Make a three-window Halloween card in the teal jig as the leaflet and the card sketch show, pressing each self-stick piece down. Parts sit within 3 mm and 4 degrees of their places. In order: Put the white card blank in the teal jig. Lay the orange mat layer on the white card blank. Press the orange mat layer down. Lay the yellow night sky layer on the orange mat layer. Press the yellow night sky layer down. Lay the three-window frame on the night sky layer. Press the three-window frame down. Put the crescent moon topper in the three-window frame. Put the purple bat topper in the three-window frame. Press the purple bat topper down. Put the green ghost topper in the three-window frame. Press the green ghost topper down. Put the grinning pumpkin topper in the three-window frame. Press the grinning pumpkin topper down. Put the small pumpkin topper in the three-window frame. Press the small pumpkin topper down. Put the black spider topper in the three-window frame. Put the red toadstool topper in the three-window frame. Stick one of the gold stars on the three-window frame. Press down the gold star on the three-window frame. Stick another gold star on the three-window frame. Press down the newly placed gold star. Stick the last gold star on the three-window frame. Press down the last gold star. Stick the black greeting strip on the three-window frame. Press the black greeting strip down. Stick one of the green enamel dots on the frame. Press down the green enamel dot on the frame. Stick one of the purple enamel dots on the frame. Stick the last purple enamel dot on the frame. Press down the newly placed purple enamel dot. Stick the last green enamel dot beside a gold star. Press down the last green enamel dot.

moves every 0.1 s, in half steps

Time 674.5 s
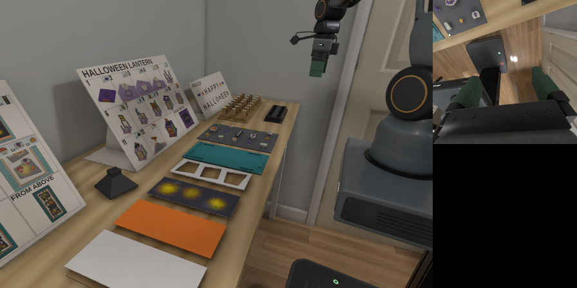C525 R587536474500600500546500589094e607452399

hold
B504500506
B514500521
B525501539
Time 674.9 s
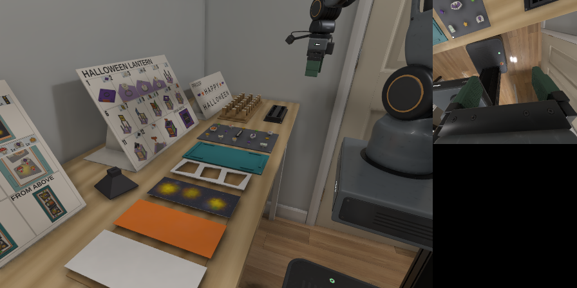C525 R580536474500600500542500591094e604452400

R494502502 B532501550
B530501547
B521501533
B510500515
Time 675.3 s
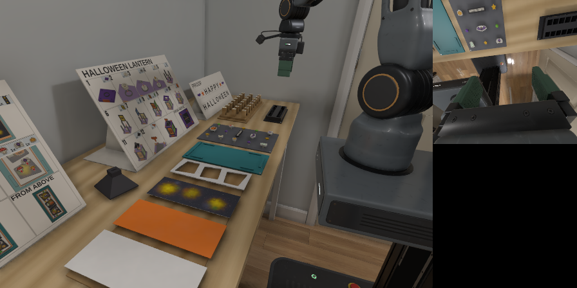C525 R558536472500600500531500595094e590452402

R504498499
hold
hold
hold
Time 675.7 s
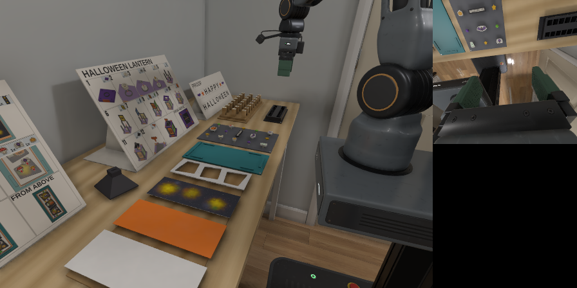C525 R558536473500600500531500595094e590452402

hold
hold
hold
R490506499
R477514498
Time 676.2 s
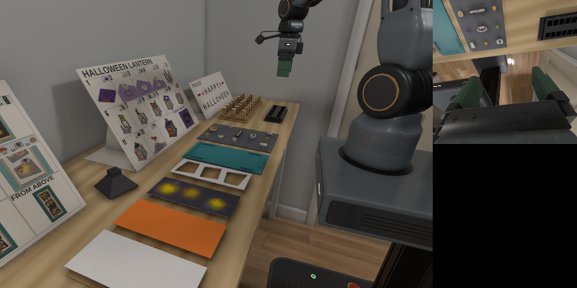C525 R557537473500600500531500595094e590452402

R451526494
R429532489
R414534485
R411532482500502500500
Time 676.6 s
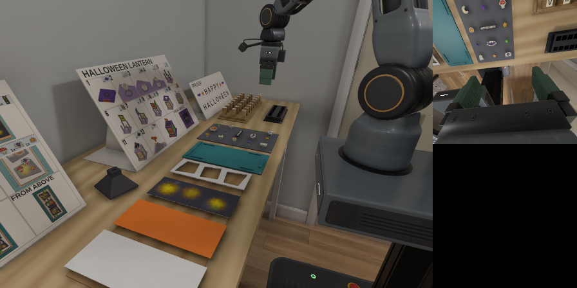C525 R544543470501600500531500595094e584454407

R411530474
R410530468
R414528463
R414528461
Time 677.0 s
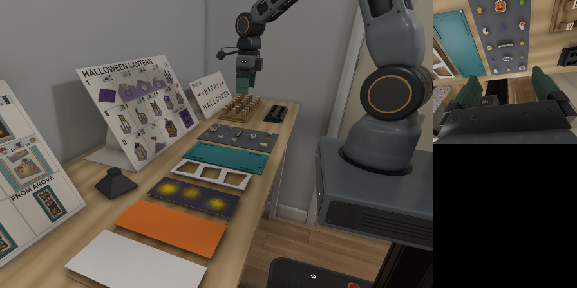C525 R523550463501600500532500595094e575458410

R413528454
R414526449499502503500
R415524443
R417524439
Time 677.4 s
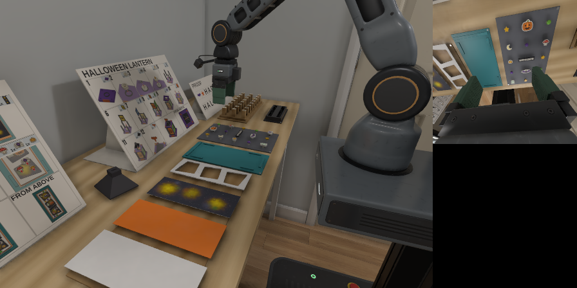C525 R504555451500600500533500594094e565461410

R418526434500500500500
R423524431
R427524426
R428524420498502501500
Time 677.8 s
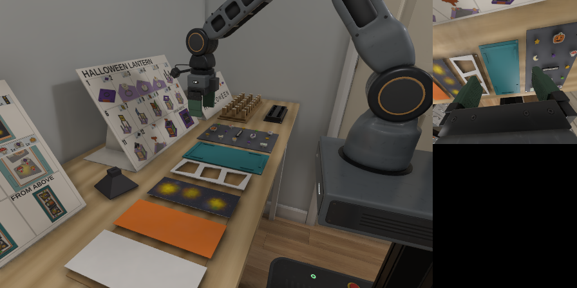C525 R488561435501600500533500594094e554466407

R432524415
R435522411
R440522408
R444522403
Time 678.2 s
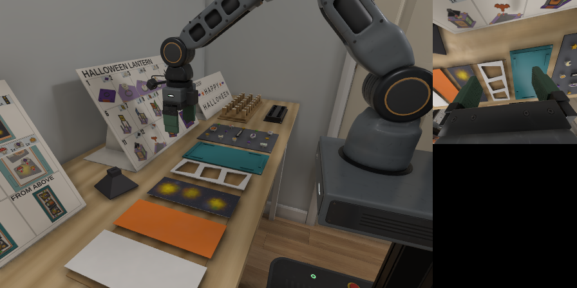C525 R474566416501600500534500594094e545472400

R449522400
R453522395
R459522393500502500500
R462522391
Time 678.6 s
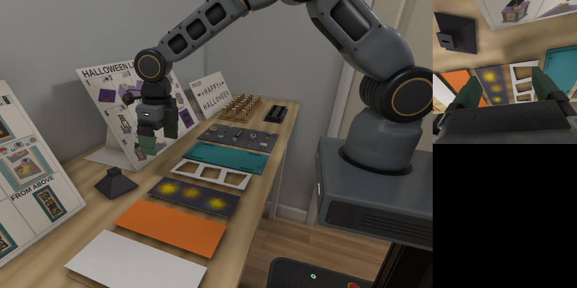C525 R465570396501600500535500594094e537478391

R468522385
R473522382498500501500
R479520380
R483520379
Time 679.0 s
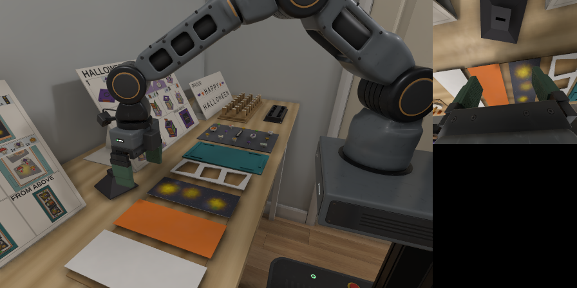C525 R459575370501600500535500594094e532484379

R491520377498502501500
R497522375
R503522376
R507524383
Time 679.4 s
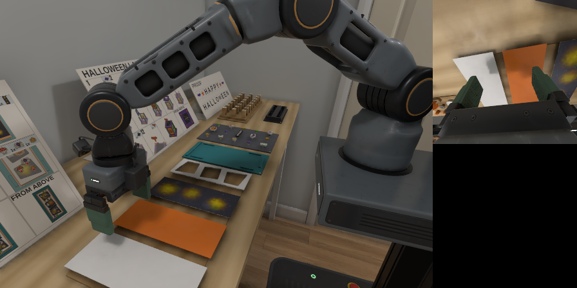C525 R459580340501600500536500593094e530492366

R509520404
R509516427
R508508457
R503504479
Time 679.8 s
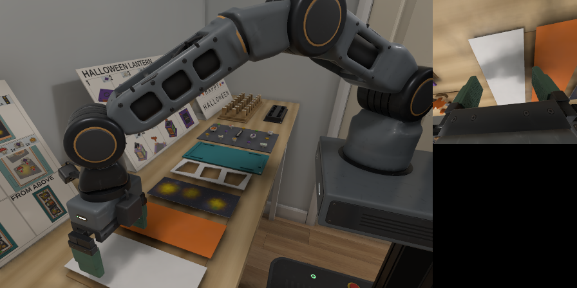C525 R461583326500600500536500593094e531498358

hold
R500502500500502500500
hold
hold
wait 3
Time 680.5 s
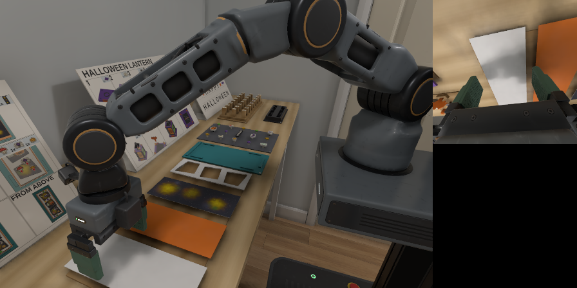C525 R461583326500600500537500593094e531498357

hold
hold
R500514500
R500528500503498501500
R500532500
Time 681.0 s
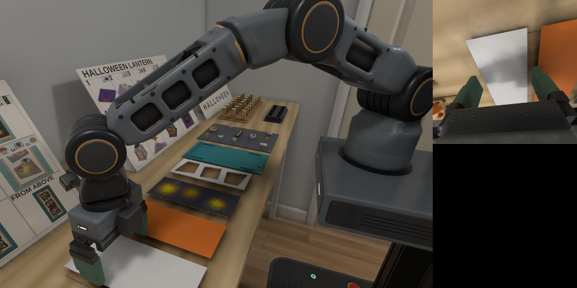C525 R461587326500600501536499593094e530500357

R500524500
R501516502
R500508500
R500504500
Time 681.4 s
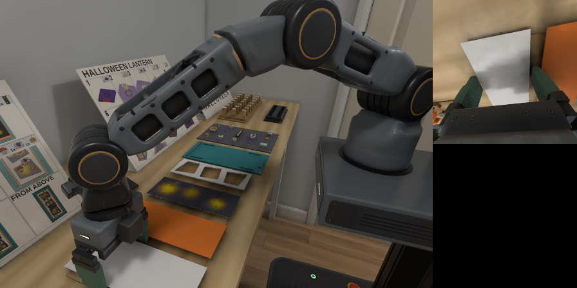C525 R461590326500600501536499593094e529502356

hold
R500500500500500500494
hold
hold
hold
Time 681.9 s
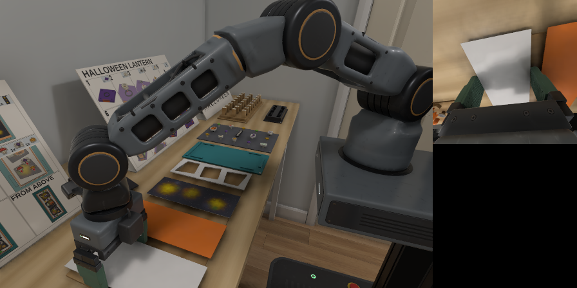C525 R461591326500600501536499593089e529502356

hold
hold
R500492500
R501482502
R506474513
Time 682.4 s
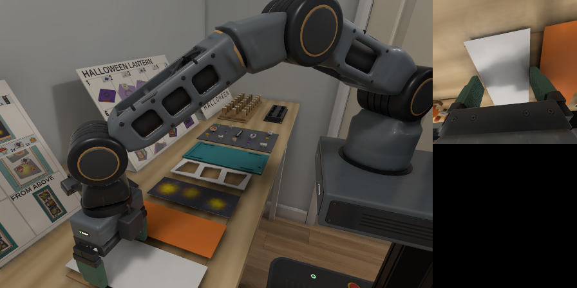C525 R461588326500600501536499593088e530501356

R508476519
R504488514
hold
hold
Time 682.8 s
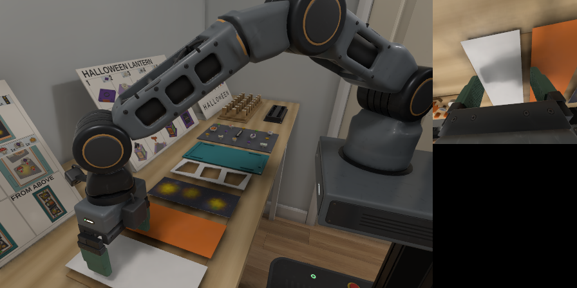C525 R462586328500600501536499593088e531497358

hold
R500500500500500500506
hold
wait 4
R501502497
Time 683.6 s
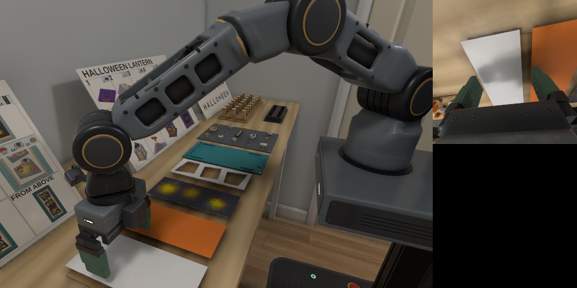C525 R462586328500600501536499593094e531497358

R497508488
R495514482498502501500
R498520489
R499520498
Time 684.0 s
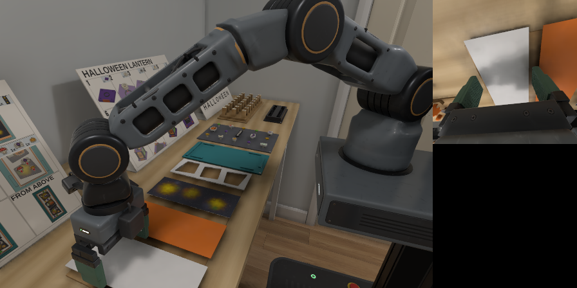C525 R461589326500600500537500593094e530500357

R498516501
R500508500
hold
R501500502
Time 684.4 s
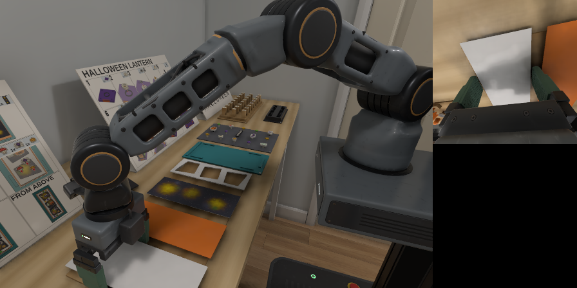C525 R461591326500600500537500593094e529502356

R500500500500500500494
hold
R500500500
hold
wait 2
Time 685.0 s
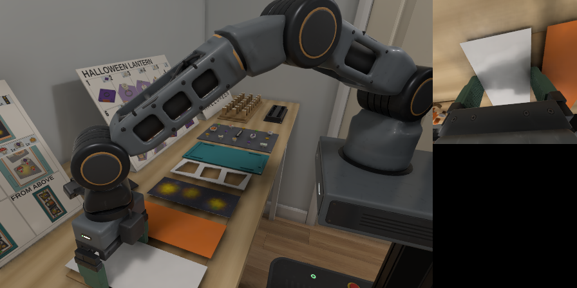C525 R461591326500600500537500593089e529502356

R501492502
R502482503
R504472514
R511470531
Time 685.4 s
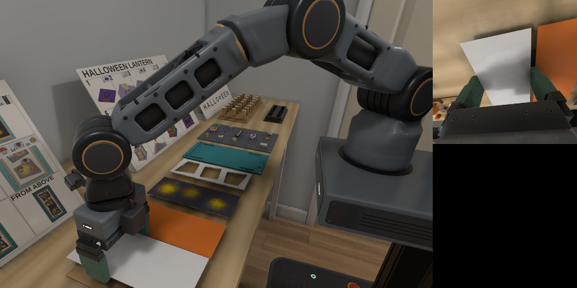C525 R462587328499600500537500593089e530499357

R527474566
R540482598
R548490617
R548496621
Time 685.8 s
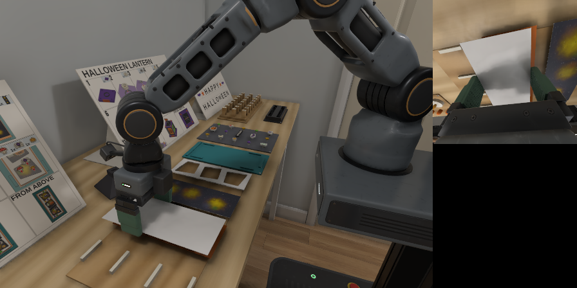C525 R469584346499600500537501593089e535485367

R550500623
R550500623
R550500623
R550500623
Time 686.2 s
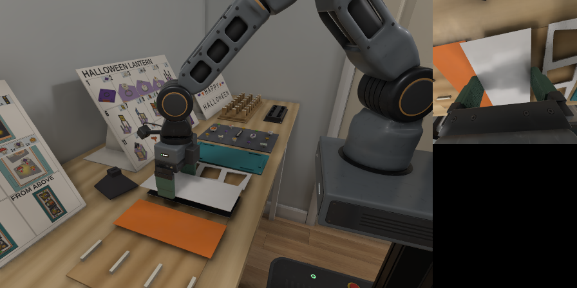C525 R479584372499600499537501593089e540475380

R551500625
R551500625
R548500621
R548502621
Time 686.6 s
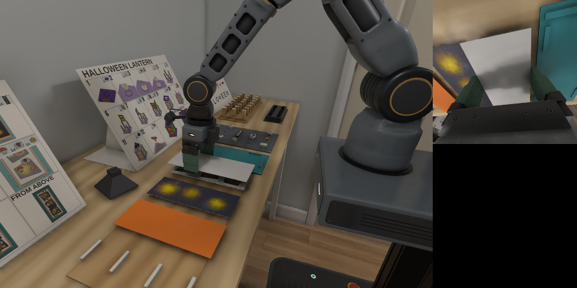C525 R491584402499600499537501593089e545470393

R547506620
R545512612
R535522594
R527528571
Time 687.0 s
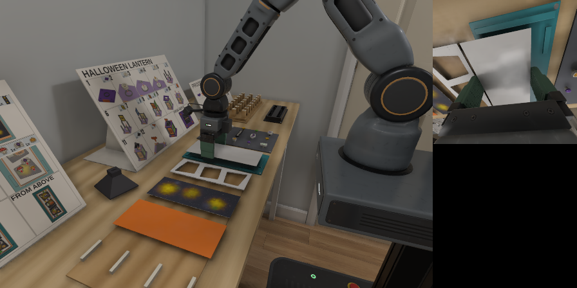C525 R500586423499600499537501593089e548470405

R516524542
R507516522
hold
hold
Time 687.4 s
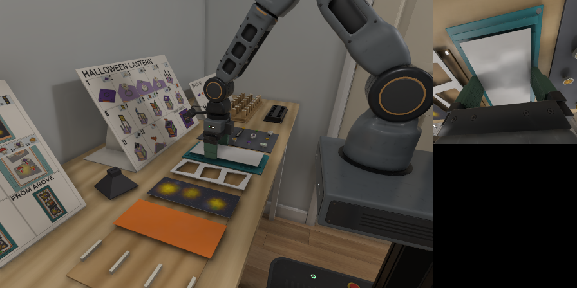C525 R502590429500600500537500593089e547472409

R500502500500502500500
hold
R500500500
hold
hold
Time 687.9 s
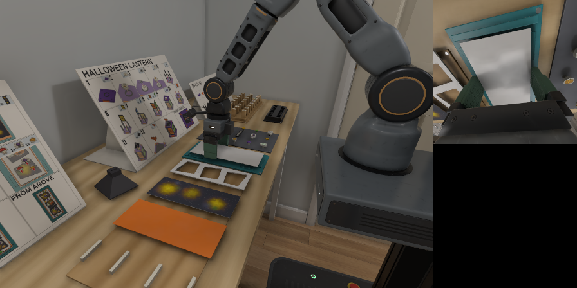C525 R502590429500600500537500593089e547472409

hold
R500502500502498496500
R499504503504498495500
R498504501504498495500
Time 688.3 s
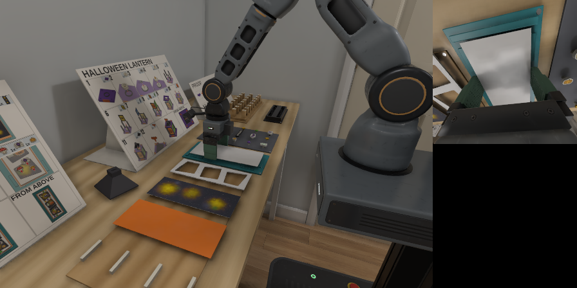C525 R502591429502600502536498593089e547473408

R500504500504500495500
hold
R498502501502500499500
R498502501502500503500
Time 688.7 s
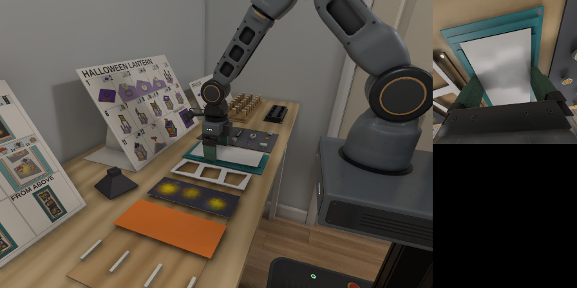C525 R502591429504600503536495593089e546473408

R498502501503500505500
R499500498
R498500497498500501500
R499504498494500502500
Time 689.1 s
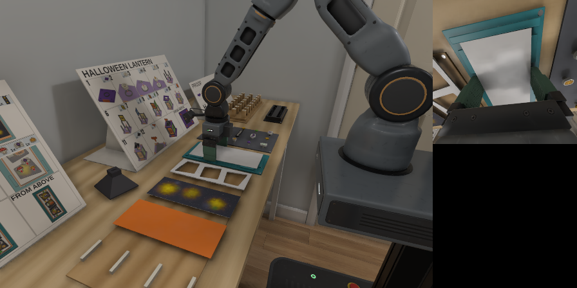C525 R501592429502600504537496593089e546473408

R500506500491500504505
hold
hold
hold
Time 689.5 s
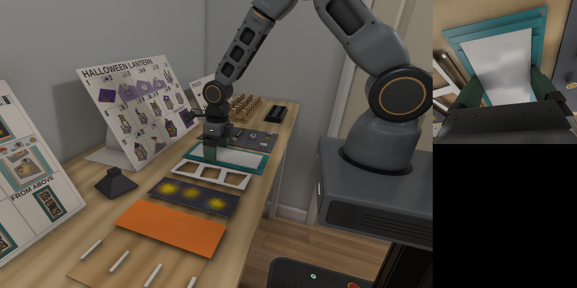C525 R501592429500600500536500593089e546474409

hold
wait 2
R500496500
R500492500
R500492500
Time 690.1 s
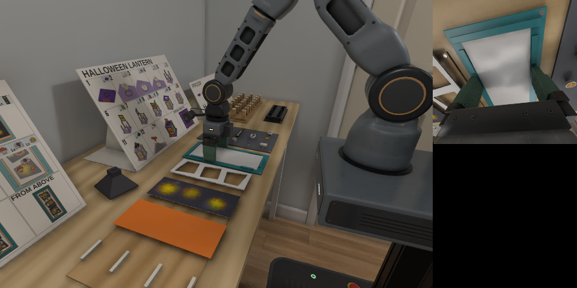C525 R501591429500600500536500593094e546473409

hold
R500500500498500501500
hold
hold
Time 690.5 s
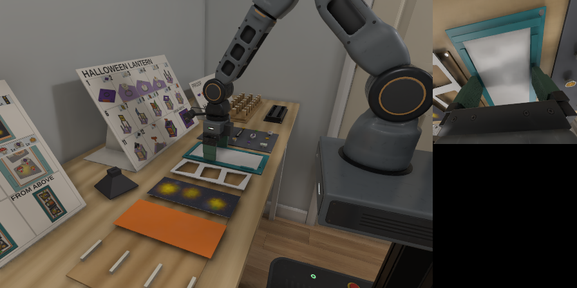C525 R501591429500600499536501593094e547473409

R500488500
R499476498
R496466486
R488464467
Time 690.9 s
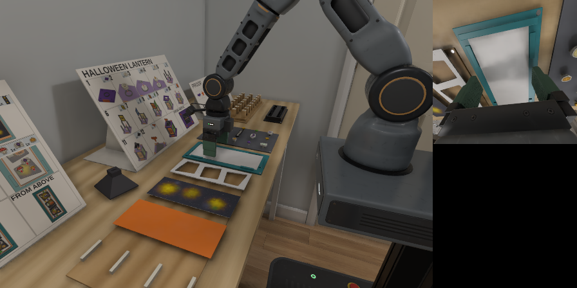C525 R501587427500600499537501593094e549470407

R471470430
R458482399
R451492381
R449498375
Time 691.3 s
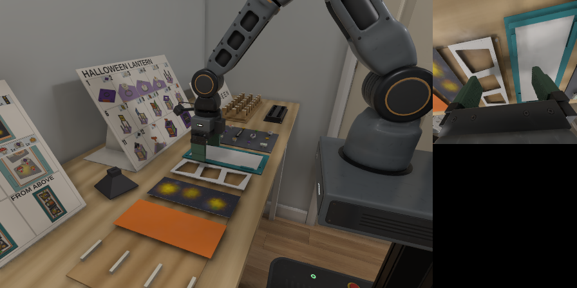C525 R493582408500600500536500593094e548469397

R451500374500500500500
R451500374
R450500373
R448502374
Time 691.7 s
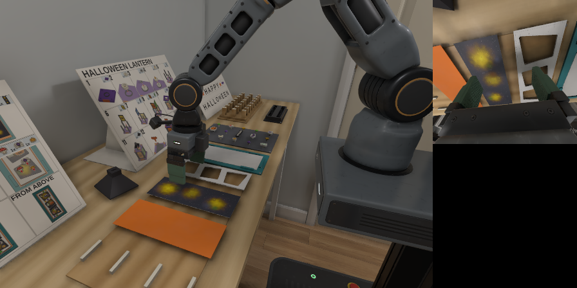C525 R483582381500600500536500593094e542472384

R449504378
R452504383
R464504404
R472506428
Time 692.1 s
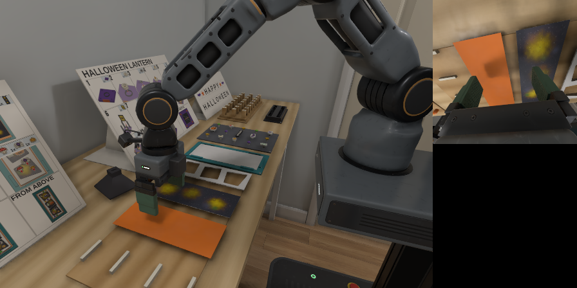C525 R474582358500600500536500593094e537480372

R481506457
R490504478
hold
hold
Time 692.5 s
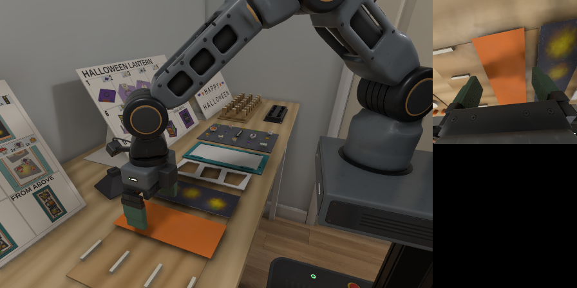C525 R471583350500600500536500593094e536483369

hold
hold
R500500500
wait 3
R500518500502500499500
R498534501501500497500
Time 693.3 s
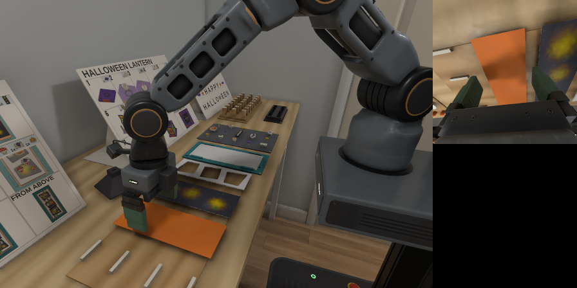C525 R471585350500600500536500593094e535484369

R498534501
R501524502
R500516500
R500510500
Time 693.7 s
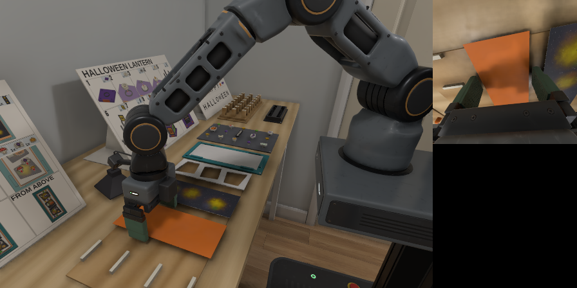C525 R470591350501600500536500593094e533487368

hold
hold
R500500500500500500490
hold
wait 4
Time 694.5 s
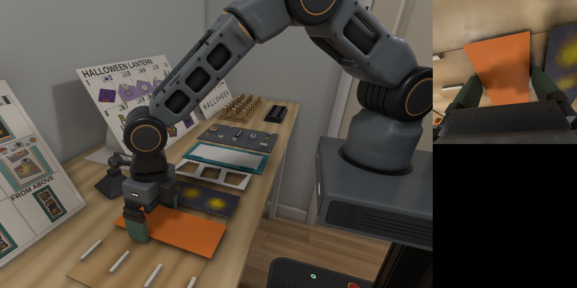C525 R470591350501600500536500593094e533487368

hold
hold
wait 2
R500490500
R501482502
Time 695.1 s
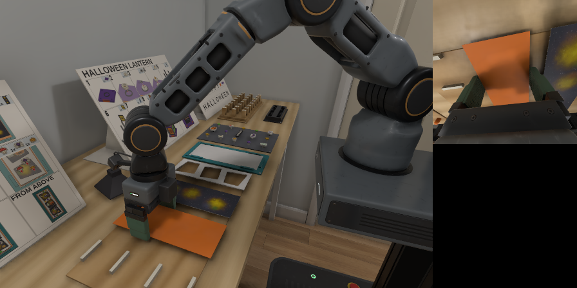C525 R470590350501600500536500593085e533487368

R507474514
R512470533
R526474569
R541482602
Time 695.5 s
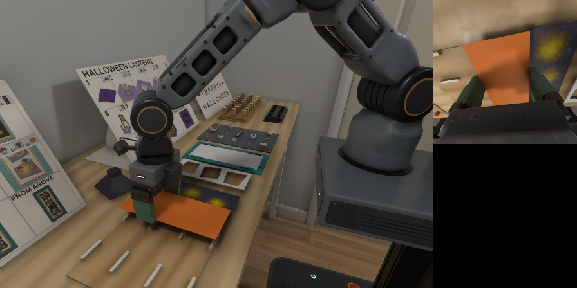C525 R473585358501600500536500593085e536481373

R547490620
R550498623
R551500625
R553500628
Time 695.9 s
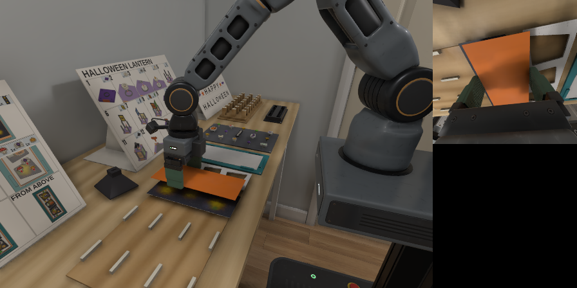C525 R484584385501600500536500593085e542473386

R551500625
R549502626
R548506624
R548512617
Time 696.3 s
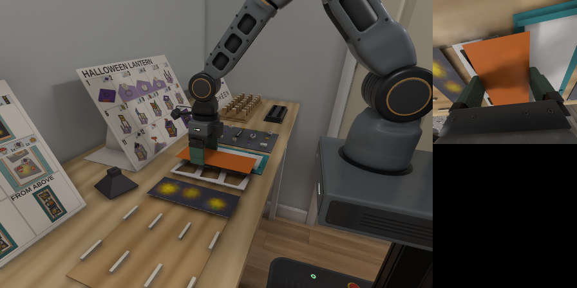C525 R494584411501600499536500593085e547470399

R539520596
R529524574
R516522547
R508514523500498500500
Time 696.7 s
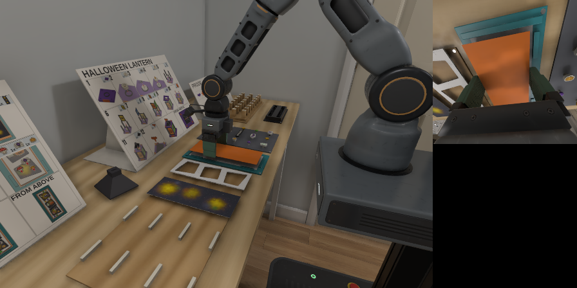C525 R501589428501600499536500593085e548472408

R503508508
hold
hold
hold
hold
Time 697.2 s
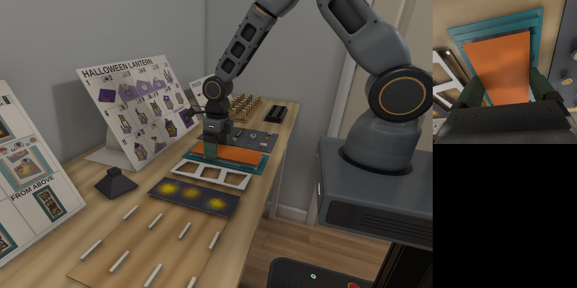C525 R501590429501600499536500593085e547472409

hold
hold
R499500498
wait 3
R502504499
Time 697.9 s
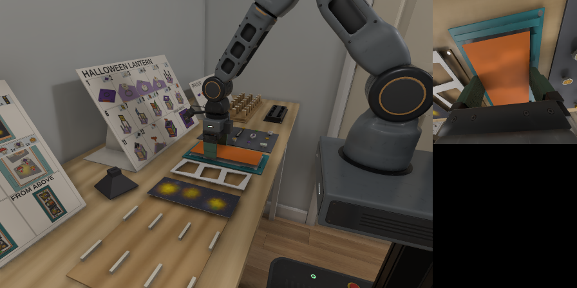C525 R501590429501600499536500593085e547472408

R502508499503502501500
R500510500
R500508500
R498506501
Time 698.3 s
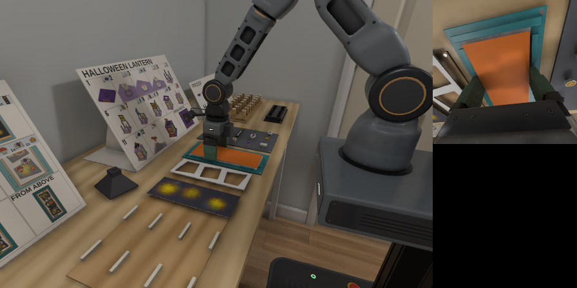C525 R501592428501600501536499593085e546473409

R500504500500500500505
R500502500
hold
hold
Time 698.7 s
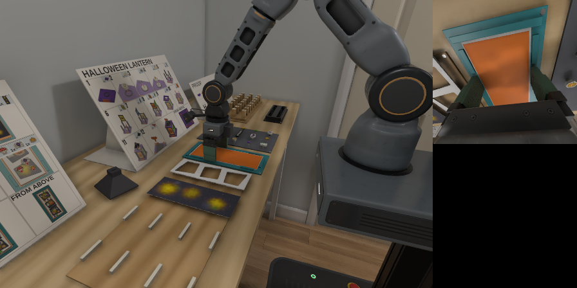C525 R501592428501600501536499593090e546473409

hold
R500496500
R500492500
R500492500
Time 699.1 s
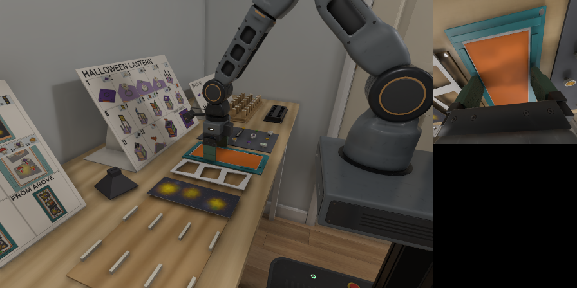C525 R501591428501600501536499593090e546473409

hold
hold
hold
R519500492500500500472
R537500483
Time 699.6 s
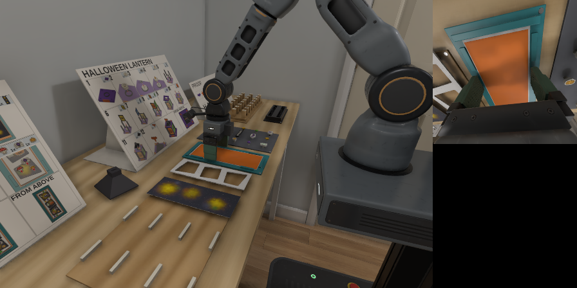C525 R503591428501600501536499593090e547472408

R541502483
R532504486
R519502492
hold
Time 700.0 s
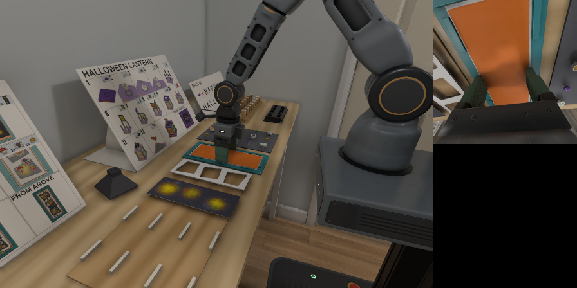C525 R509591425500600501536499593075e550470407

hold
R498500501500500500496
hold
R500500500
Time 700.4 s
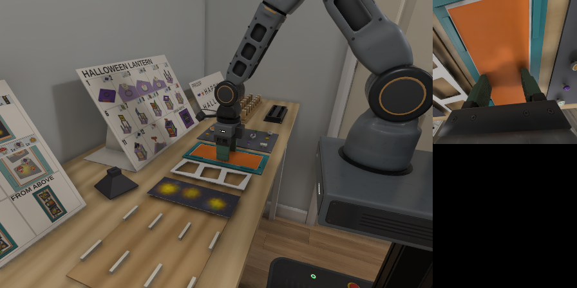C525 R509591425500600501536499593058e550470407

R500504500
R500506500
R500506500
R500504500
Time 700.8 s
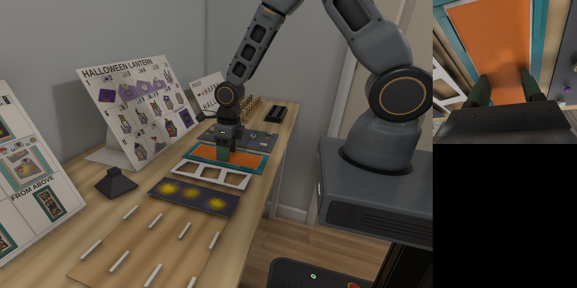C525 R509592425500600501536499593058e549470407

hold
hold
R500504500500500500500
hold
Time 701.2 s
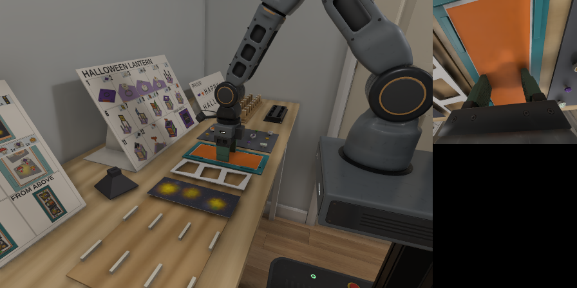C525 R509592425500600500536500593058e549470407

hold
R500492500
R499480498500500500530
R496466491
R489458479
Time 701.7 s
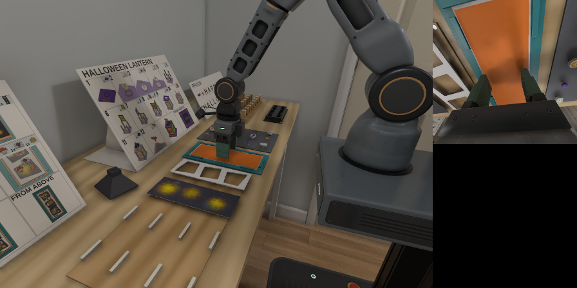C525 R509589425500600500536500593058e552468406

R473464455
R460476435
R455490424
R453498421
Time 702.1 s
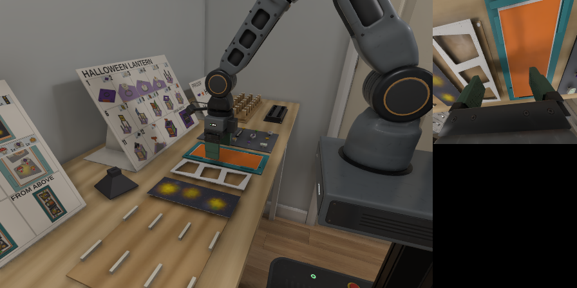C525 R502582412500600501536499593088e552466398

R453502421
R452500419
R453500421
R452500419
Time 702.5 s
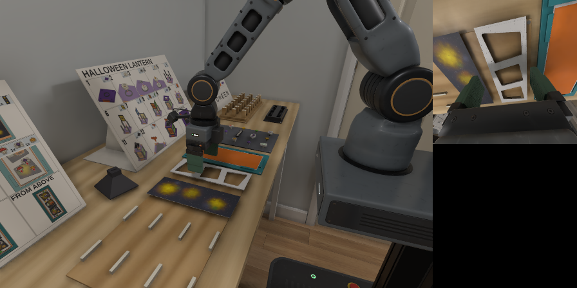C525 R493582396500600501536499593088e547469390

R453502421
R457502428
R465504439
R473506455
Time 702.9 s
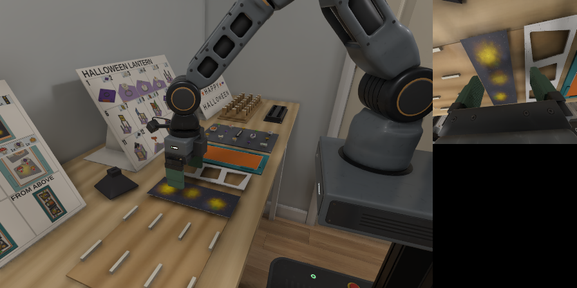C525 R483583380500600501536499593088e542473382

R482506473
R491504487499500498500
hold
hold
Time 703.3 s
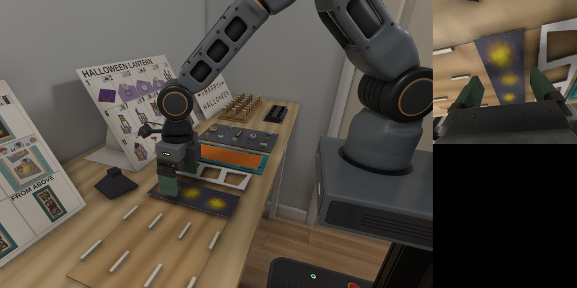C525 R480584374501600500536499593088e540475381

R500500500
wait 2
R501516502499500503500
R499532503
R499534503
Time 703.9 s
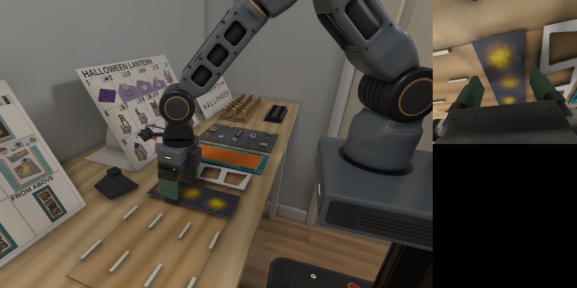C525 R480587375500600500536500593088e538477381

R501524502
R503514501
R500508500
hold
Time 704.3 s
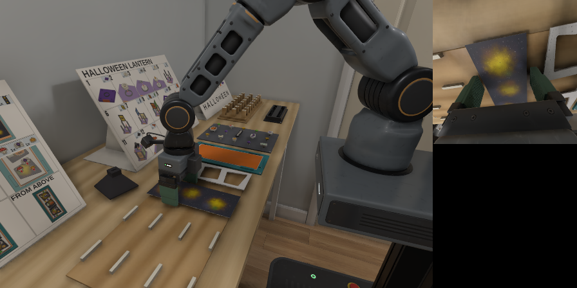C525 R480591375500600500536500593088e537479381

hold
R500500500500500500490
hold
hold
hold
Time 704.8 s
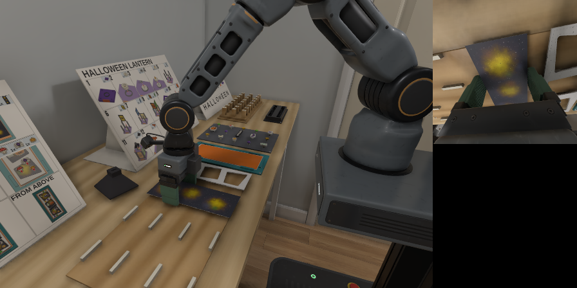C525 R480591375500600500536500593079e537479381

hold
hold
R500492500
R501482502
R505472511
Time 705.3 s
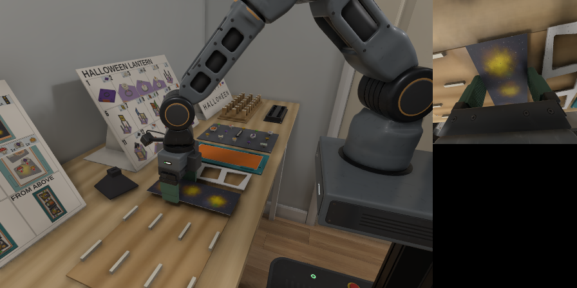C525 R480588375500600500536500593079e538478381

R510470527
R523476557
R534484585
R540492598
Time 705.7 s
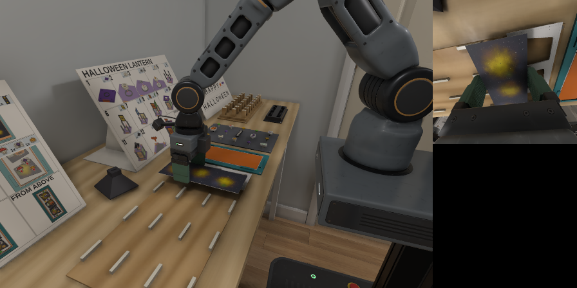C525 R486584389500600500536500593079e542472387

R540496601
R542500604
R542502604
R540506601
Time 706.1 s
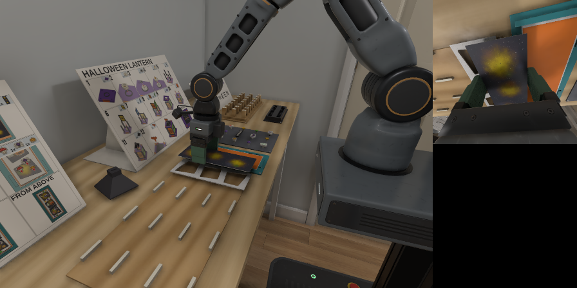C525 R495584412500600499536501593079e547469398

R538510595
R533518579
R524524558
R514522536
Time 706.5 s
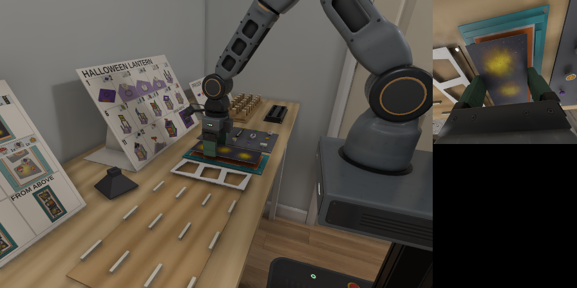C525 R501588427500600499536501593079e548471407

R507514517
R502506506
hold
hold
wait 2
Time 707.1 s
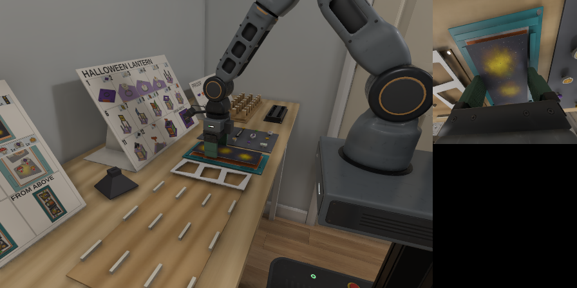C525 R501589428500600500536500593079e548472408

R500504500501500502500
R499508503
R499510503
R500508500
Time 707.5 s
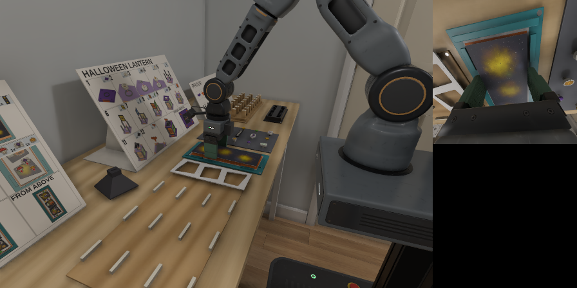C525 R501591429499600500536500593079e547473409

R500506500
R500504500500500500505
hold
hold
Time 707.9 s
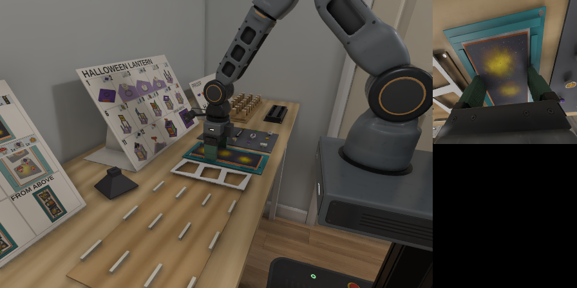C525 R501592429499600500536500593079e546473409

hold
hold
hold
hold
R500496500
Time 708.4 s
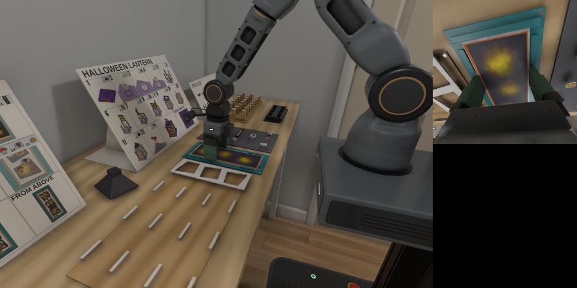C525 R501592429499600500536500593084e546473409

R500492500
R500492500
hold
R500500500
hold
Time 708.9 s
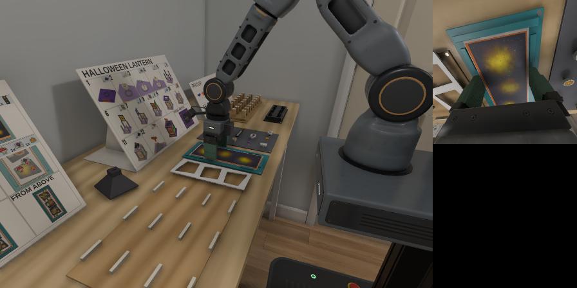C525 R501591429499600500536500593084e547472409

R503500498500500500478
R519500492
R534500487
R538502485
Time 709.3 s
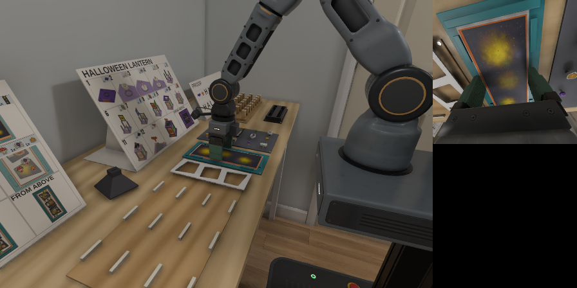C525 R505591427499600500536500593081e549471408

R530502487499500498500
R517502493
R506502498
hold
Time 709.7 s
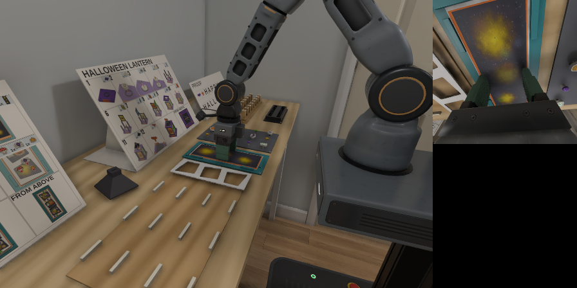C525 R509591426500600500536500593062e550469407

R500500500500500500496
hold
hold
R500502500
R500506500
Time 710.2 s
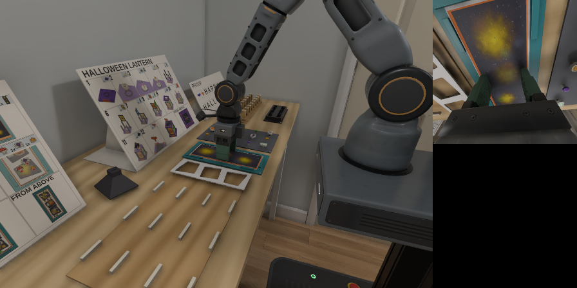C525 R509591426500600500536500593058e550470407

R500506500
R500506500
hold
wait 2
R500494500
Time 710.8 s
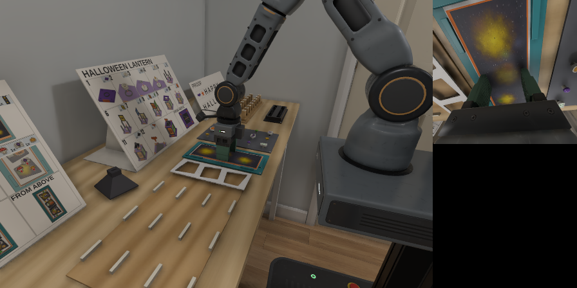C525 R509592426500600500536500593058e550470408

R499480498500500500530
R493466490
R483460478
R464466452
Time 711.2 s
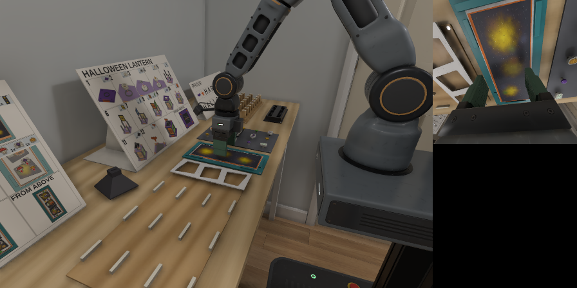C525 R507585422500600500536500593075e553467405

R445476431
R437490419
R441500424
R450504435
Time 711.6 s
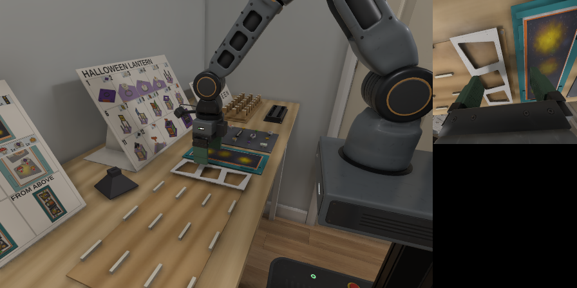C525 R494583405500600501536499593088e549468396

R462506449
R477506469
R490504488
R495502496
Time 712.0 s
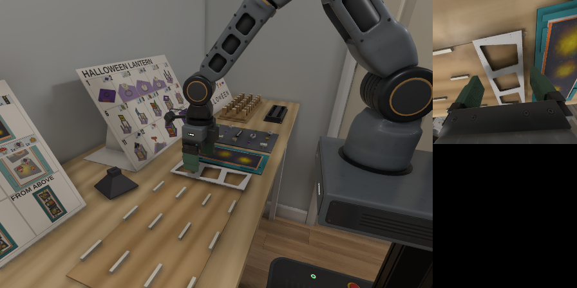C525 R490584400500600500536500593088e545470393

hold
hold
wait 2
R502516499
R502532499
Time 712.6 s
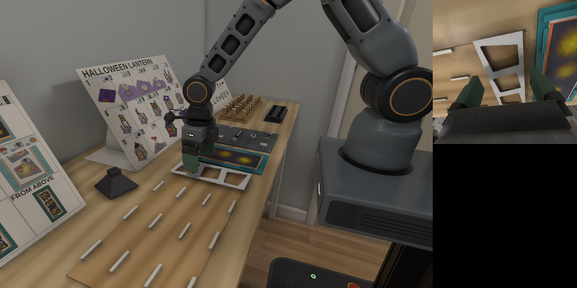C525 R490584400500600500536500593088e544471393

R500534500
R500524500
R501514502
R501508502
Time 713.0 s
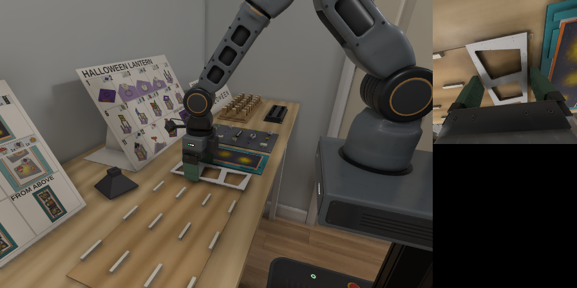C525 R490591399500600500536500593088e541474393

R500504500
hold
hold
R500500500500498500491
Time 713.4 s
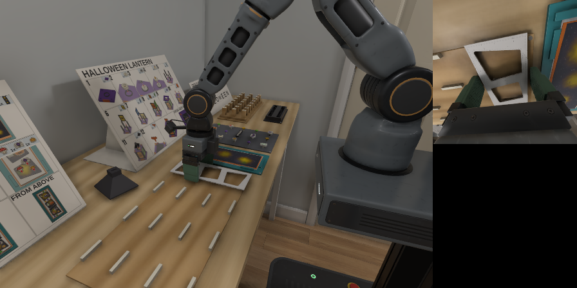C525 R490591399500600500536500593088e541474393

hold
hold
hold
hold
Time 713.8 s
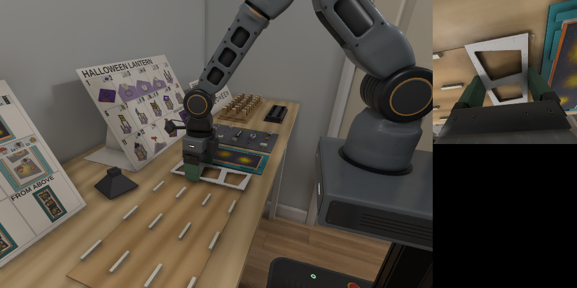C525 R490591399500600500536500593079e541474393

hold
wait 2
R500490500
R499482503
R505474511
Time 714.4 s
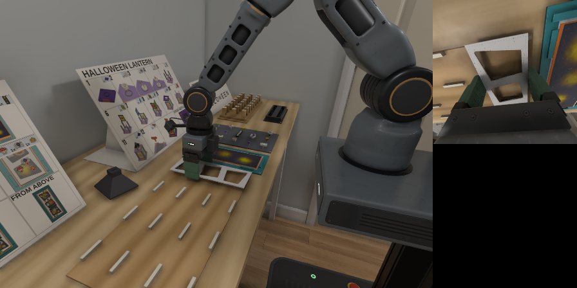C525 R490589400500600500536500593079e542473393

R510470527
R522474552
R532484577
R535498590
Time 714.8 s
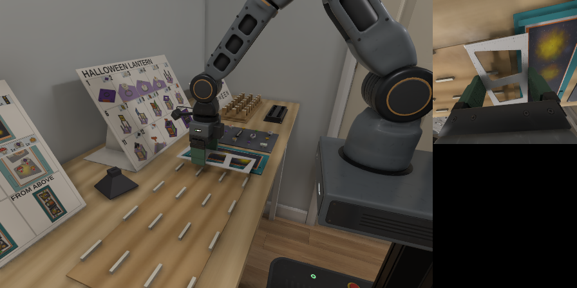C525 R494584410500600500536500593079e547469398

R534508588
R530518576
R525524556
R515520533
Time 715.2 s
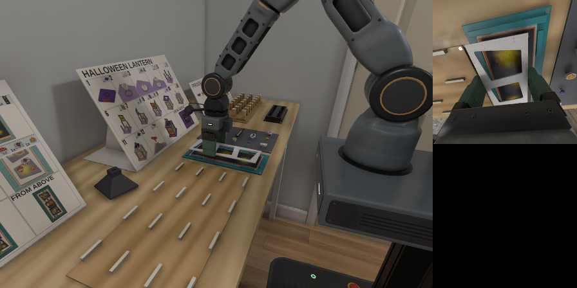C525 R501587426500600500536500593079e548471407

R507514517503500501500
R502506506
R500504500
hold
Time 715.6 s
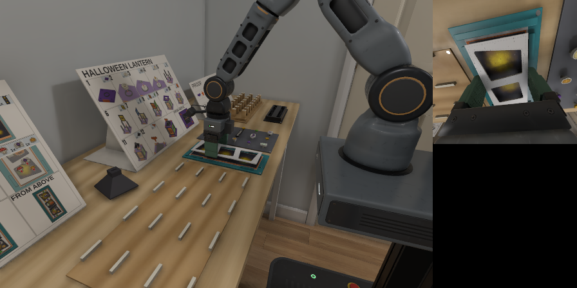C525 R502589429499600501536500593079e548472408

hold
hold
R500502500
R500506500497500499500
R500510500
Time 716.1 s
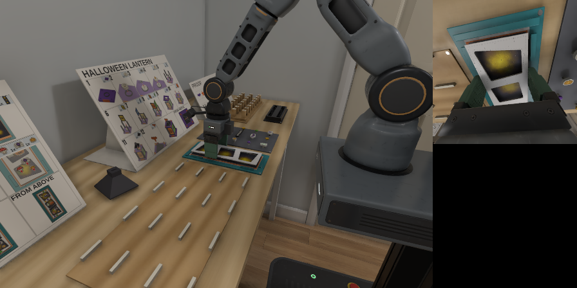C525 R501590429500600500536500593079e547472408

R500510500
R500506500
R500504500500500500505
hold
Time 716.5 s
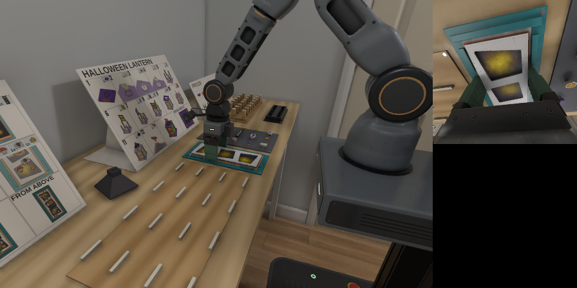C525 R501592429500600500536500593079e546473409

hold
hold
R500500500
R500494500
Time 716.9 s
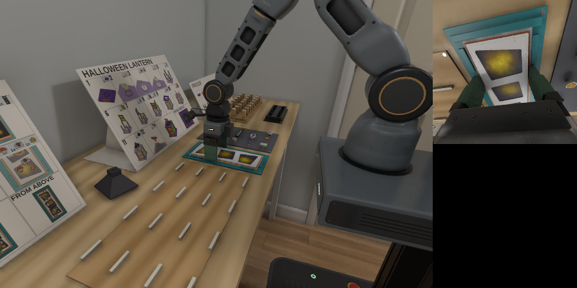C525 R501592429500600500536500593084e546473409

R500490500
R500492500
hold
hold
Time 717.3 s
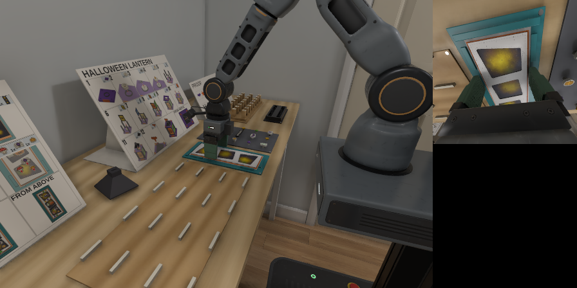C525 R501590429500600500536501593084e547472409

R519498492500500500478
R536498486
R538500485500502500500
R528502489
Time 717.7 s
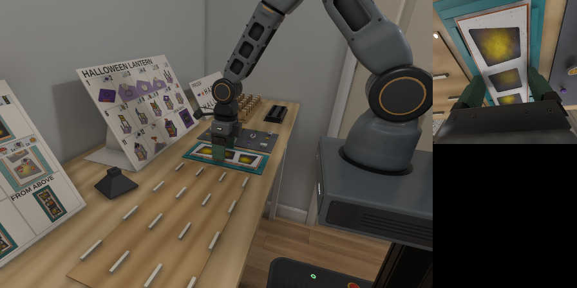C525 R508590426500600500536501593077e550470408

R517502493
hold
hold
R500500500502500499496
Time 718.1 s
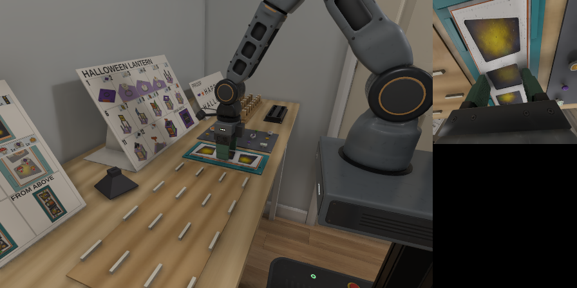C525 R509590425500600500536500593058e550469407

R500500500
R500500500500500500500
R500502500
R500506500
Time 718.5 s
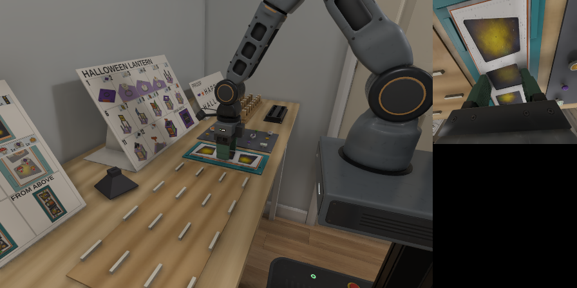C525 R510591425500600500536500593058e550469407

R500506500
R498504501
R498504501
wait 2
R500494500
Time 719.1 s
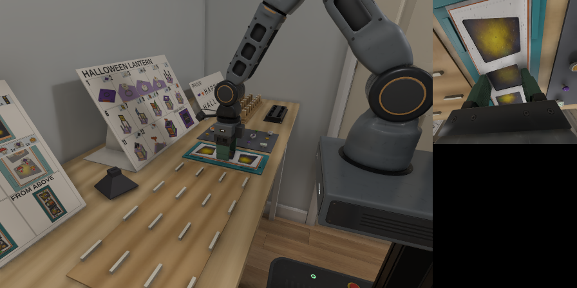C525 R509591425500600500536500593058e550470407

R498482501500498500469
R499472506500492500500
R499472513500482500500
R497478528500462500500
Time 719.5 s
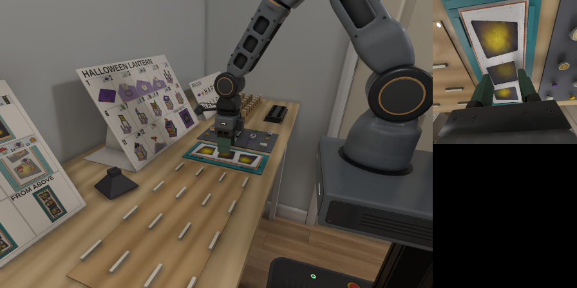C525 R509586428500600500526500597043e553467407

R494486542500442500500
R493494548500432500500
R493500548500430500500
R494500549500428500500
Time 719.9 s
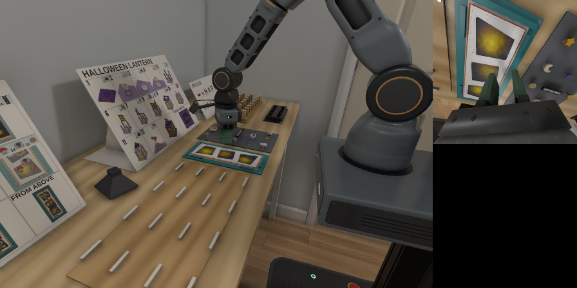C525 R507585438500600500476500597027e553468411

R494500549500428500500
R494500549500428500500
R492500550500428500500
R493502548501430502500
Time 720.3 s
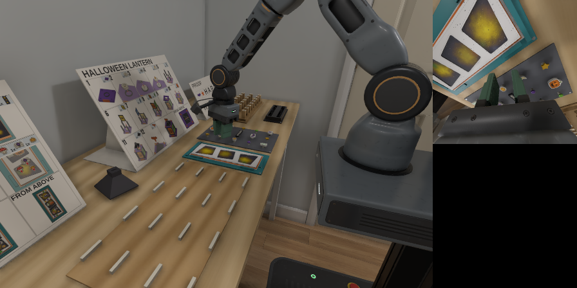C525 R506584449500600499429501571027e553472416

R495502547501432502500
R496502538502444499500
R495500529502458499500
R497502517500474500500
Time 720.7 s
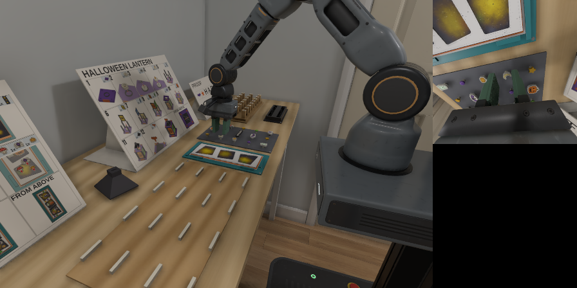C525 R505585456501600500408501539027e552474420

R498500508501488502500
hold
R500500500500500500500
hold
hold
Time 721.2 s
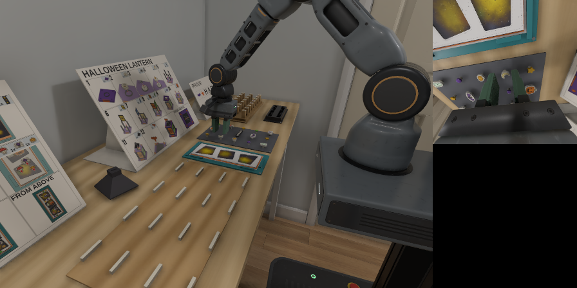C525 R505585457500600500407500537027e552475421

hold
R500508500
R498518501
R498524501
R500522500
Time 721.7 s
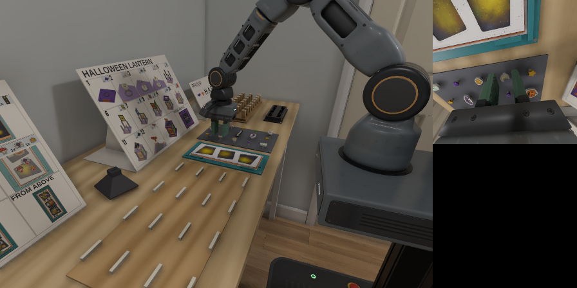C525 R505588457500600500407500537027e550477422

R502516499
R500508500
R500504500
hold
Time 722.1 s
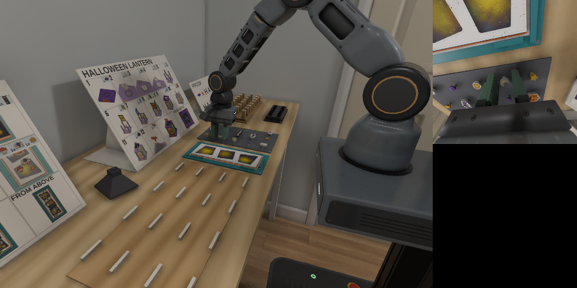C525 R505591457500600500407500537027e550478423

R502500499500500500487
hold
hold
hold
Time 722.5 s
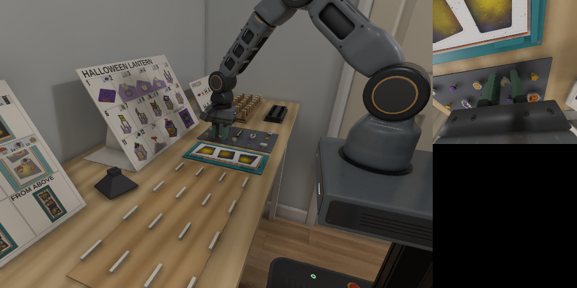C525 R505591457500600500407500537018e550478423

hold
R500500500
hold
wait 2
R500492500
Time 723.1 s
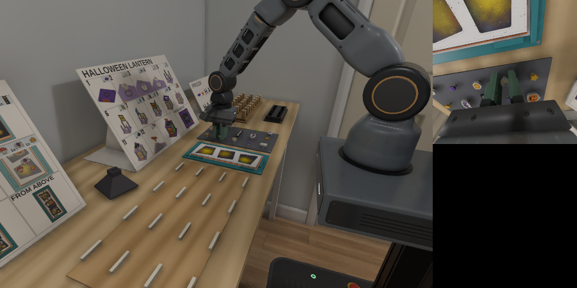C525 R505590457500600500407500537016e550478423

R499482498
R495478489
R486482475
R470486448
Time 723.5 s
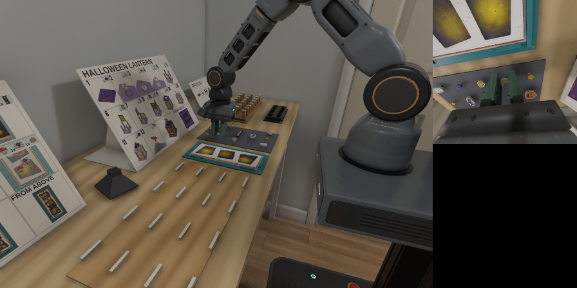C525 R503586453500600500407500537016e550476420

R455492420
R449498407
R451504410
R461510425
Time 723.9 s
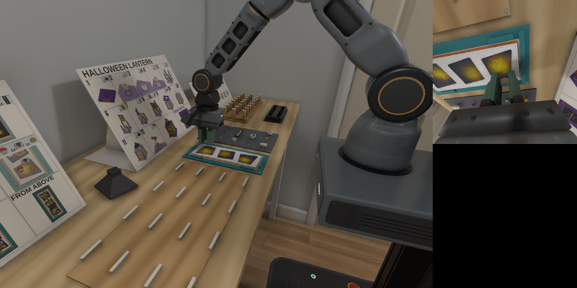C525 R492586434500600500407500537016e546475411

R470512443498502501500
R483510466
R492508484
hold
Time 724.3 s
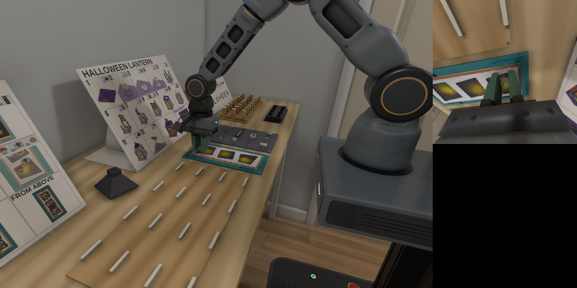C525 R489588427500600500407500538016e542476407

hold
R498500501
hold
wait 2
R501504502502498499500
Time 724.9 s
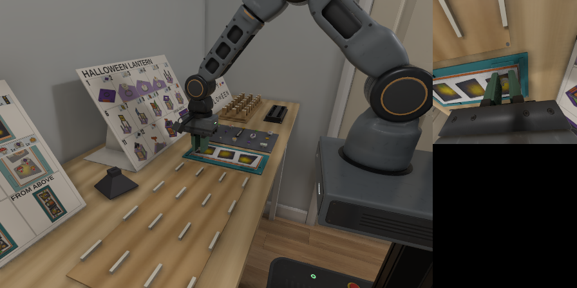C525 R489588427500600499407500538016e542476407

R501508502
R498510501500498500500
R500510500
R501508502
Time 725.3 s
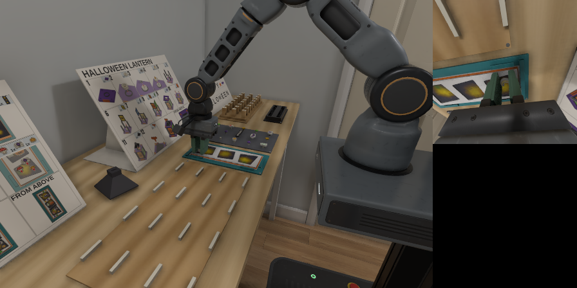C525 R489590427500600500407500536016e541478408

R500504500500500500505
hold
R500500500
hold
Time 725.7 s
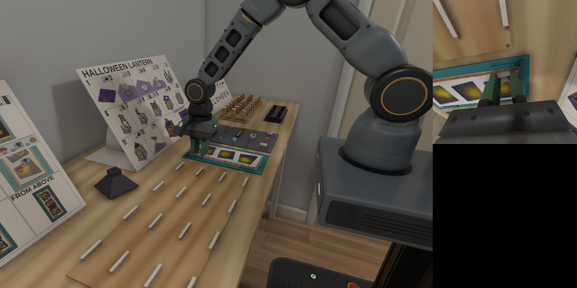C525 R489591427500600500407500536021e541478408

hold
R500494500
R500490500
hold
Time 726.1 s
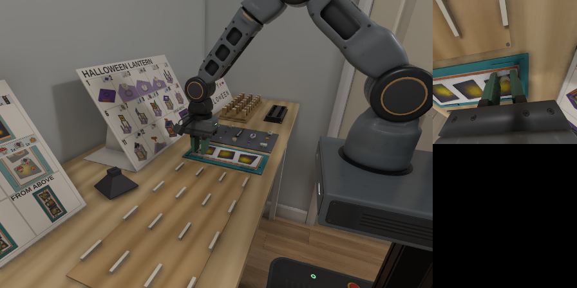C525 R489590427500600500407500536021e542477408

hold
hold
R500500500500500500485
hold
hold
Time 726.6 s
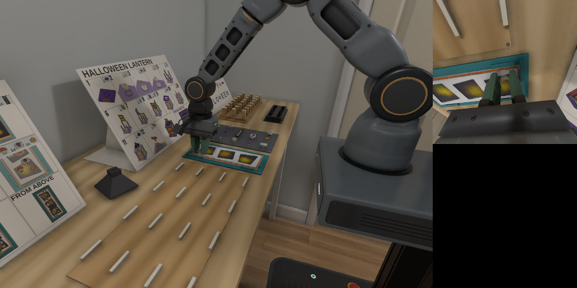C525 R489590427500600500407500536015e542477407

hold
hold
hold
R500502500
R500504500502500499500
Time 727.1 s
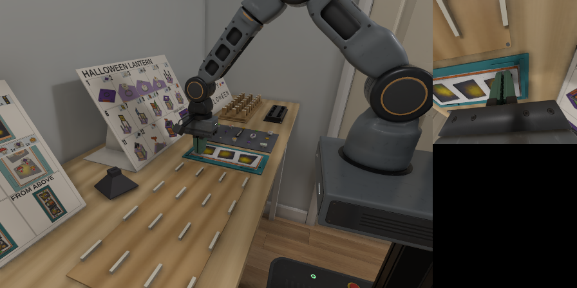C525 R489590427500600500407500536002e542477407

R500506500
R500506500
hold
hold
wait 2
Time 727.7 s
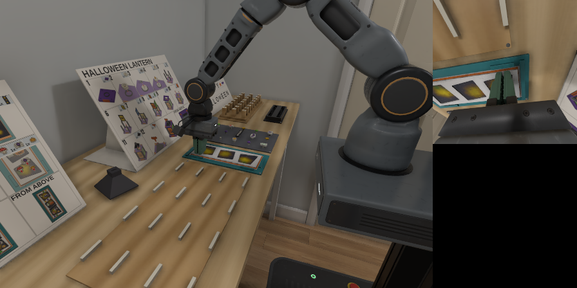C525 R489591427501600501407500536002e541478407

R500492500
R503482501500500500525
R510474508
R524474518
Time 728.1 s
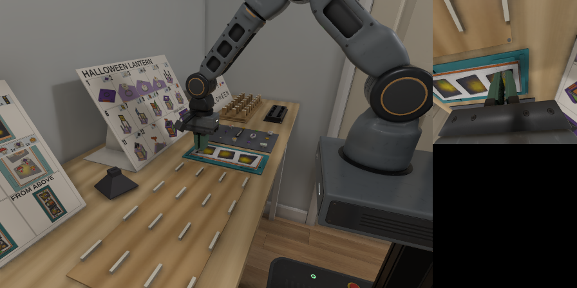C525 R490586429500600501407500536011e543476407

R549480538
R573488553
R587494563
R588498564
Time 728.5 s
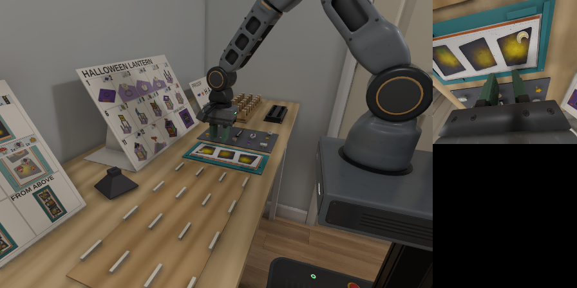C525 R504584438500600501407500536027e551470412

R589500566
R592500567
R590502565
R583502561
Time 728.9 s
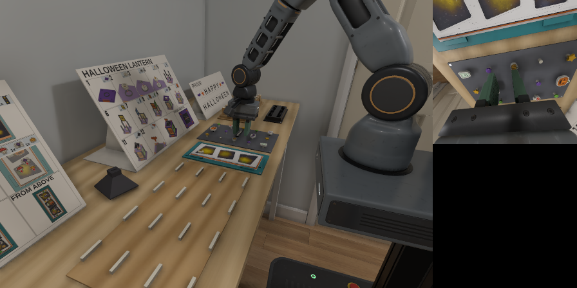C525 R525584455500600500407500536027e561467419

R570502552
R551502538500502500500
R530502524
R514500510
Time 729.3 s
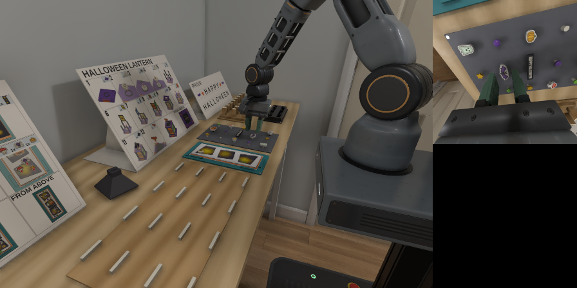C525 R535585462500600500407500537027e566467423

R505500504
hold
hold
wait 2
R500510500500498500500
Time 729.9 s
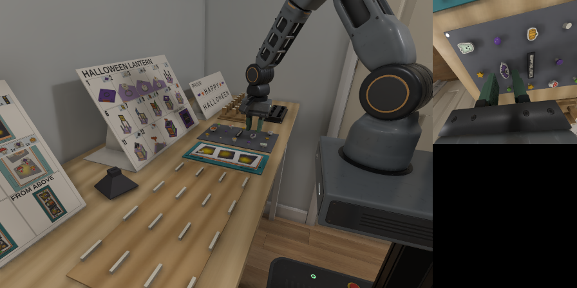C525 R535585462500600500407500537027e567467423

R500518500
R498522501
R500522500
R500516500
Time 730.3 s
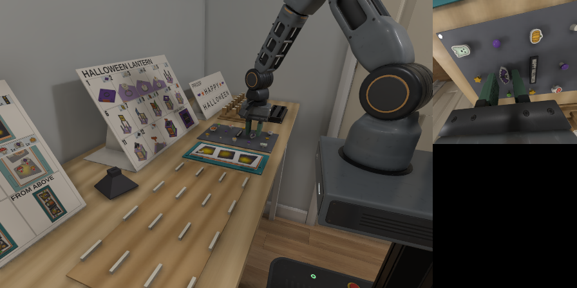C525 R535589462500600500407500536027e565469426

R500508500
hold
R500502500
R500502500500500500487
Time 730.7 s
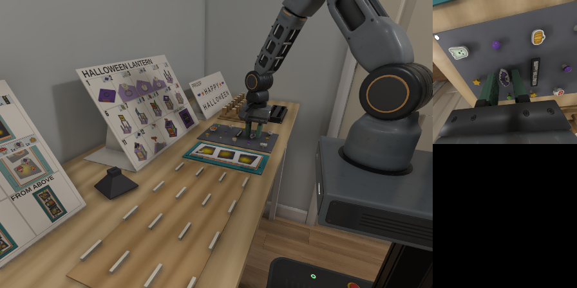C525 R535590462500600500407500536027e564470426

R500500500
hold
hold
hold
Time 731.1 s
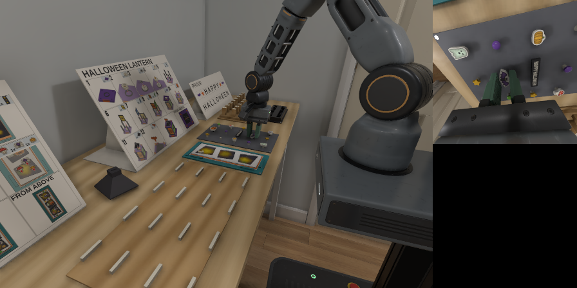C525 R535590462500600500407500536017e564470426

hold
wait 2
R500492500
R497482499
R491480494
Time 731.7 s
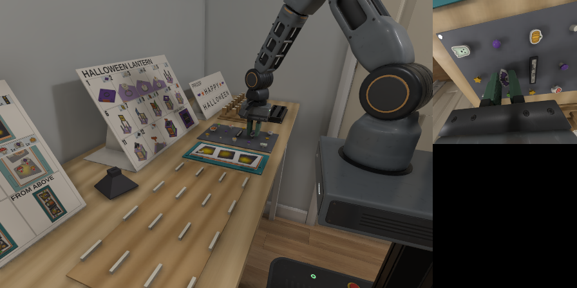C525 R535588462500600500407500536017e565469425

R481484486
R459488470
R438490457
R427496450
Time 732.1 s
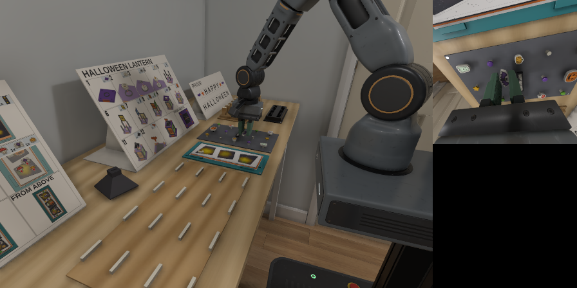C525 R527586456500600500407500536017e562468421

R423500448
R424500447
R424500447
R426502448
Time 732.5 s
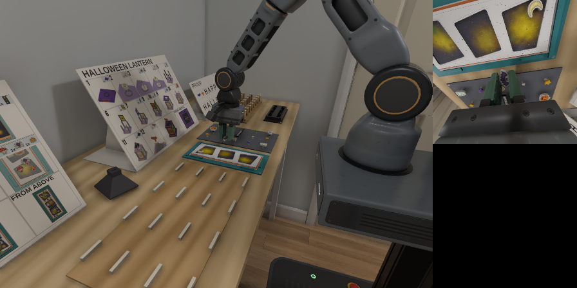C525 R508586443500600501407500536017e554470415

R430506452
R443510461
R459510470
R474508481
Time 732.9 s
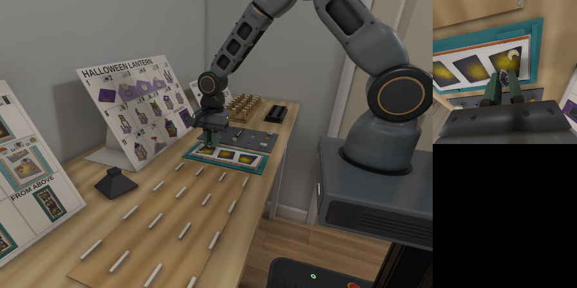C525 R498587435500600501407500536017e547474411

R487506492
R495504496
hold
hold
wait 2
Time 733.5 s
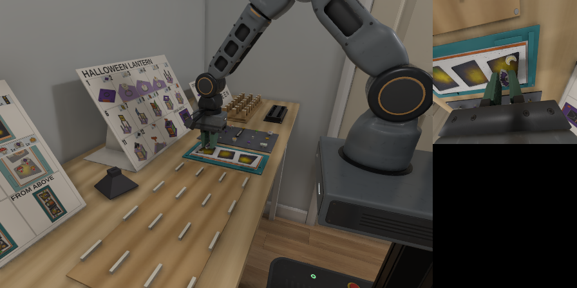C525 R496588434500600500407500536017e546474411

R501506502
R501510502
R500512500
R500510500
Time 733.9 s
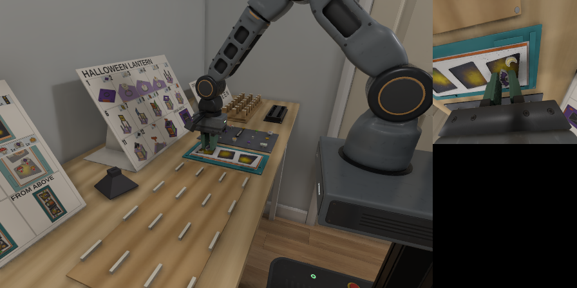C525 R496590434500600500407500536017e545475411

R500508500
R500504500500500500505
R500502500
hold
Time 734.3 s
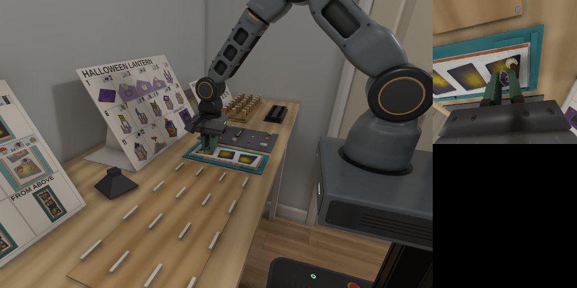C525 R496591434500600500407500536017e544476411

hold
hold
hold
R500498500
R500494500
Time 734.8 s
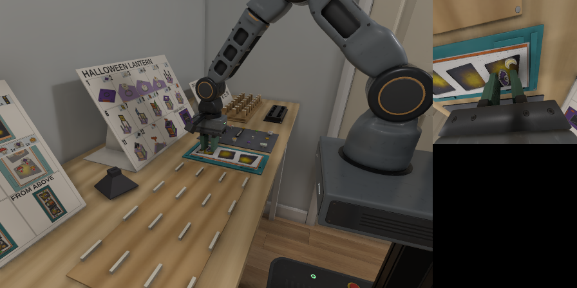C525 R496591434500600500407500536022e544476411

R500492500
R500494500
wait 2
R500500500500500500485
hold
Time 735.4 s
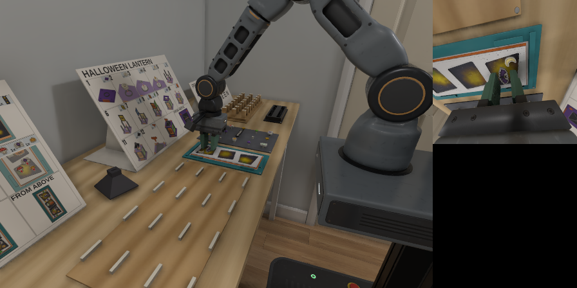C525 R496590434500600500407500536022e545475411

hold
hold
hold
hold
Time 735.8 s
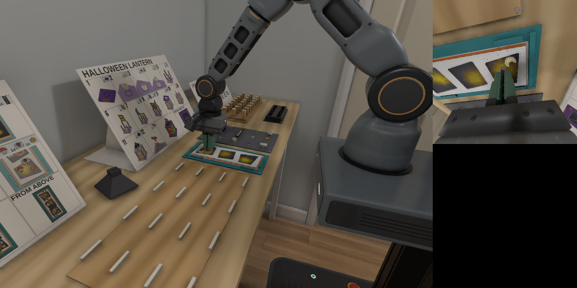C525 R496590434500600500407500536004e545475411

hold
R500502500
R500506500
R500506500
R500506500
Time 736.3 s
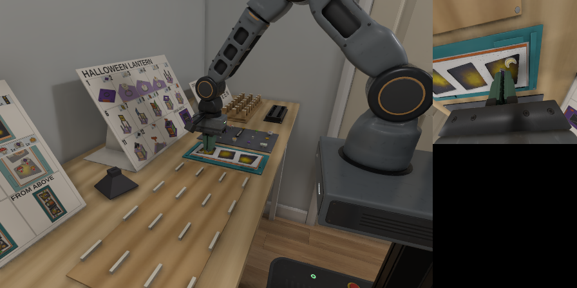C525 R496591434500600500407500536004e545476411

hold
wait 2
R500492500
R503482501500500500529
R513474501
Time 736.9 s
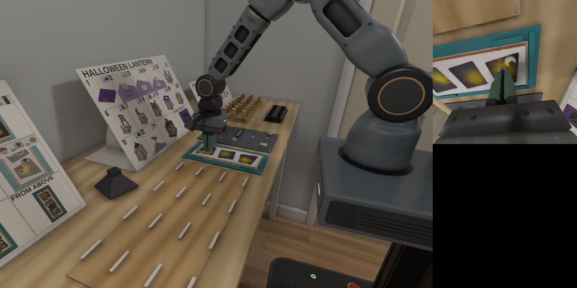C525 R496589434500600500407500536004e546475411

R529474505
R560480511
R589488516
R605494517
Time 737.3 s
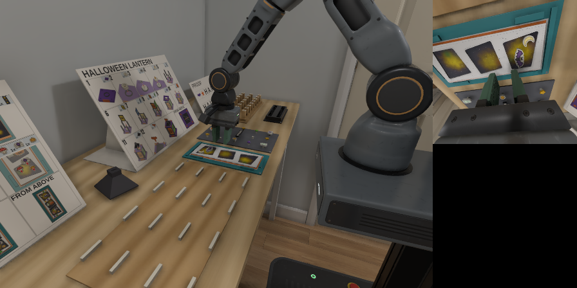C525 R508585436500600500407500536030e554468411

R607498518
R607500518
R602500517
R585502513
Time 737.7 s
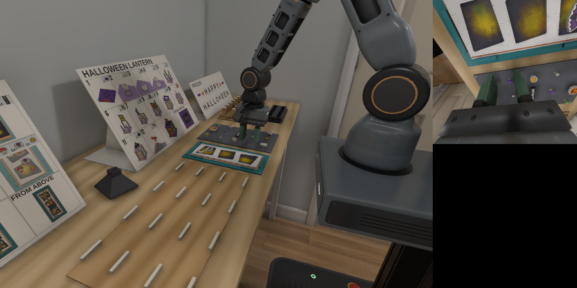C525 R531584440499600500407499536033e565462413

R564502510
R538502506
R518502502
R507502503
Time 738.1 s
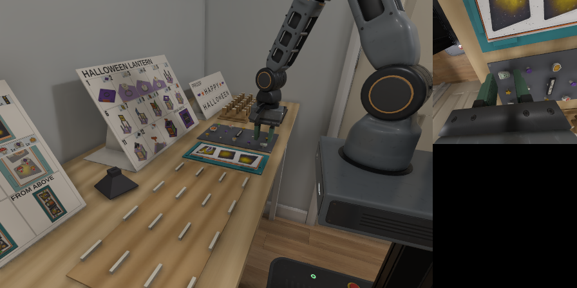C525 R541585442500600500407500536033e569461414

hold
R500500500
hold
hold
hold
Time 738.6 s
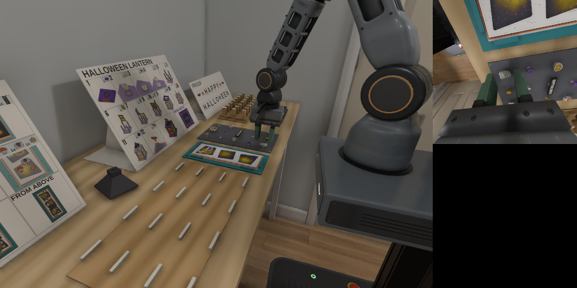C525 R541585442500600500407500536033e569461414

R500508500499500498500
R500516500
R500522500
R500522500
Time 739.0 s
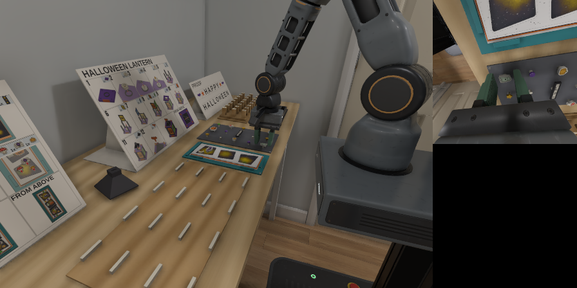C525 R541589442501600500407501536033e567462416

R500516500
R500508500
hold
R500502500
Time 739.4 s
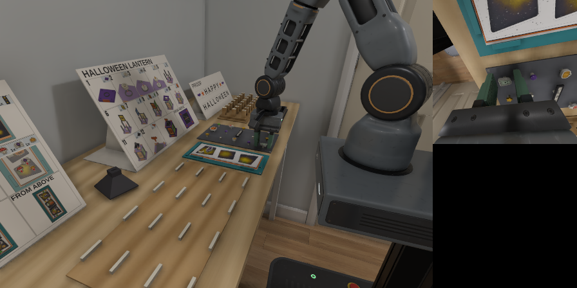C525 R541590442501600500407501536033e566464417

R500502500500500500488
hold
hold
hold
hold
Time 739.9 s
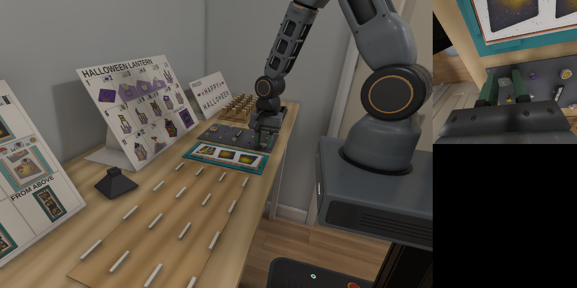C525 R541590442501600500407501536024e566464417

hold
hold
hold
R500490500
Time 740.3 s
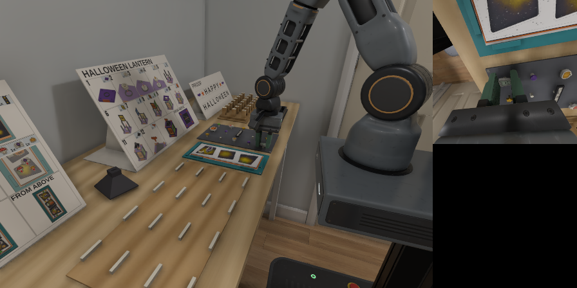C525 R541590442501600500407501536023e566464417

R500482500
R491480494
R478484485
R454488473
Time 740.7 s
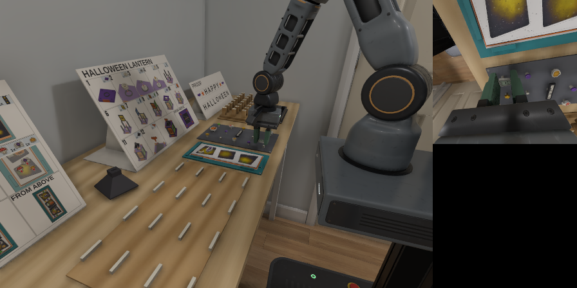C525 R539587441501600500407501536023e567462414

R432492458
R419496450
R417498449
R419502450
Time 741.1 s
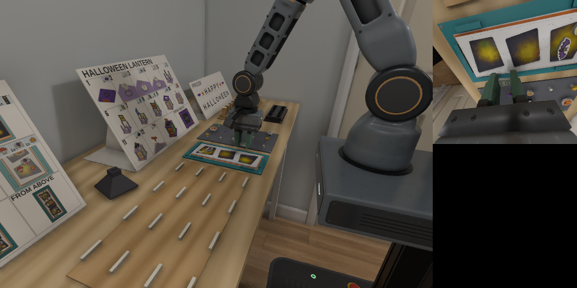C525 R523585431501600500407501536023e560463408

R423506452
R436510461500498500500
R451512470
R472510483
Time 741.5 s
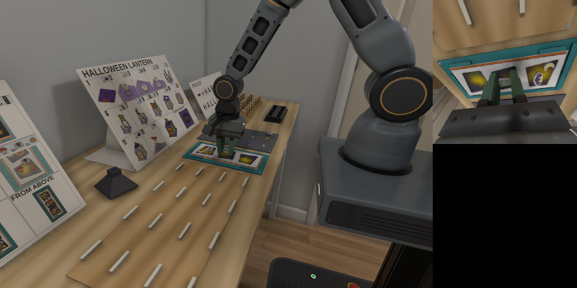C525 R508587421501600501406501535023e552467404

R485506491
hold
hold
hold
hold
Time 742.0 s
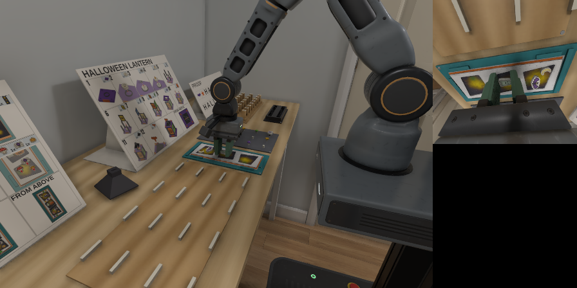C525 R507588421501600500406501535023e550468404

R500502500
hold
hold
hold
R500504500499500503500
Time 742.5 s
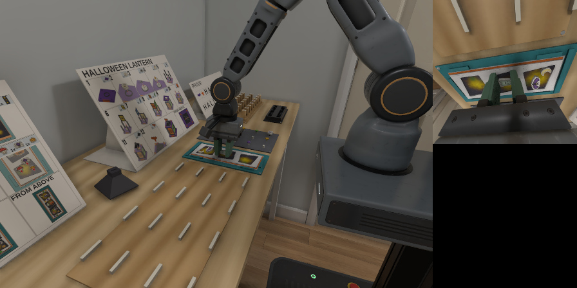C525 R507588421501600500406501535023e550468404

R503510501
R503512501
R500510500
R500508500
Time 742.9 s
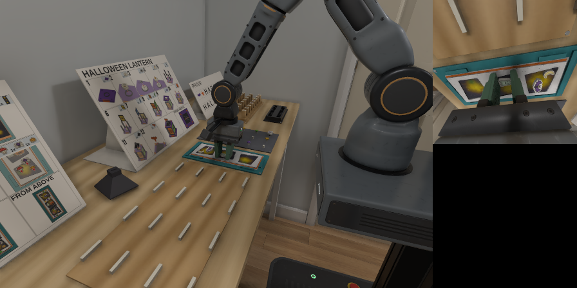C525 R507591421500600500406500535023e549469405

R500504500500500500505
hold
hold
hold
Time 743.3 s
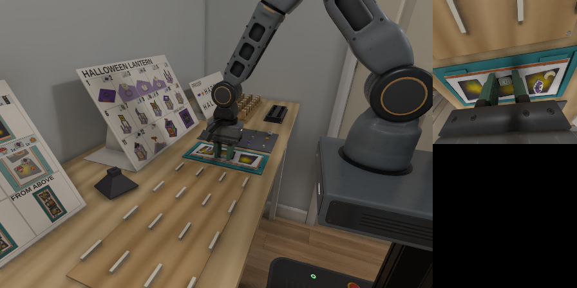C525 R507591421500600500406500535028e549469405

hold
R500496500
R500490500
hold
hold
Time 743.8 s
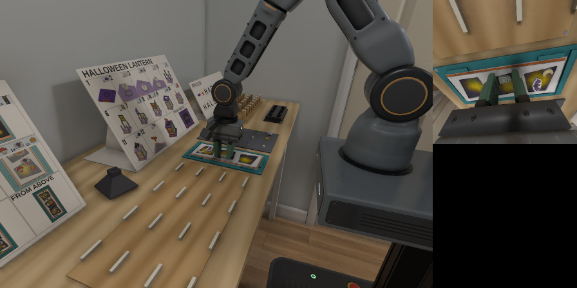C525 R507590421500600500406500535028e550469404

hold
hold
R500500500500500500480
hold
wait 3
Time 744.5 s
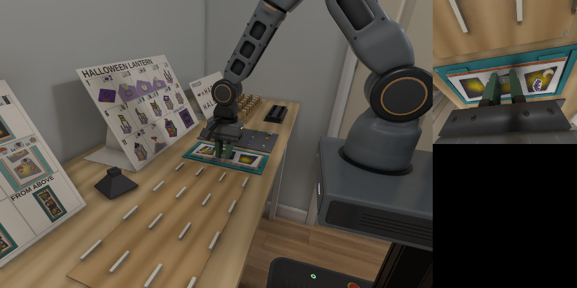C525 R507590421500600500406500535020e550469404

hold
hold
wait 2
R500502500501500502500
R500506500
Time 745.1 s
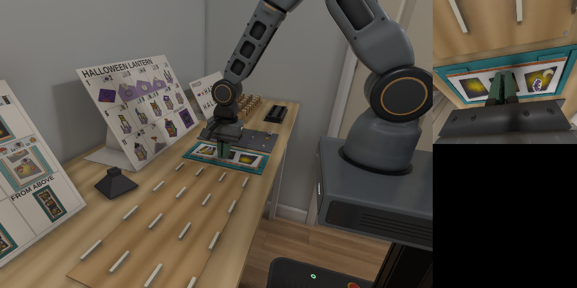C525 R507590421499600500406499535005e550469404

R500506500
R500506500
hold
hold
hold
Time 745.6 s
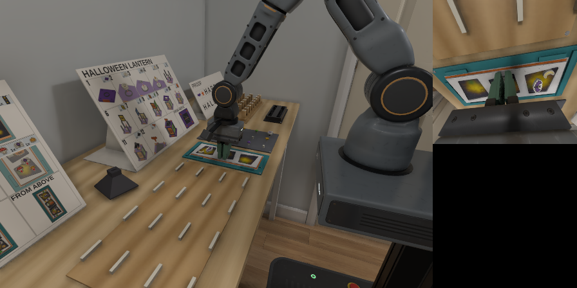C525 R507591421499600501406499535005e549469405

R500492500
R499480503500500500531
R499474513
R497476528500498500500
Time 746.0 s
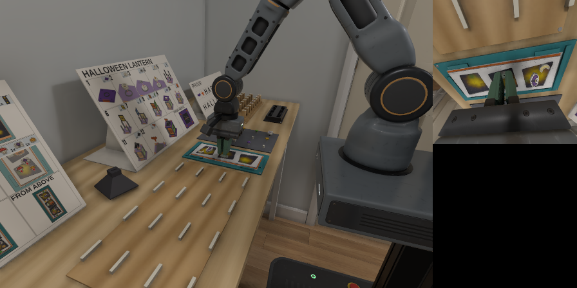C525 R507587422499600501406499535007e551467404

R491484559500496500500
R486490588500496500500
R484496604499496498500
R485498608499494498500
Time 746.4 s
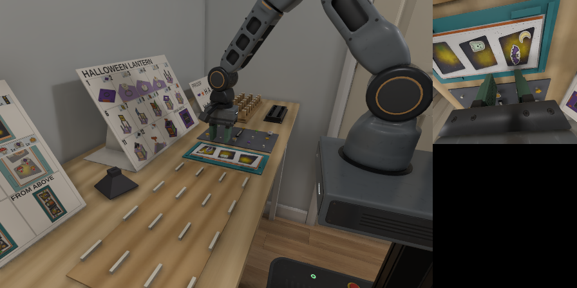C525 R504585441500600500405500532036e552470412

R485500608500494500500
R483500609503496501500
R485500605502496499500
R485502598502494499500
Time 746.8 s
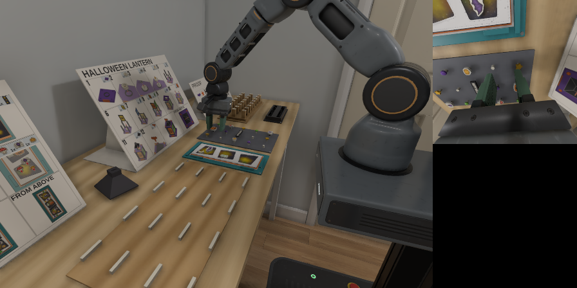C525 R500584465500600500404500528036e550478423

R487502583
R490502561500498500500
R494500538
R498500518
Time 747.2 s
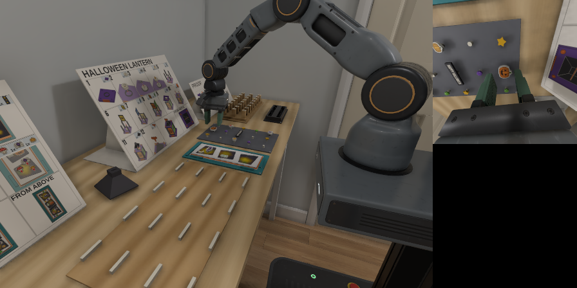C525 R498585476501600499404501527036e549485430

hold
hold
R500502500
hold
hold
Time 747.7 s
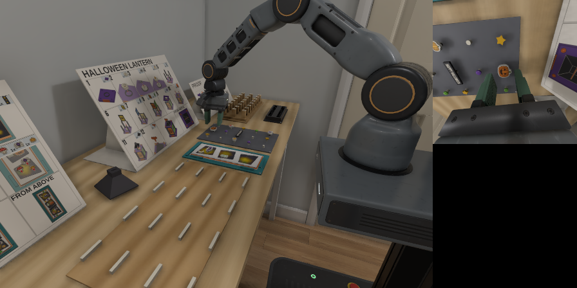C525 R499585477500600500404501527036e549486431

hold
R500508500501498502500
R498516501
R498520501
R500520500
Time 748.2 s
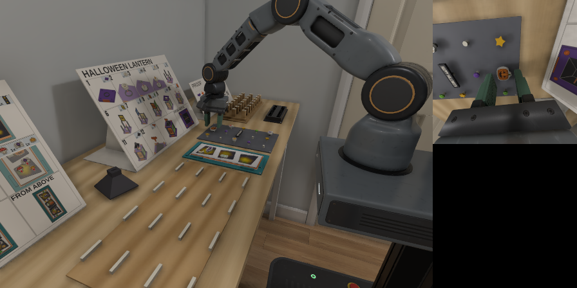C525 R498588477500600500403500526036e548487431

R500516500
R500510500
hold
hold
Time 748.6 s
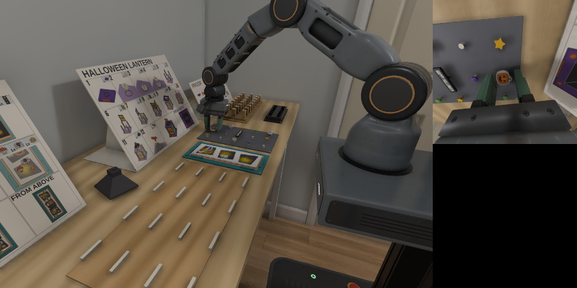C525 R498590477500600500403500526036e548488432

R500500500500500500488
hold
hold
hold
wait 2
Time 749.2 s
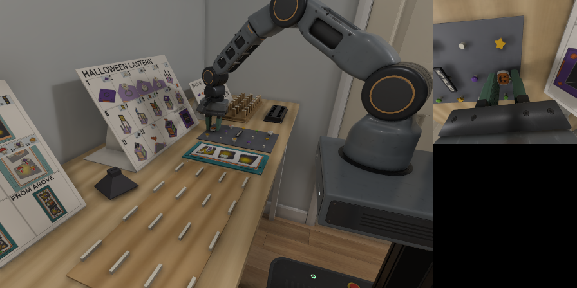C525 R498590477500600500403500526026e548488432

hold
hold
R501492502
R502482499
R502480489
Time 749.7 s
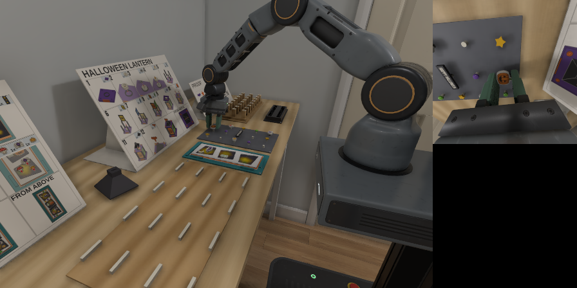C525 R498588477500600500403500526026e548487431

R505482475
R512486449
R520490425
R523496408
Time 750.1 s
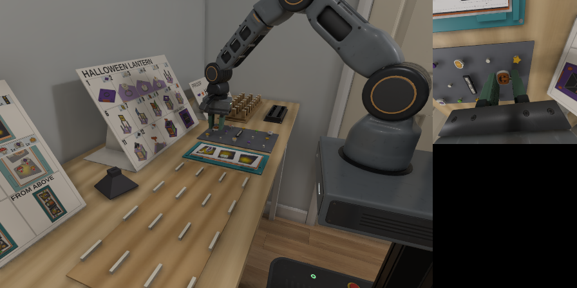C525 R502585464500600501403499526026e550480426

R522498406500500500500
R523500408
R525500407
R523502411
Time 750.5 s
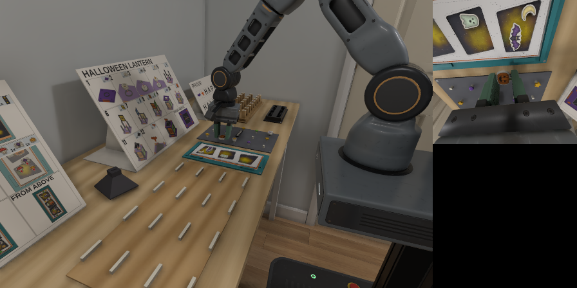C525 R507585444499600501403499526026e553471416

R521506415
R518510429498500501500
R514512445
R508510468
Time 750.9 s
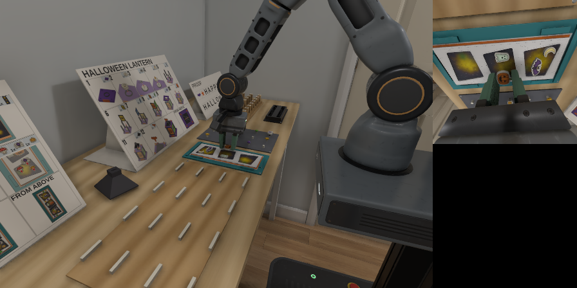C525 R511587431499600501403499526026e553468409

R505506485
hold
R500502500
hold
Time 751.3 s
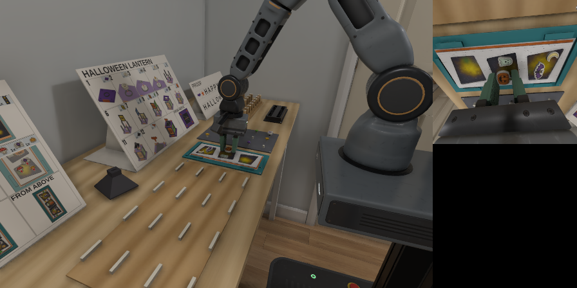C525 R511588429499600500403499526026e553468408

R500500500
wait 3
R500506500
R497510499501500497500
R497510499
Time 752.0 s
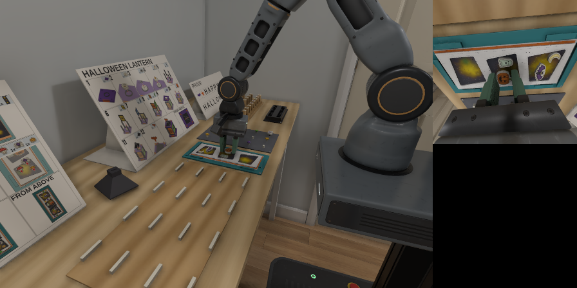C525 R511589429500600500403500526026e552468408

R500510500
hold
R500504500500502500505
hold
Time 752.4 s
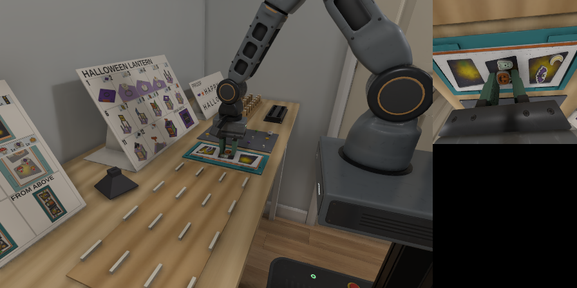C525 R511591428500600500404500526026e551469409

hold
hold
hold
R500496500
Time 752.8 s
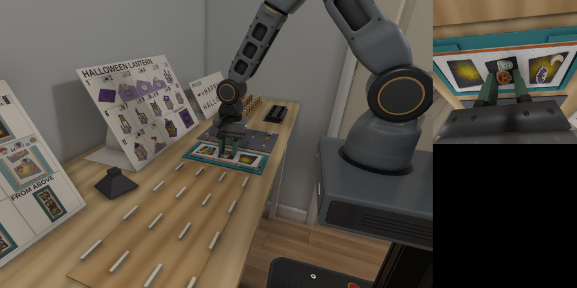C525 R511591428500600500404500527031e551469409

R500492500
R500492500
hold
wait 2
R500500500500500500478
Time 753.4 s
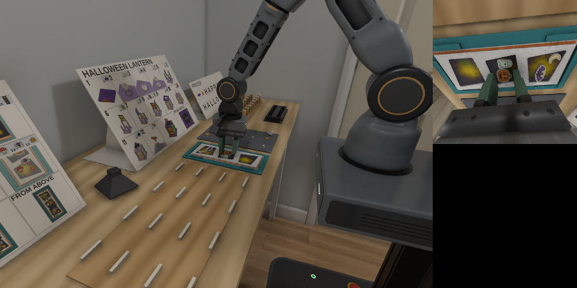C525 R511590428500600500404500527031e552469408

hold
hold
hold
hold
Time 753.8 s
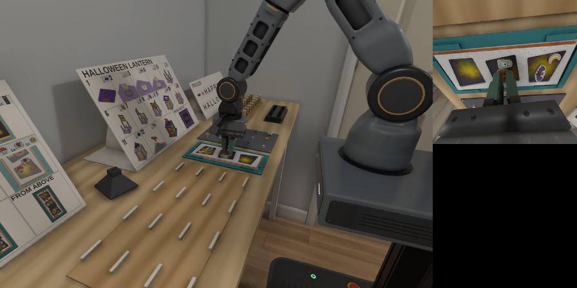C525 R511590428500600501404500527009e552469408

hold
R500502500
R500506500
R500506500
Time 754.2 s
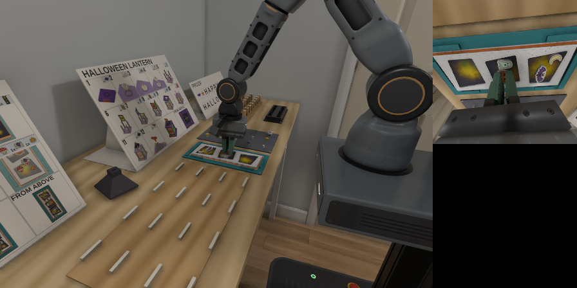C525 R511590428500600500404500527008e551469409

R500506500
hold
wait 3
R500492500
R501480502500500500517
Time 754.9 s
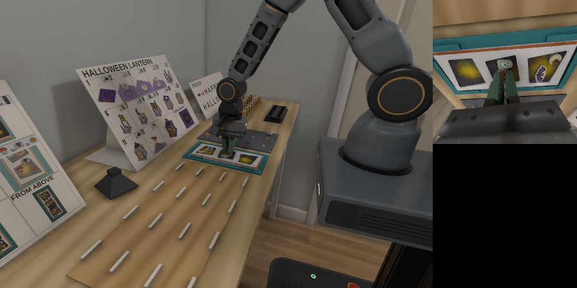C525 R511589428500600500404500527008e552469409

R504474514
R509476532
R516482564500502500500
R523490586
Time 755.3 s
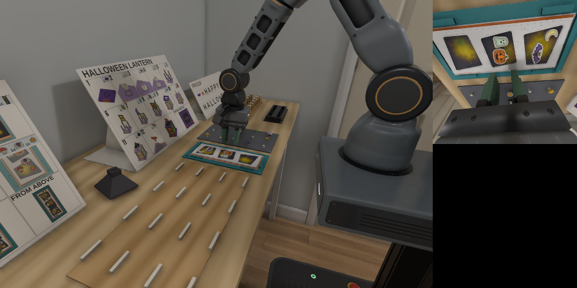C525 R513585438500600500404500527025e556467411

R523496586500502500500
R519500569
R511502543500502500500
R505502523
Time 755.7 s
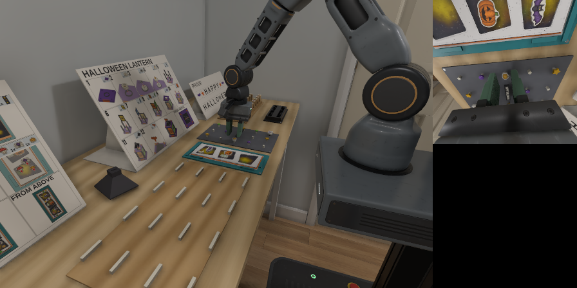C525 R517585451500600500404500529025e558469418

hold
hold
hold
hold
hold
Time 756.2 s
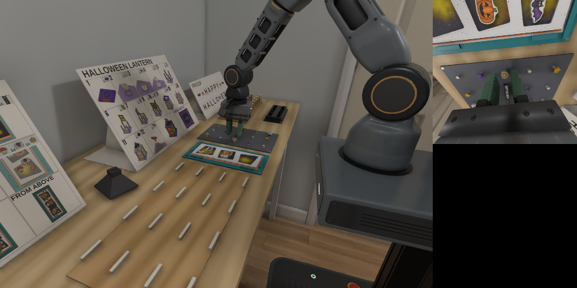C525 R517585451500600500404500529025e558469418

R500508500
R502518499
R500522500
R500522500502502499500
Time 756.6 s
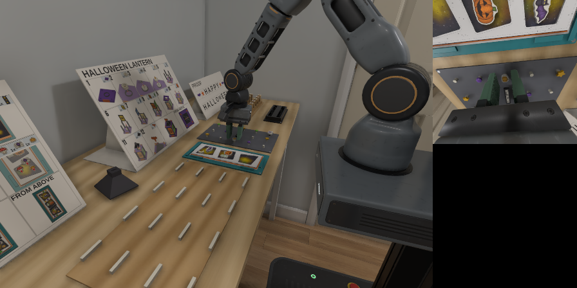C525 R517588451500600500404500529025e556470420

R500516500
R500508500500500500500
R500504500
hold
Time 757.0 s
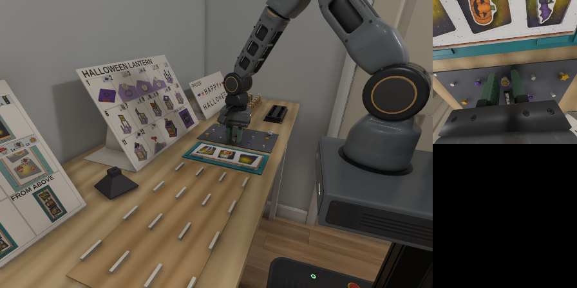C525 R517590451500600500404500529025e555472420

R500500500
R500500500500500500487
hold
R500500500
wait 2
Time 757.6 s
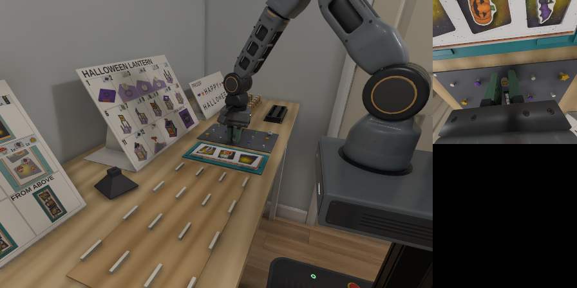C525 R517590451500600500404500529014e555472420

hold
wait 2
R500490500
R502482499
R505480489
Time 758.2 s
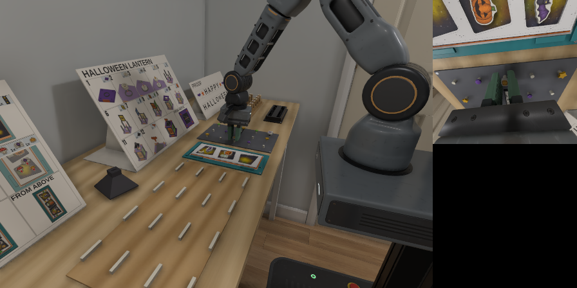C525 R517588451500600500404500529014e556471420

R511484473
R522488442
R532492417
R536498405
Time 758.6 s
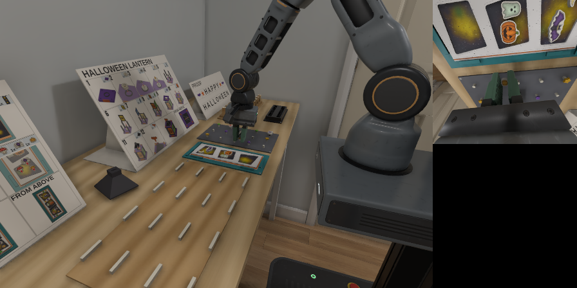C525 R522586440500600501404500529014e559465413

R536504405
R529508421
R524510439
R515508464
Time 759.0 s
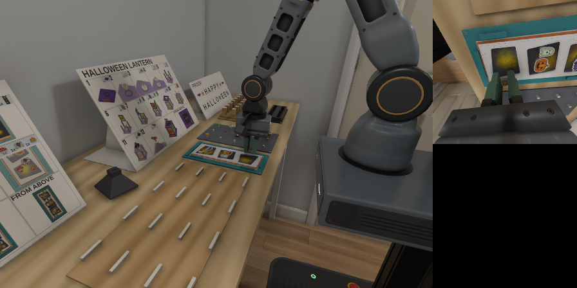C525 R528587423500600501404500529014e561462405

R508506483
hold
hold
hold
R500502500
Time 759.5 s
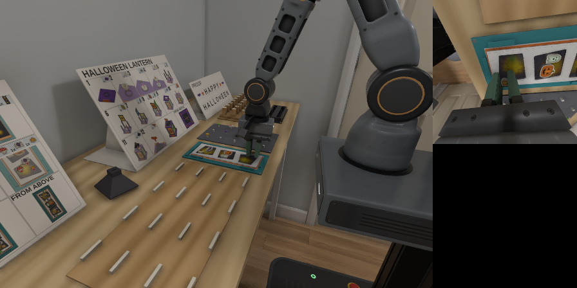C525 R529588420500600500404500529014e561461404

hold
hold
hold
R500504500
R498510501
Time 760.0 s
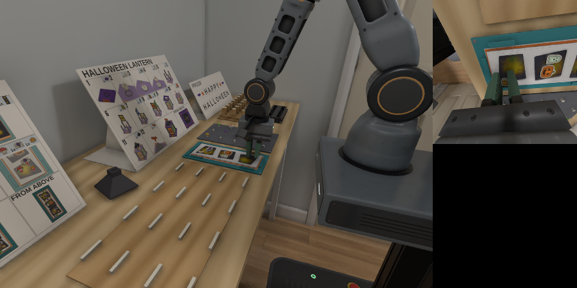C525 R529589420500600500404500529014e560462405

R498512501
R500510500
R500506500
R500504500500500500505
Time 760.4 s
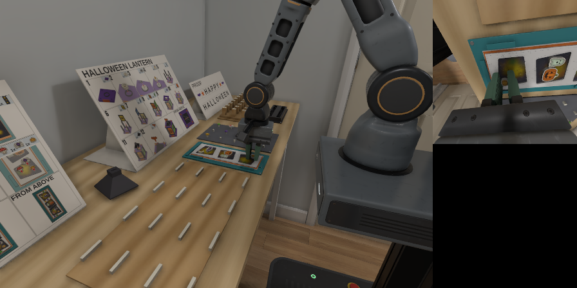C525 R529591420500600500404500529014e559463406

hold
hold
hold
hold
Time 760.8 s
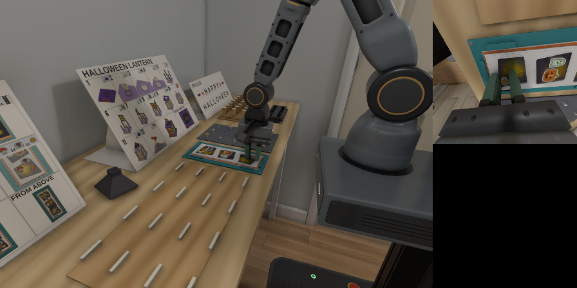C525 R529591420500600500404500529019e558463406

R500496500
R500490500
hold
hold
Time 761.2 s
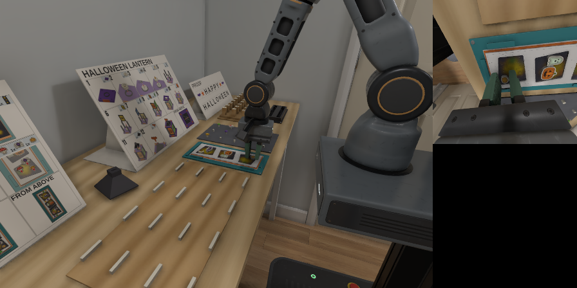C525 R529590420500600500404500529019e559462405

hold
hold
R500500500500500500488
hold
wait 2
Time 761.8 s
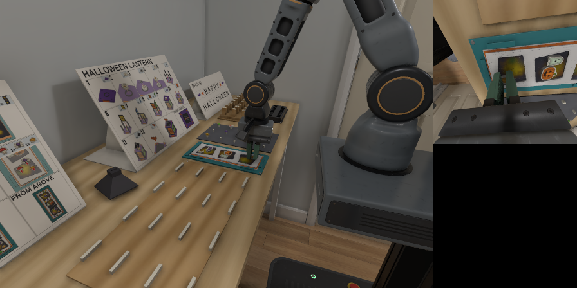C525 R529590420500600500404500529004e559463405

hold
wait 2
R500502500
R500506500
R500506500
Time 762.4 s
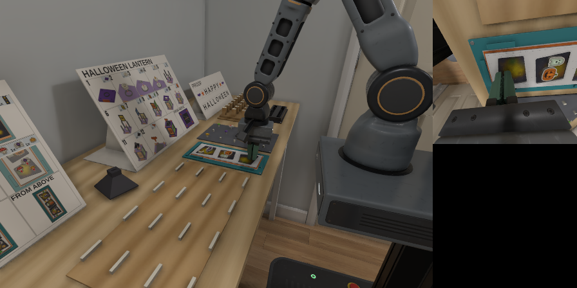C525 R529591420500600500404500529003e559463405

R500506500
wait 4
R500504500
hold
hold
R500492500
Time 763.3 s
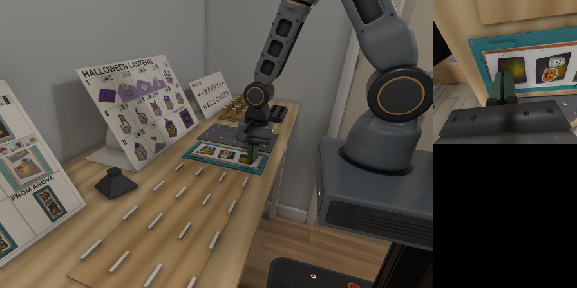C525 R529591420500600500404500529003e559463406

R501482502500502500532
R504476509500508500500
R509476521500520500500
R519480543500542500500
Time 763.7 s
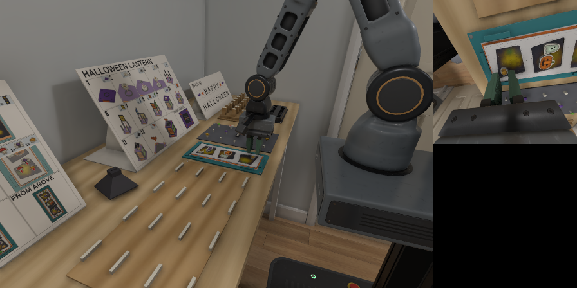C525 R530586423500600501407500536016e563461405

R528488565500560500500
R533496576500570500500
R534498578500574500500
R534500578500576500500
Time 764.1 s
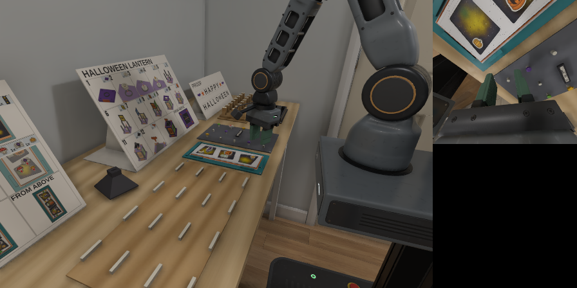C525 R538584440500600500441500581035e568461412

R535500580502576499500
R535500580502574499500
R534502578500574500500
R533502579500574500500
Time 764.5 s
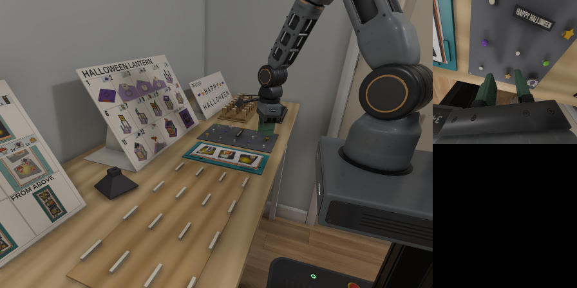C525 R545585457500600500494500600035e571463420

R532502575502570499500
R528500561502558499500
R520502545500542500500
R511500528500526500500
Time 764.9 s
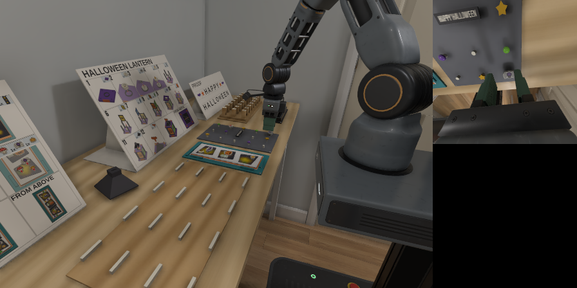C525 R550585469500600500533500595035e574466427

R504500514502512499500
hold
R500502500500502500500
hold
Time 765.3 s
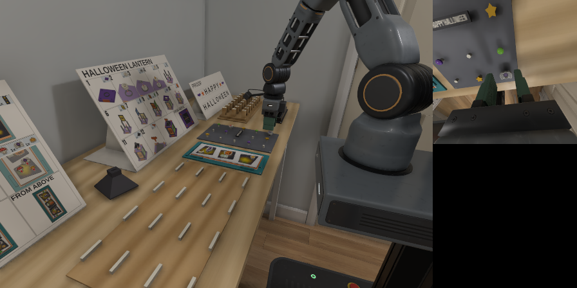C525 R551585470500600500536500593035e574466428

R500500500
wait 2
R501508502
R501516502
R501522502
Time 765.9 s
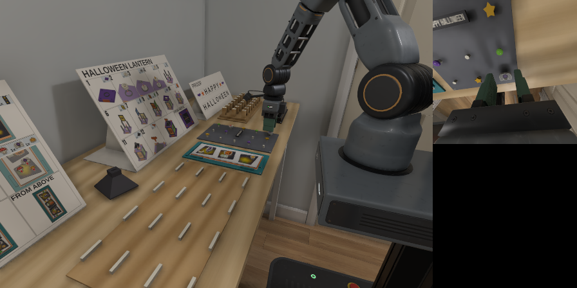C525 R551587471500600500536500593035e574467429

R500522500
R500516500
R500508500
hold
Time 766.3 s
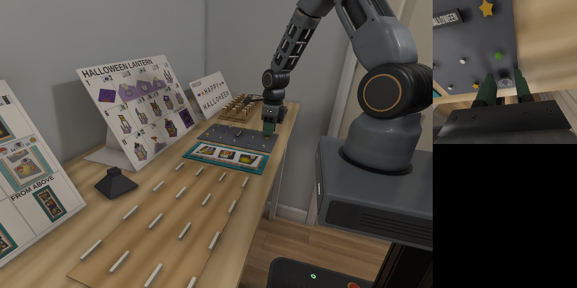C525 R551590471500600500536500593035e573469431

hold
R500500500500500500488
hold
hold
hold
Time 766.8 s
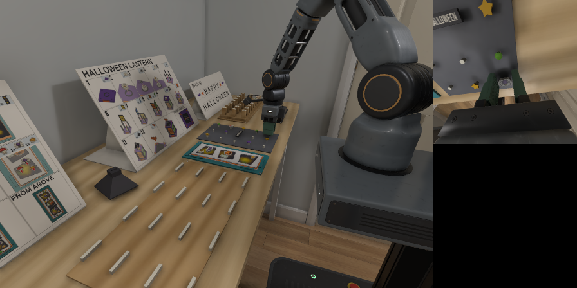C525 R551590471500600500536500593024e573469431

hold
R500500500500498500497
hold
R500500500500500500496
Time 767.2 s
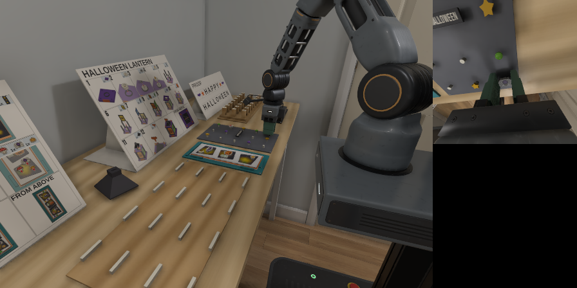C525 R551590471500600500536500593024e573469431

R500500500500500500509
R500498500
R500492500
R499484498
R493482490
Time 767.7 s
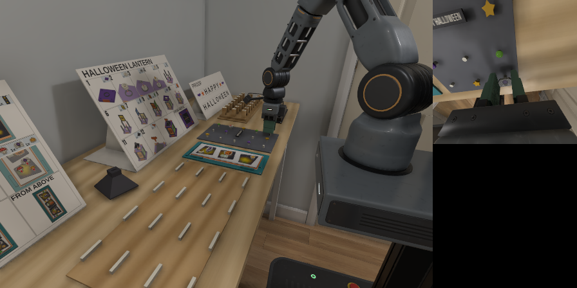C525 R551588470500600500536500593024e573468430

R485482477
R469486449500502500500
R453492425
R445496412
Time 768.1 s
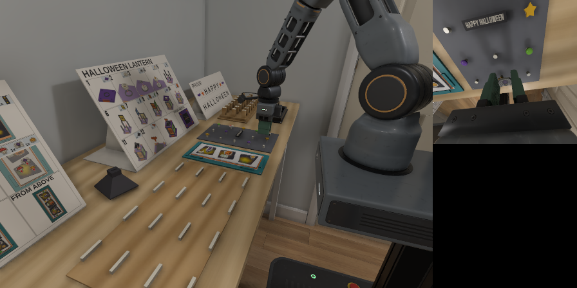C525 R543586458501600501536499593024e571465423

R444498410
R444500407
R445500409
R444504410
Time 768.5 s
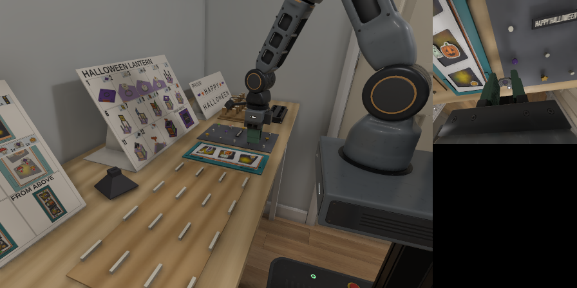C525 R532585440501600501536499593024e565462413

R447506415498502501500
R457508430
R468510447
R479510468
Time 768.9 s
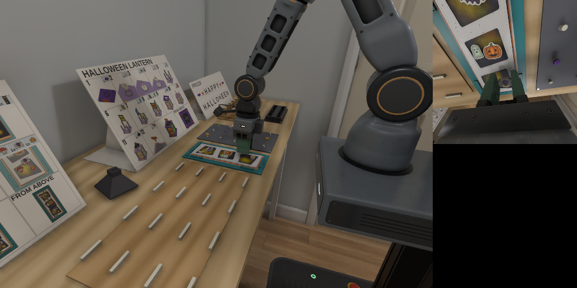C525 R523587424500600500537500593024e559463406

R488508486
R495504496
hold
R500500500
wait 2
R502506499
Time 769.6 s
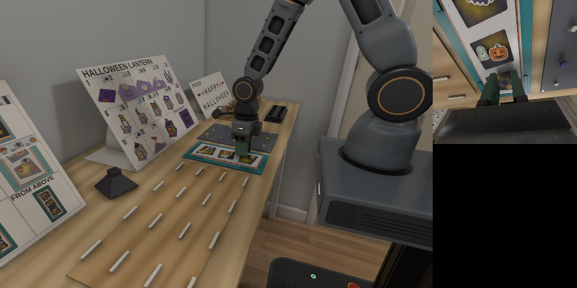C525 R522588423500600500537500593024e557464406

R502510499
R500512500
R500510500
R500506500
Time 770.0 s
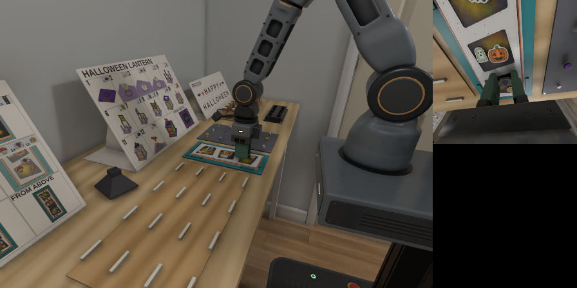C525 R522590423500600500537500593024e556465406

R500504500500500500510
R500502500500500500505
hold
hold
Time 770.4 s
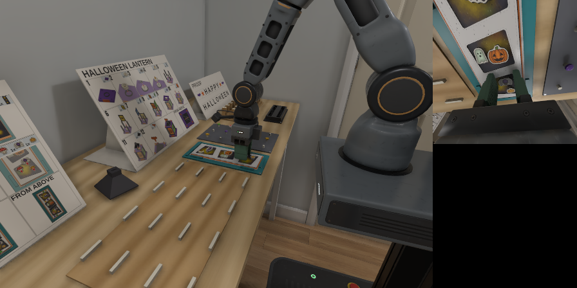C525 R522591423500600500537500593034e555465407

hold
R500496500
R500490500
hold
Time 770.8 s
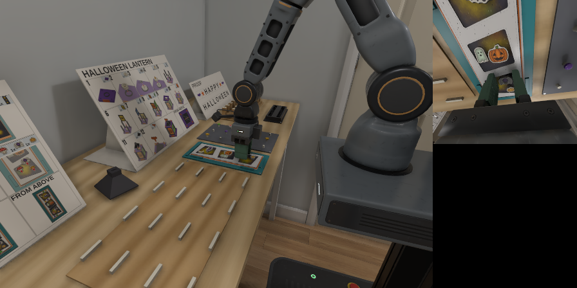C525 R522590423500600500537500593029e556465406

hold
hold
R500500500500500500479
hold
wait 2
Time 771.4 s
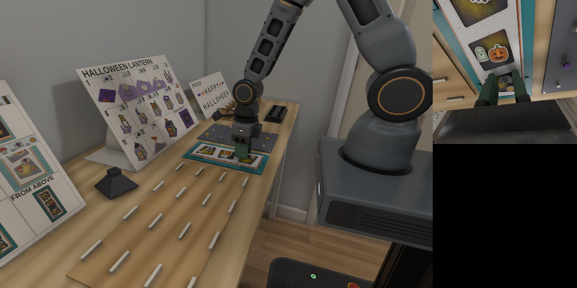C525 R522590423500600500537500593025e556465406

hold
hold
hold
hold
R500502500
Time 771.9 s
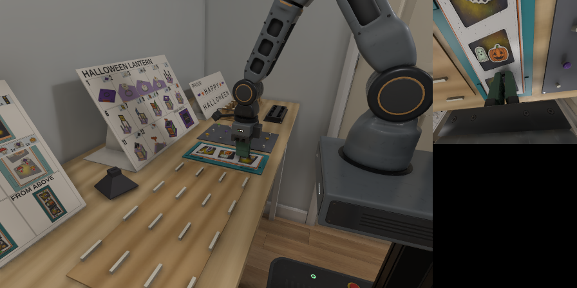C525 R522590423500600500537500593006e556465406

R500504500
R500506500
R500506500
hold
hold
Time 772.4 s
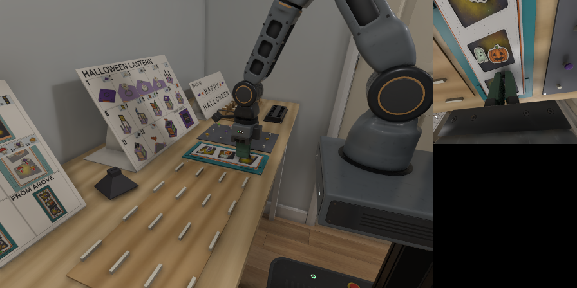C525 R522591423500600500537500593006e556465407

hold
hold
R501492502
R499480503501498502522
R498474511501492502500
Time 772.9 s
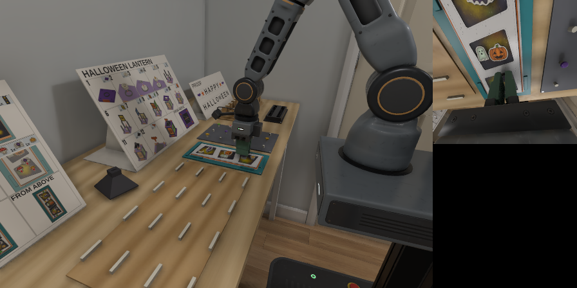C525 R522588423499600500536500593006e557464406

R496476524502482499500
R494482552502462499500
R493488576499442498500
R493496591499432498500
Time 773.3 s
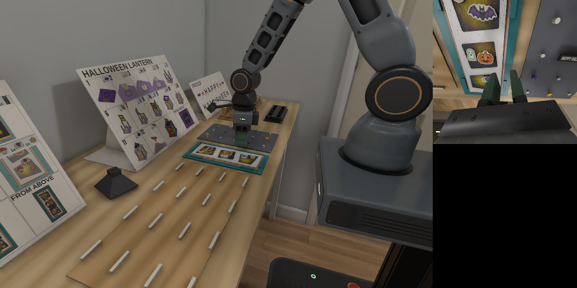C525 R520584436500600500504500600027e560464409

R490500595500426500500
R489500593501426502500
R489500593503428501500
R489500593502428499500
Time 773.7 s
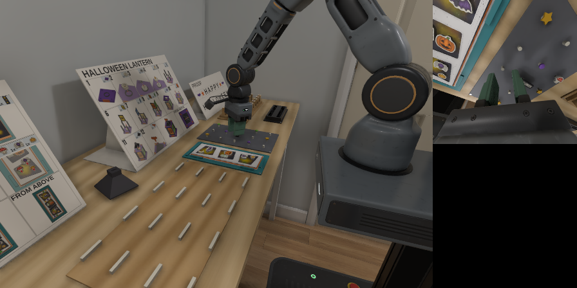C525 R518584454499600500457500591028e559469419

R490500595502426499500
R490502590502430499500
R490502588502432499500
R492502572500444500500
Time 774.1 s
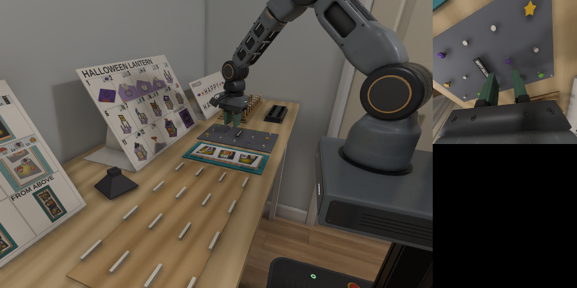C525 R516585476500600500415500552028e557476429

R495502554501458502500
R496500531501474502500
R497500514500488500500
hold
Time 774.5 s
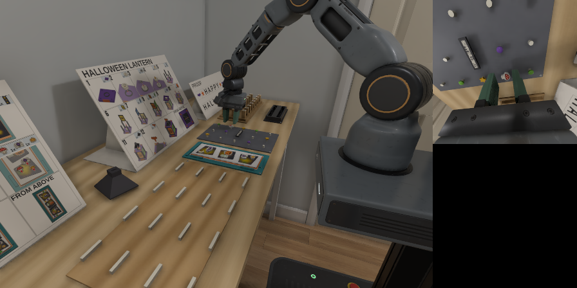C525 R515585482500600500407500537028e557480433

hold
R500500500
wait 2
R500508500
R500518500502500499500
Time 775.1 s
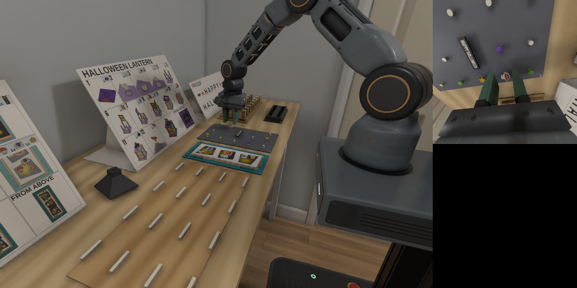C525 R515585482500600500407500537028e557481433

R500522500
R499522498
R500516500
R500508500
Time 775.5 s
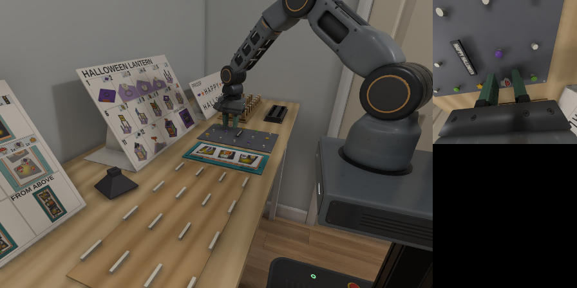C525 R515590482500600501407500537028e556483434

R500504500
hold
hold
R500500500500500500487
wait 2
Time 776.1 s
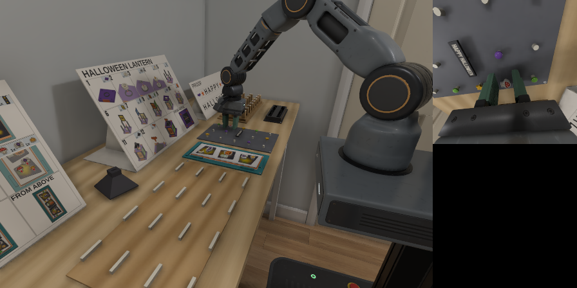C525 R515590482500600501407500537028e555483435

hold
hold
hold
hold
hold
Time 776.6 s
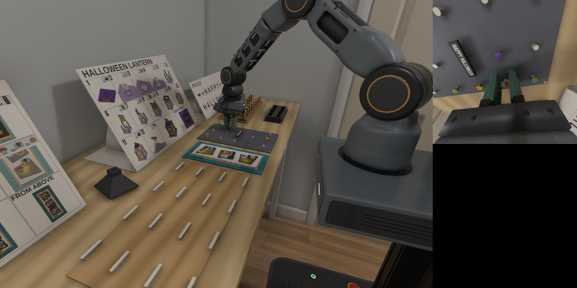C525 R515590482500600501407500537018e555483435

R500490500
R501482497
R502480484
R504482466
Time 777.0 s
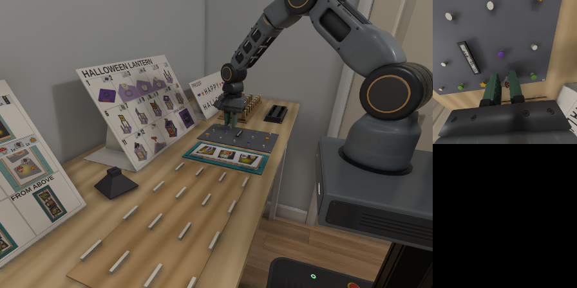C525 R515587480500600501407500537018e556481433

R508486428
R511490392
R514496371
R515498366
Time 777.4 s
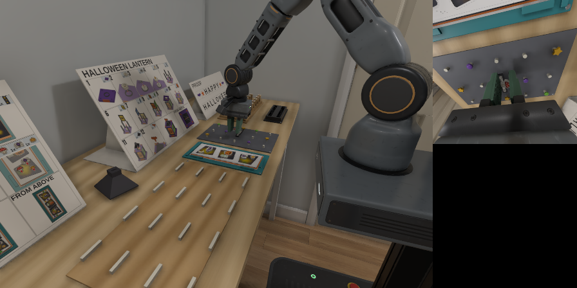C525 R518585456500600501407500537018e558471422

R515500366
R515500366
R514502369
R513506374
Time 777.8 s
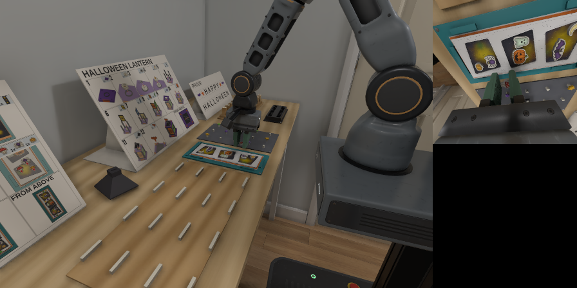C525 R521586427500600502407500537018e559464408

R510510398
R508512425
R505510453
R502506477
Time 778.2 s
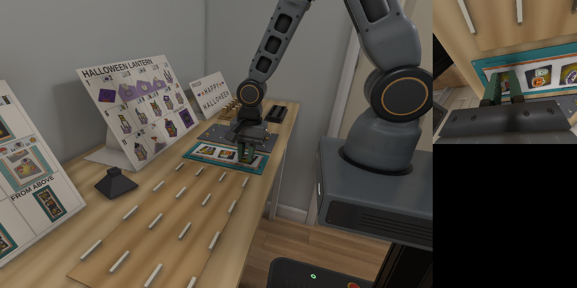C525 R523588413500600501407500537018e558462400

R500504493
hold
hold
R500500500
hold
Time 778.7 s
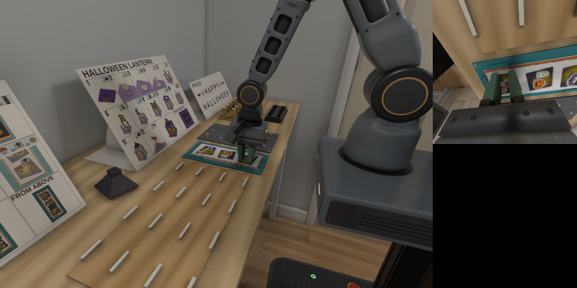C525 R523588413500600501407500537018e558462400

hold
R500506500500498500500
R500510500
R500512500500498500500
R500510500
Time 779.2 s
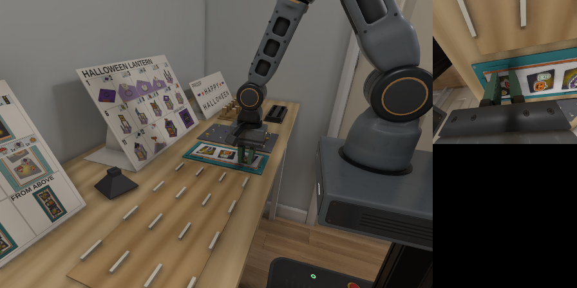C525 R523590413500600501407500535018e556463401

R500506500
R500504500500500500505
hold
hold
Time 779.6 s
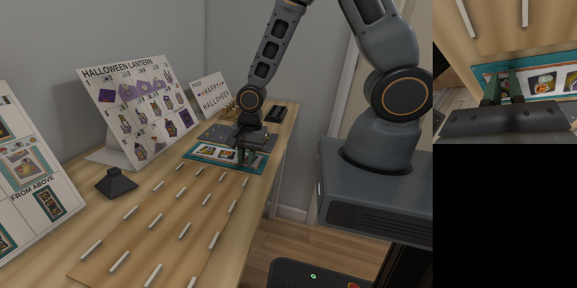C525 R523591413500600501406500535018e555464401

hold
hold
hold
hold
R500494500
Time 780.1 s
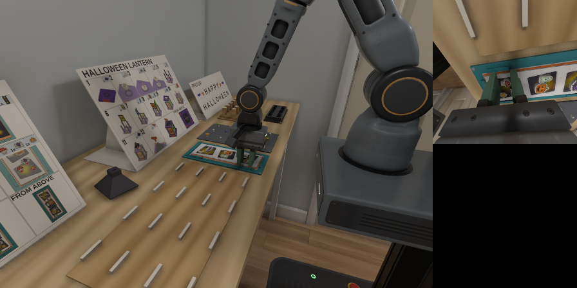C525 R523591413500600501406500535023e555464401

R500490500
hold
hold
hold
R501500504500502500500
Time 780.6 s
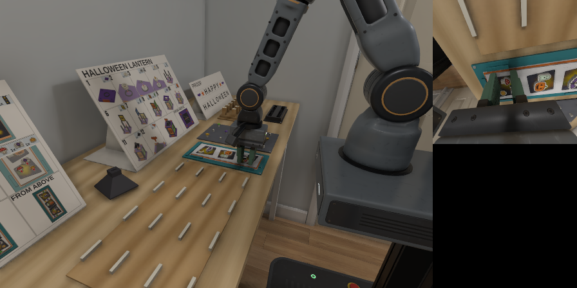C525 R523590413500600501406500535023e556463401

R500500507500504500484
hold
hold
hold
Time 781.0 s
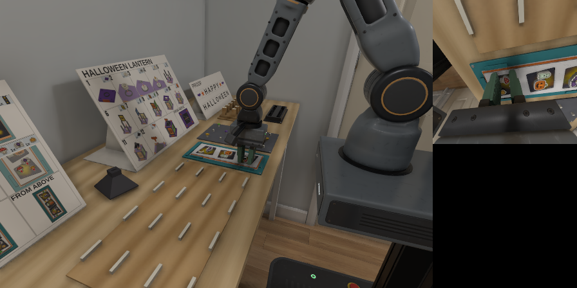C525 R523590414500600501407500537015e556463401

hold
hold
hold
R500502500
R500506500
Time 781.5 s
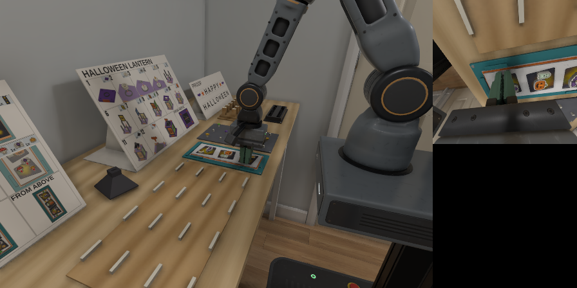C525 R523590414500600501407500537003e556463401

R500506500
R500504500
hold
hold
hold
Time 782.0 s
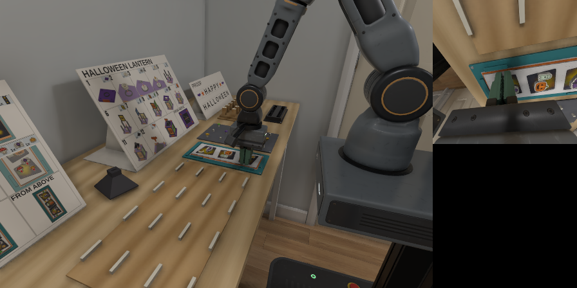C525 R523591413500600501407500537003e556464401

R500492500
R499480503500500500521
R493474512
R485476524
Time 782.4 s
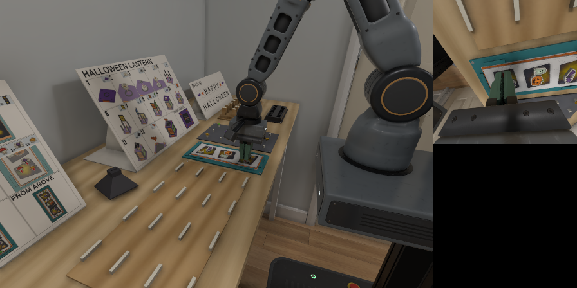C525 R522587415500600501407500537007e558462401

R466484551
R453490574
R446494588
R443498592
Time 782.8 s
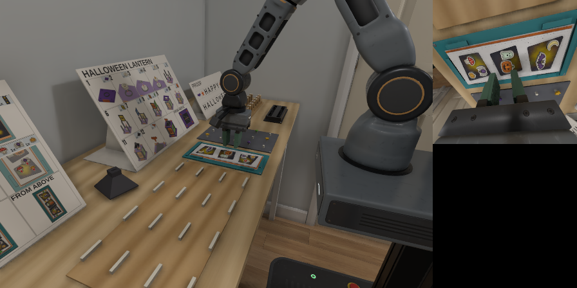C525 R512584431500600501407500537024e556465407

R442500591500500500500
R441502592
R444502589
R446502586
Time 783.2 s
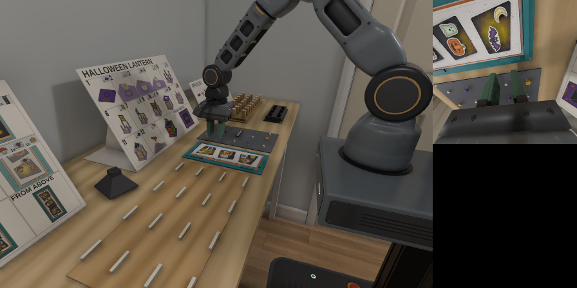C525 R499585451501600500407501537024e550474417

R457502569500498500500
R467502552
R479502530501500502500
R488502515
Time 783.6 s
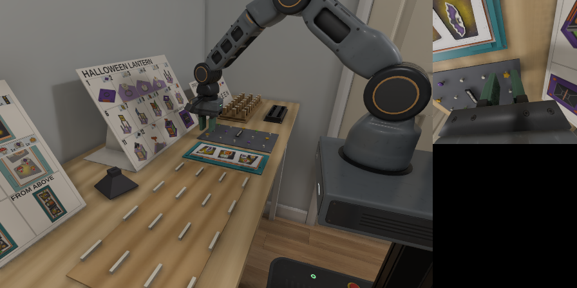C525 R493585461501600500407501536024e546481423

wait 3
R500500500
hold
hold
R501508502
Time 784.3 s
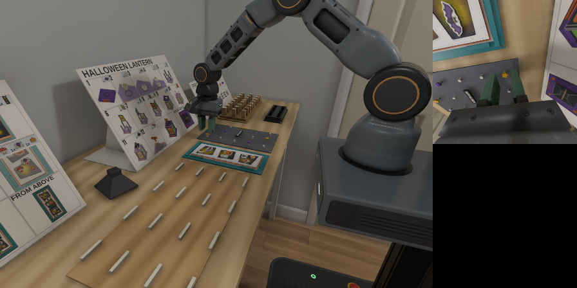C525 R492585461500600500407500536024e546482423

R502516503
R501522502
R500522500
R500516500500498500500
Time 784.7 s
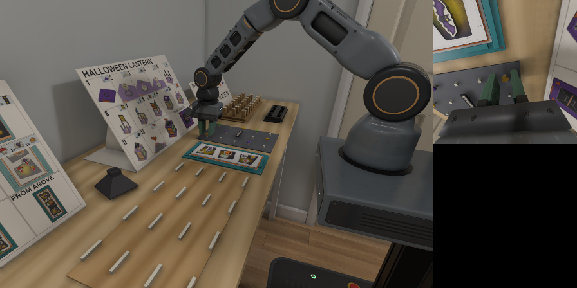C525 R493589461500600500407500536024e545484424

R500508500
R500504500
hold
hold
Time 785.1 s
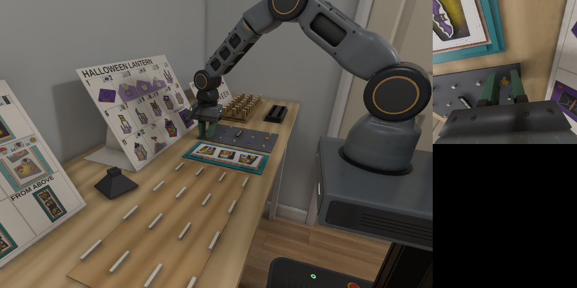C525 R493591461500600500406500535024e544485424

R500500500500500500487
hold
hold
hold
hold
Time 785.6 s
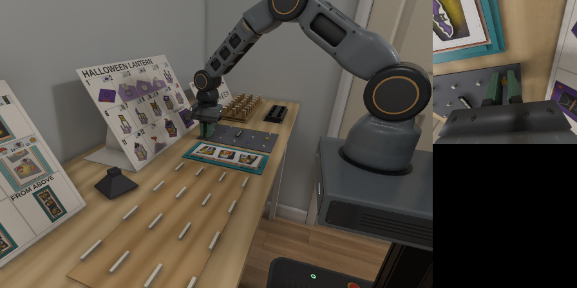C525 R493591461500600500406500535013e544485424

hold
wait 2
R500490500
R499482498
R498478487
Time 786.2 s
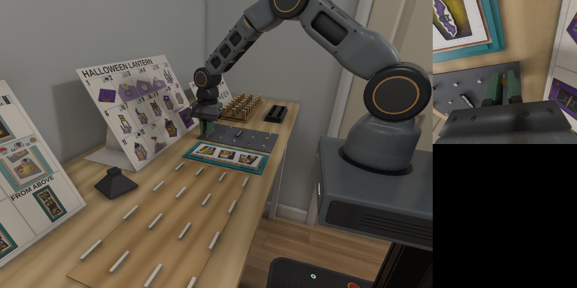C525 R493588461500600500407500535013e545484424

R495480470
R489488440
R485496414
R485504414
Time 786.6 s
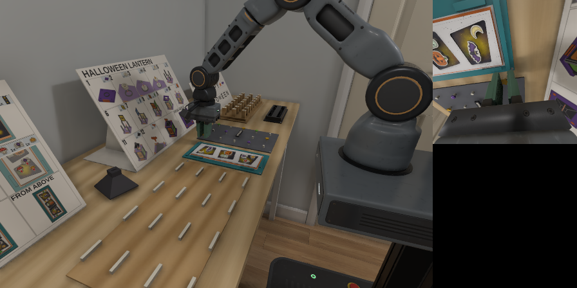C525 R490586447500600501406500535013e544479417

R488510434
R493510459500500500500
R497506481
R500502493
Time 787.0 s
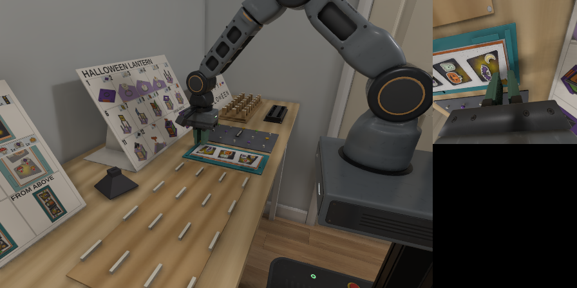C525 R489588439500600501406500535013e543478413

R499502498
hold
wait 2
R501506502
R501512502
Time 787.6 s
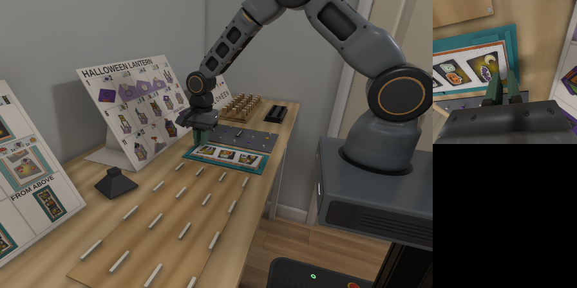C525 R489588439500600501406500535013e542479413

R501512502
R500510500
R500508500
R500504500501500502505
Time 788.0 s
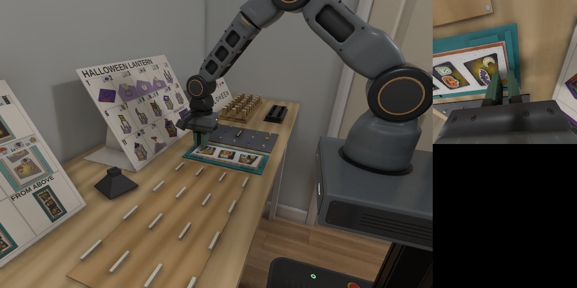C525 R489591439500600501406500535013e541480413

hold
R500500500
hold
hold
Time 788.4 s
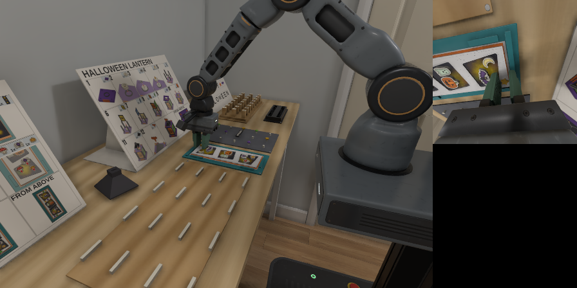C525 R489591439500600501406499535018e542480413

R500492500
R500488500
R500490500
hold
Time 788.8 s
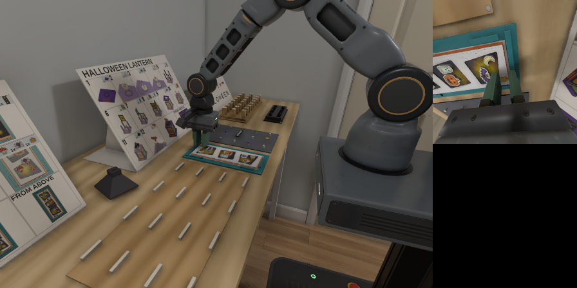C525 R489589439499600501406499535018e542479413

hold
hold
R500500500499500498489
hold
hold
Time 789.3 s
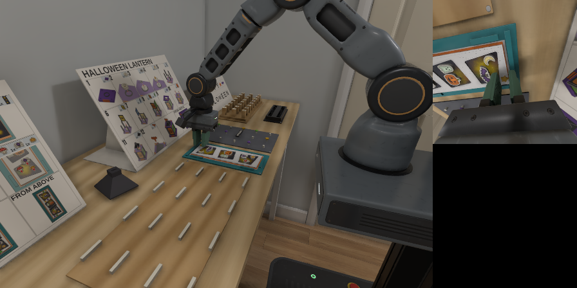C525 R489589439500600501406500535018e542479413

hold
hold
hold
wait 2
R500502500
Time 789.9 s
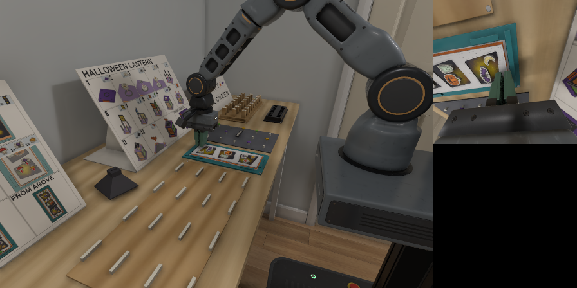C525 R489589439500600501406500535004e542479413

R500506500
R500508500
R500506500
hold
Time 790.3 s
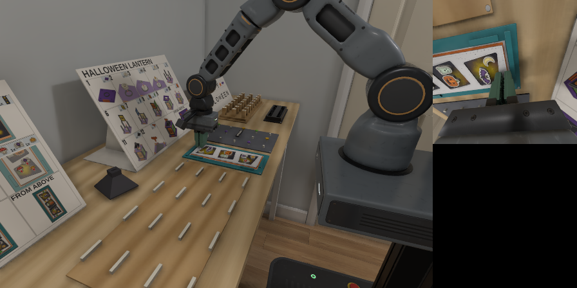C525 R489590439500600501406500535004e542480413

R500504500
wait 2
R500492500
R503480501500500500520
R512474504501504502500
R530476509500508500500
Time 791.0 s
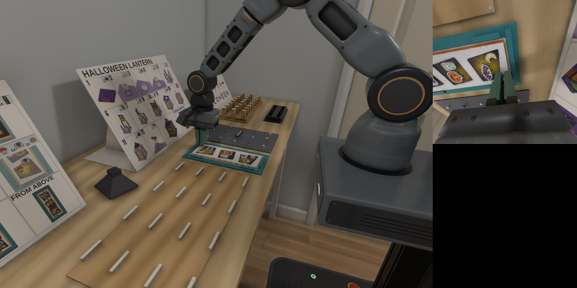C525 R490587439500600501407499537006e544477413

R563482519500518500500
R595488528500530500500
R613494534500534500500
R614498535499534498500
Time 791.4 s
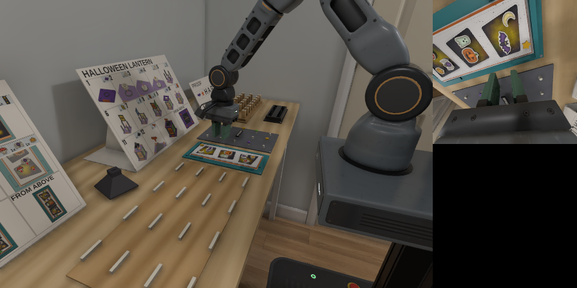C525 R505584444500600501414499551024e554470415

R616500534499536498500
R616500534500536500500
R616500534500534500500
R607502532499532498500
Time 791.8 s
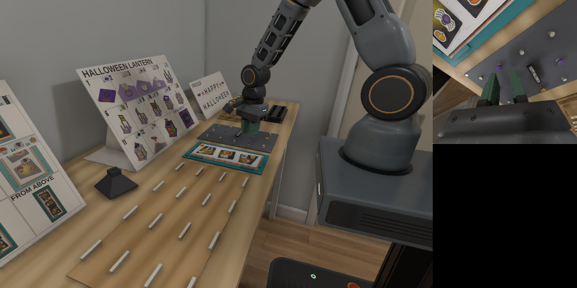C525 R533584452499600500432499573024e566464418

R590504527499528498500
R568504520501522497500
R539502513502512499500
R519502507502506499500
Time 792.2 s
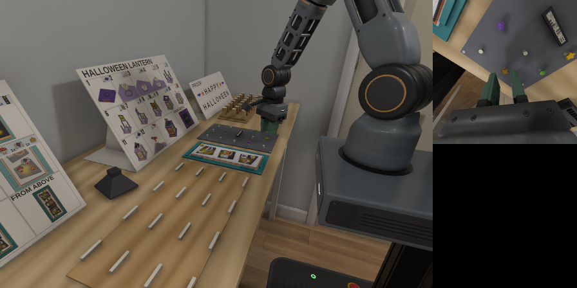C525 R548585457500600500445500583024e573463421

R507502503
hold
hold
hold
hold
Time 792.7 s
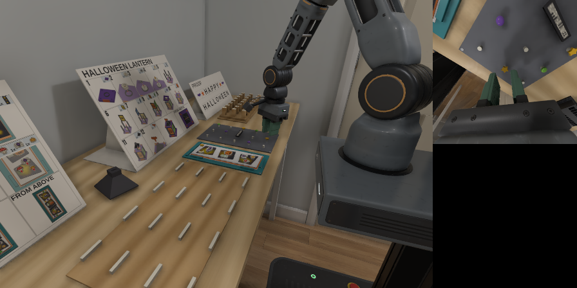C525 R549585457500600501446500584024e573463421

R501510502
R502518503497500499500
R499522503
R498520501
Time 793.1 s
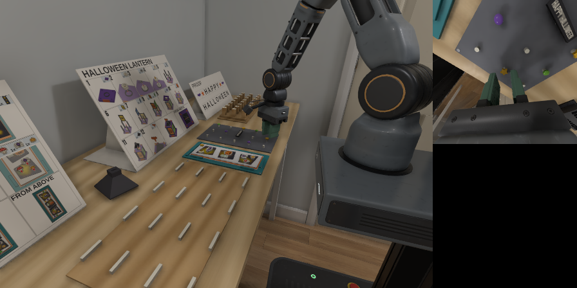C525 R549588458501600499446501584024e572465424

R500516500
R502510499
hold
R500500500
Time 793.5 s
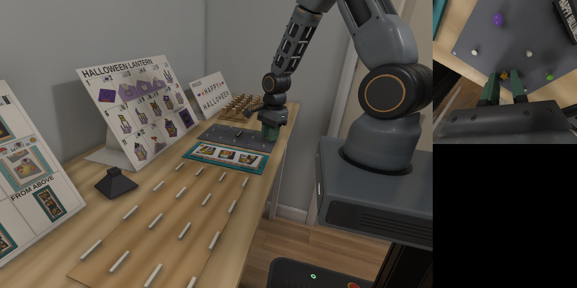C525 R549591458501600499446501584024e571466425

R498498501500500500487
hold
R500500500
hold
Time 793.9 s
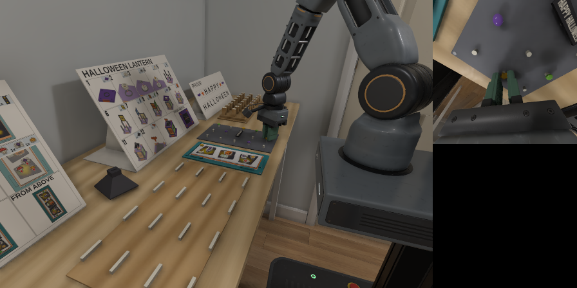C525 R549591458501600499446501584013e571466425

hold
hold
R500492500
R499484498
R491480494
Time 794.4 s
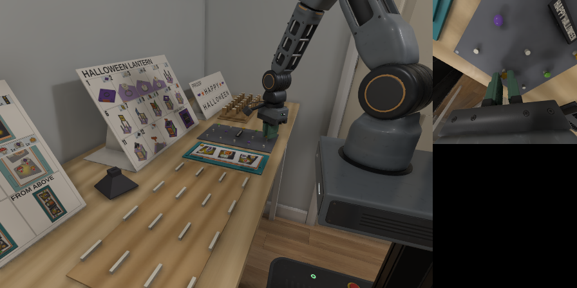C525 R549588457501600499446501584013e571465424

R478482488
R452486479
R430490467
R418496458
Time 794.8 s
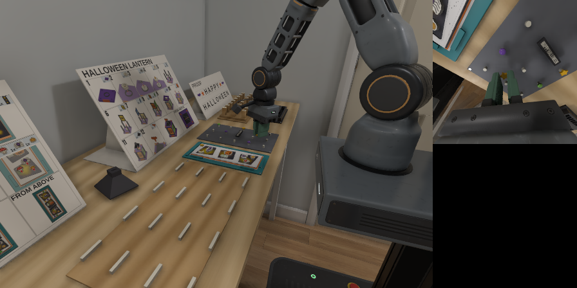C525 R540586453501600500446501584013e568464420

R414500456
R417500457
R414500456
R415502458
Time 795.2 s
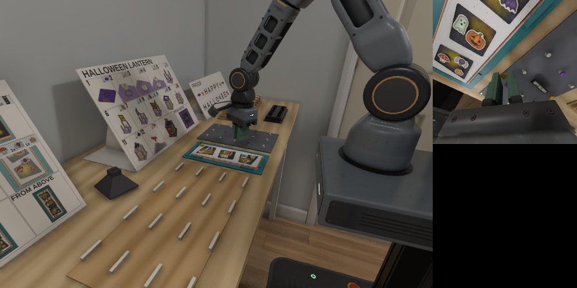C525 R519586442501600500446501584013e559466415

R422506461
R435508466501500502500
R450508475
R470508486
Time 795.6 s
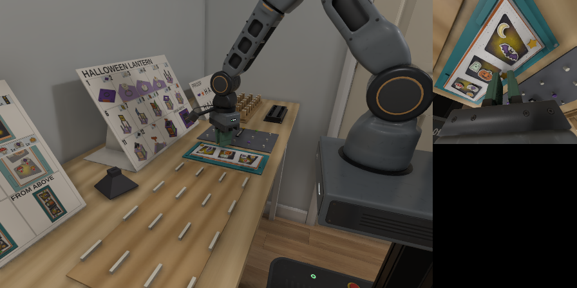C525 R506587435501600500446500584013e551470411

R487506494
R496502498
hold
hold
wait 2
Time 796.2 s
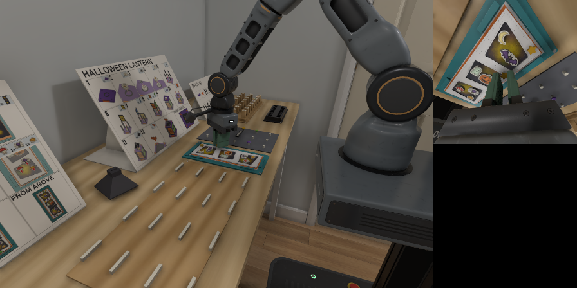C525 R505588435500600500446500584013e550471411

R500508500498500501500
R500514500
R500514500
R500510500
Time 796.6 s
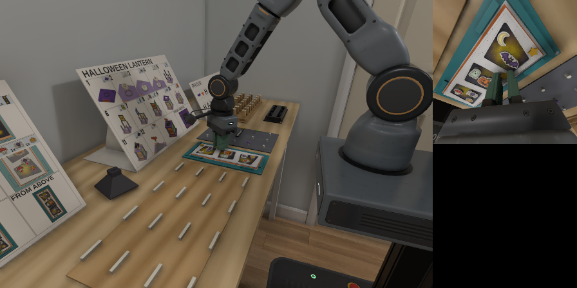C525 R505590435500600499446500584013e549472412

R500508500
R500504500500500500505
hold
hold
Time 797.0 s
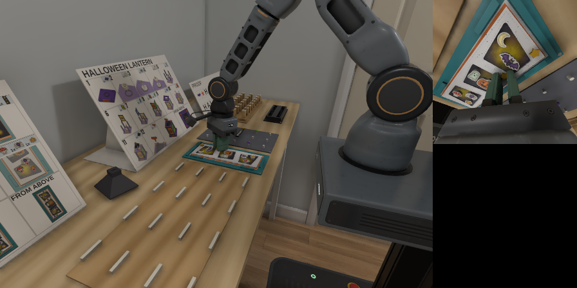C525 R505591435500600499446500584013e549473412

hold
hold
hold
hold
R500494500
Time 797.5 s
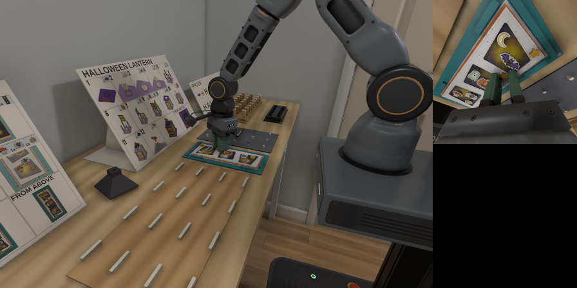C525 R505591435500600499446500584018e549473412

R500490500
R500492500
hold
hold
R497500499
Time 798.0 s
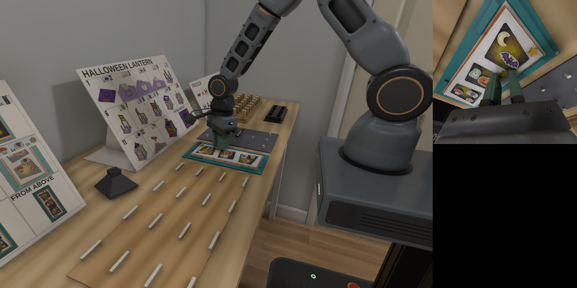C525 R505589435500600500446500584018e549472412

R493500497500500500489
hold
hold
hold
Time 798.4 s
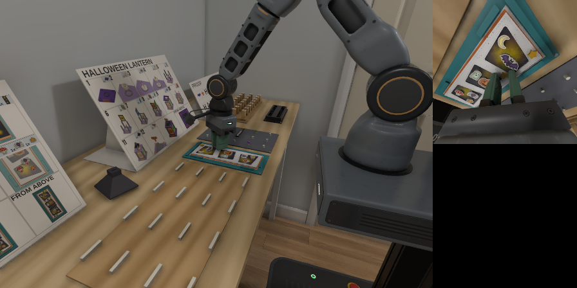C525 R504589434500600500446500584018e549472411

hold
hold
hold
R500502500
R500506500
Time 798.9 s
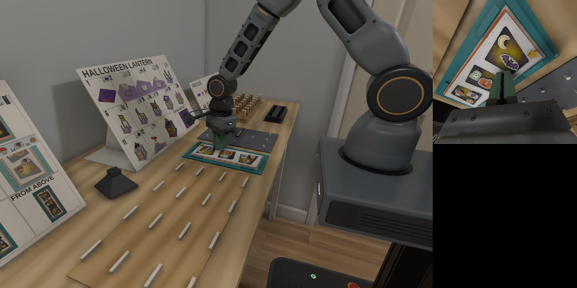C525 R504590434500600500446500584003e549472411

R500506500
R500504500
R500504500
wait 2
R500492500
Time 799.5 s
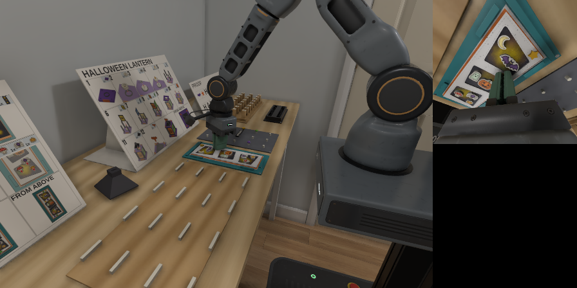C525 R504590434500600499446500584003e549472412

R501482502500502500520
R505476511500508500500
R511476524500518500500
R523482550502538499500
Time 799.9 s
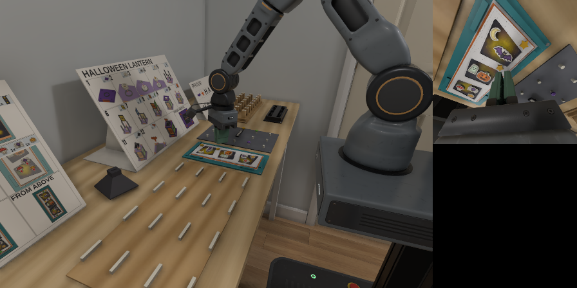C525 R506585438500600500455500589007e551470412

R536490572502556499500
R542494585501566502500
R543498587501570502500
R543500587500570500500
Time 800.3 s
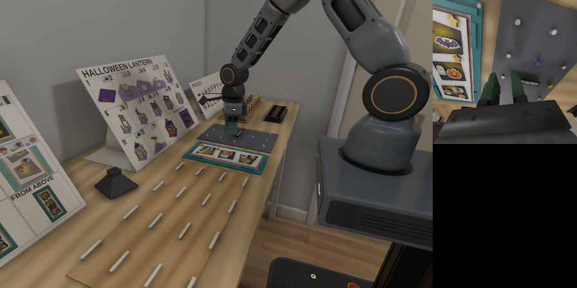C525 R514584456499600500503500600023e556470419

R544502589500568500500
R544502589502568499500
R541500581502564499500
R532502567500554500500
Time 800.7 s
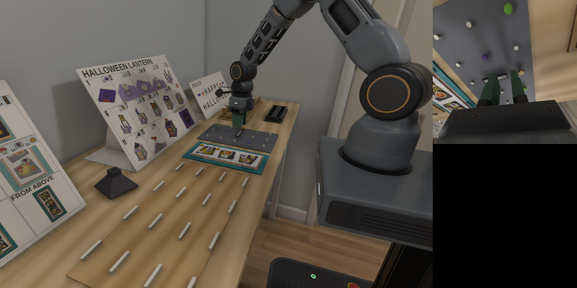C525 R523584475500600501550500586023e561474429

R524502551500540500500
R515502531502524499500
R507500514502512499500
hold
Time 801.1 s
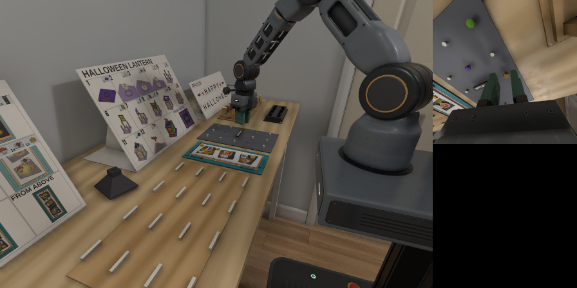C525 R526585481500600501564499577023e562476432

hold
R500500500
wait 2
R500510500
R500520500498500501500
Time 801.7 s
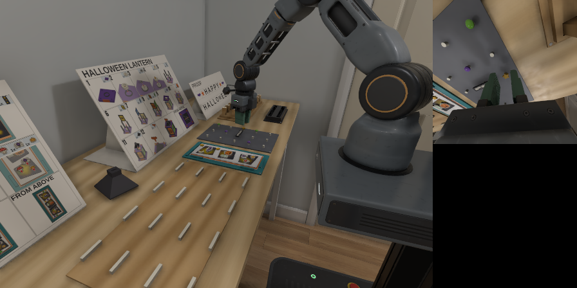C525 R526586481500600501564499577023e562476433

R500524500
R500520500
R500516500
R500508500
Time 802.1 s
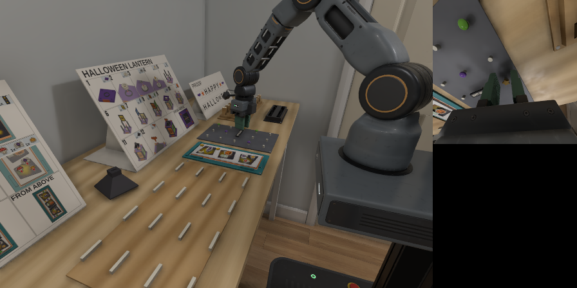C525 R526590481500600500564500577023e561479435

R500504500
hold
hold
R500500500500498500487
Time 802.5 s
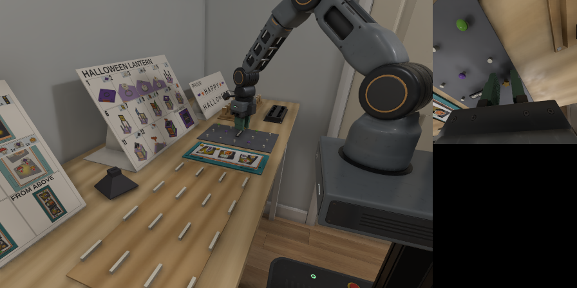C525 R526591481500600500564500577023e561479435

hold
hold
hold
hold
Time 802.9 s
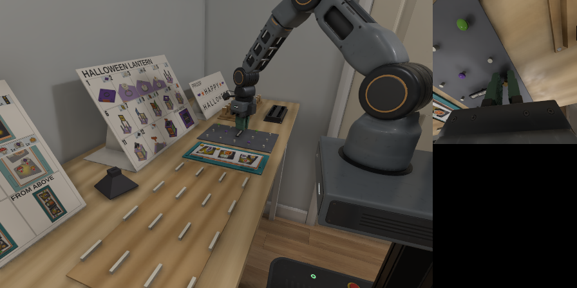C525 R526591481500600500563500578013e561479435

hold
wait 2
R500490500
R499482498
R495478489
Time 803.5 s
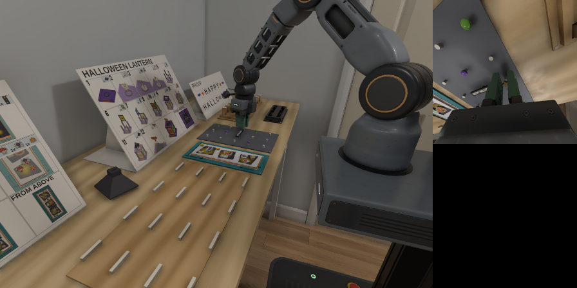C525 R526588480500600500563500578013e561478434

R487480477
R475486452
R464490428
R458496415
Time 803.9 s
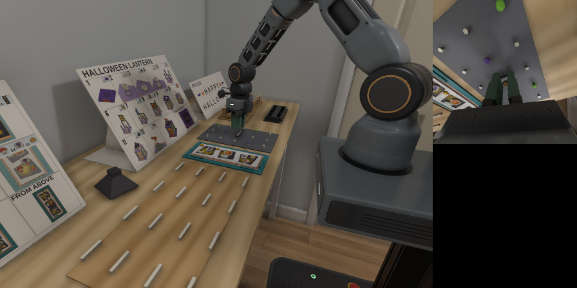C525 R520585468500600501563500578013e560474428

R456498414
R455500413
R455500410
R456500411
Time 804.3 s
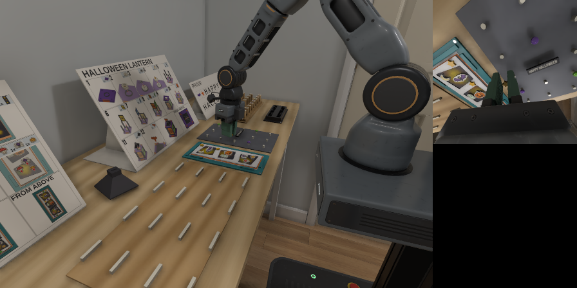C525 R511585449500600501563499578013e555471418

R456500411
R456502414
R459506419
R467508431
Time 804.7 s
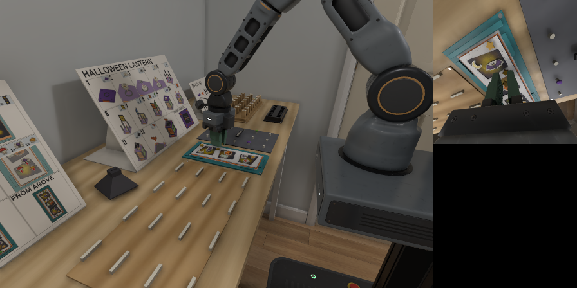C525 R503586433500600501563499578013e550470409

R475510447
R486510471
R492506488
R497502495
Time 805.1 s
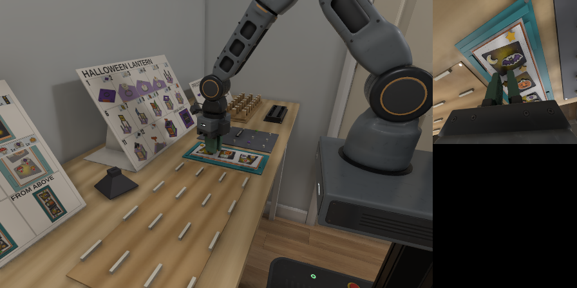C525 R499588425500600501563500578013e547471406

hold
hold
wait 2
R501506502501502502500
R501512502501504502500
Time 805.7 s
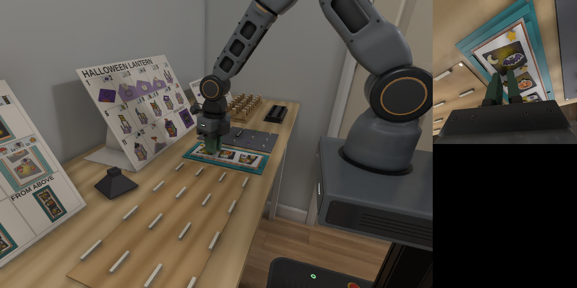C525 R499588425499600501563500577013e547471406

R501514502500504500500
R501512502
R500508500
R500504500500500500505
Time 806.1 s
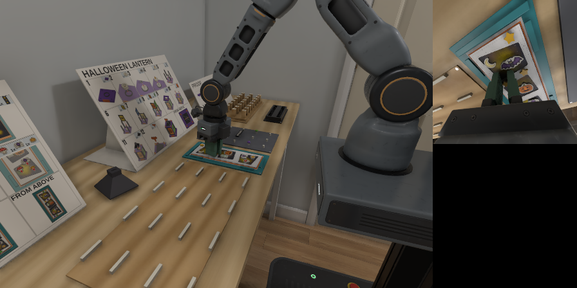C525 R499591425499600501565500576013e546473407

hold
hold
hold
hold
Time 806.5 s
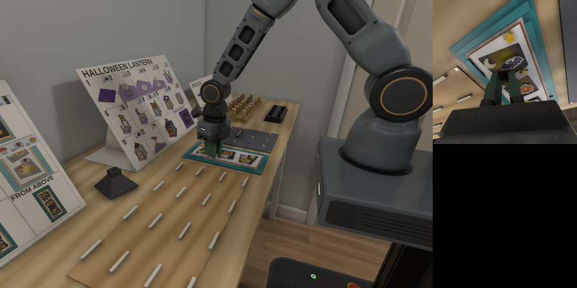C525 R499591425499600501565500576018e546473407

hold
hold
R500494500
R500488500
R500490500
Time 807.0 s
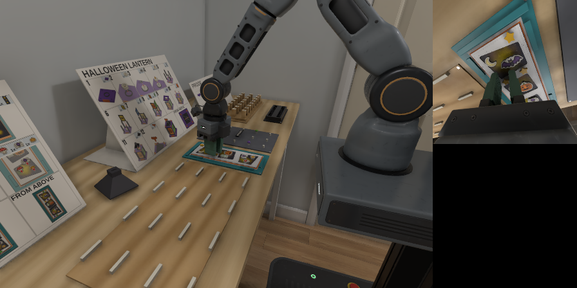C525 R499589425499600501565500576018e546472406

hold
hold
R502500499500498500500
R503500498500498500489
R503500498499498498500
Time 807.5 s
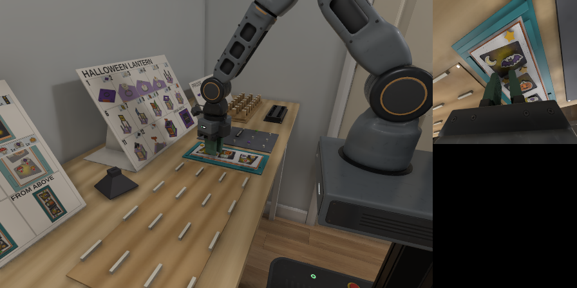C525 R499589425499600501564500577018e547472406

hold
hold
hold
hold
hold
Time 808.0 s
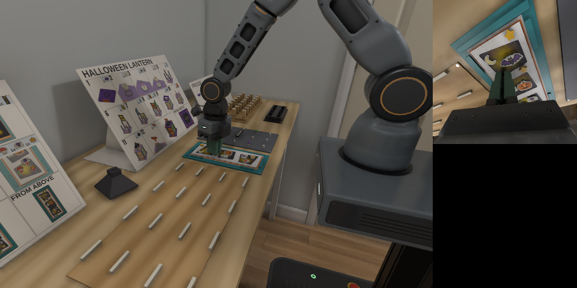C525 R500589425500600500564500577004e547472406

R501504502
R501506502
R500506500
R499504498
hold
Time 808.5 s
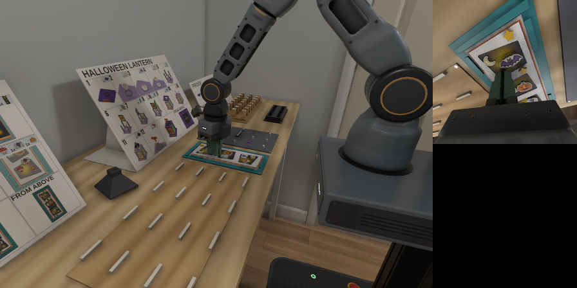C525 R500590425500600500564500577004e546472407

R500506500
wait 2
R500494500
R501482502500500500540
R505474508501498502540
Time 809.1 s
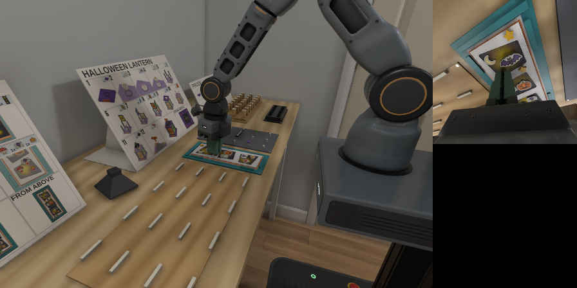C525 R500589425500600500564500577004e547471406

R510476519501496502540
R523482542500490500540
R537488564499486498540
R545494576500484500540
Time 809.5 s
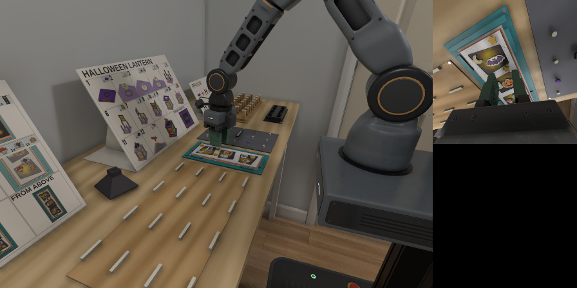C525 R505584434500600500558500581032e552469410

R546500577500482500536
R547500579500482500500
R545500580502482499500
R545502576502482499500
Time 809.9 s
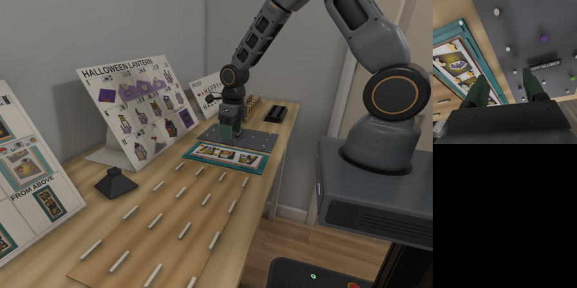C525 R515584451499600500547500588068e557469418

R542502571502484499500
R534502559500488500500
R526502547500490500500
R516502528502494499500
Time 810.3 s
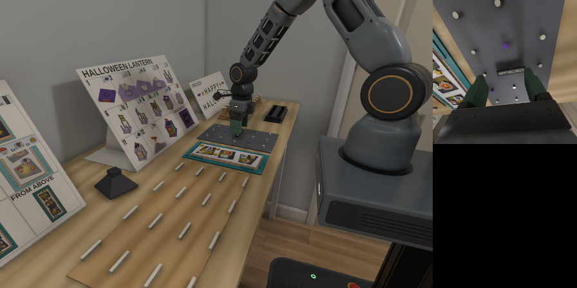C525 R522585464499600500538501593068e560471425

R508500512502496499500
R502500503
hold
hold
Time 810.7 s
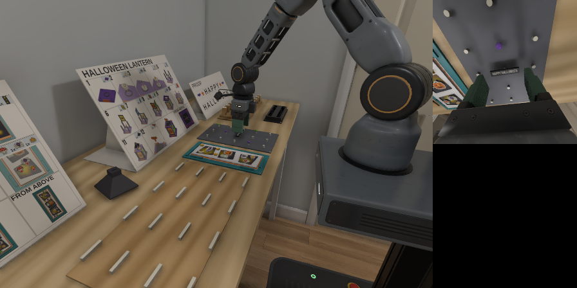C525 R523585466500600500536500593068e561471425

hold
hold
R498508501
R498518501499502498500
R500522500
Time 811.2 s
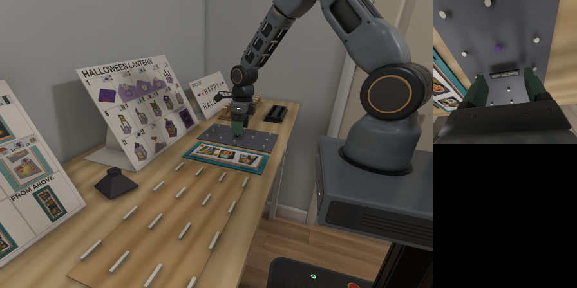C525 R523587466501600500537500593068e560472426

R502522499
R500516500
R500510500
hold
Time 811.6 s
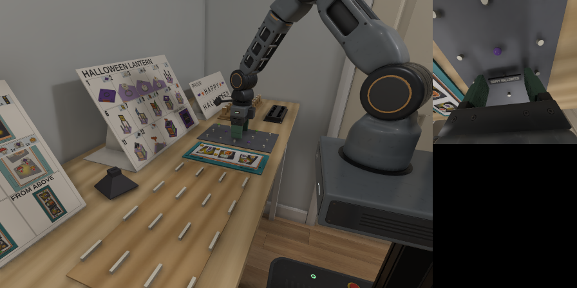C525 R523590466501600500537500593068e559474428

hold
R500500500500500500487
hold
hold
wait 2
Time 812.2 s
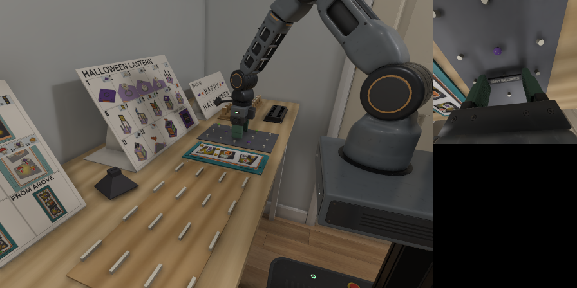C525 R523591466501600500537500593058e558474428

hold
hold
hold
R500490500
R499482498
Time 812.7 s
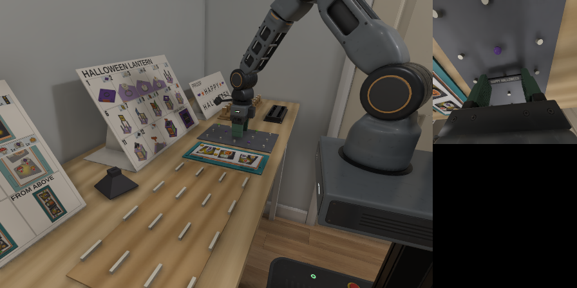C525 R523589466501600500537500593057e559474427

R498480487500498500500
R496484472500496500500
R492486443500494500500
R489490414500492500500
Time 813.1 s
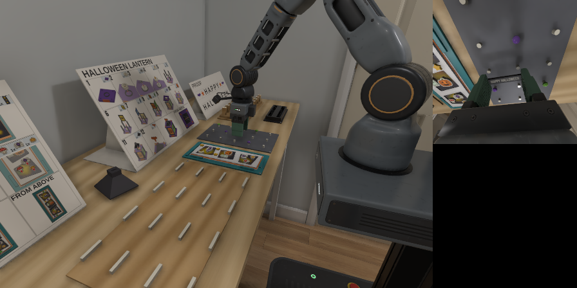C525 R522586457501600500533500594057e560470423

R487494401500490500500
R487498393500488500500
R488502398500488500500
R489506402500490500500
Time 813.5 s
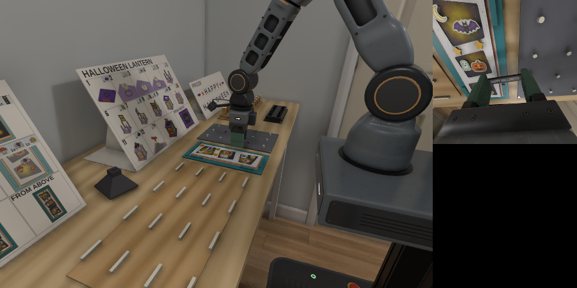C525 R520586437501600501526499596057e558465411

R491508420498492501500
R491510439498494501500
R495508463
R498506482500498500500
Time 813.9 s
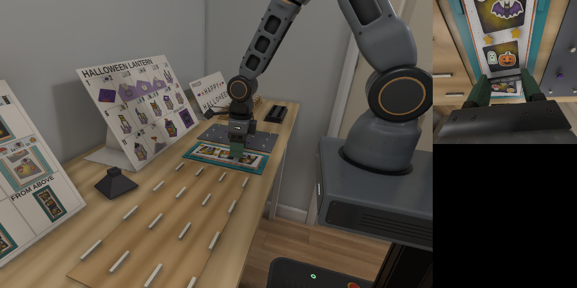C525 R518587423500600501522499598057e556464405

hold
R500502500
hold
hold
R500500500
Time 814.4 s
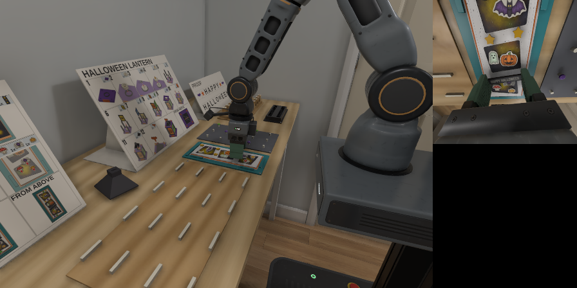C525 R518588422500600501522499598057e556465405

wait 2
R500506500499500498500
R500512500497500499500
R498514501
R500510500
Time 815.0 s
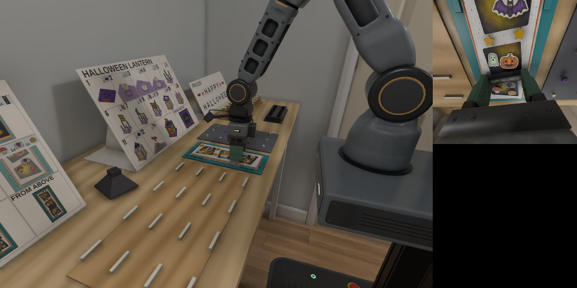C525 R518590422501600499521500598057e554466406

R500508500
R500504500500500500505
hold
hold
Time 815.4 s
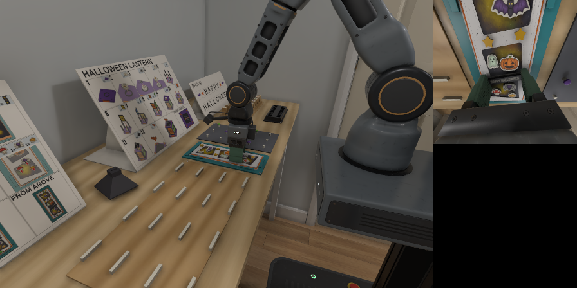C525 R518591422501600499522500598057e553467406

hold
hold
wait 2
R500494500
R500488500
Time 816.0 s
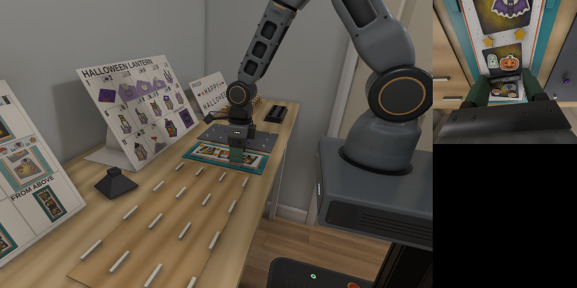C525 R518591422501600499521500598062e554466406

hold
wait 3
R500500500500500500477
hold
hold
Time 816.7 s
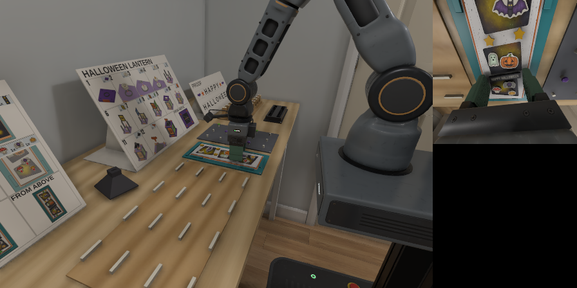C525 R518589422501600499522500598062e555466406

hold
hold
hold
hold
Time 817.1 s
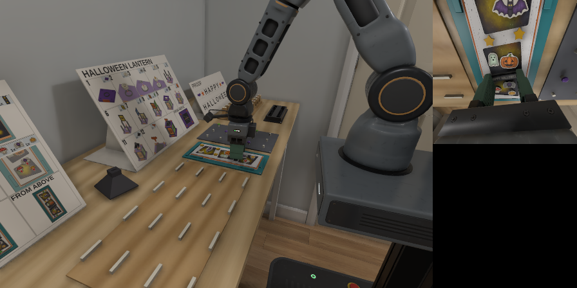C525 R518589422501600499522500598042e555466406

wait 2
R500502500
R500506500
R500506500
R500504500
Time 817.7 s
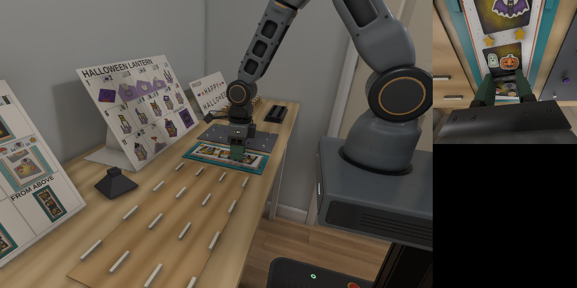C525 R518590422501600499522500598039e554466406

R500504500
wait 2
R500492500
R501482502500500500482
R505476511499494503500
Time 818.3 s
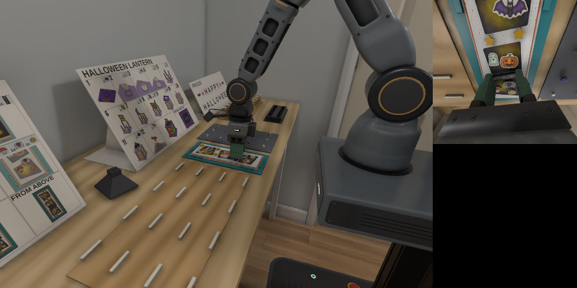C525 R518589422500600500521500598039e555465405

R509476525501484504500
R521482553497466507500
R532488577497450509500
R537494593496442512500
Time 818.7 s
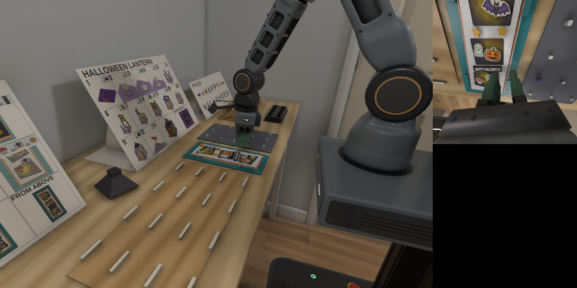C525 R522584433495600497498503600021e561463410

R538498595497440514500
R539500596497438514500
R541500595496438512500
R539502592496440512500
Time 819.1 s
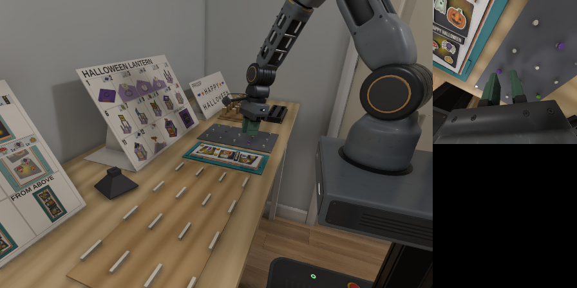C525 R530584454488599490454504589021e567466422

R536500588496442512500
R531500573498452511500
R523500554498464508500
R514500532501478504500
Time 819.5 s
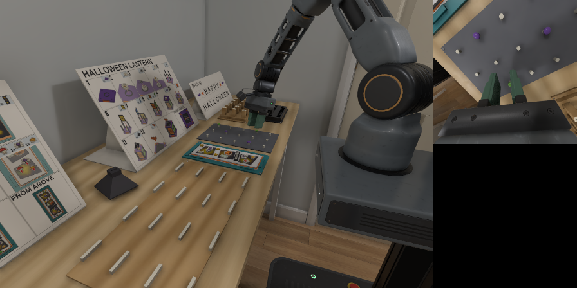C525 R537584470485597482425501567021e571471432

R507500514501490502500
R502500503500496500500
hold
hold
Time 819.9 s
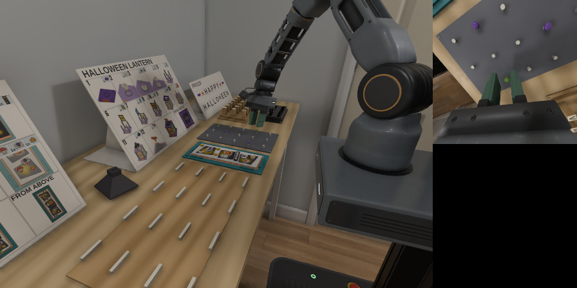C525 R538584472485597481422500563021e572471433

hold
hold
R498508501
R498518501500502500500
R498522501
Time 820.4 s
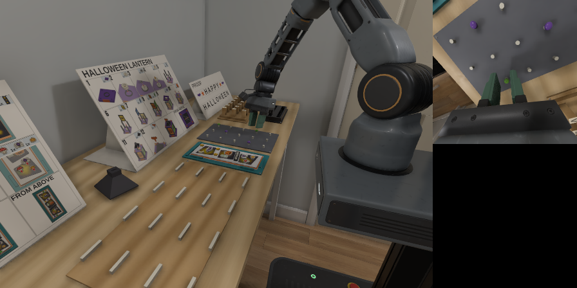C525 R538586472485597481422500563021e571472434

R500522500
R501516502
R500510500
hold
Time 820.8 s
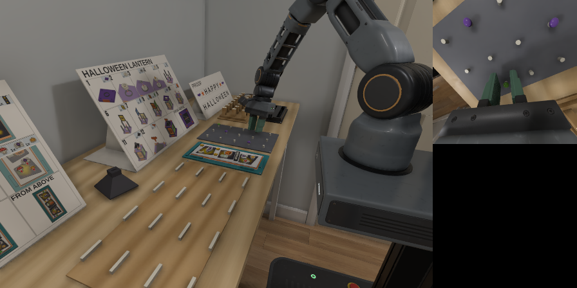C525 R538590472485597481423500563021e570475436

R500500500
R500500500501500502488
hold
hold
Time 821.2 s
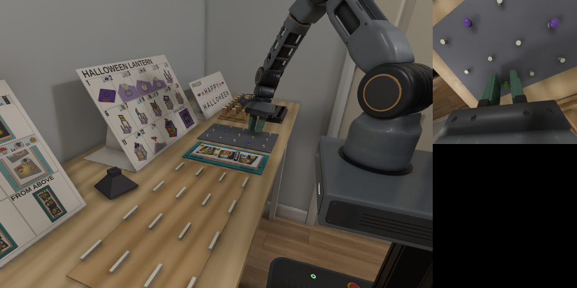C525 R538590472484597482423500563021e570474436

hold
hold
R500500500500500500497
hold
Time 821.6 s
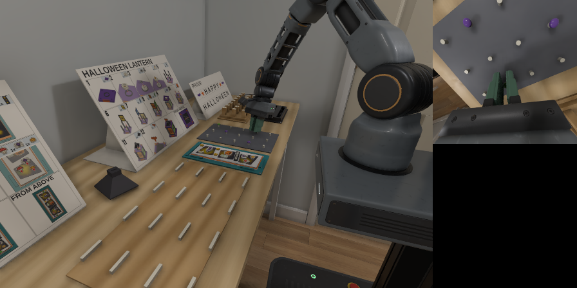C525 R538590472484597482423500563009e570474436

hold
R500490500
R500482500
R498482489
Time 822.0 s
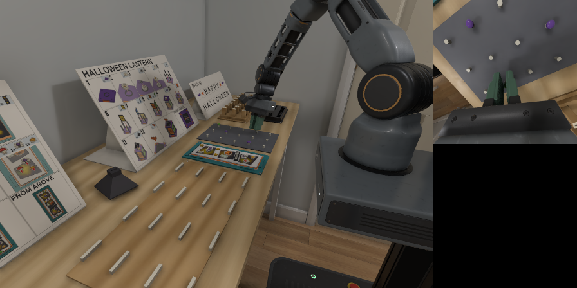C525 R538587472484597482423499563009e571473435

R497486473
R492490448
R488494424
R486496409
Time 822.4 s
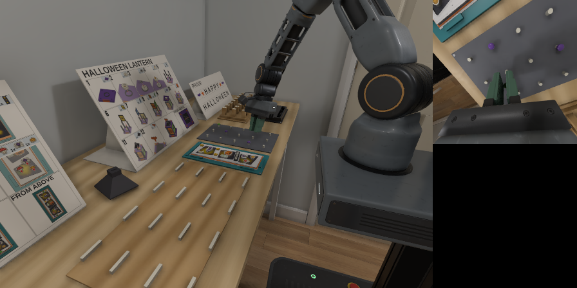C525 R536585459484597482423499563009e570469429

R485498404
R487498403
R487500403
R486500406500500500500
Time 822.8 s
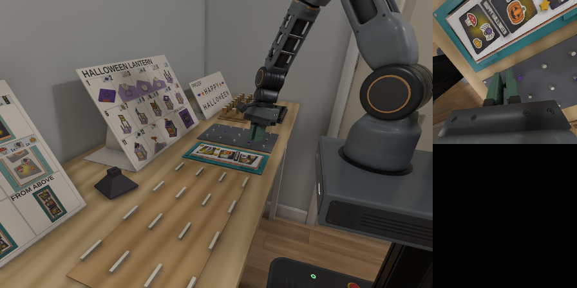C525 R533585438484597482423499563009e568463419

R485500404
R485500407
R486502413
R489504428
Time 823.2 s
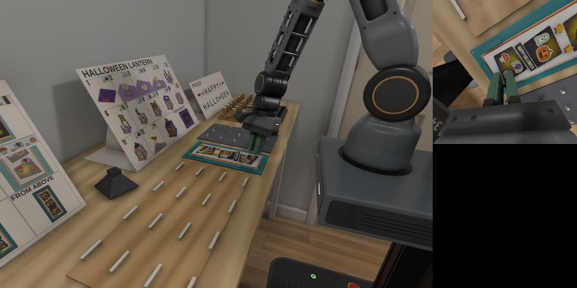C525 R530586418485597482423499563009e566460409

R493506445
R495506467
R496504483
hold
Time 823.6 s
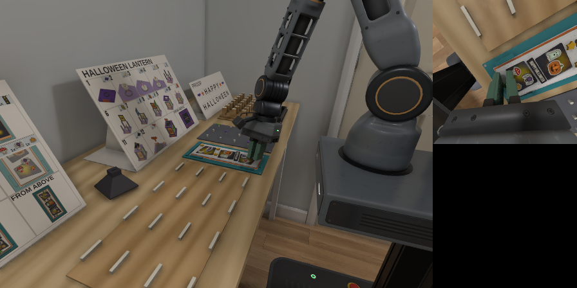C525 R529587412484597482423499563009e564460405

hold
R500500500
hold
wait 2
R500506500
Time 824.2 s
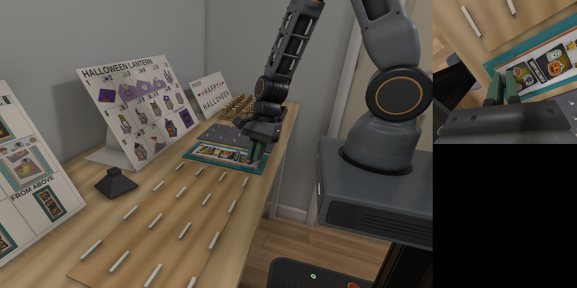C525 R529587412484597482423499563009e564460405

R498512501
R498512501
R500510500
R500506500
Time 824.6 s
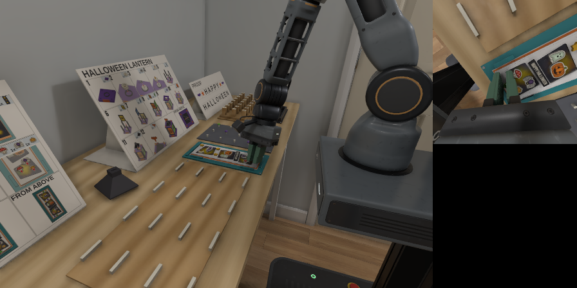C525 R529590412484597482423499563009e562462407

R499504498500500500505
hold
hold
hold
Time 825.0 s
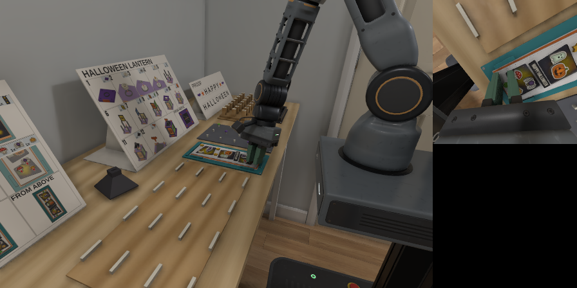C525 R529590412484597482423499563013e561462407

hold
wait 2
R501492502
R501486502
R500490500
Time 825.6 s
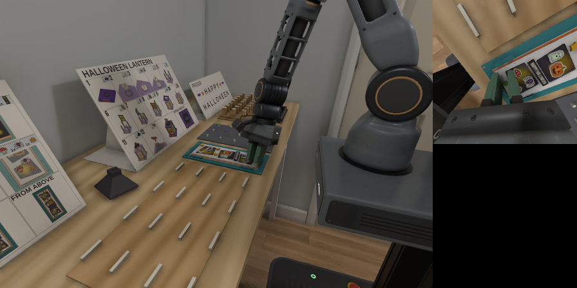C525 R529588412484597482423499563014e563461406

hold
hold
hold
R504502502511500491500
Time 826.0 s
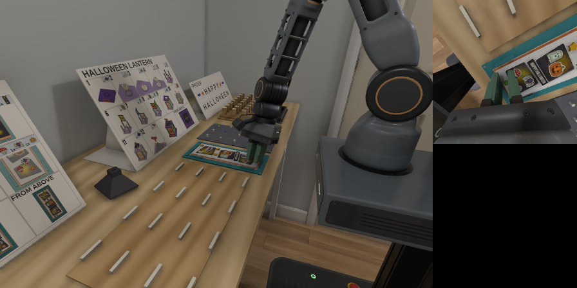C525 R529588412484597482423499563014e563461406

R506504506521500481500
R503504505523500480500
R503504505521500481500
R503504505514500488500
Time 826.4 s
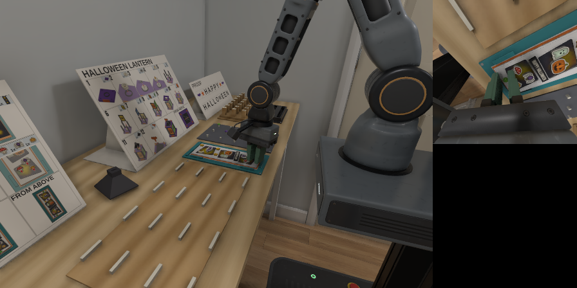C525 R530589413498600498422500563014e561461402

R502502503507500496500
R501500502
R500498500500500500492
hold
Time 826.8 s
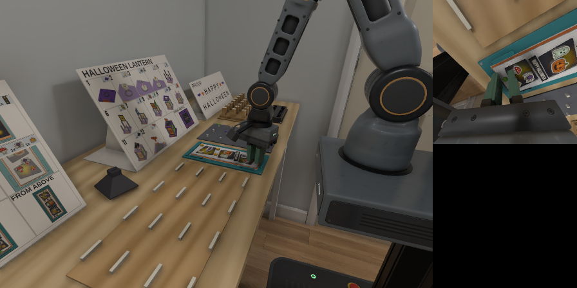C525 R530589413500600500422500563014e560461401

hold
hold
hold
R500504500
R500506500
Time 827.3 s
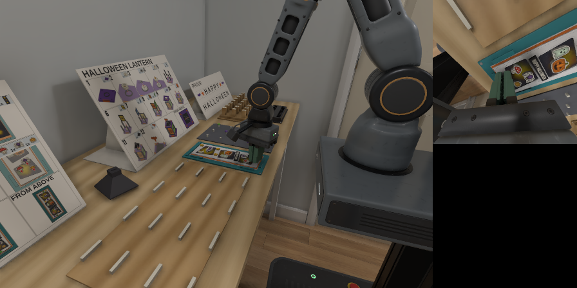C525 R530589414500600500422500563003e560461401

R500506500
R500506500
hold
hold
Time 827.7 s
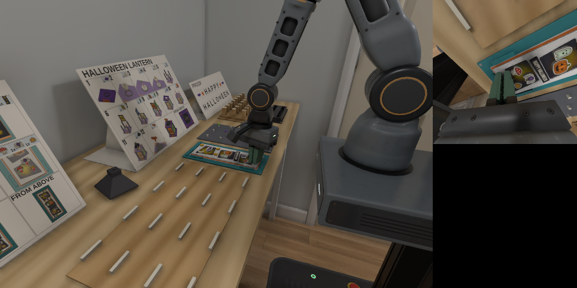C525 R530590413500600500422500563003e559462402

hold
R500504500
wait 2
R500492500
R501482502500498500518
R500476512500492500500
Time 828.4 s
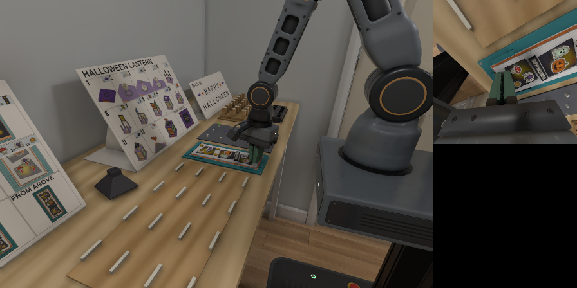C525 R530589414500600500422500563003e561461401

R499478527500484500500
R498484556500466500500
R498490580500450500500
R498496592499444498500
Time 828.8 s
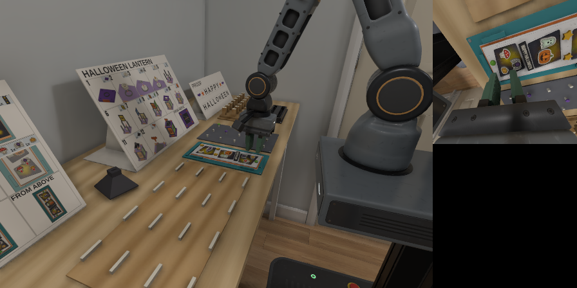C525 R530585422500600500412500547021e564460405

R497500593499442498500
R499502579502450499500
R501502559502462499500
R500502536502476499500
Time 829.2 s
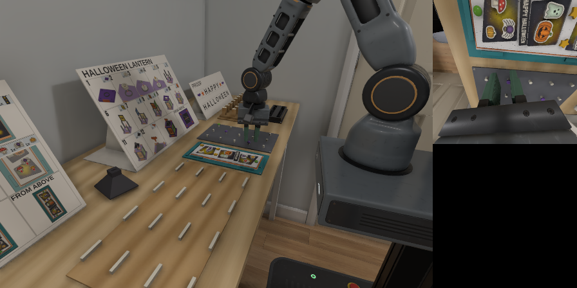C525 R530585442501600500400501507021e564463413

R498502518500490500500
R499500506500496500500
hold
R500502500
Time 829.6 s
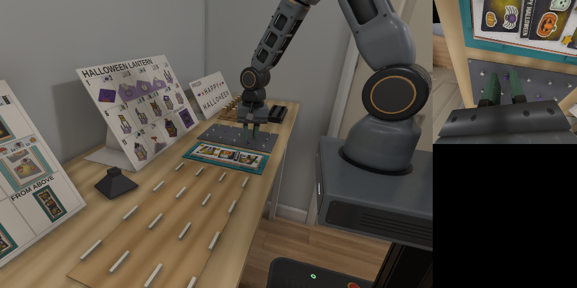C525 R529585444501600500400501501021e564464415

hold
R500500500
hold
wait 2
R501508502501500502500
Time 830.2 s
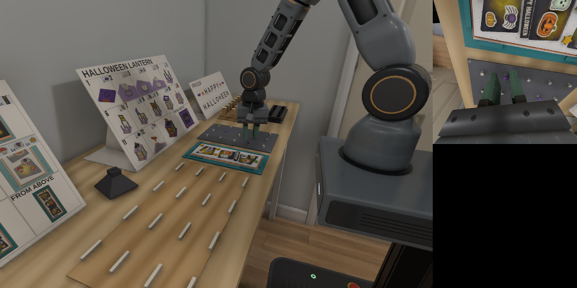C525 R529585444501600500400501502021e563464415

R501518502
R500522500
R500520500500502500500
R500516500
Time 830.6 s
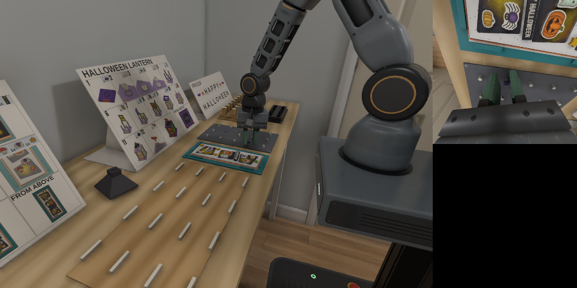C525 R529589444500600500400500502021e561466417

R500510500
R500504500
hold
R500500500500500500488
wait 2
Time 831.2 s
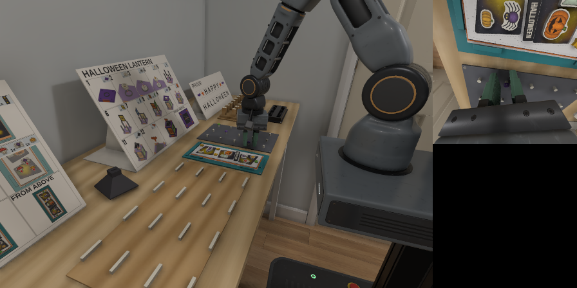C525 R529590444500600500400500502021e561467418

hold
hold
hold
hold
hold
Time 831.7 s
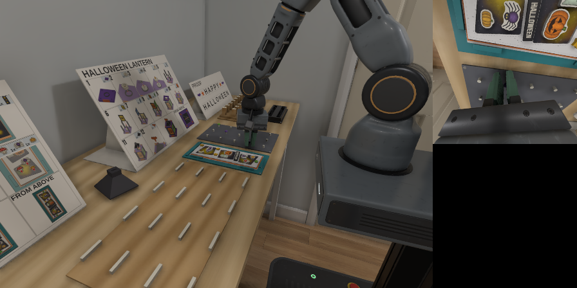C525 R529590444500600500400500502010e561467417

R500492500
R500482500
R501480490
R499484477
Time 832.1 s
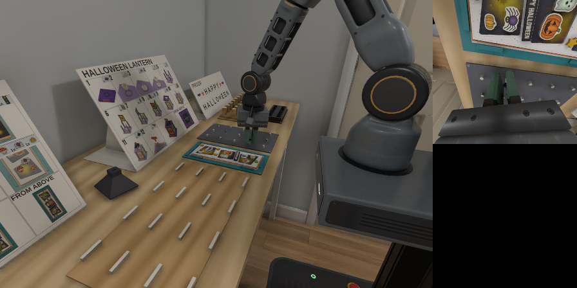C525 R530587443500600500400500502010e562465416

R499488451
R499490426
R499494415
R500500412
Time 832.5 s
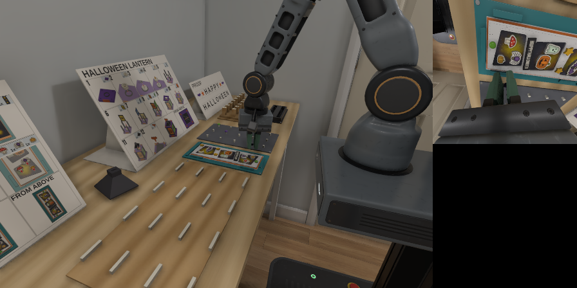C525 R529585429500600501400500502010e563461408

R499502415
R498504417500500500500
R499506429
R499508448
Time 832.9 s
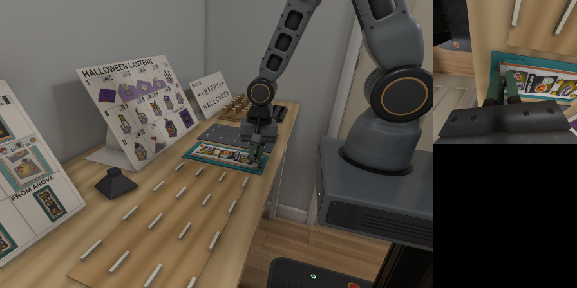C525 R529586412500600501400500502010e562460399

R499506469
R500504486
R501502494
R499502498
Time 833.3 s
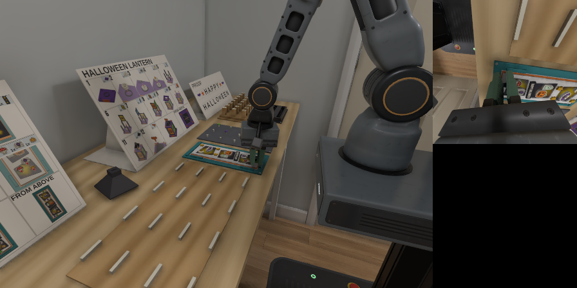C525 R530587407500600501400500503010e561460397

hold
hold
hold
R501506502
R501512502
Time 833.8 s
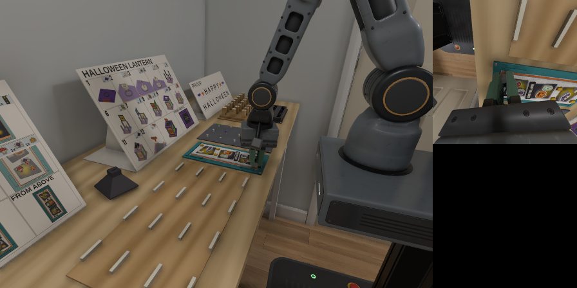C525 R529588407500600501400500502010e560460398

R498514501
R500512500
R500508500
R500504500500500500505
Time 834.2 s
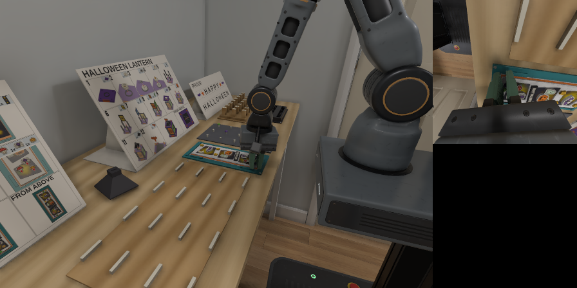C525 R529591408500600501400500502010e558462398

hold
hold
hold
hold
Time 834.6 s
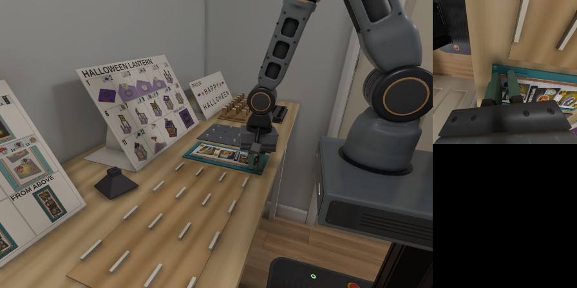C525 R529591408500600501400500502015e558462398

hold
hold
R500494500
R500488500
hold
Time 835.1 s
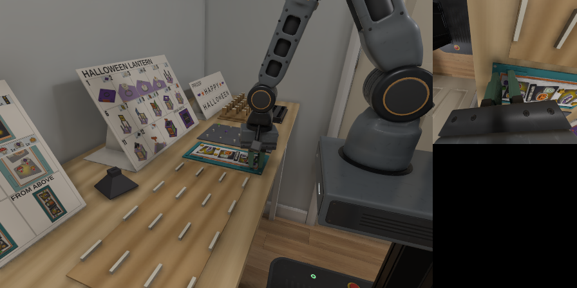C525 R529589408500600501400500502015e559461398

hold
R500500500
hold
hold
R501500504
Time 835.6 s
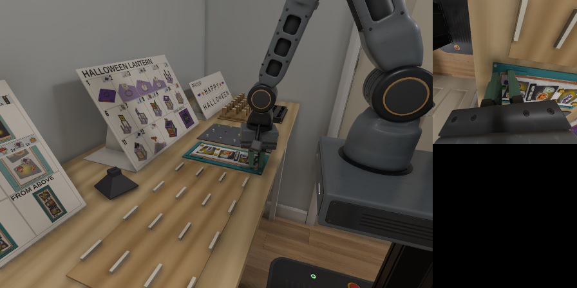C525 R529589408500600501400500502015e559461398

R500500507500500500492
hold
hold
hold
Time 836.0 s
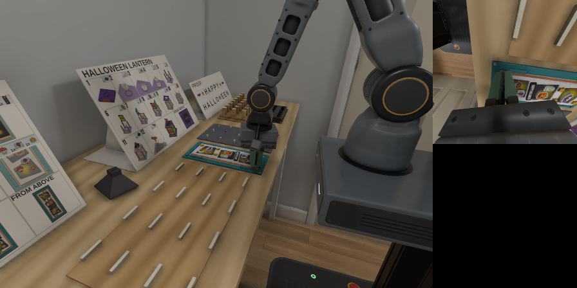C525 R529589408500600501400500503005e559461398

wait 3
R500502500
R500506500
R500506500
R500504500
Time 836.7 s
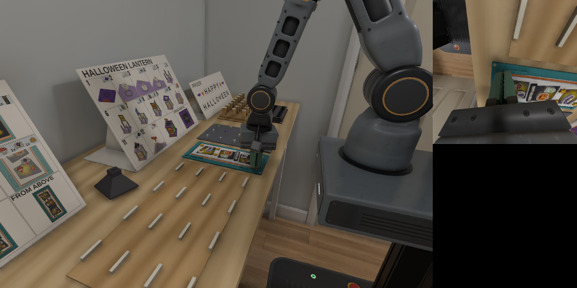C525 R529590408500600501400500502004e559461399

hold
R500502500
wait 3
R500504500
hold
hold
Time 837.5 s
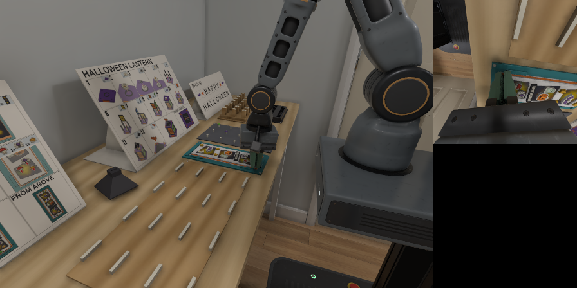C525 R529590408500600501400500502004e558462399

R500492500
R499480503498500501517
R497476514497500499500
R491478530497500499500
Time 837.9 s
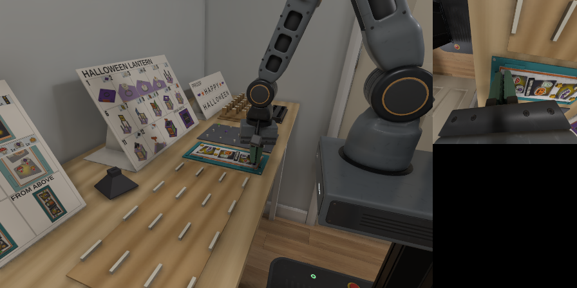C525 R529586410500600500400500502004e562460399

R478484562493504500500
R469488592488506500500
R467496610487506502500
R465500611487506502500
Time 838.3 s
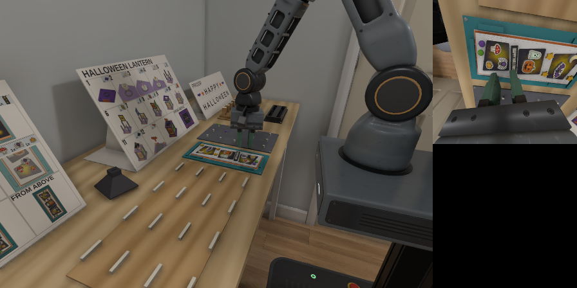C525 R523584427499600492400500506021e561463408

R464500612487508502500
R464500612488508500500
R466500613488506500500
R466500606489506502500
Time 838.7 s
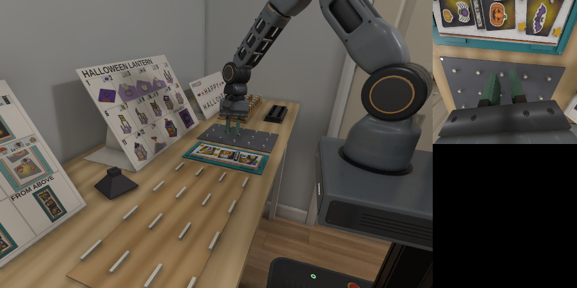C525 R514584455498598481401500512021e557472423

R472500585491506501500
R480500564493504500500
R487500539496502501500
R493500519
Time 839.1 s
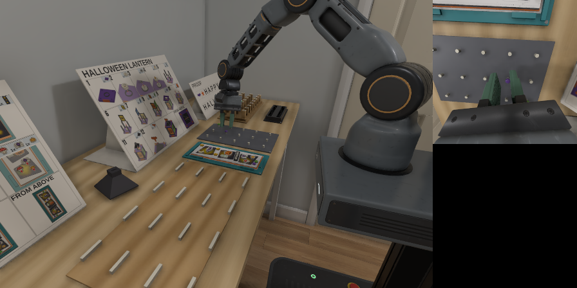C525 R510584467497597476401501514021e555480432

R497500507
hold
hold
hold
hold
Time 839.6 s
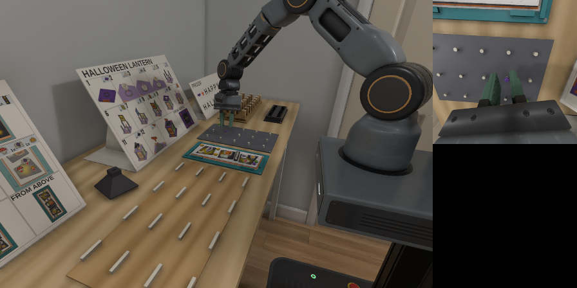C525 R510584467497597476401500514021e555481432

R500510500
R498518501501500502500
R498522501
R500520500
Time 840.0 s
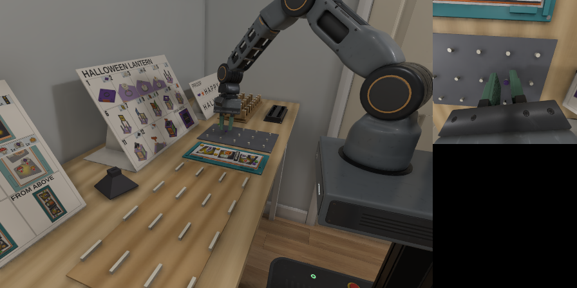C525 R510588467496597477401500514021e554482433

R500516500
R500510500
hold
hold
R500500500500500500488
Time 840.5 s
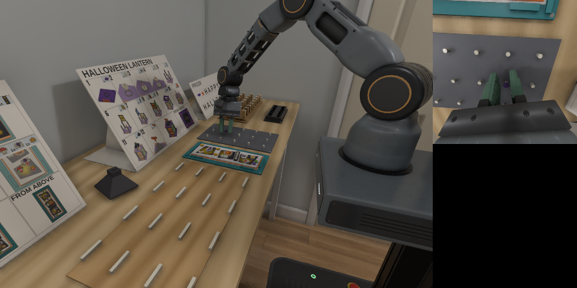C525 R510590467496597477401500514021e554484434

hold
hold
hold
hold
hold
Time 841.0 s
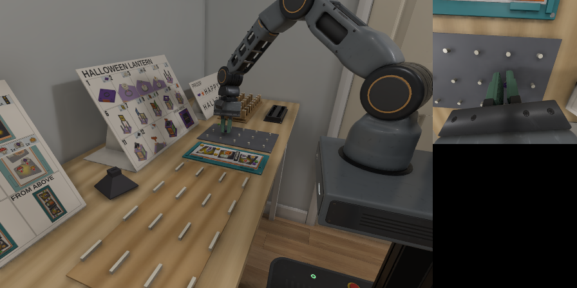C525 R510590467496597477401500514010e554484434

R500490500
R499482498
R497482488
R494486473
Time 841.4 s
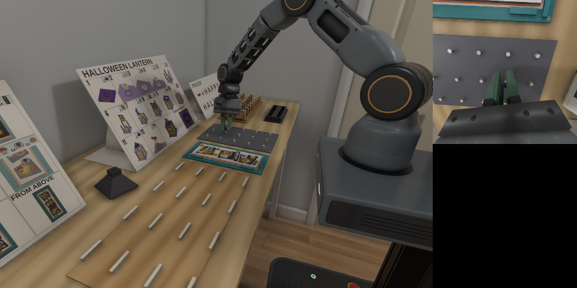C525 R510587466496597477401500514010e554482432

R489490443
R483492416
R479496402
R479498399
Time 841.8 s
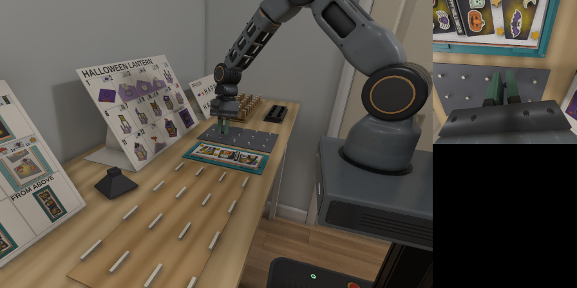C525 R507585453496597477401500514010e553476424

R479502402
R479504406
R483504423499500503500
R488504441
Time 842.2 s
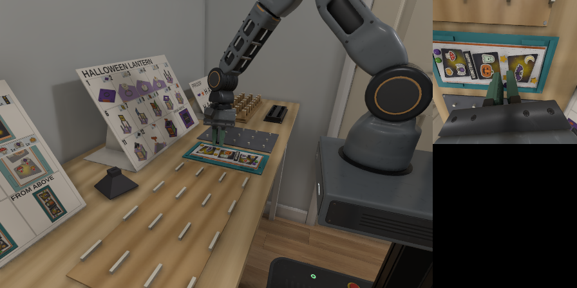C525 R502586430496597477401499514010e550472414

R493504464
R496504483
R499502496
R502502499
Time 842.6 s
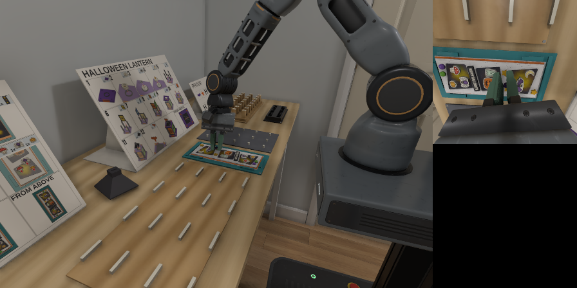C525 R501587425495597477401498514010e550472412

R500502500
hold
hold
hold
R498506501501502497500
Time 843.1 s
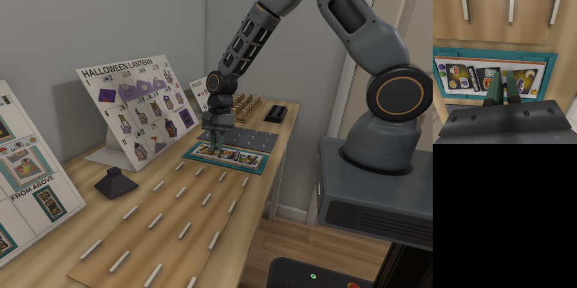C525 R501587425495597477401499514010e549472412

R499510503
R498512501
R500510500
R500508500
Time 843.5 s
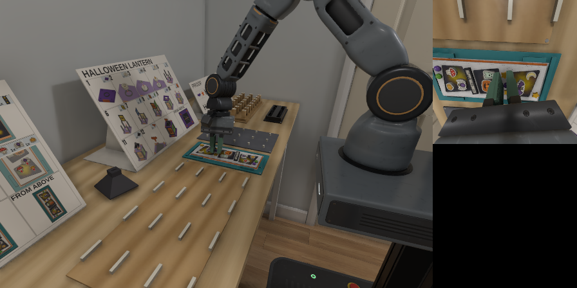C525 R501589425496597477401500515010e548473413

R500504500500500500505
R500502500
hold
hold
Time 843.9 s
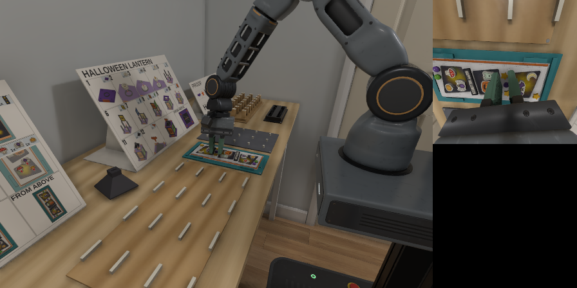C525 R501590425496597477401500515015e548474413

R500498500
R500492500
R500486500
R501490502
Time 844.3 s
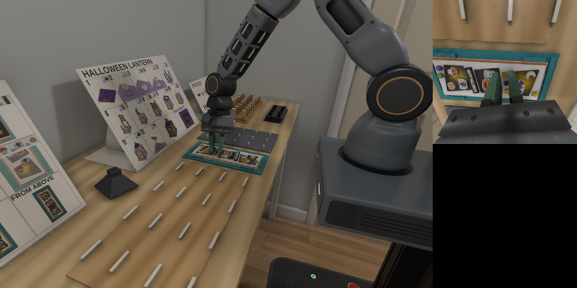C525 R501588425496597477401500515015e548473413

hold
hold
hold
R501502504514500496500
R501504509527500494500
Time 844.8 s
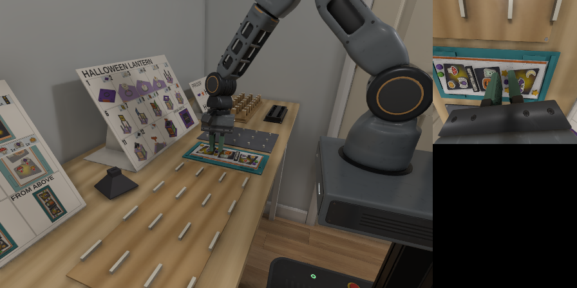C525 R501588426498598481401500515015e548473412

R500504507533500495500
R502504506528500496500
R501502504517500496500
hold
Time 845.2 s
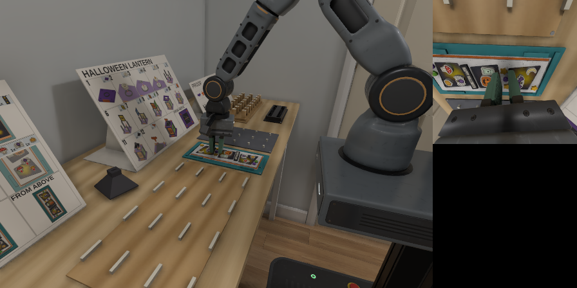C525 R502589427500600500401500515015e548471408

R500500500
R500500500500500500491
hold
R500500500
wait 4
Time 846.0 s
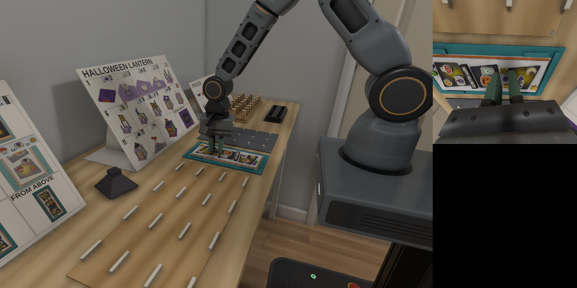C525 R501589427501600500401501515015e548472407

hold
hold
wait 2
R500504500
R500506500
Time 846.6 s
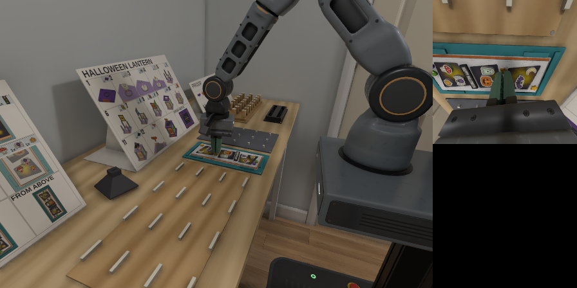C525 R502589427501600500401501515002e547472408

R500506500
R500504500
R500504500
hold
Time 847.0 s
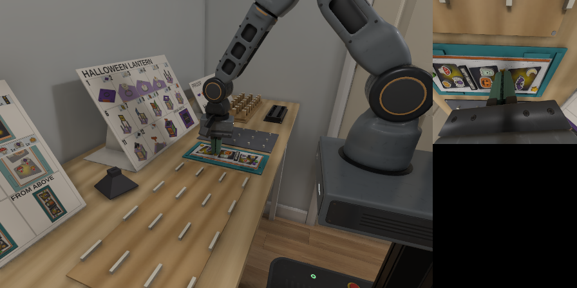C525 R501590427501600501401501515002e547472408

hold
R500492500
R501480502500500500519
R499476510500504500500
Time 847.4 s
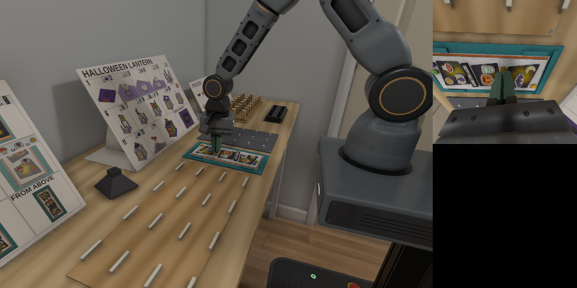C525 R502587428501600501401501515002e548471407

R499480524500510500500
R499484553500520500500
R501490578501530502500
R502496590500536500500
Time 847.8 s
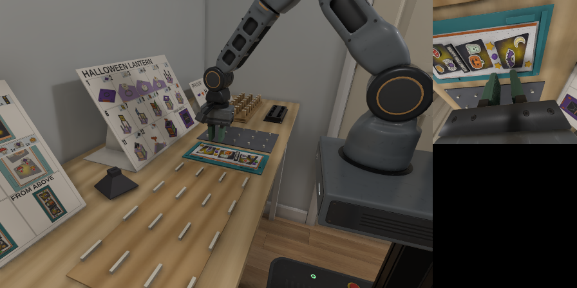C525 R501584441500600501406500533021e550471412

R499498594500540500500
R499500594500540500500
R499500594501538502500
R499500594501538502500
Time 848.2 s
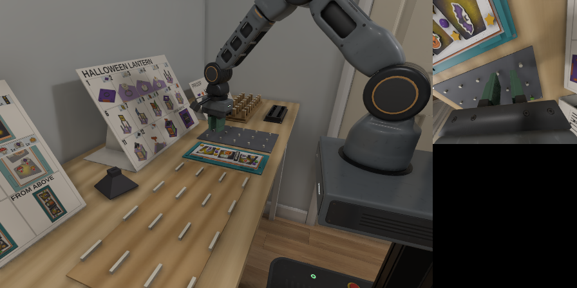C525 R501584459500600500417500556021e550477422

R500500595501538502500
R500502591500538500500
R499502587500536500500
R499502572502528499500
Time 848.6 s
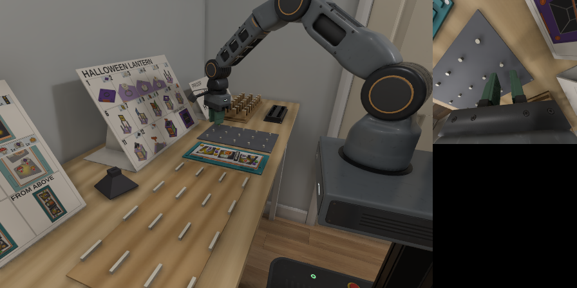C525 R501584479500600500436500577021e550485432

R500502555503522501500
R499500532501514502500
R500500514
R499500506500502500500
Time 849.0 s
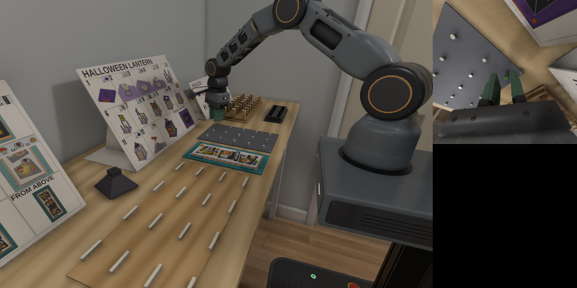C525 R501585487500600500445500584021e550489435

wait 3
R500500500
hold
hold
R500510500
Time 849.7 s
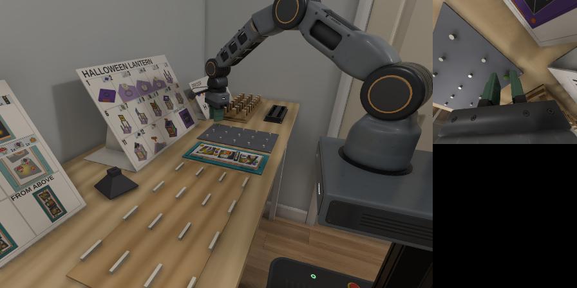C525 R501585487500600500446500584021e550490436

R503518501
R501522502
R500520500
R500516500
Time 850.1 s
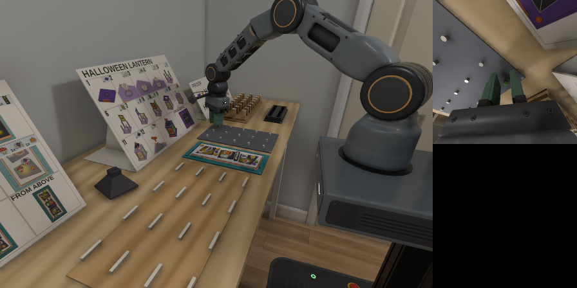C525 R501589487500600500446500584021e549492437

R500510500
hold
hold
R500500500502500499488
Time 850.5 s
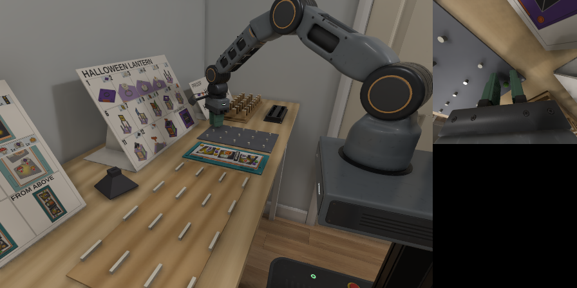C525 R501590487500600500446500584021e549493437

hold
hold
hold
hold
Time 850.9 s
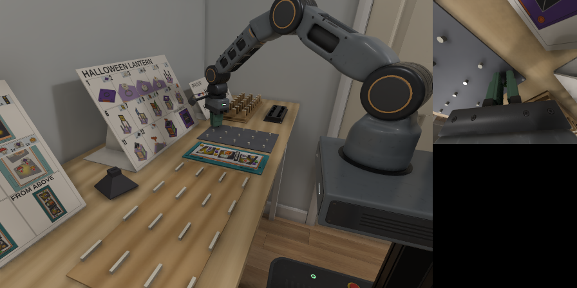C525 R501590487500600501446499584010e549493437

hold
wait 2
R500492500
R499482498
R497480488
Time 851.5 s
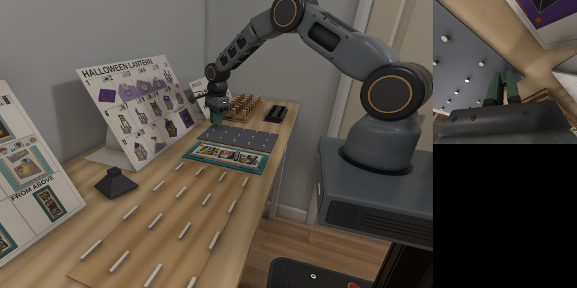C525 R501588487500600501446499584010e549491436

R491482472
R483486444
R472490418
R470496403
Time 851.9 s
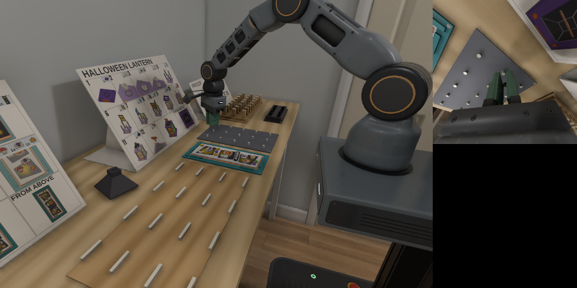C525 R496585473500600501446499584010e548486430

R467498399
R467500399
R468500397
R469502401
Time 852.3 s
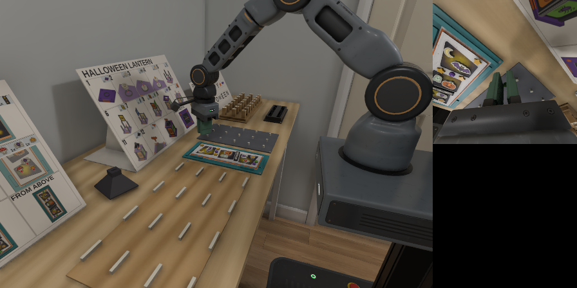C525 R490585451500600501446499584010e545480419

R470504407
R476508423
R482510440
R489508464
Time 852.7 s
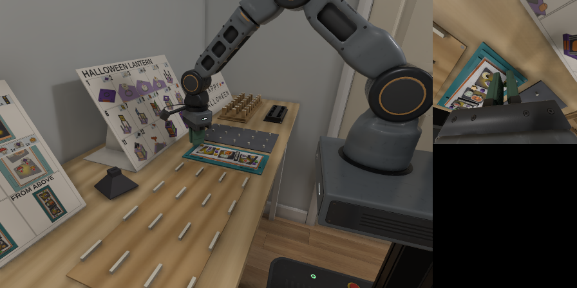C525 R485587435500600501446499584010e541479411

R495506484
R498504494
hold
hold
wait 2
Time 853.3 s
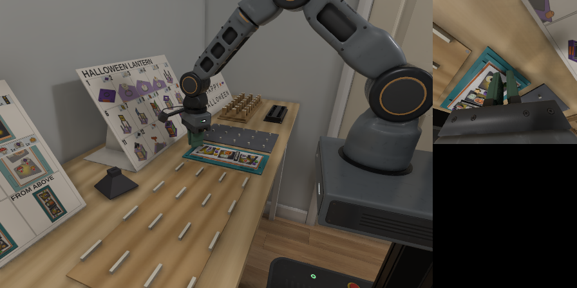C525 R485588434500600501446499584010e541479410

R501506502501500502500
R501512502
R503514501
R500510500
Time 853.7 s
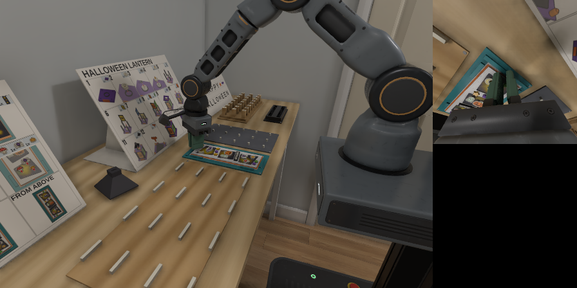C525 R485590434500600502446498584010e540480410

R500506500
R498504501500502500505
R500502500
hold
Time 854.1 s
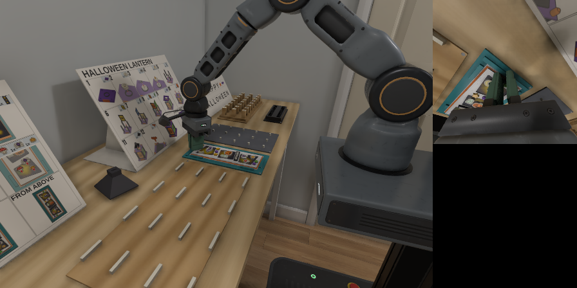C525 R485591434500600502446498584010e540481411

hold
hold
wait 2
R500494500
R500488500
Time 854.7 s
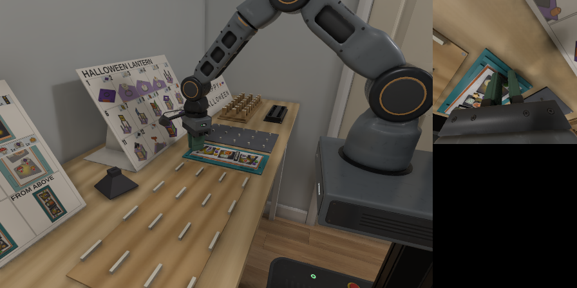C525 R485590434500600502446498584015e540481411

R500490500
hold
hold
R500498500500500500491
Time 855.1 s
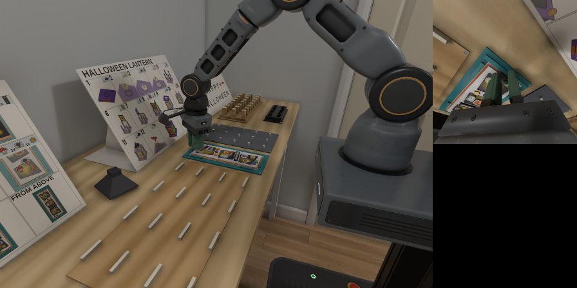C525 R485589434500600502446499584015e540480410

hold
R500500500
hold
hold
R500502500
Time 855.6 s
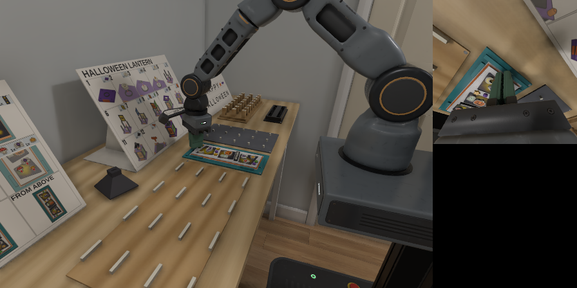C525 R485589434500600502446499584002e540480410

R500506500
R500508500
hold
R500504500
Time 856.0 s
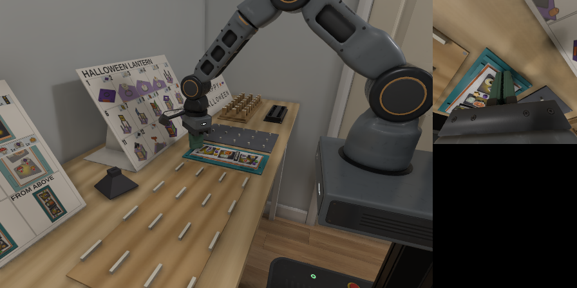C525 R485590434500600502446498584002e540480410

hold
hold
R500490500
R500476500497498499540
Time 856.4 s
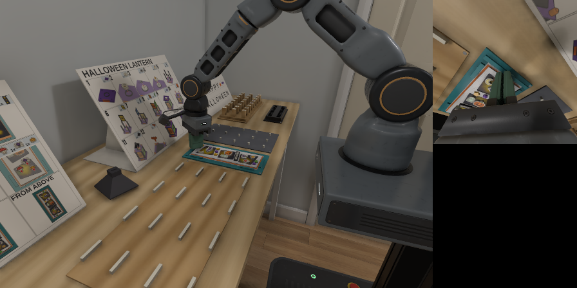C525 R485589434500600502446499584002e540480410

R507470500498494501540
R519470500500488500540
R538462499500476500540
R554450498500464500540
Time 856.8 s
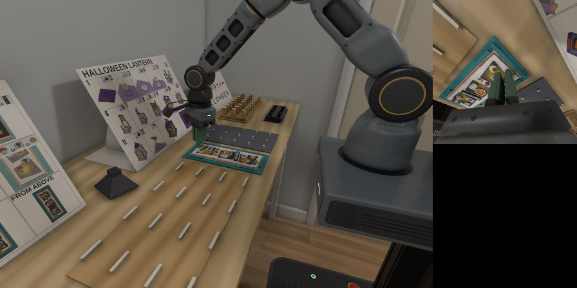C525 R489582434499600501438499578010e546474409

R564446496500460500540
R567450497499458498540
R565454498499456498540
R564456499499458498540
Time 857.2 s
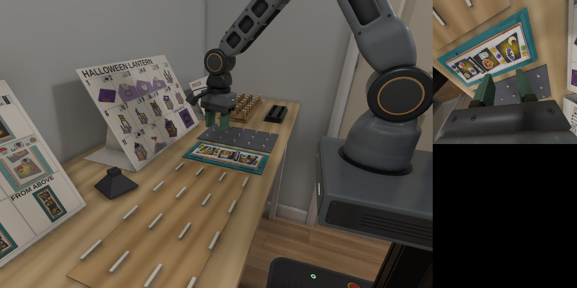C525 R503571434499600500417499555046e558463406

R554466498499466498540
R539474498499476498539
R522486500499486498500
R510492501500492500500
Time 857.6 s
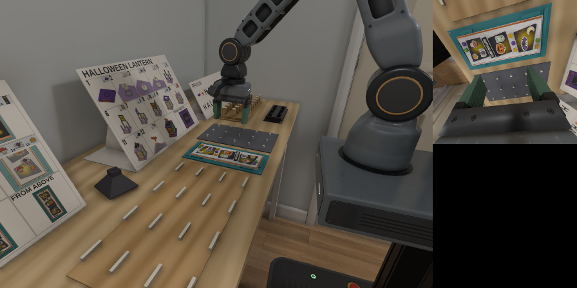C525 R512565433500600500408500538082e567458403

R504498499
hold
hold
hold
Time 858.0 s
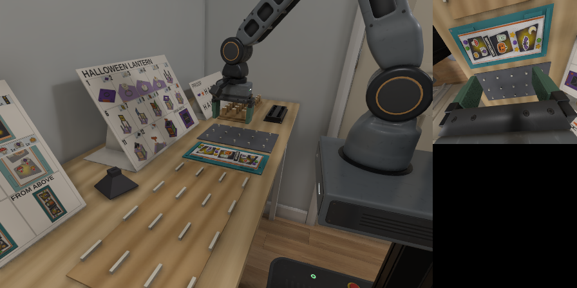C525 R513565433499600500407500537094e567458403

hold
hold
hold
hold
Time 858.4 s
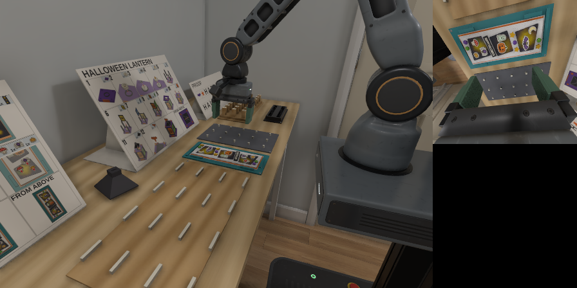C525 R513565433500600500407500537094e567458403

hold
hold
hold
hold
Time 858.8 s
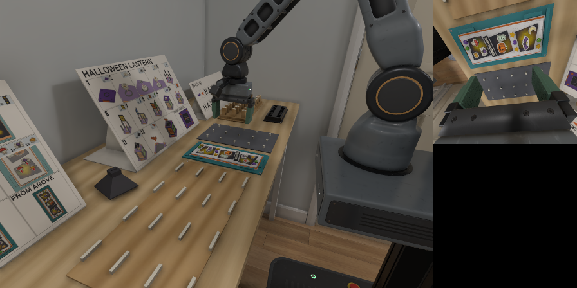C525 R513565433500600500407500537094e567458403

done
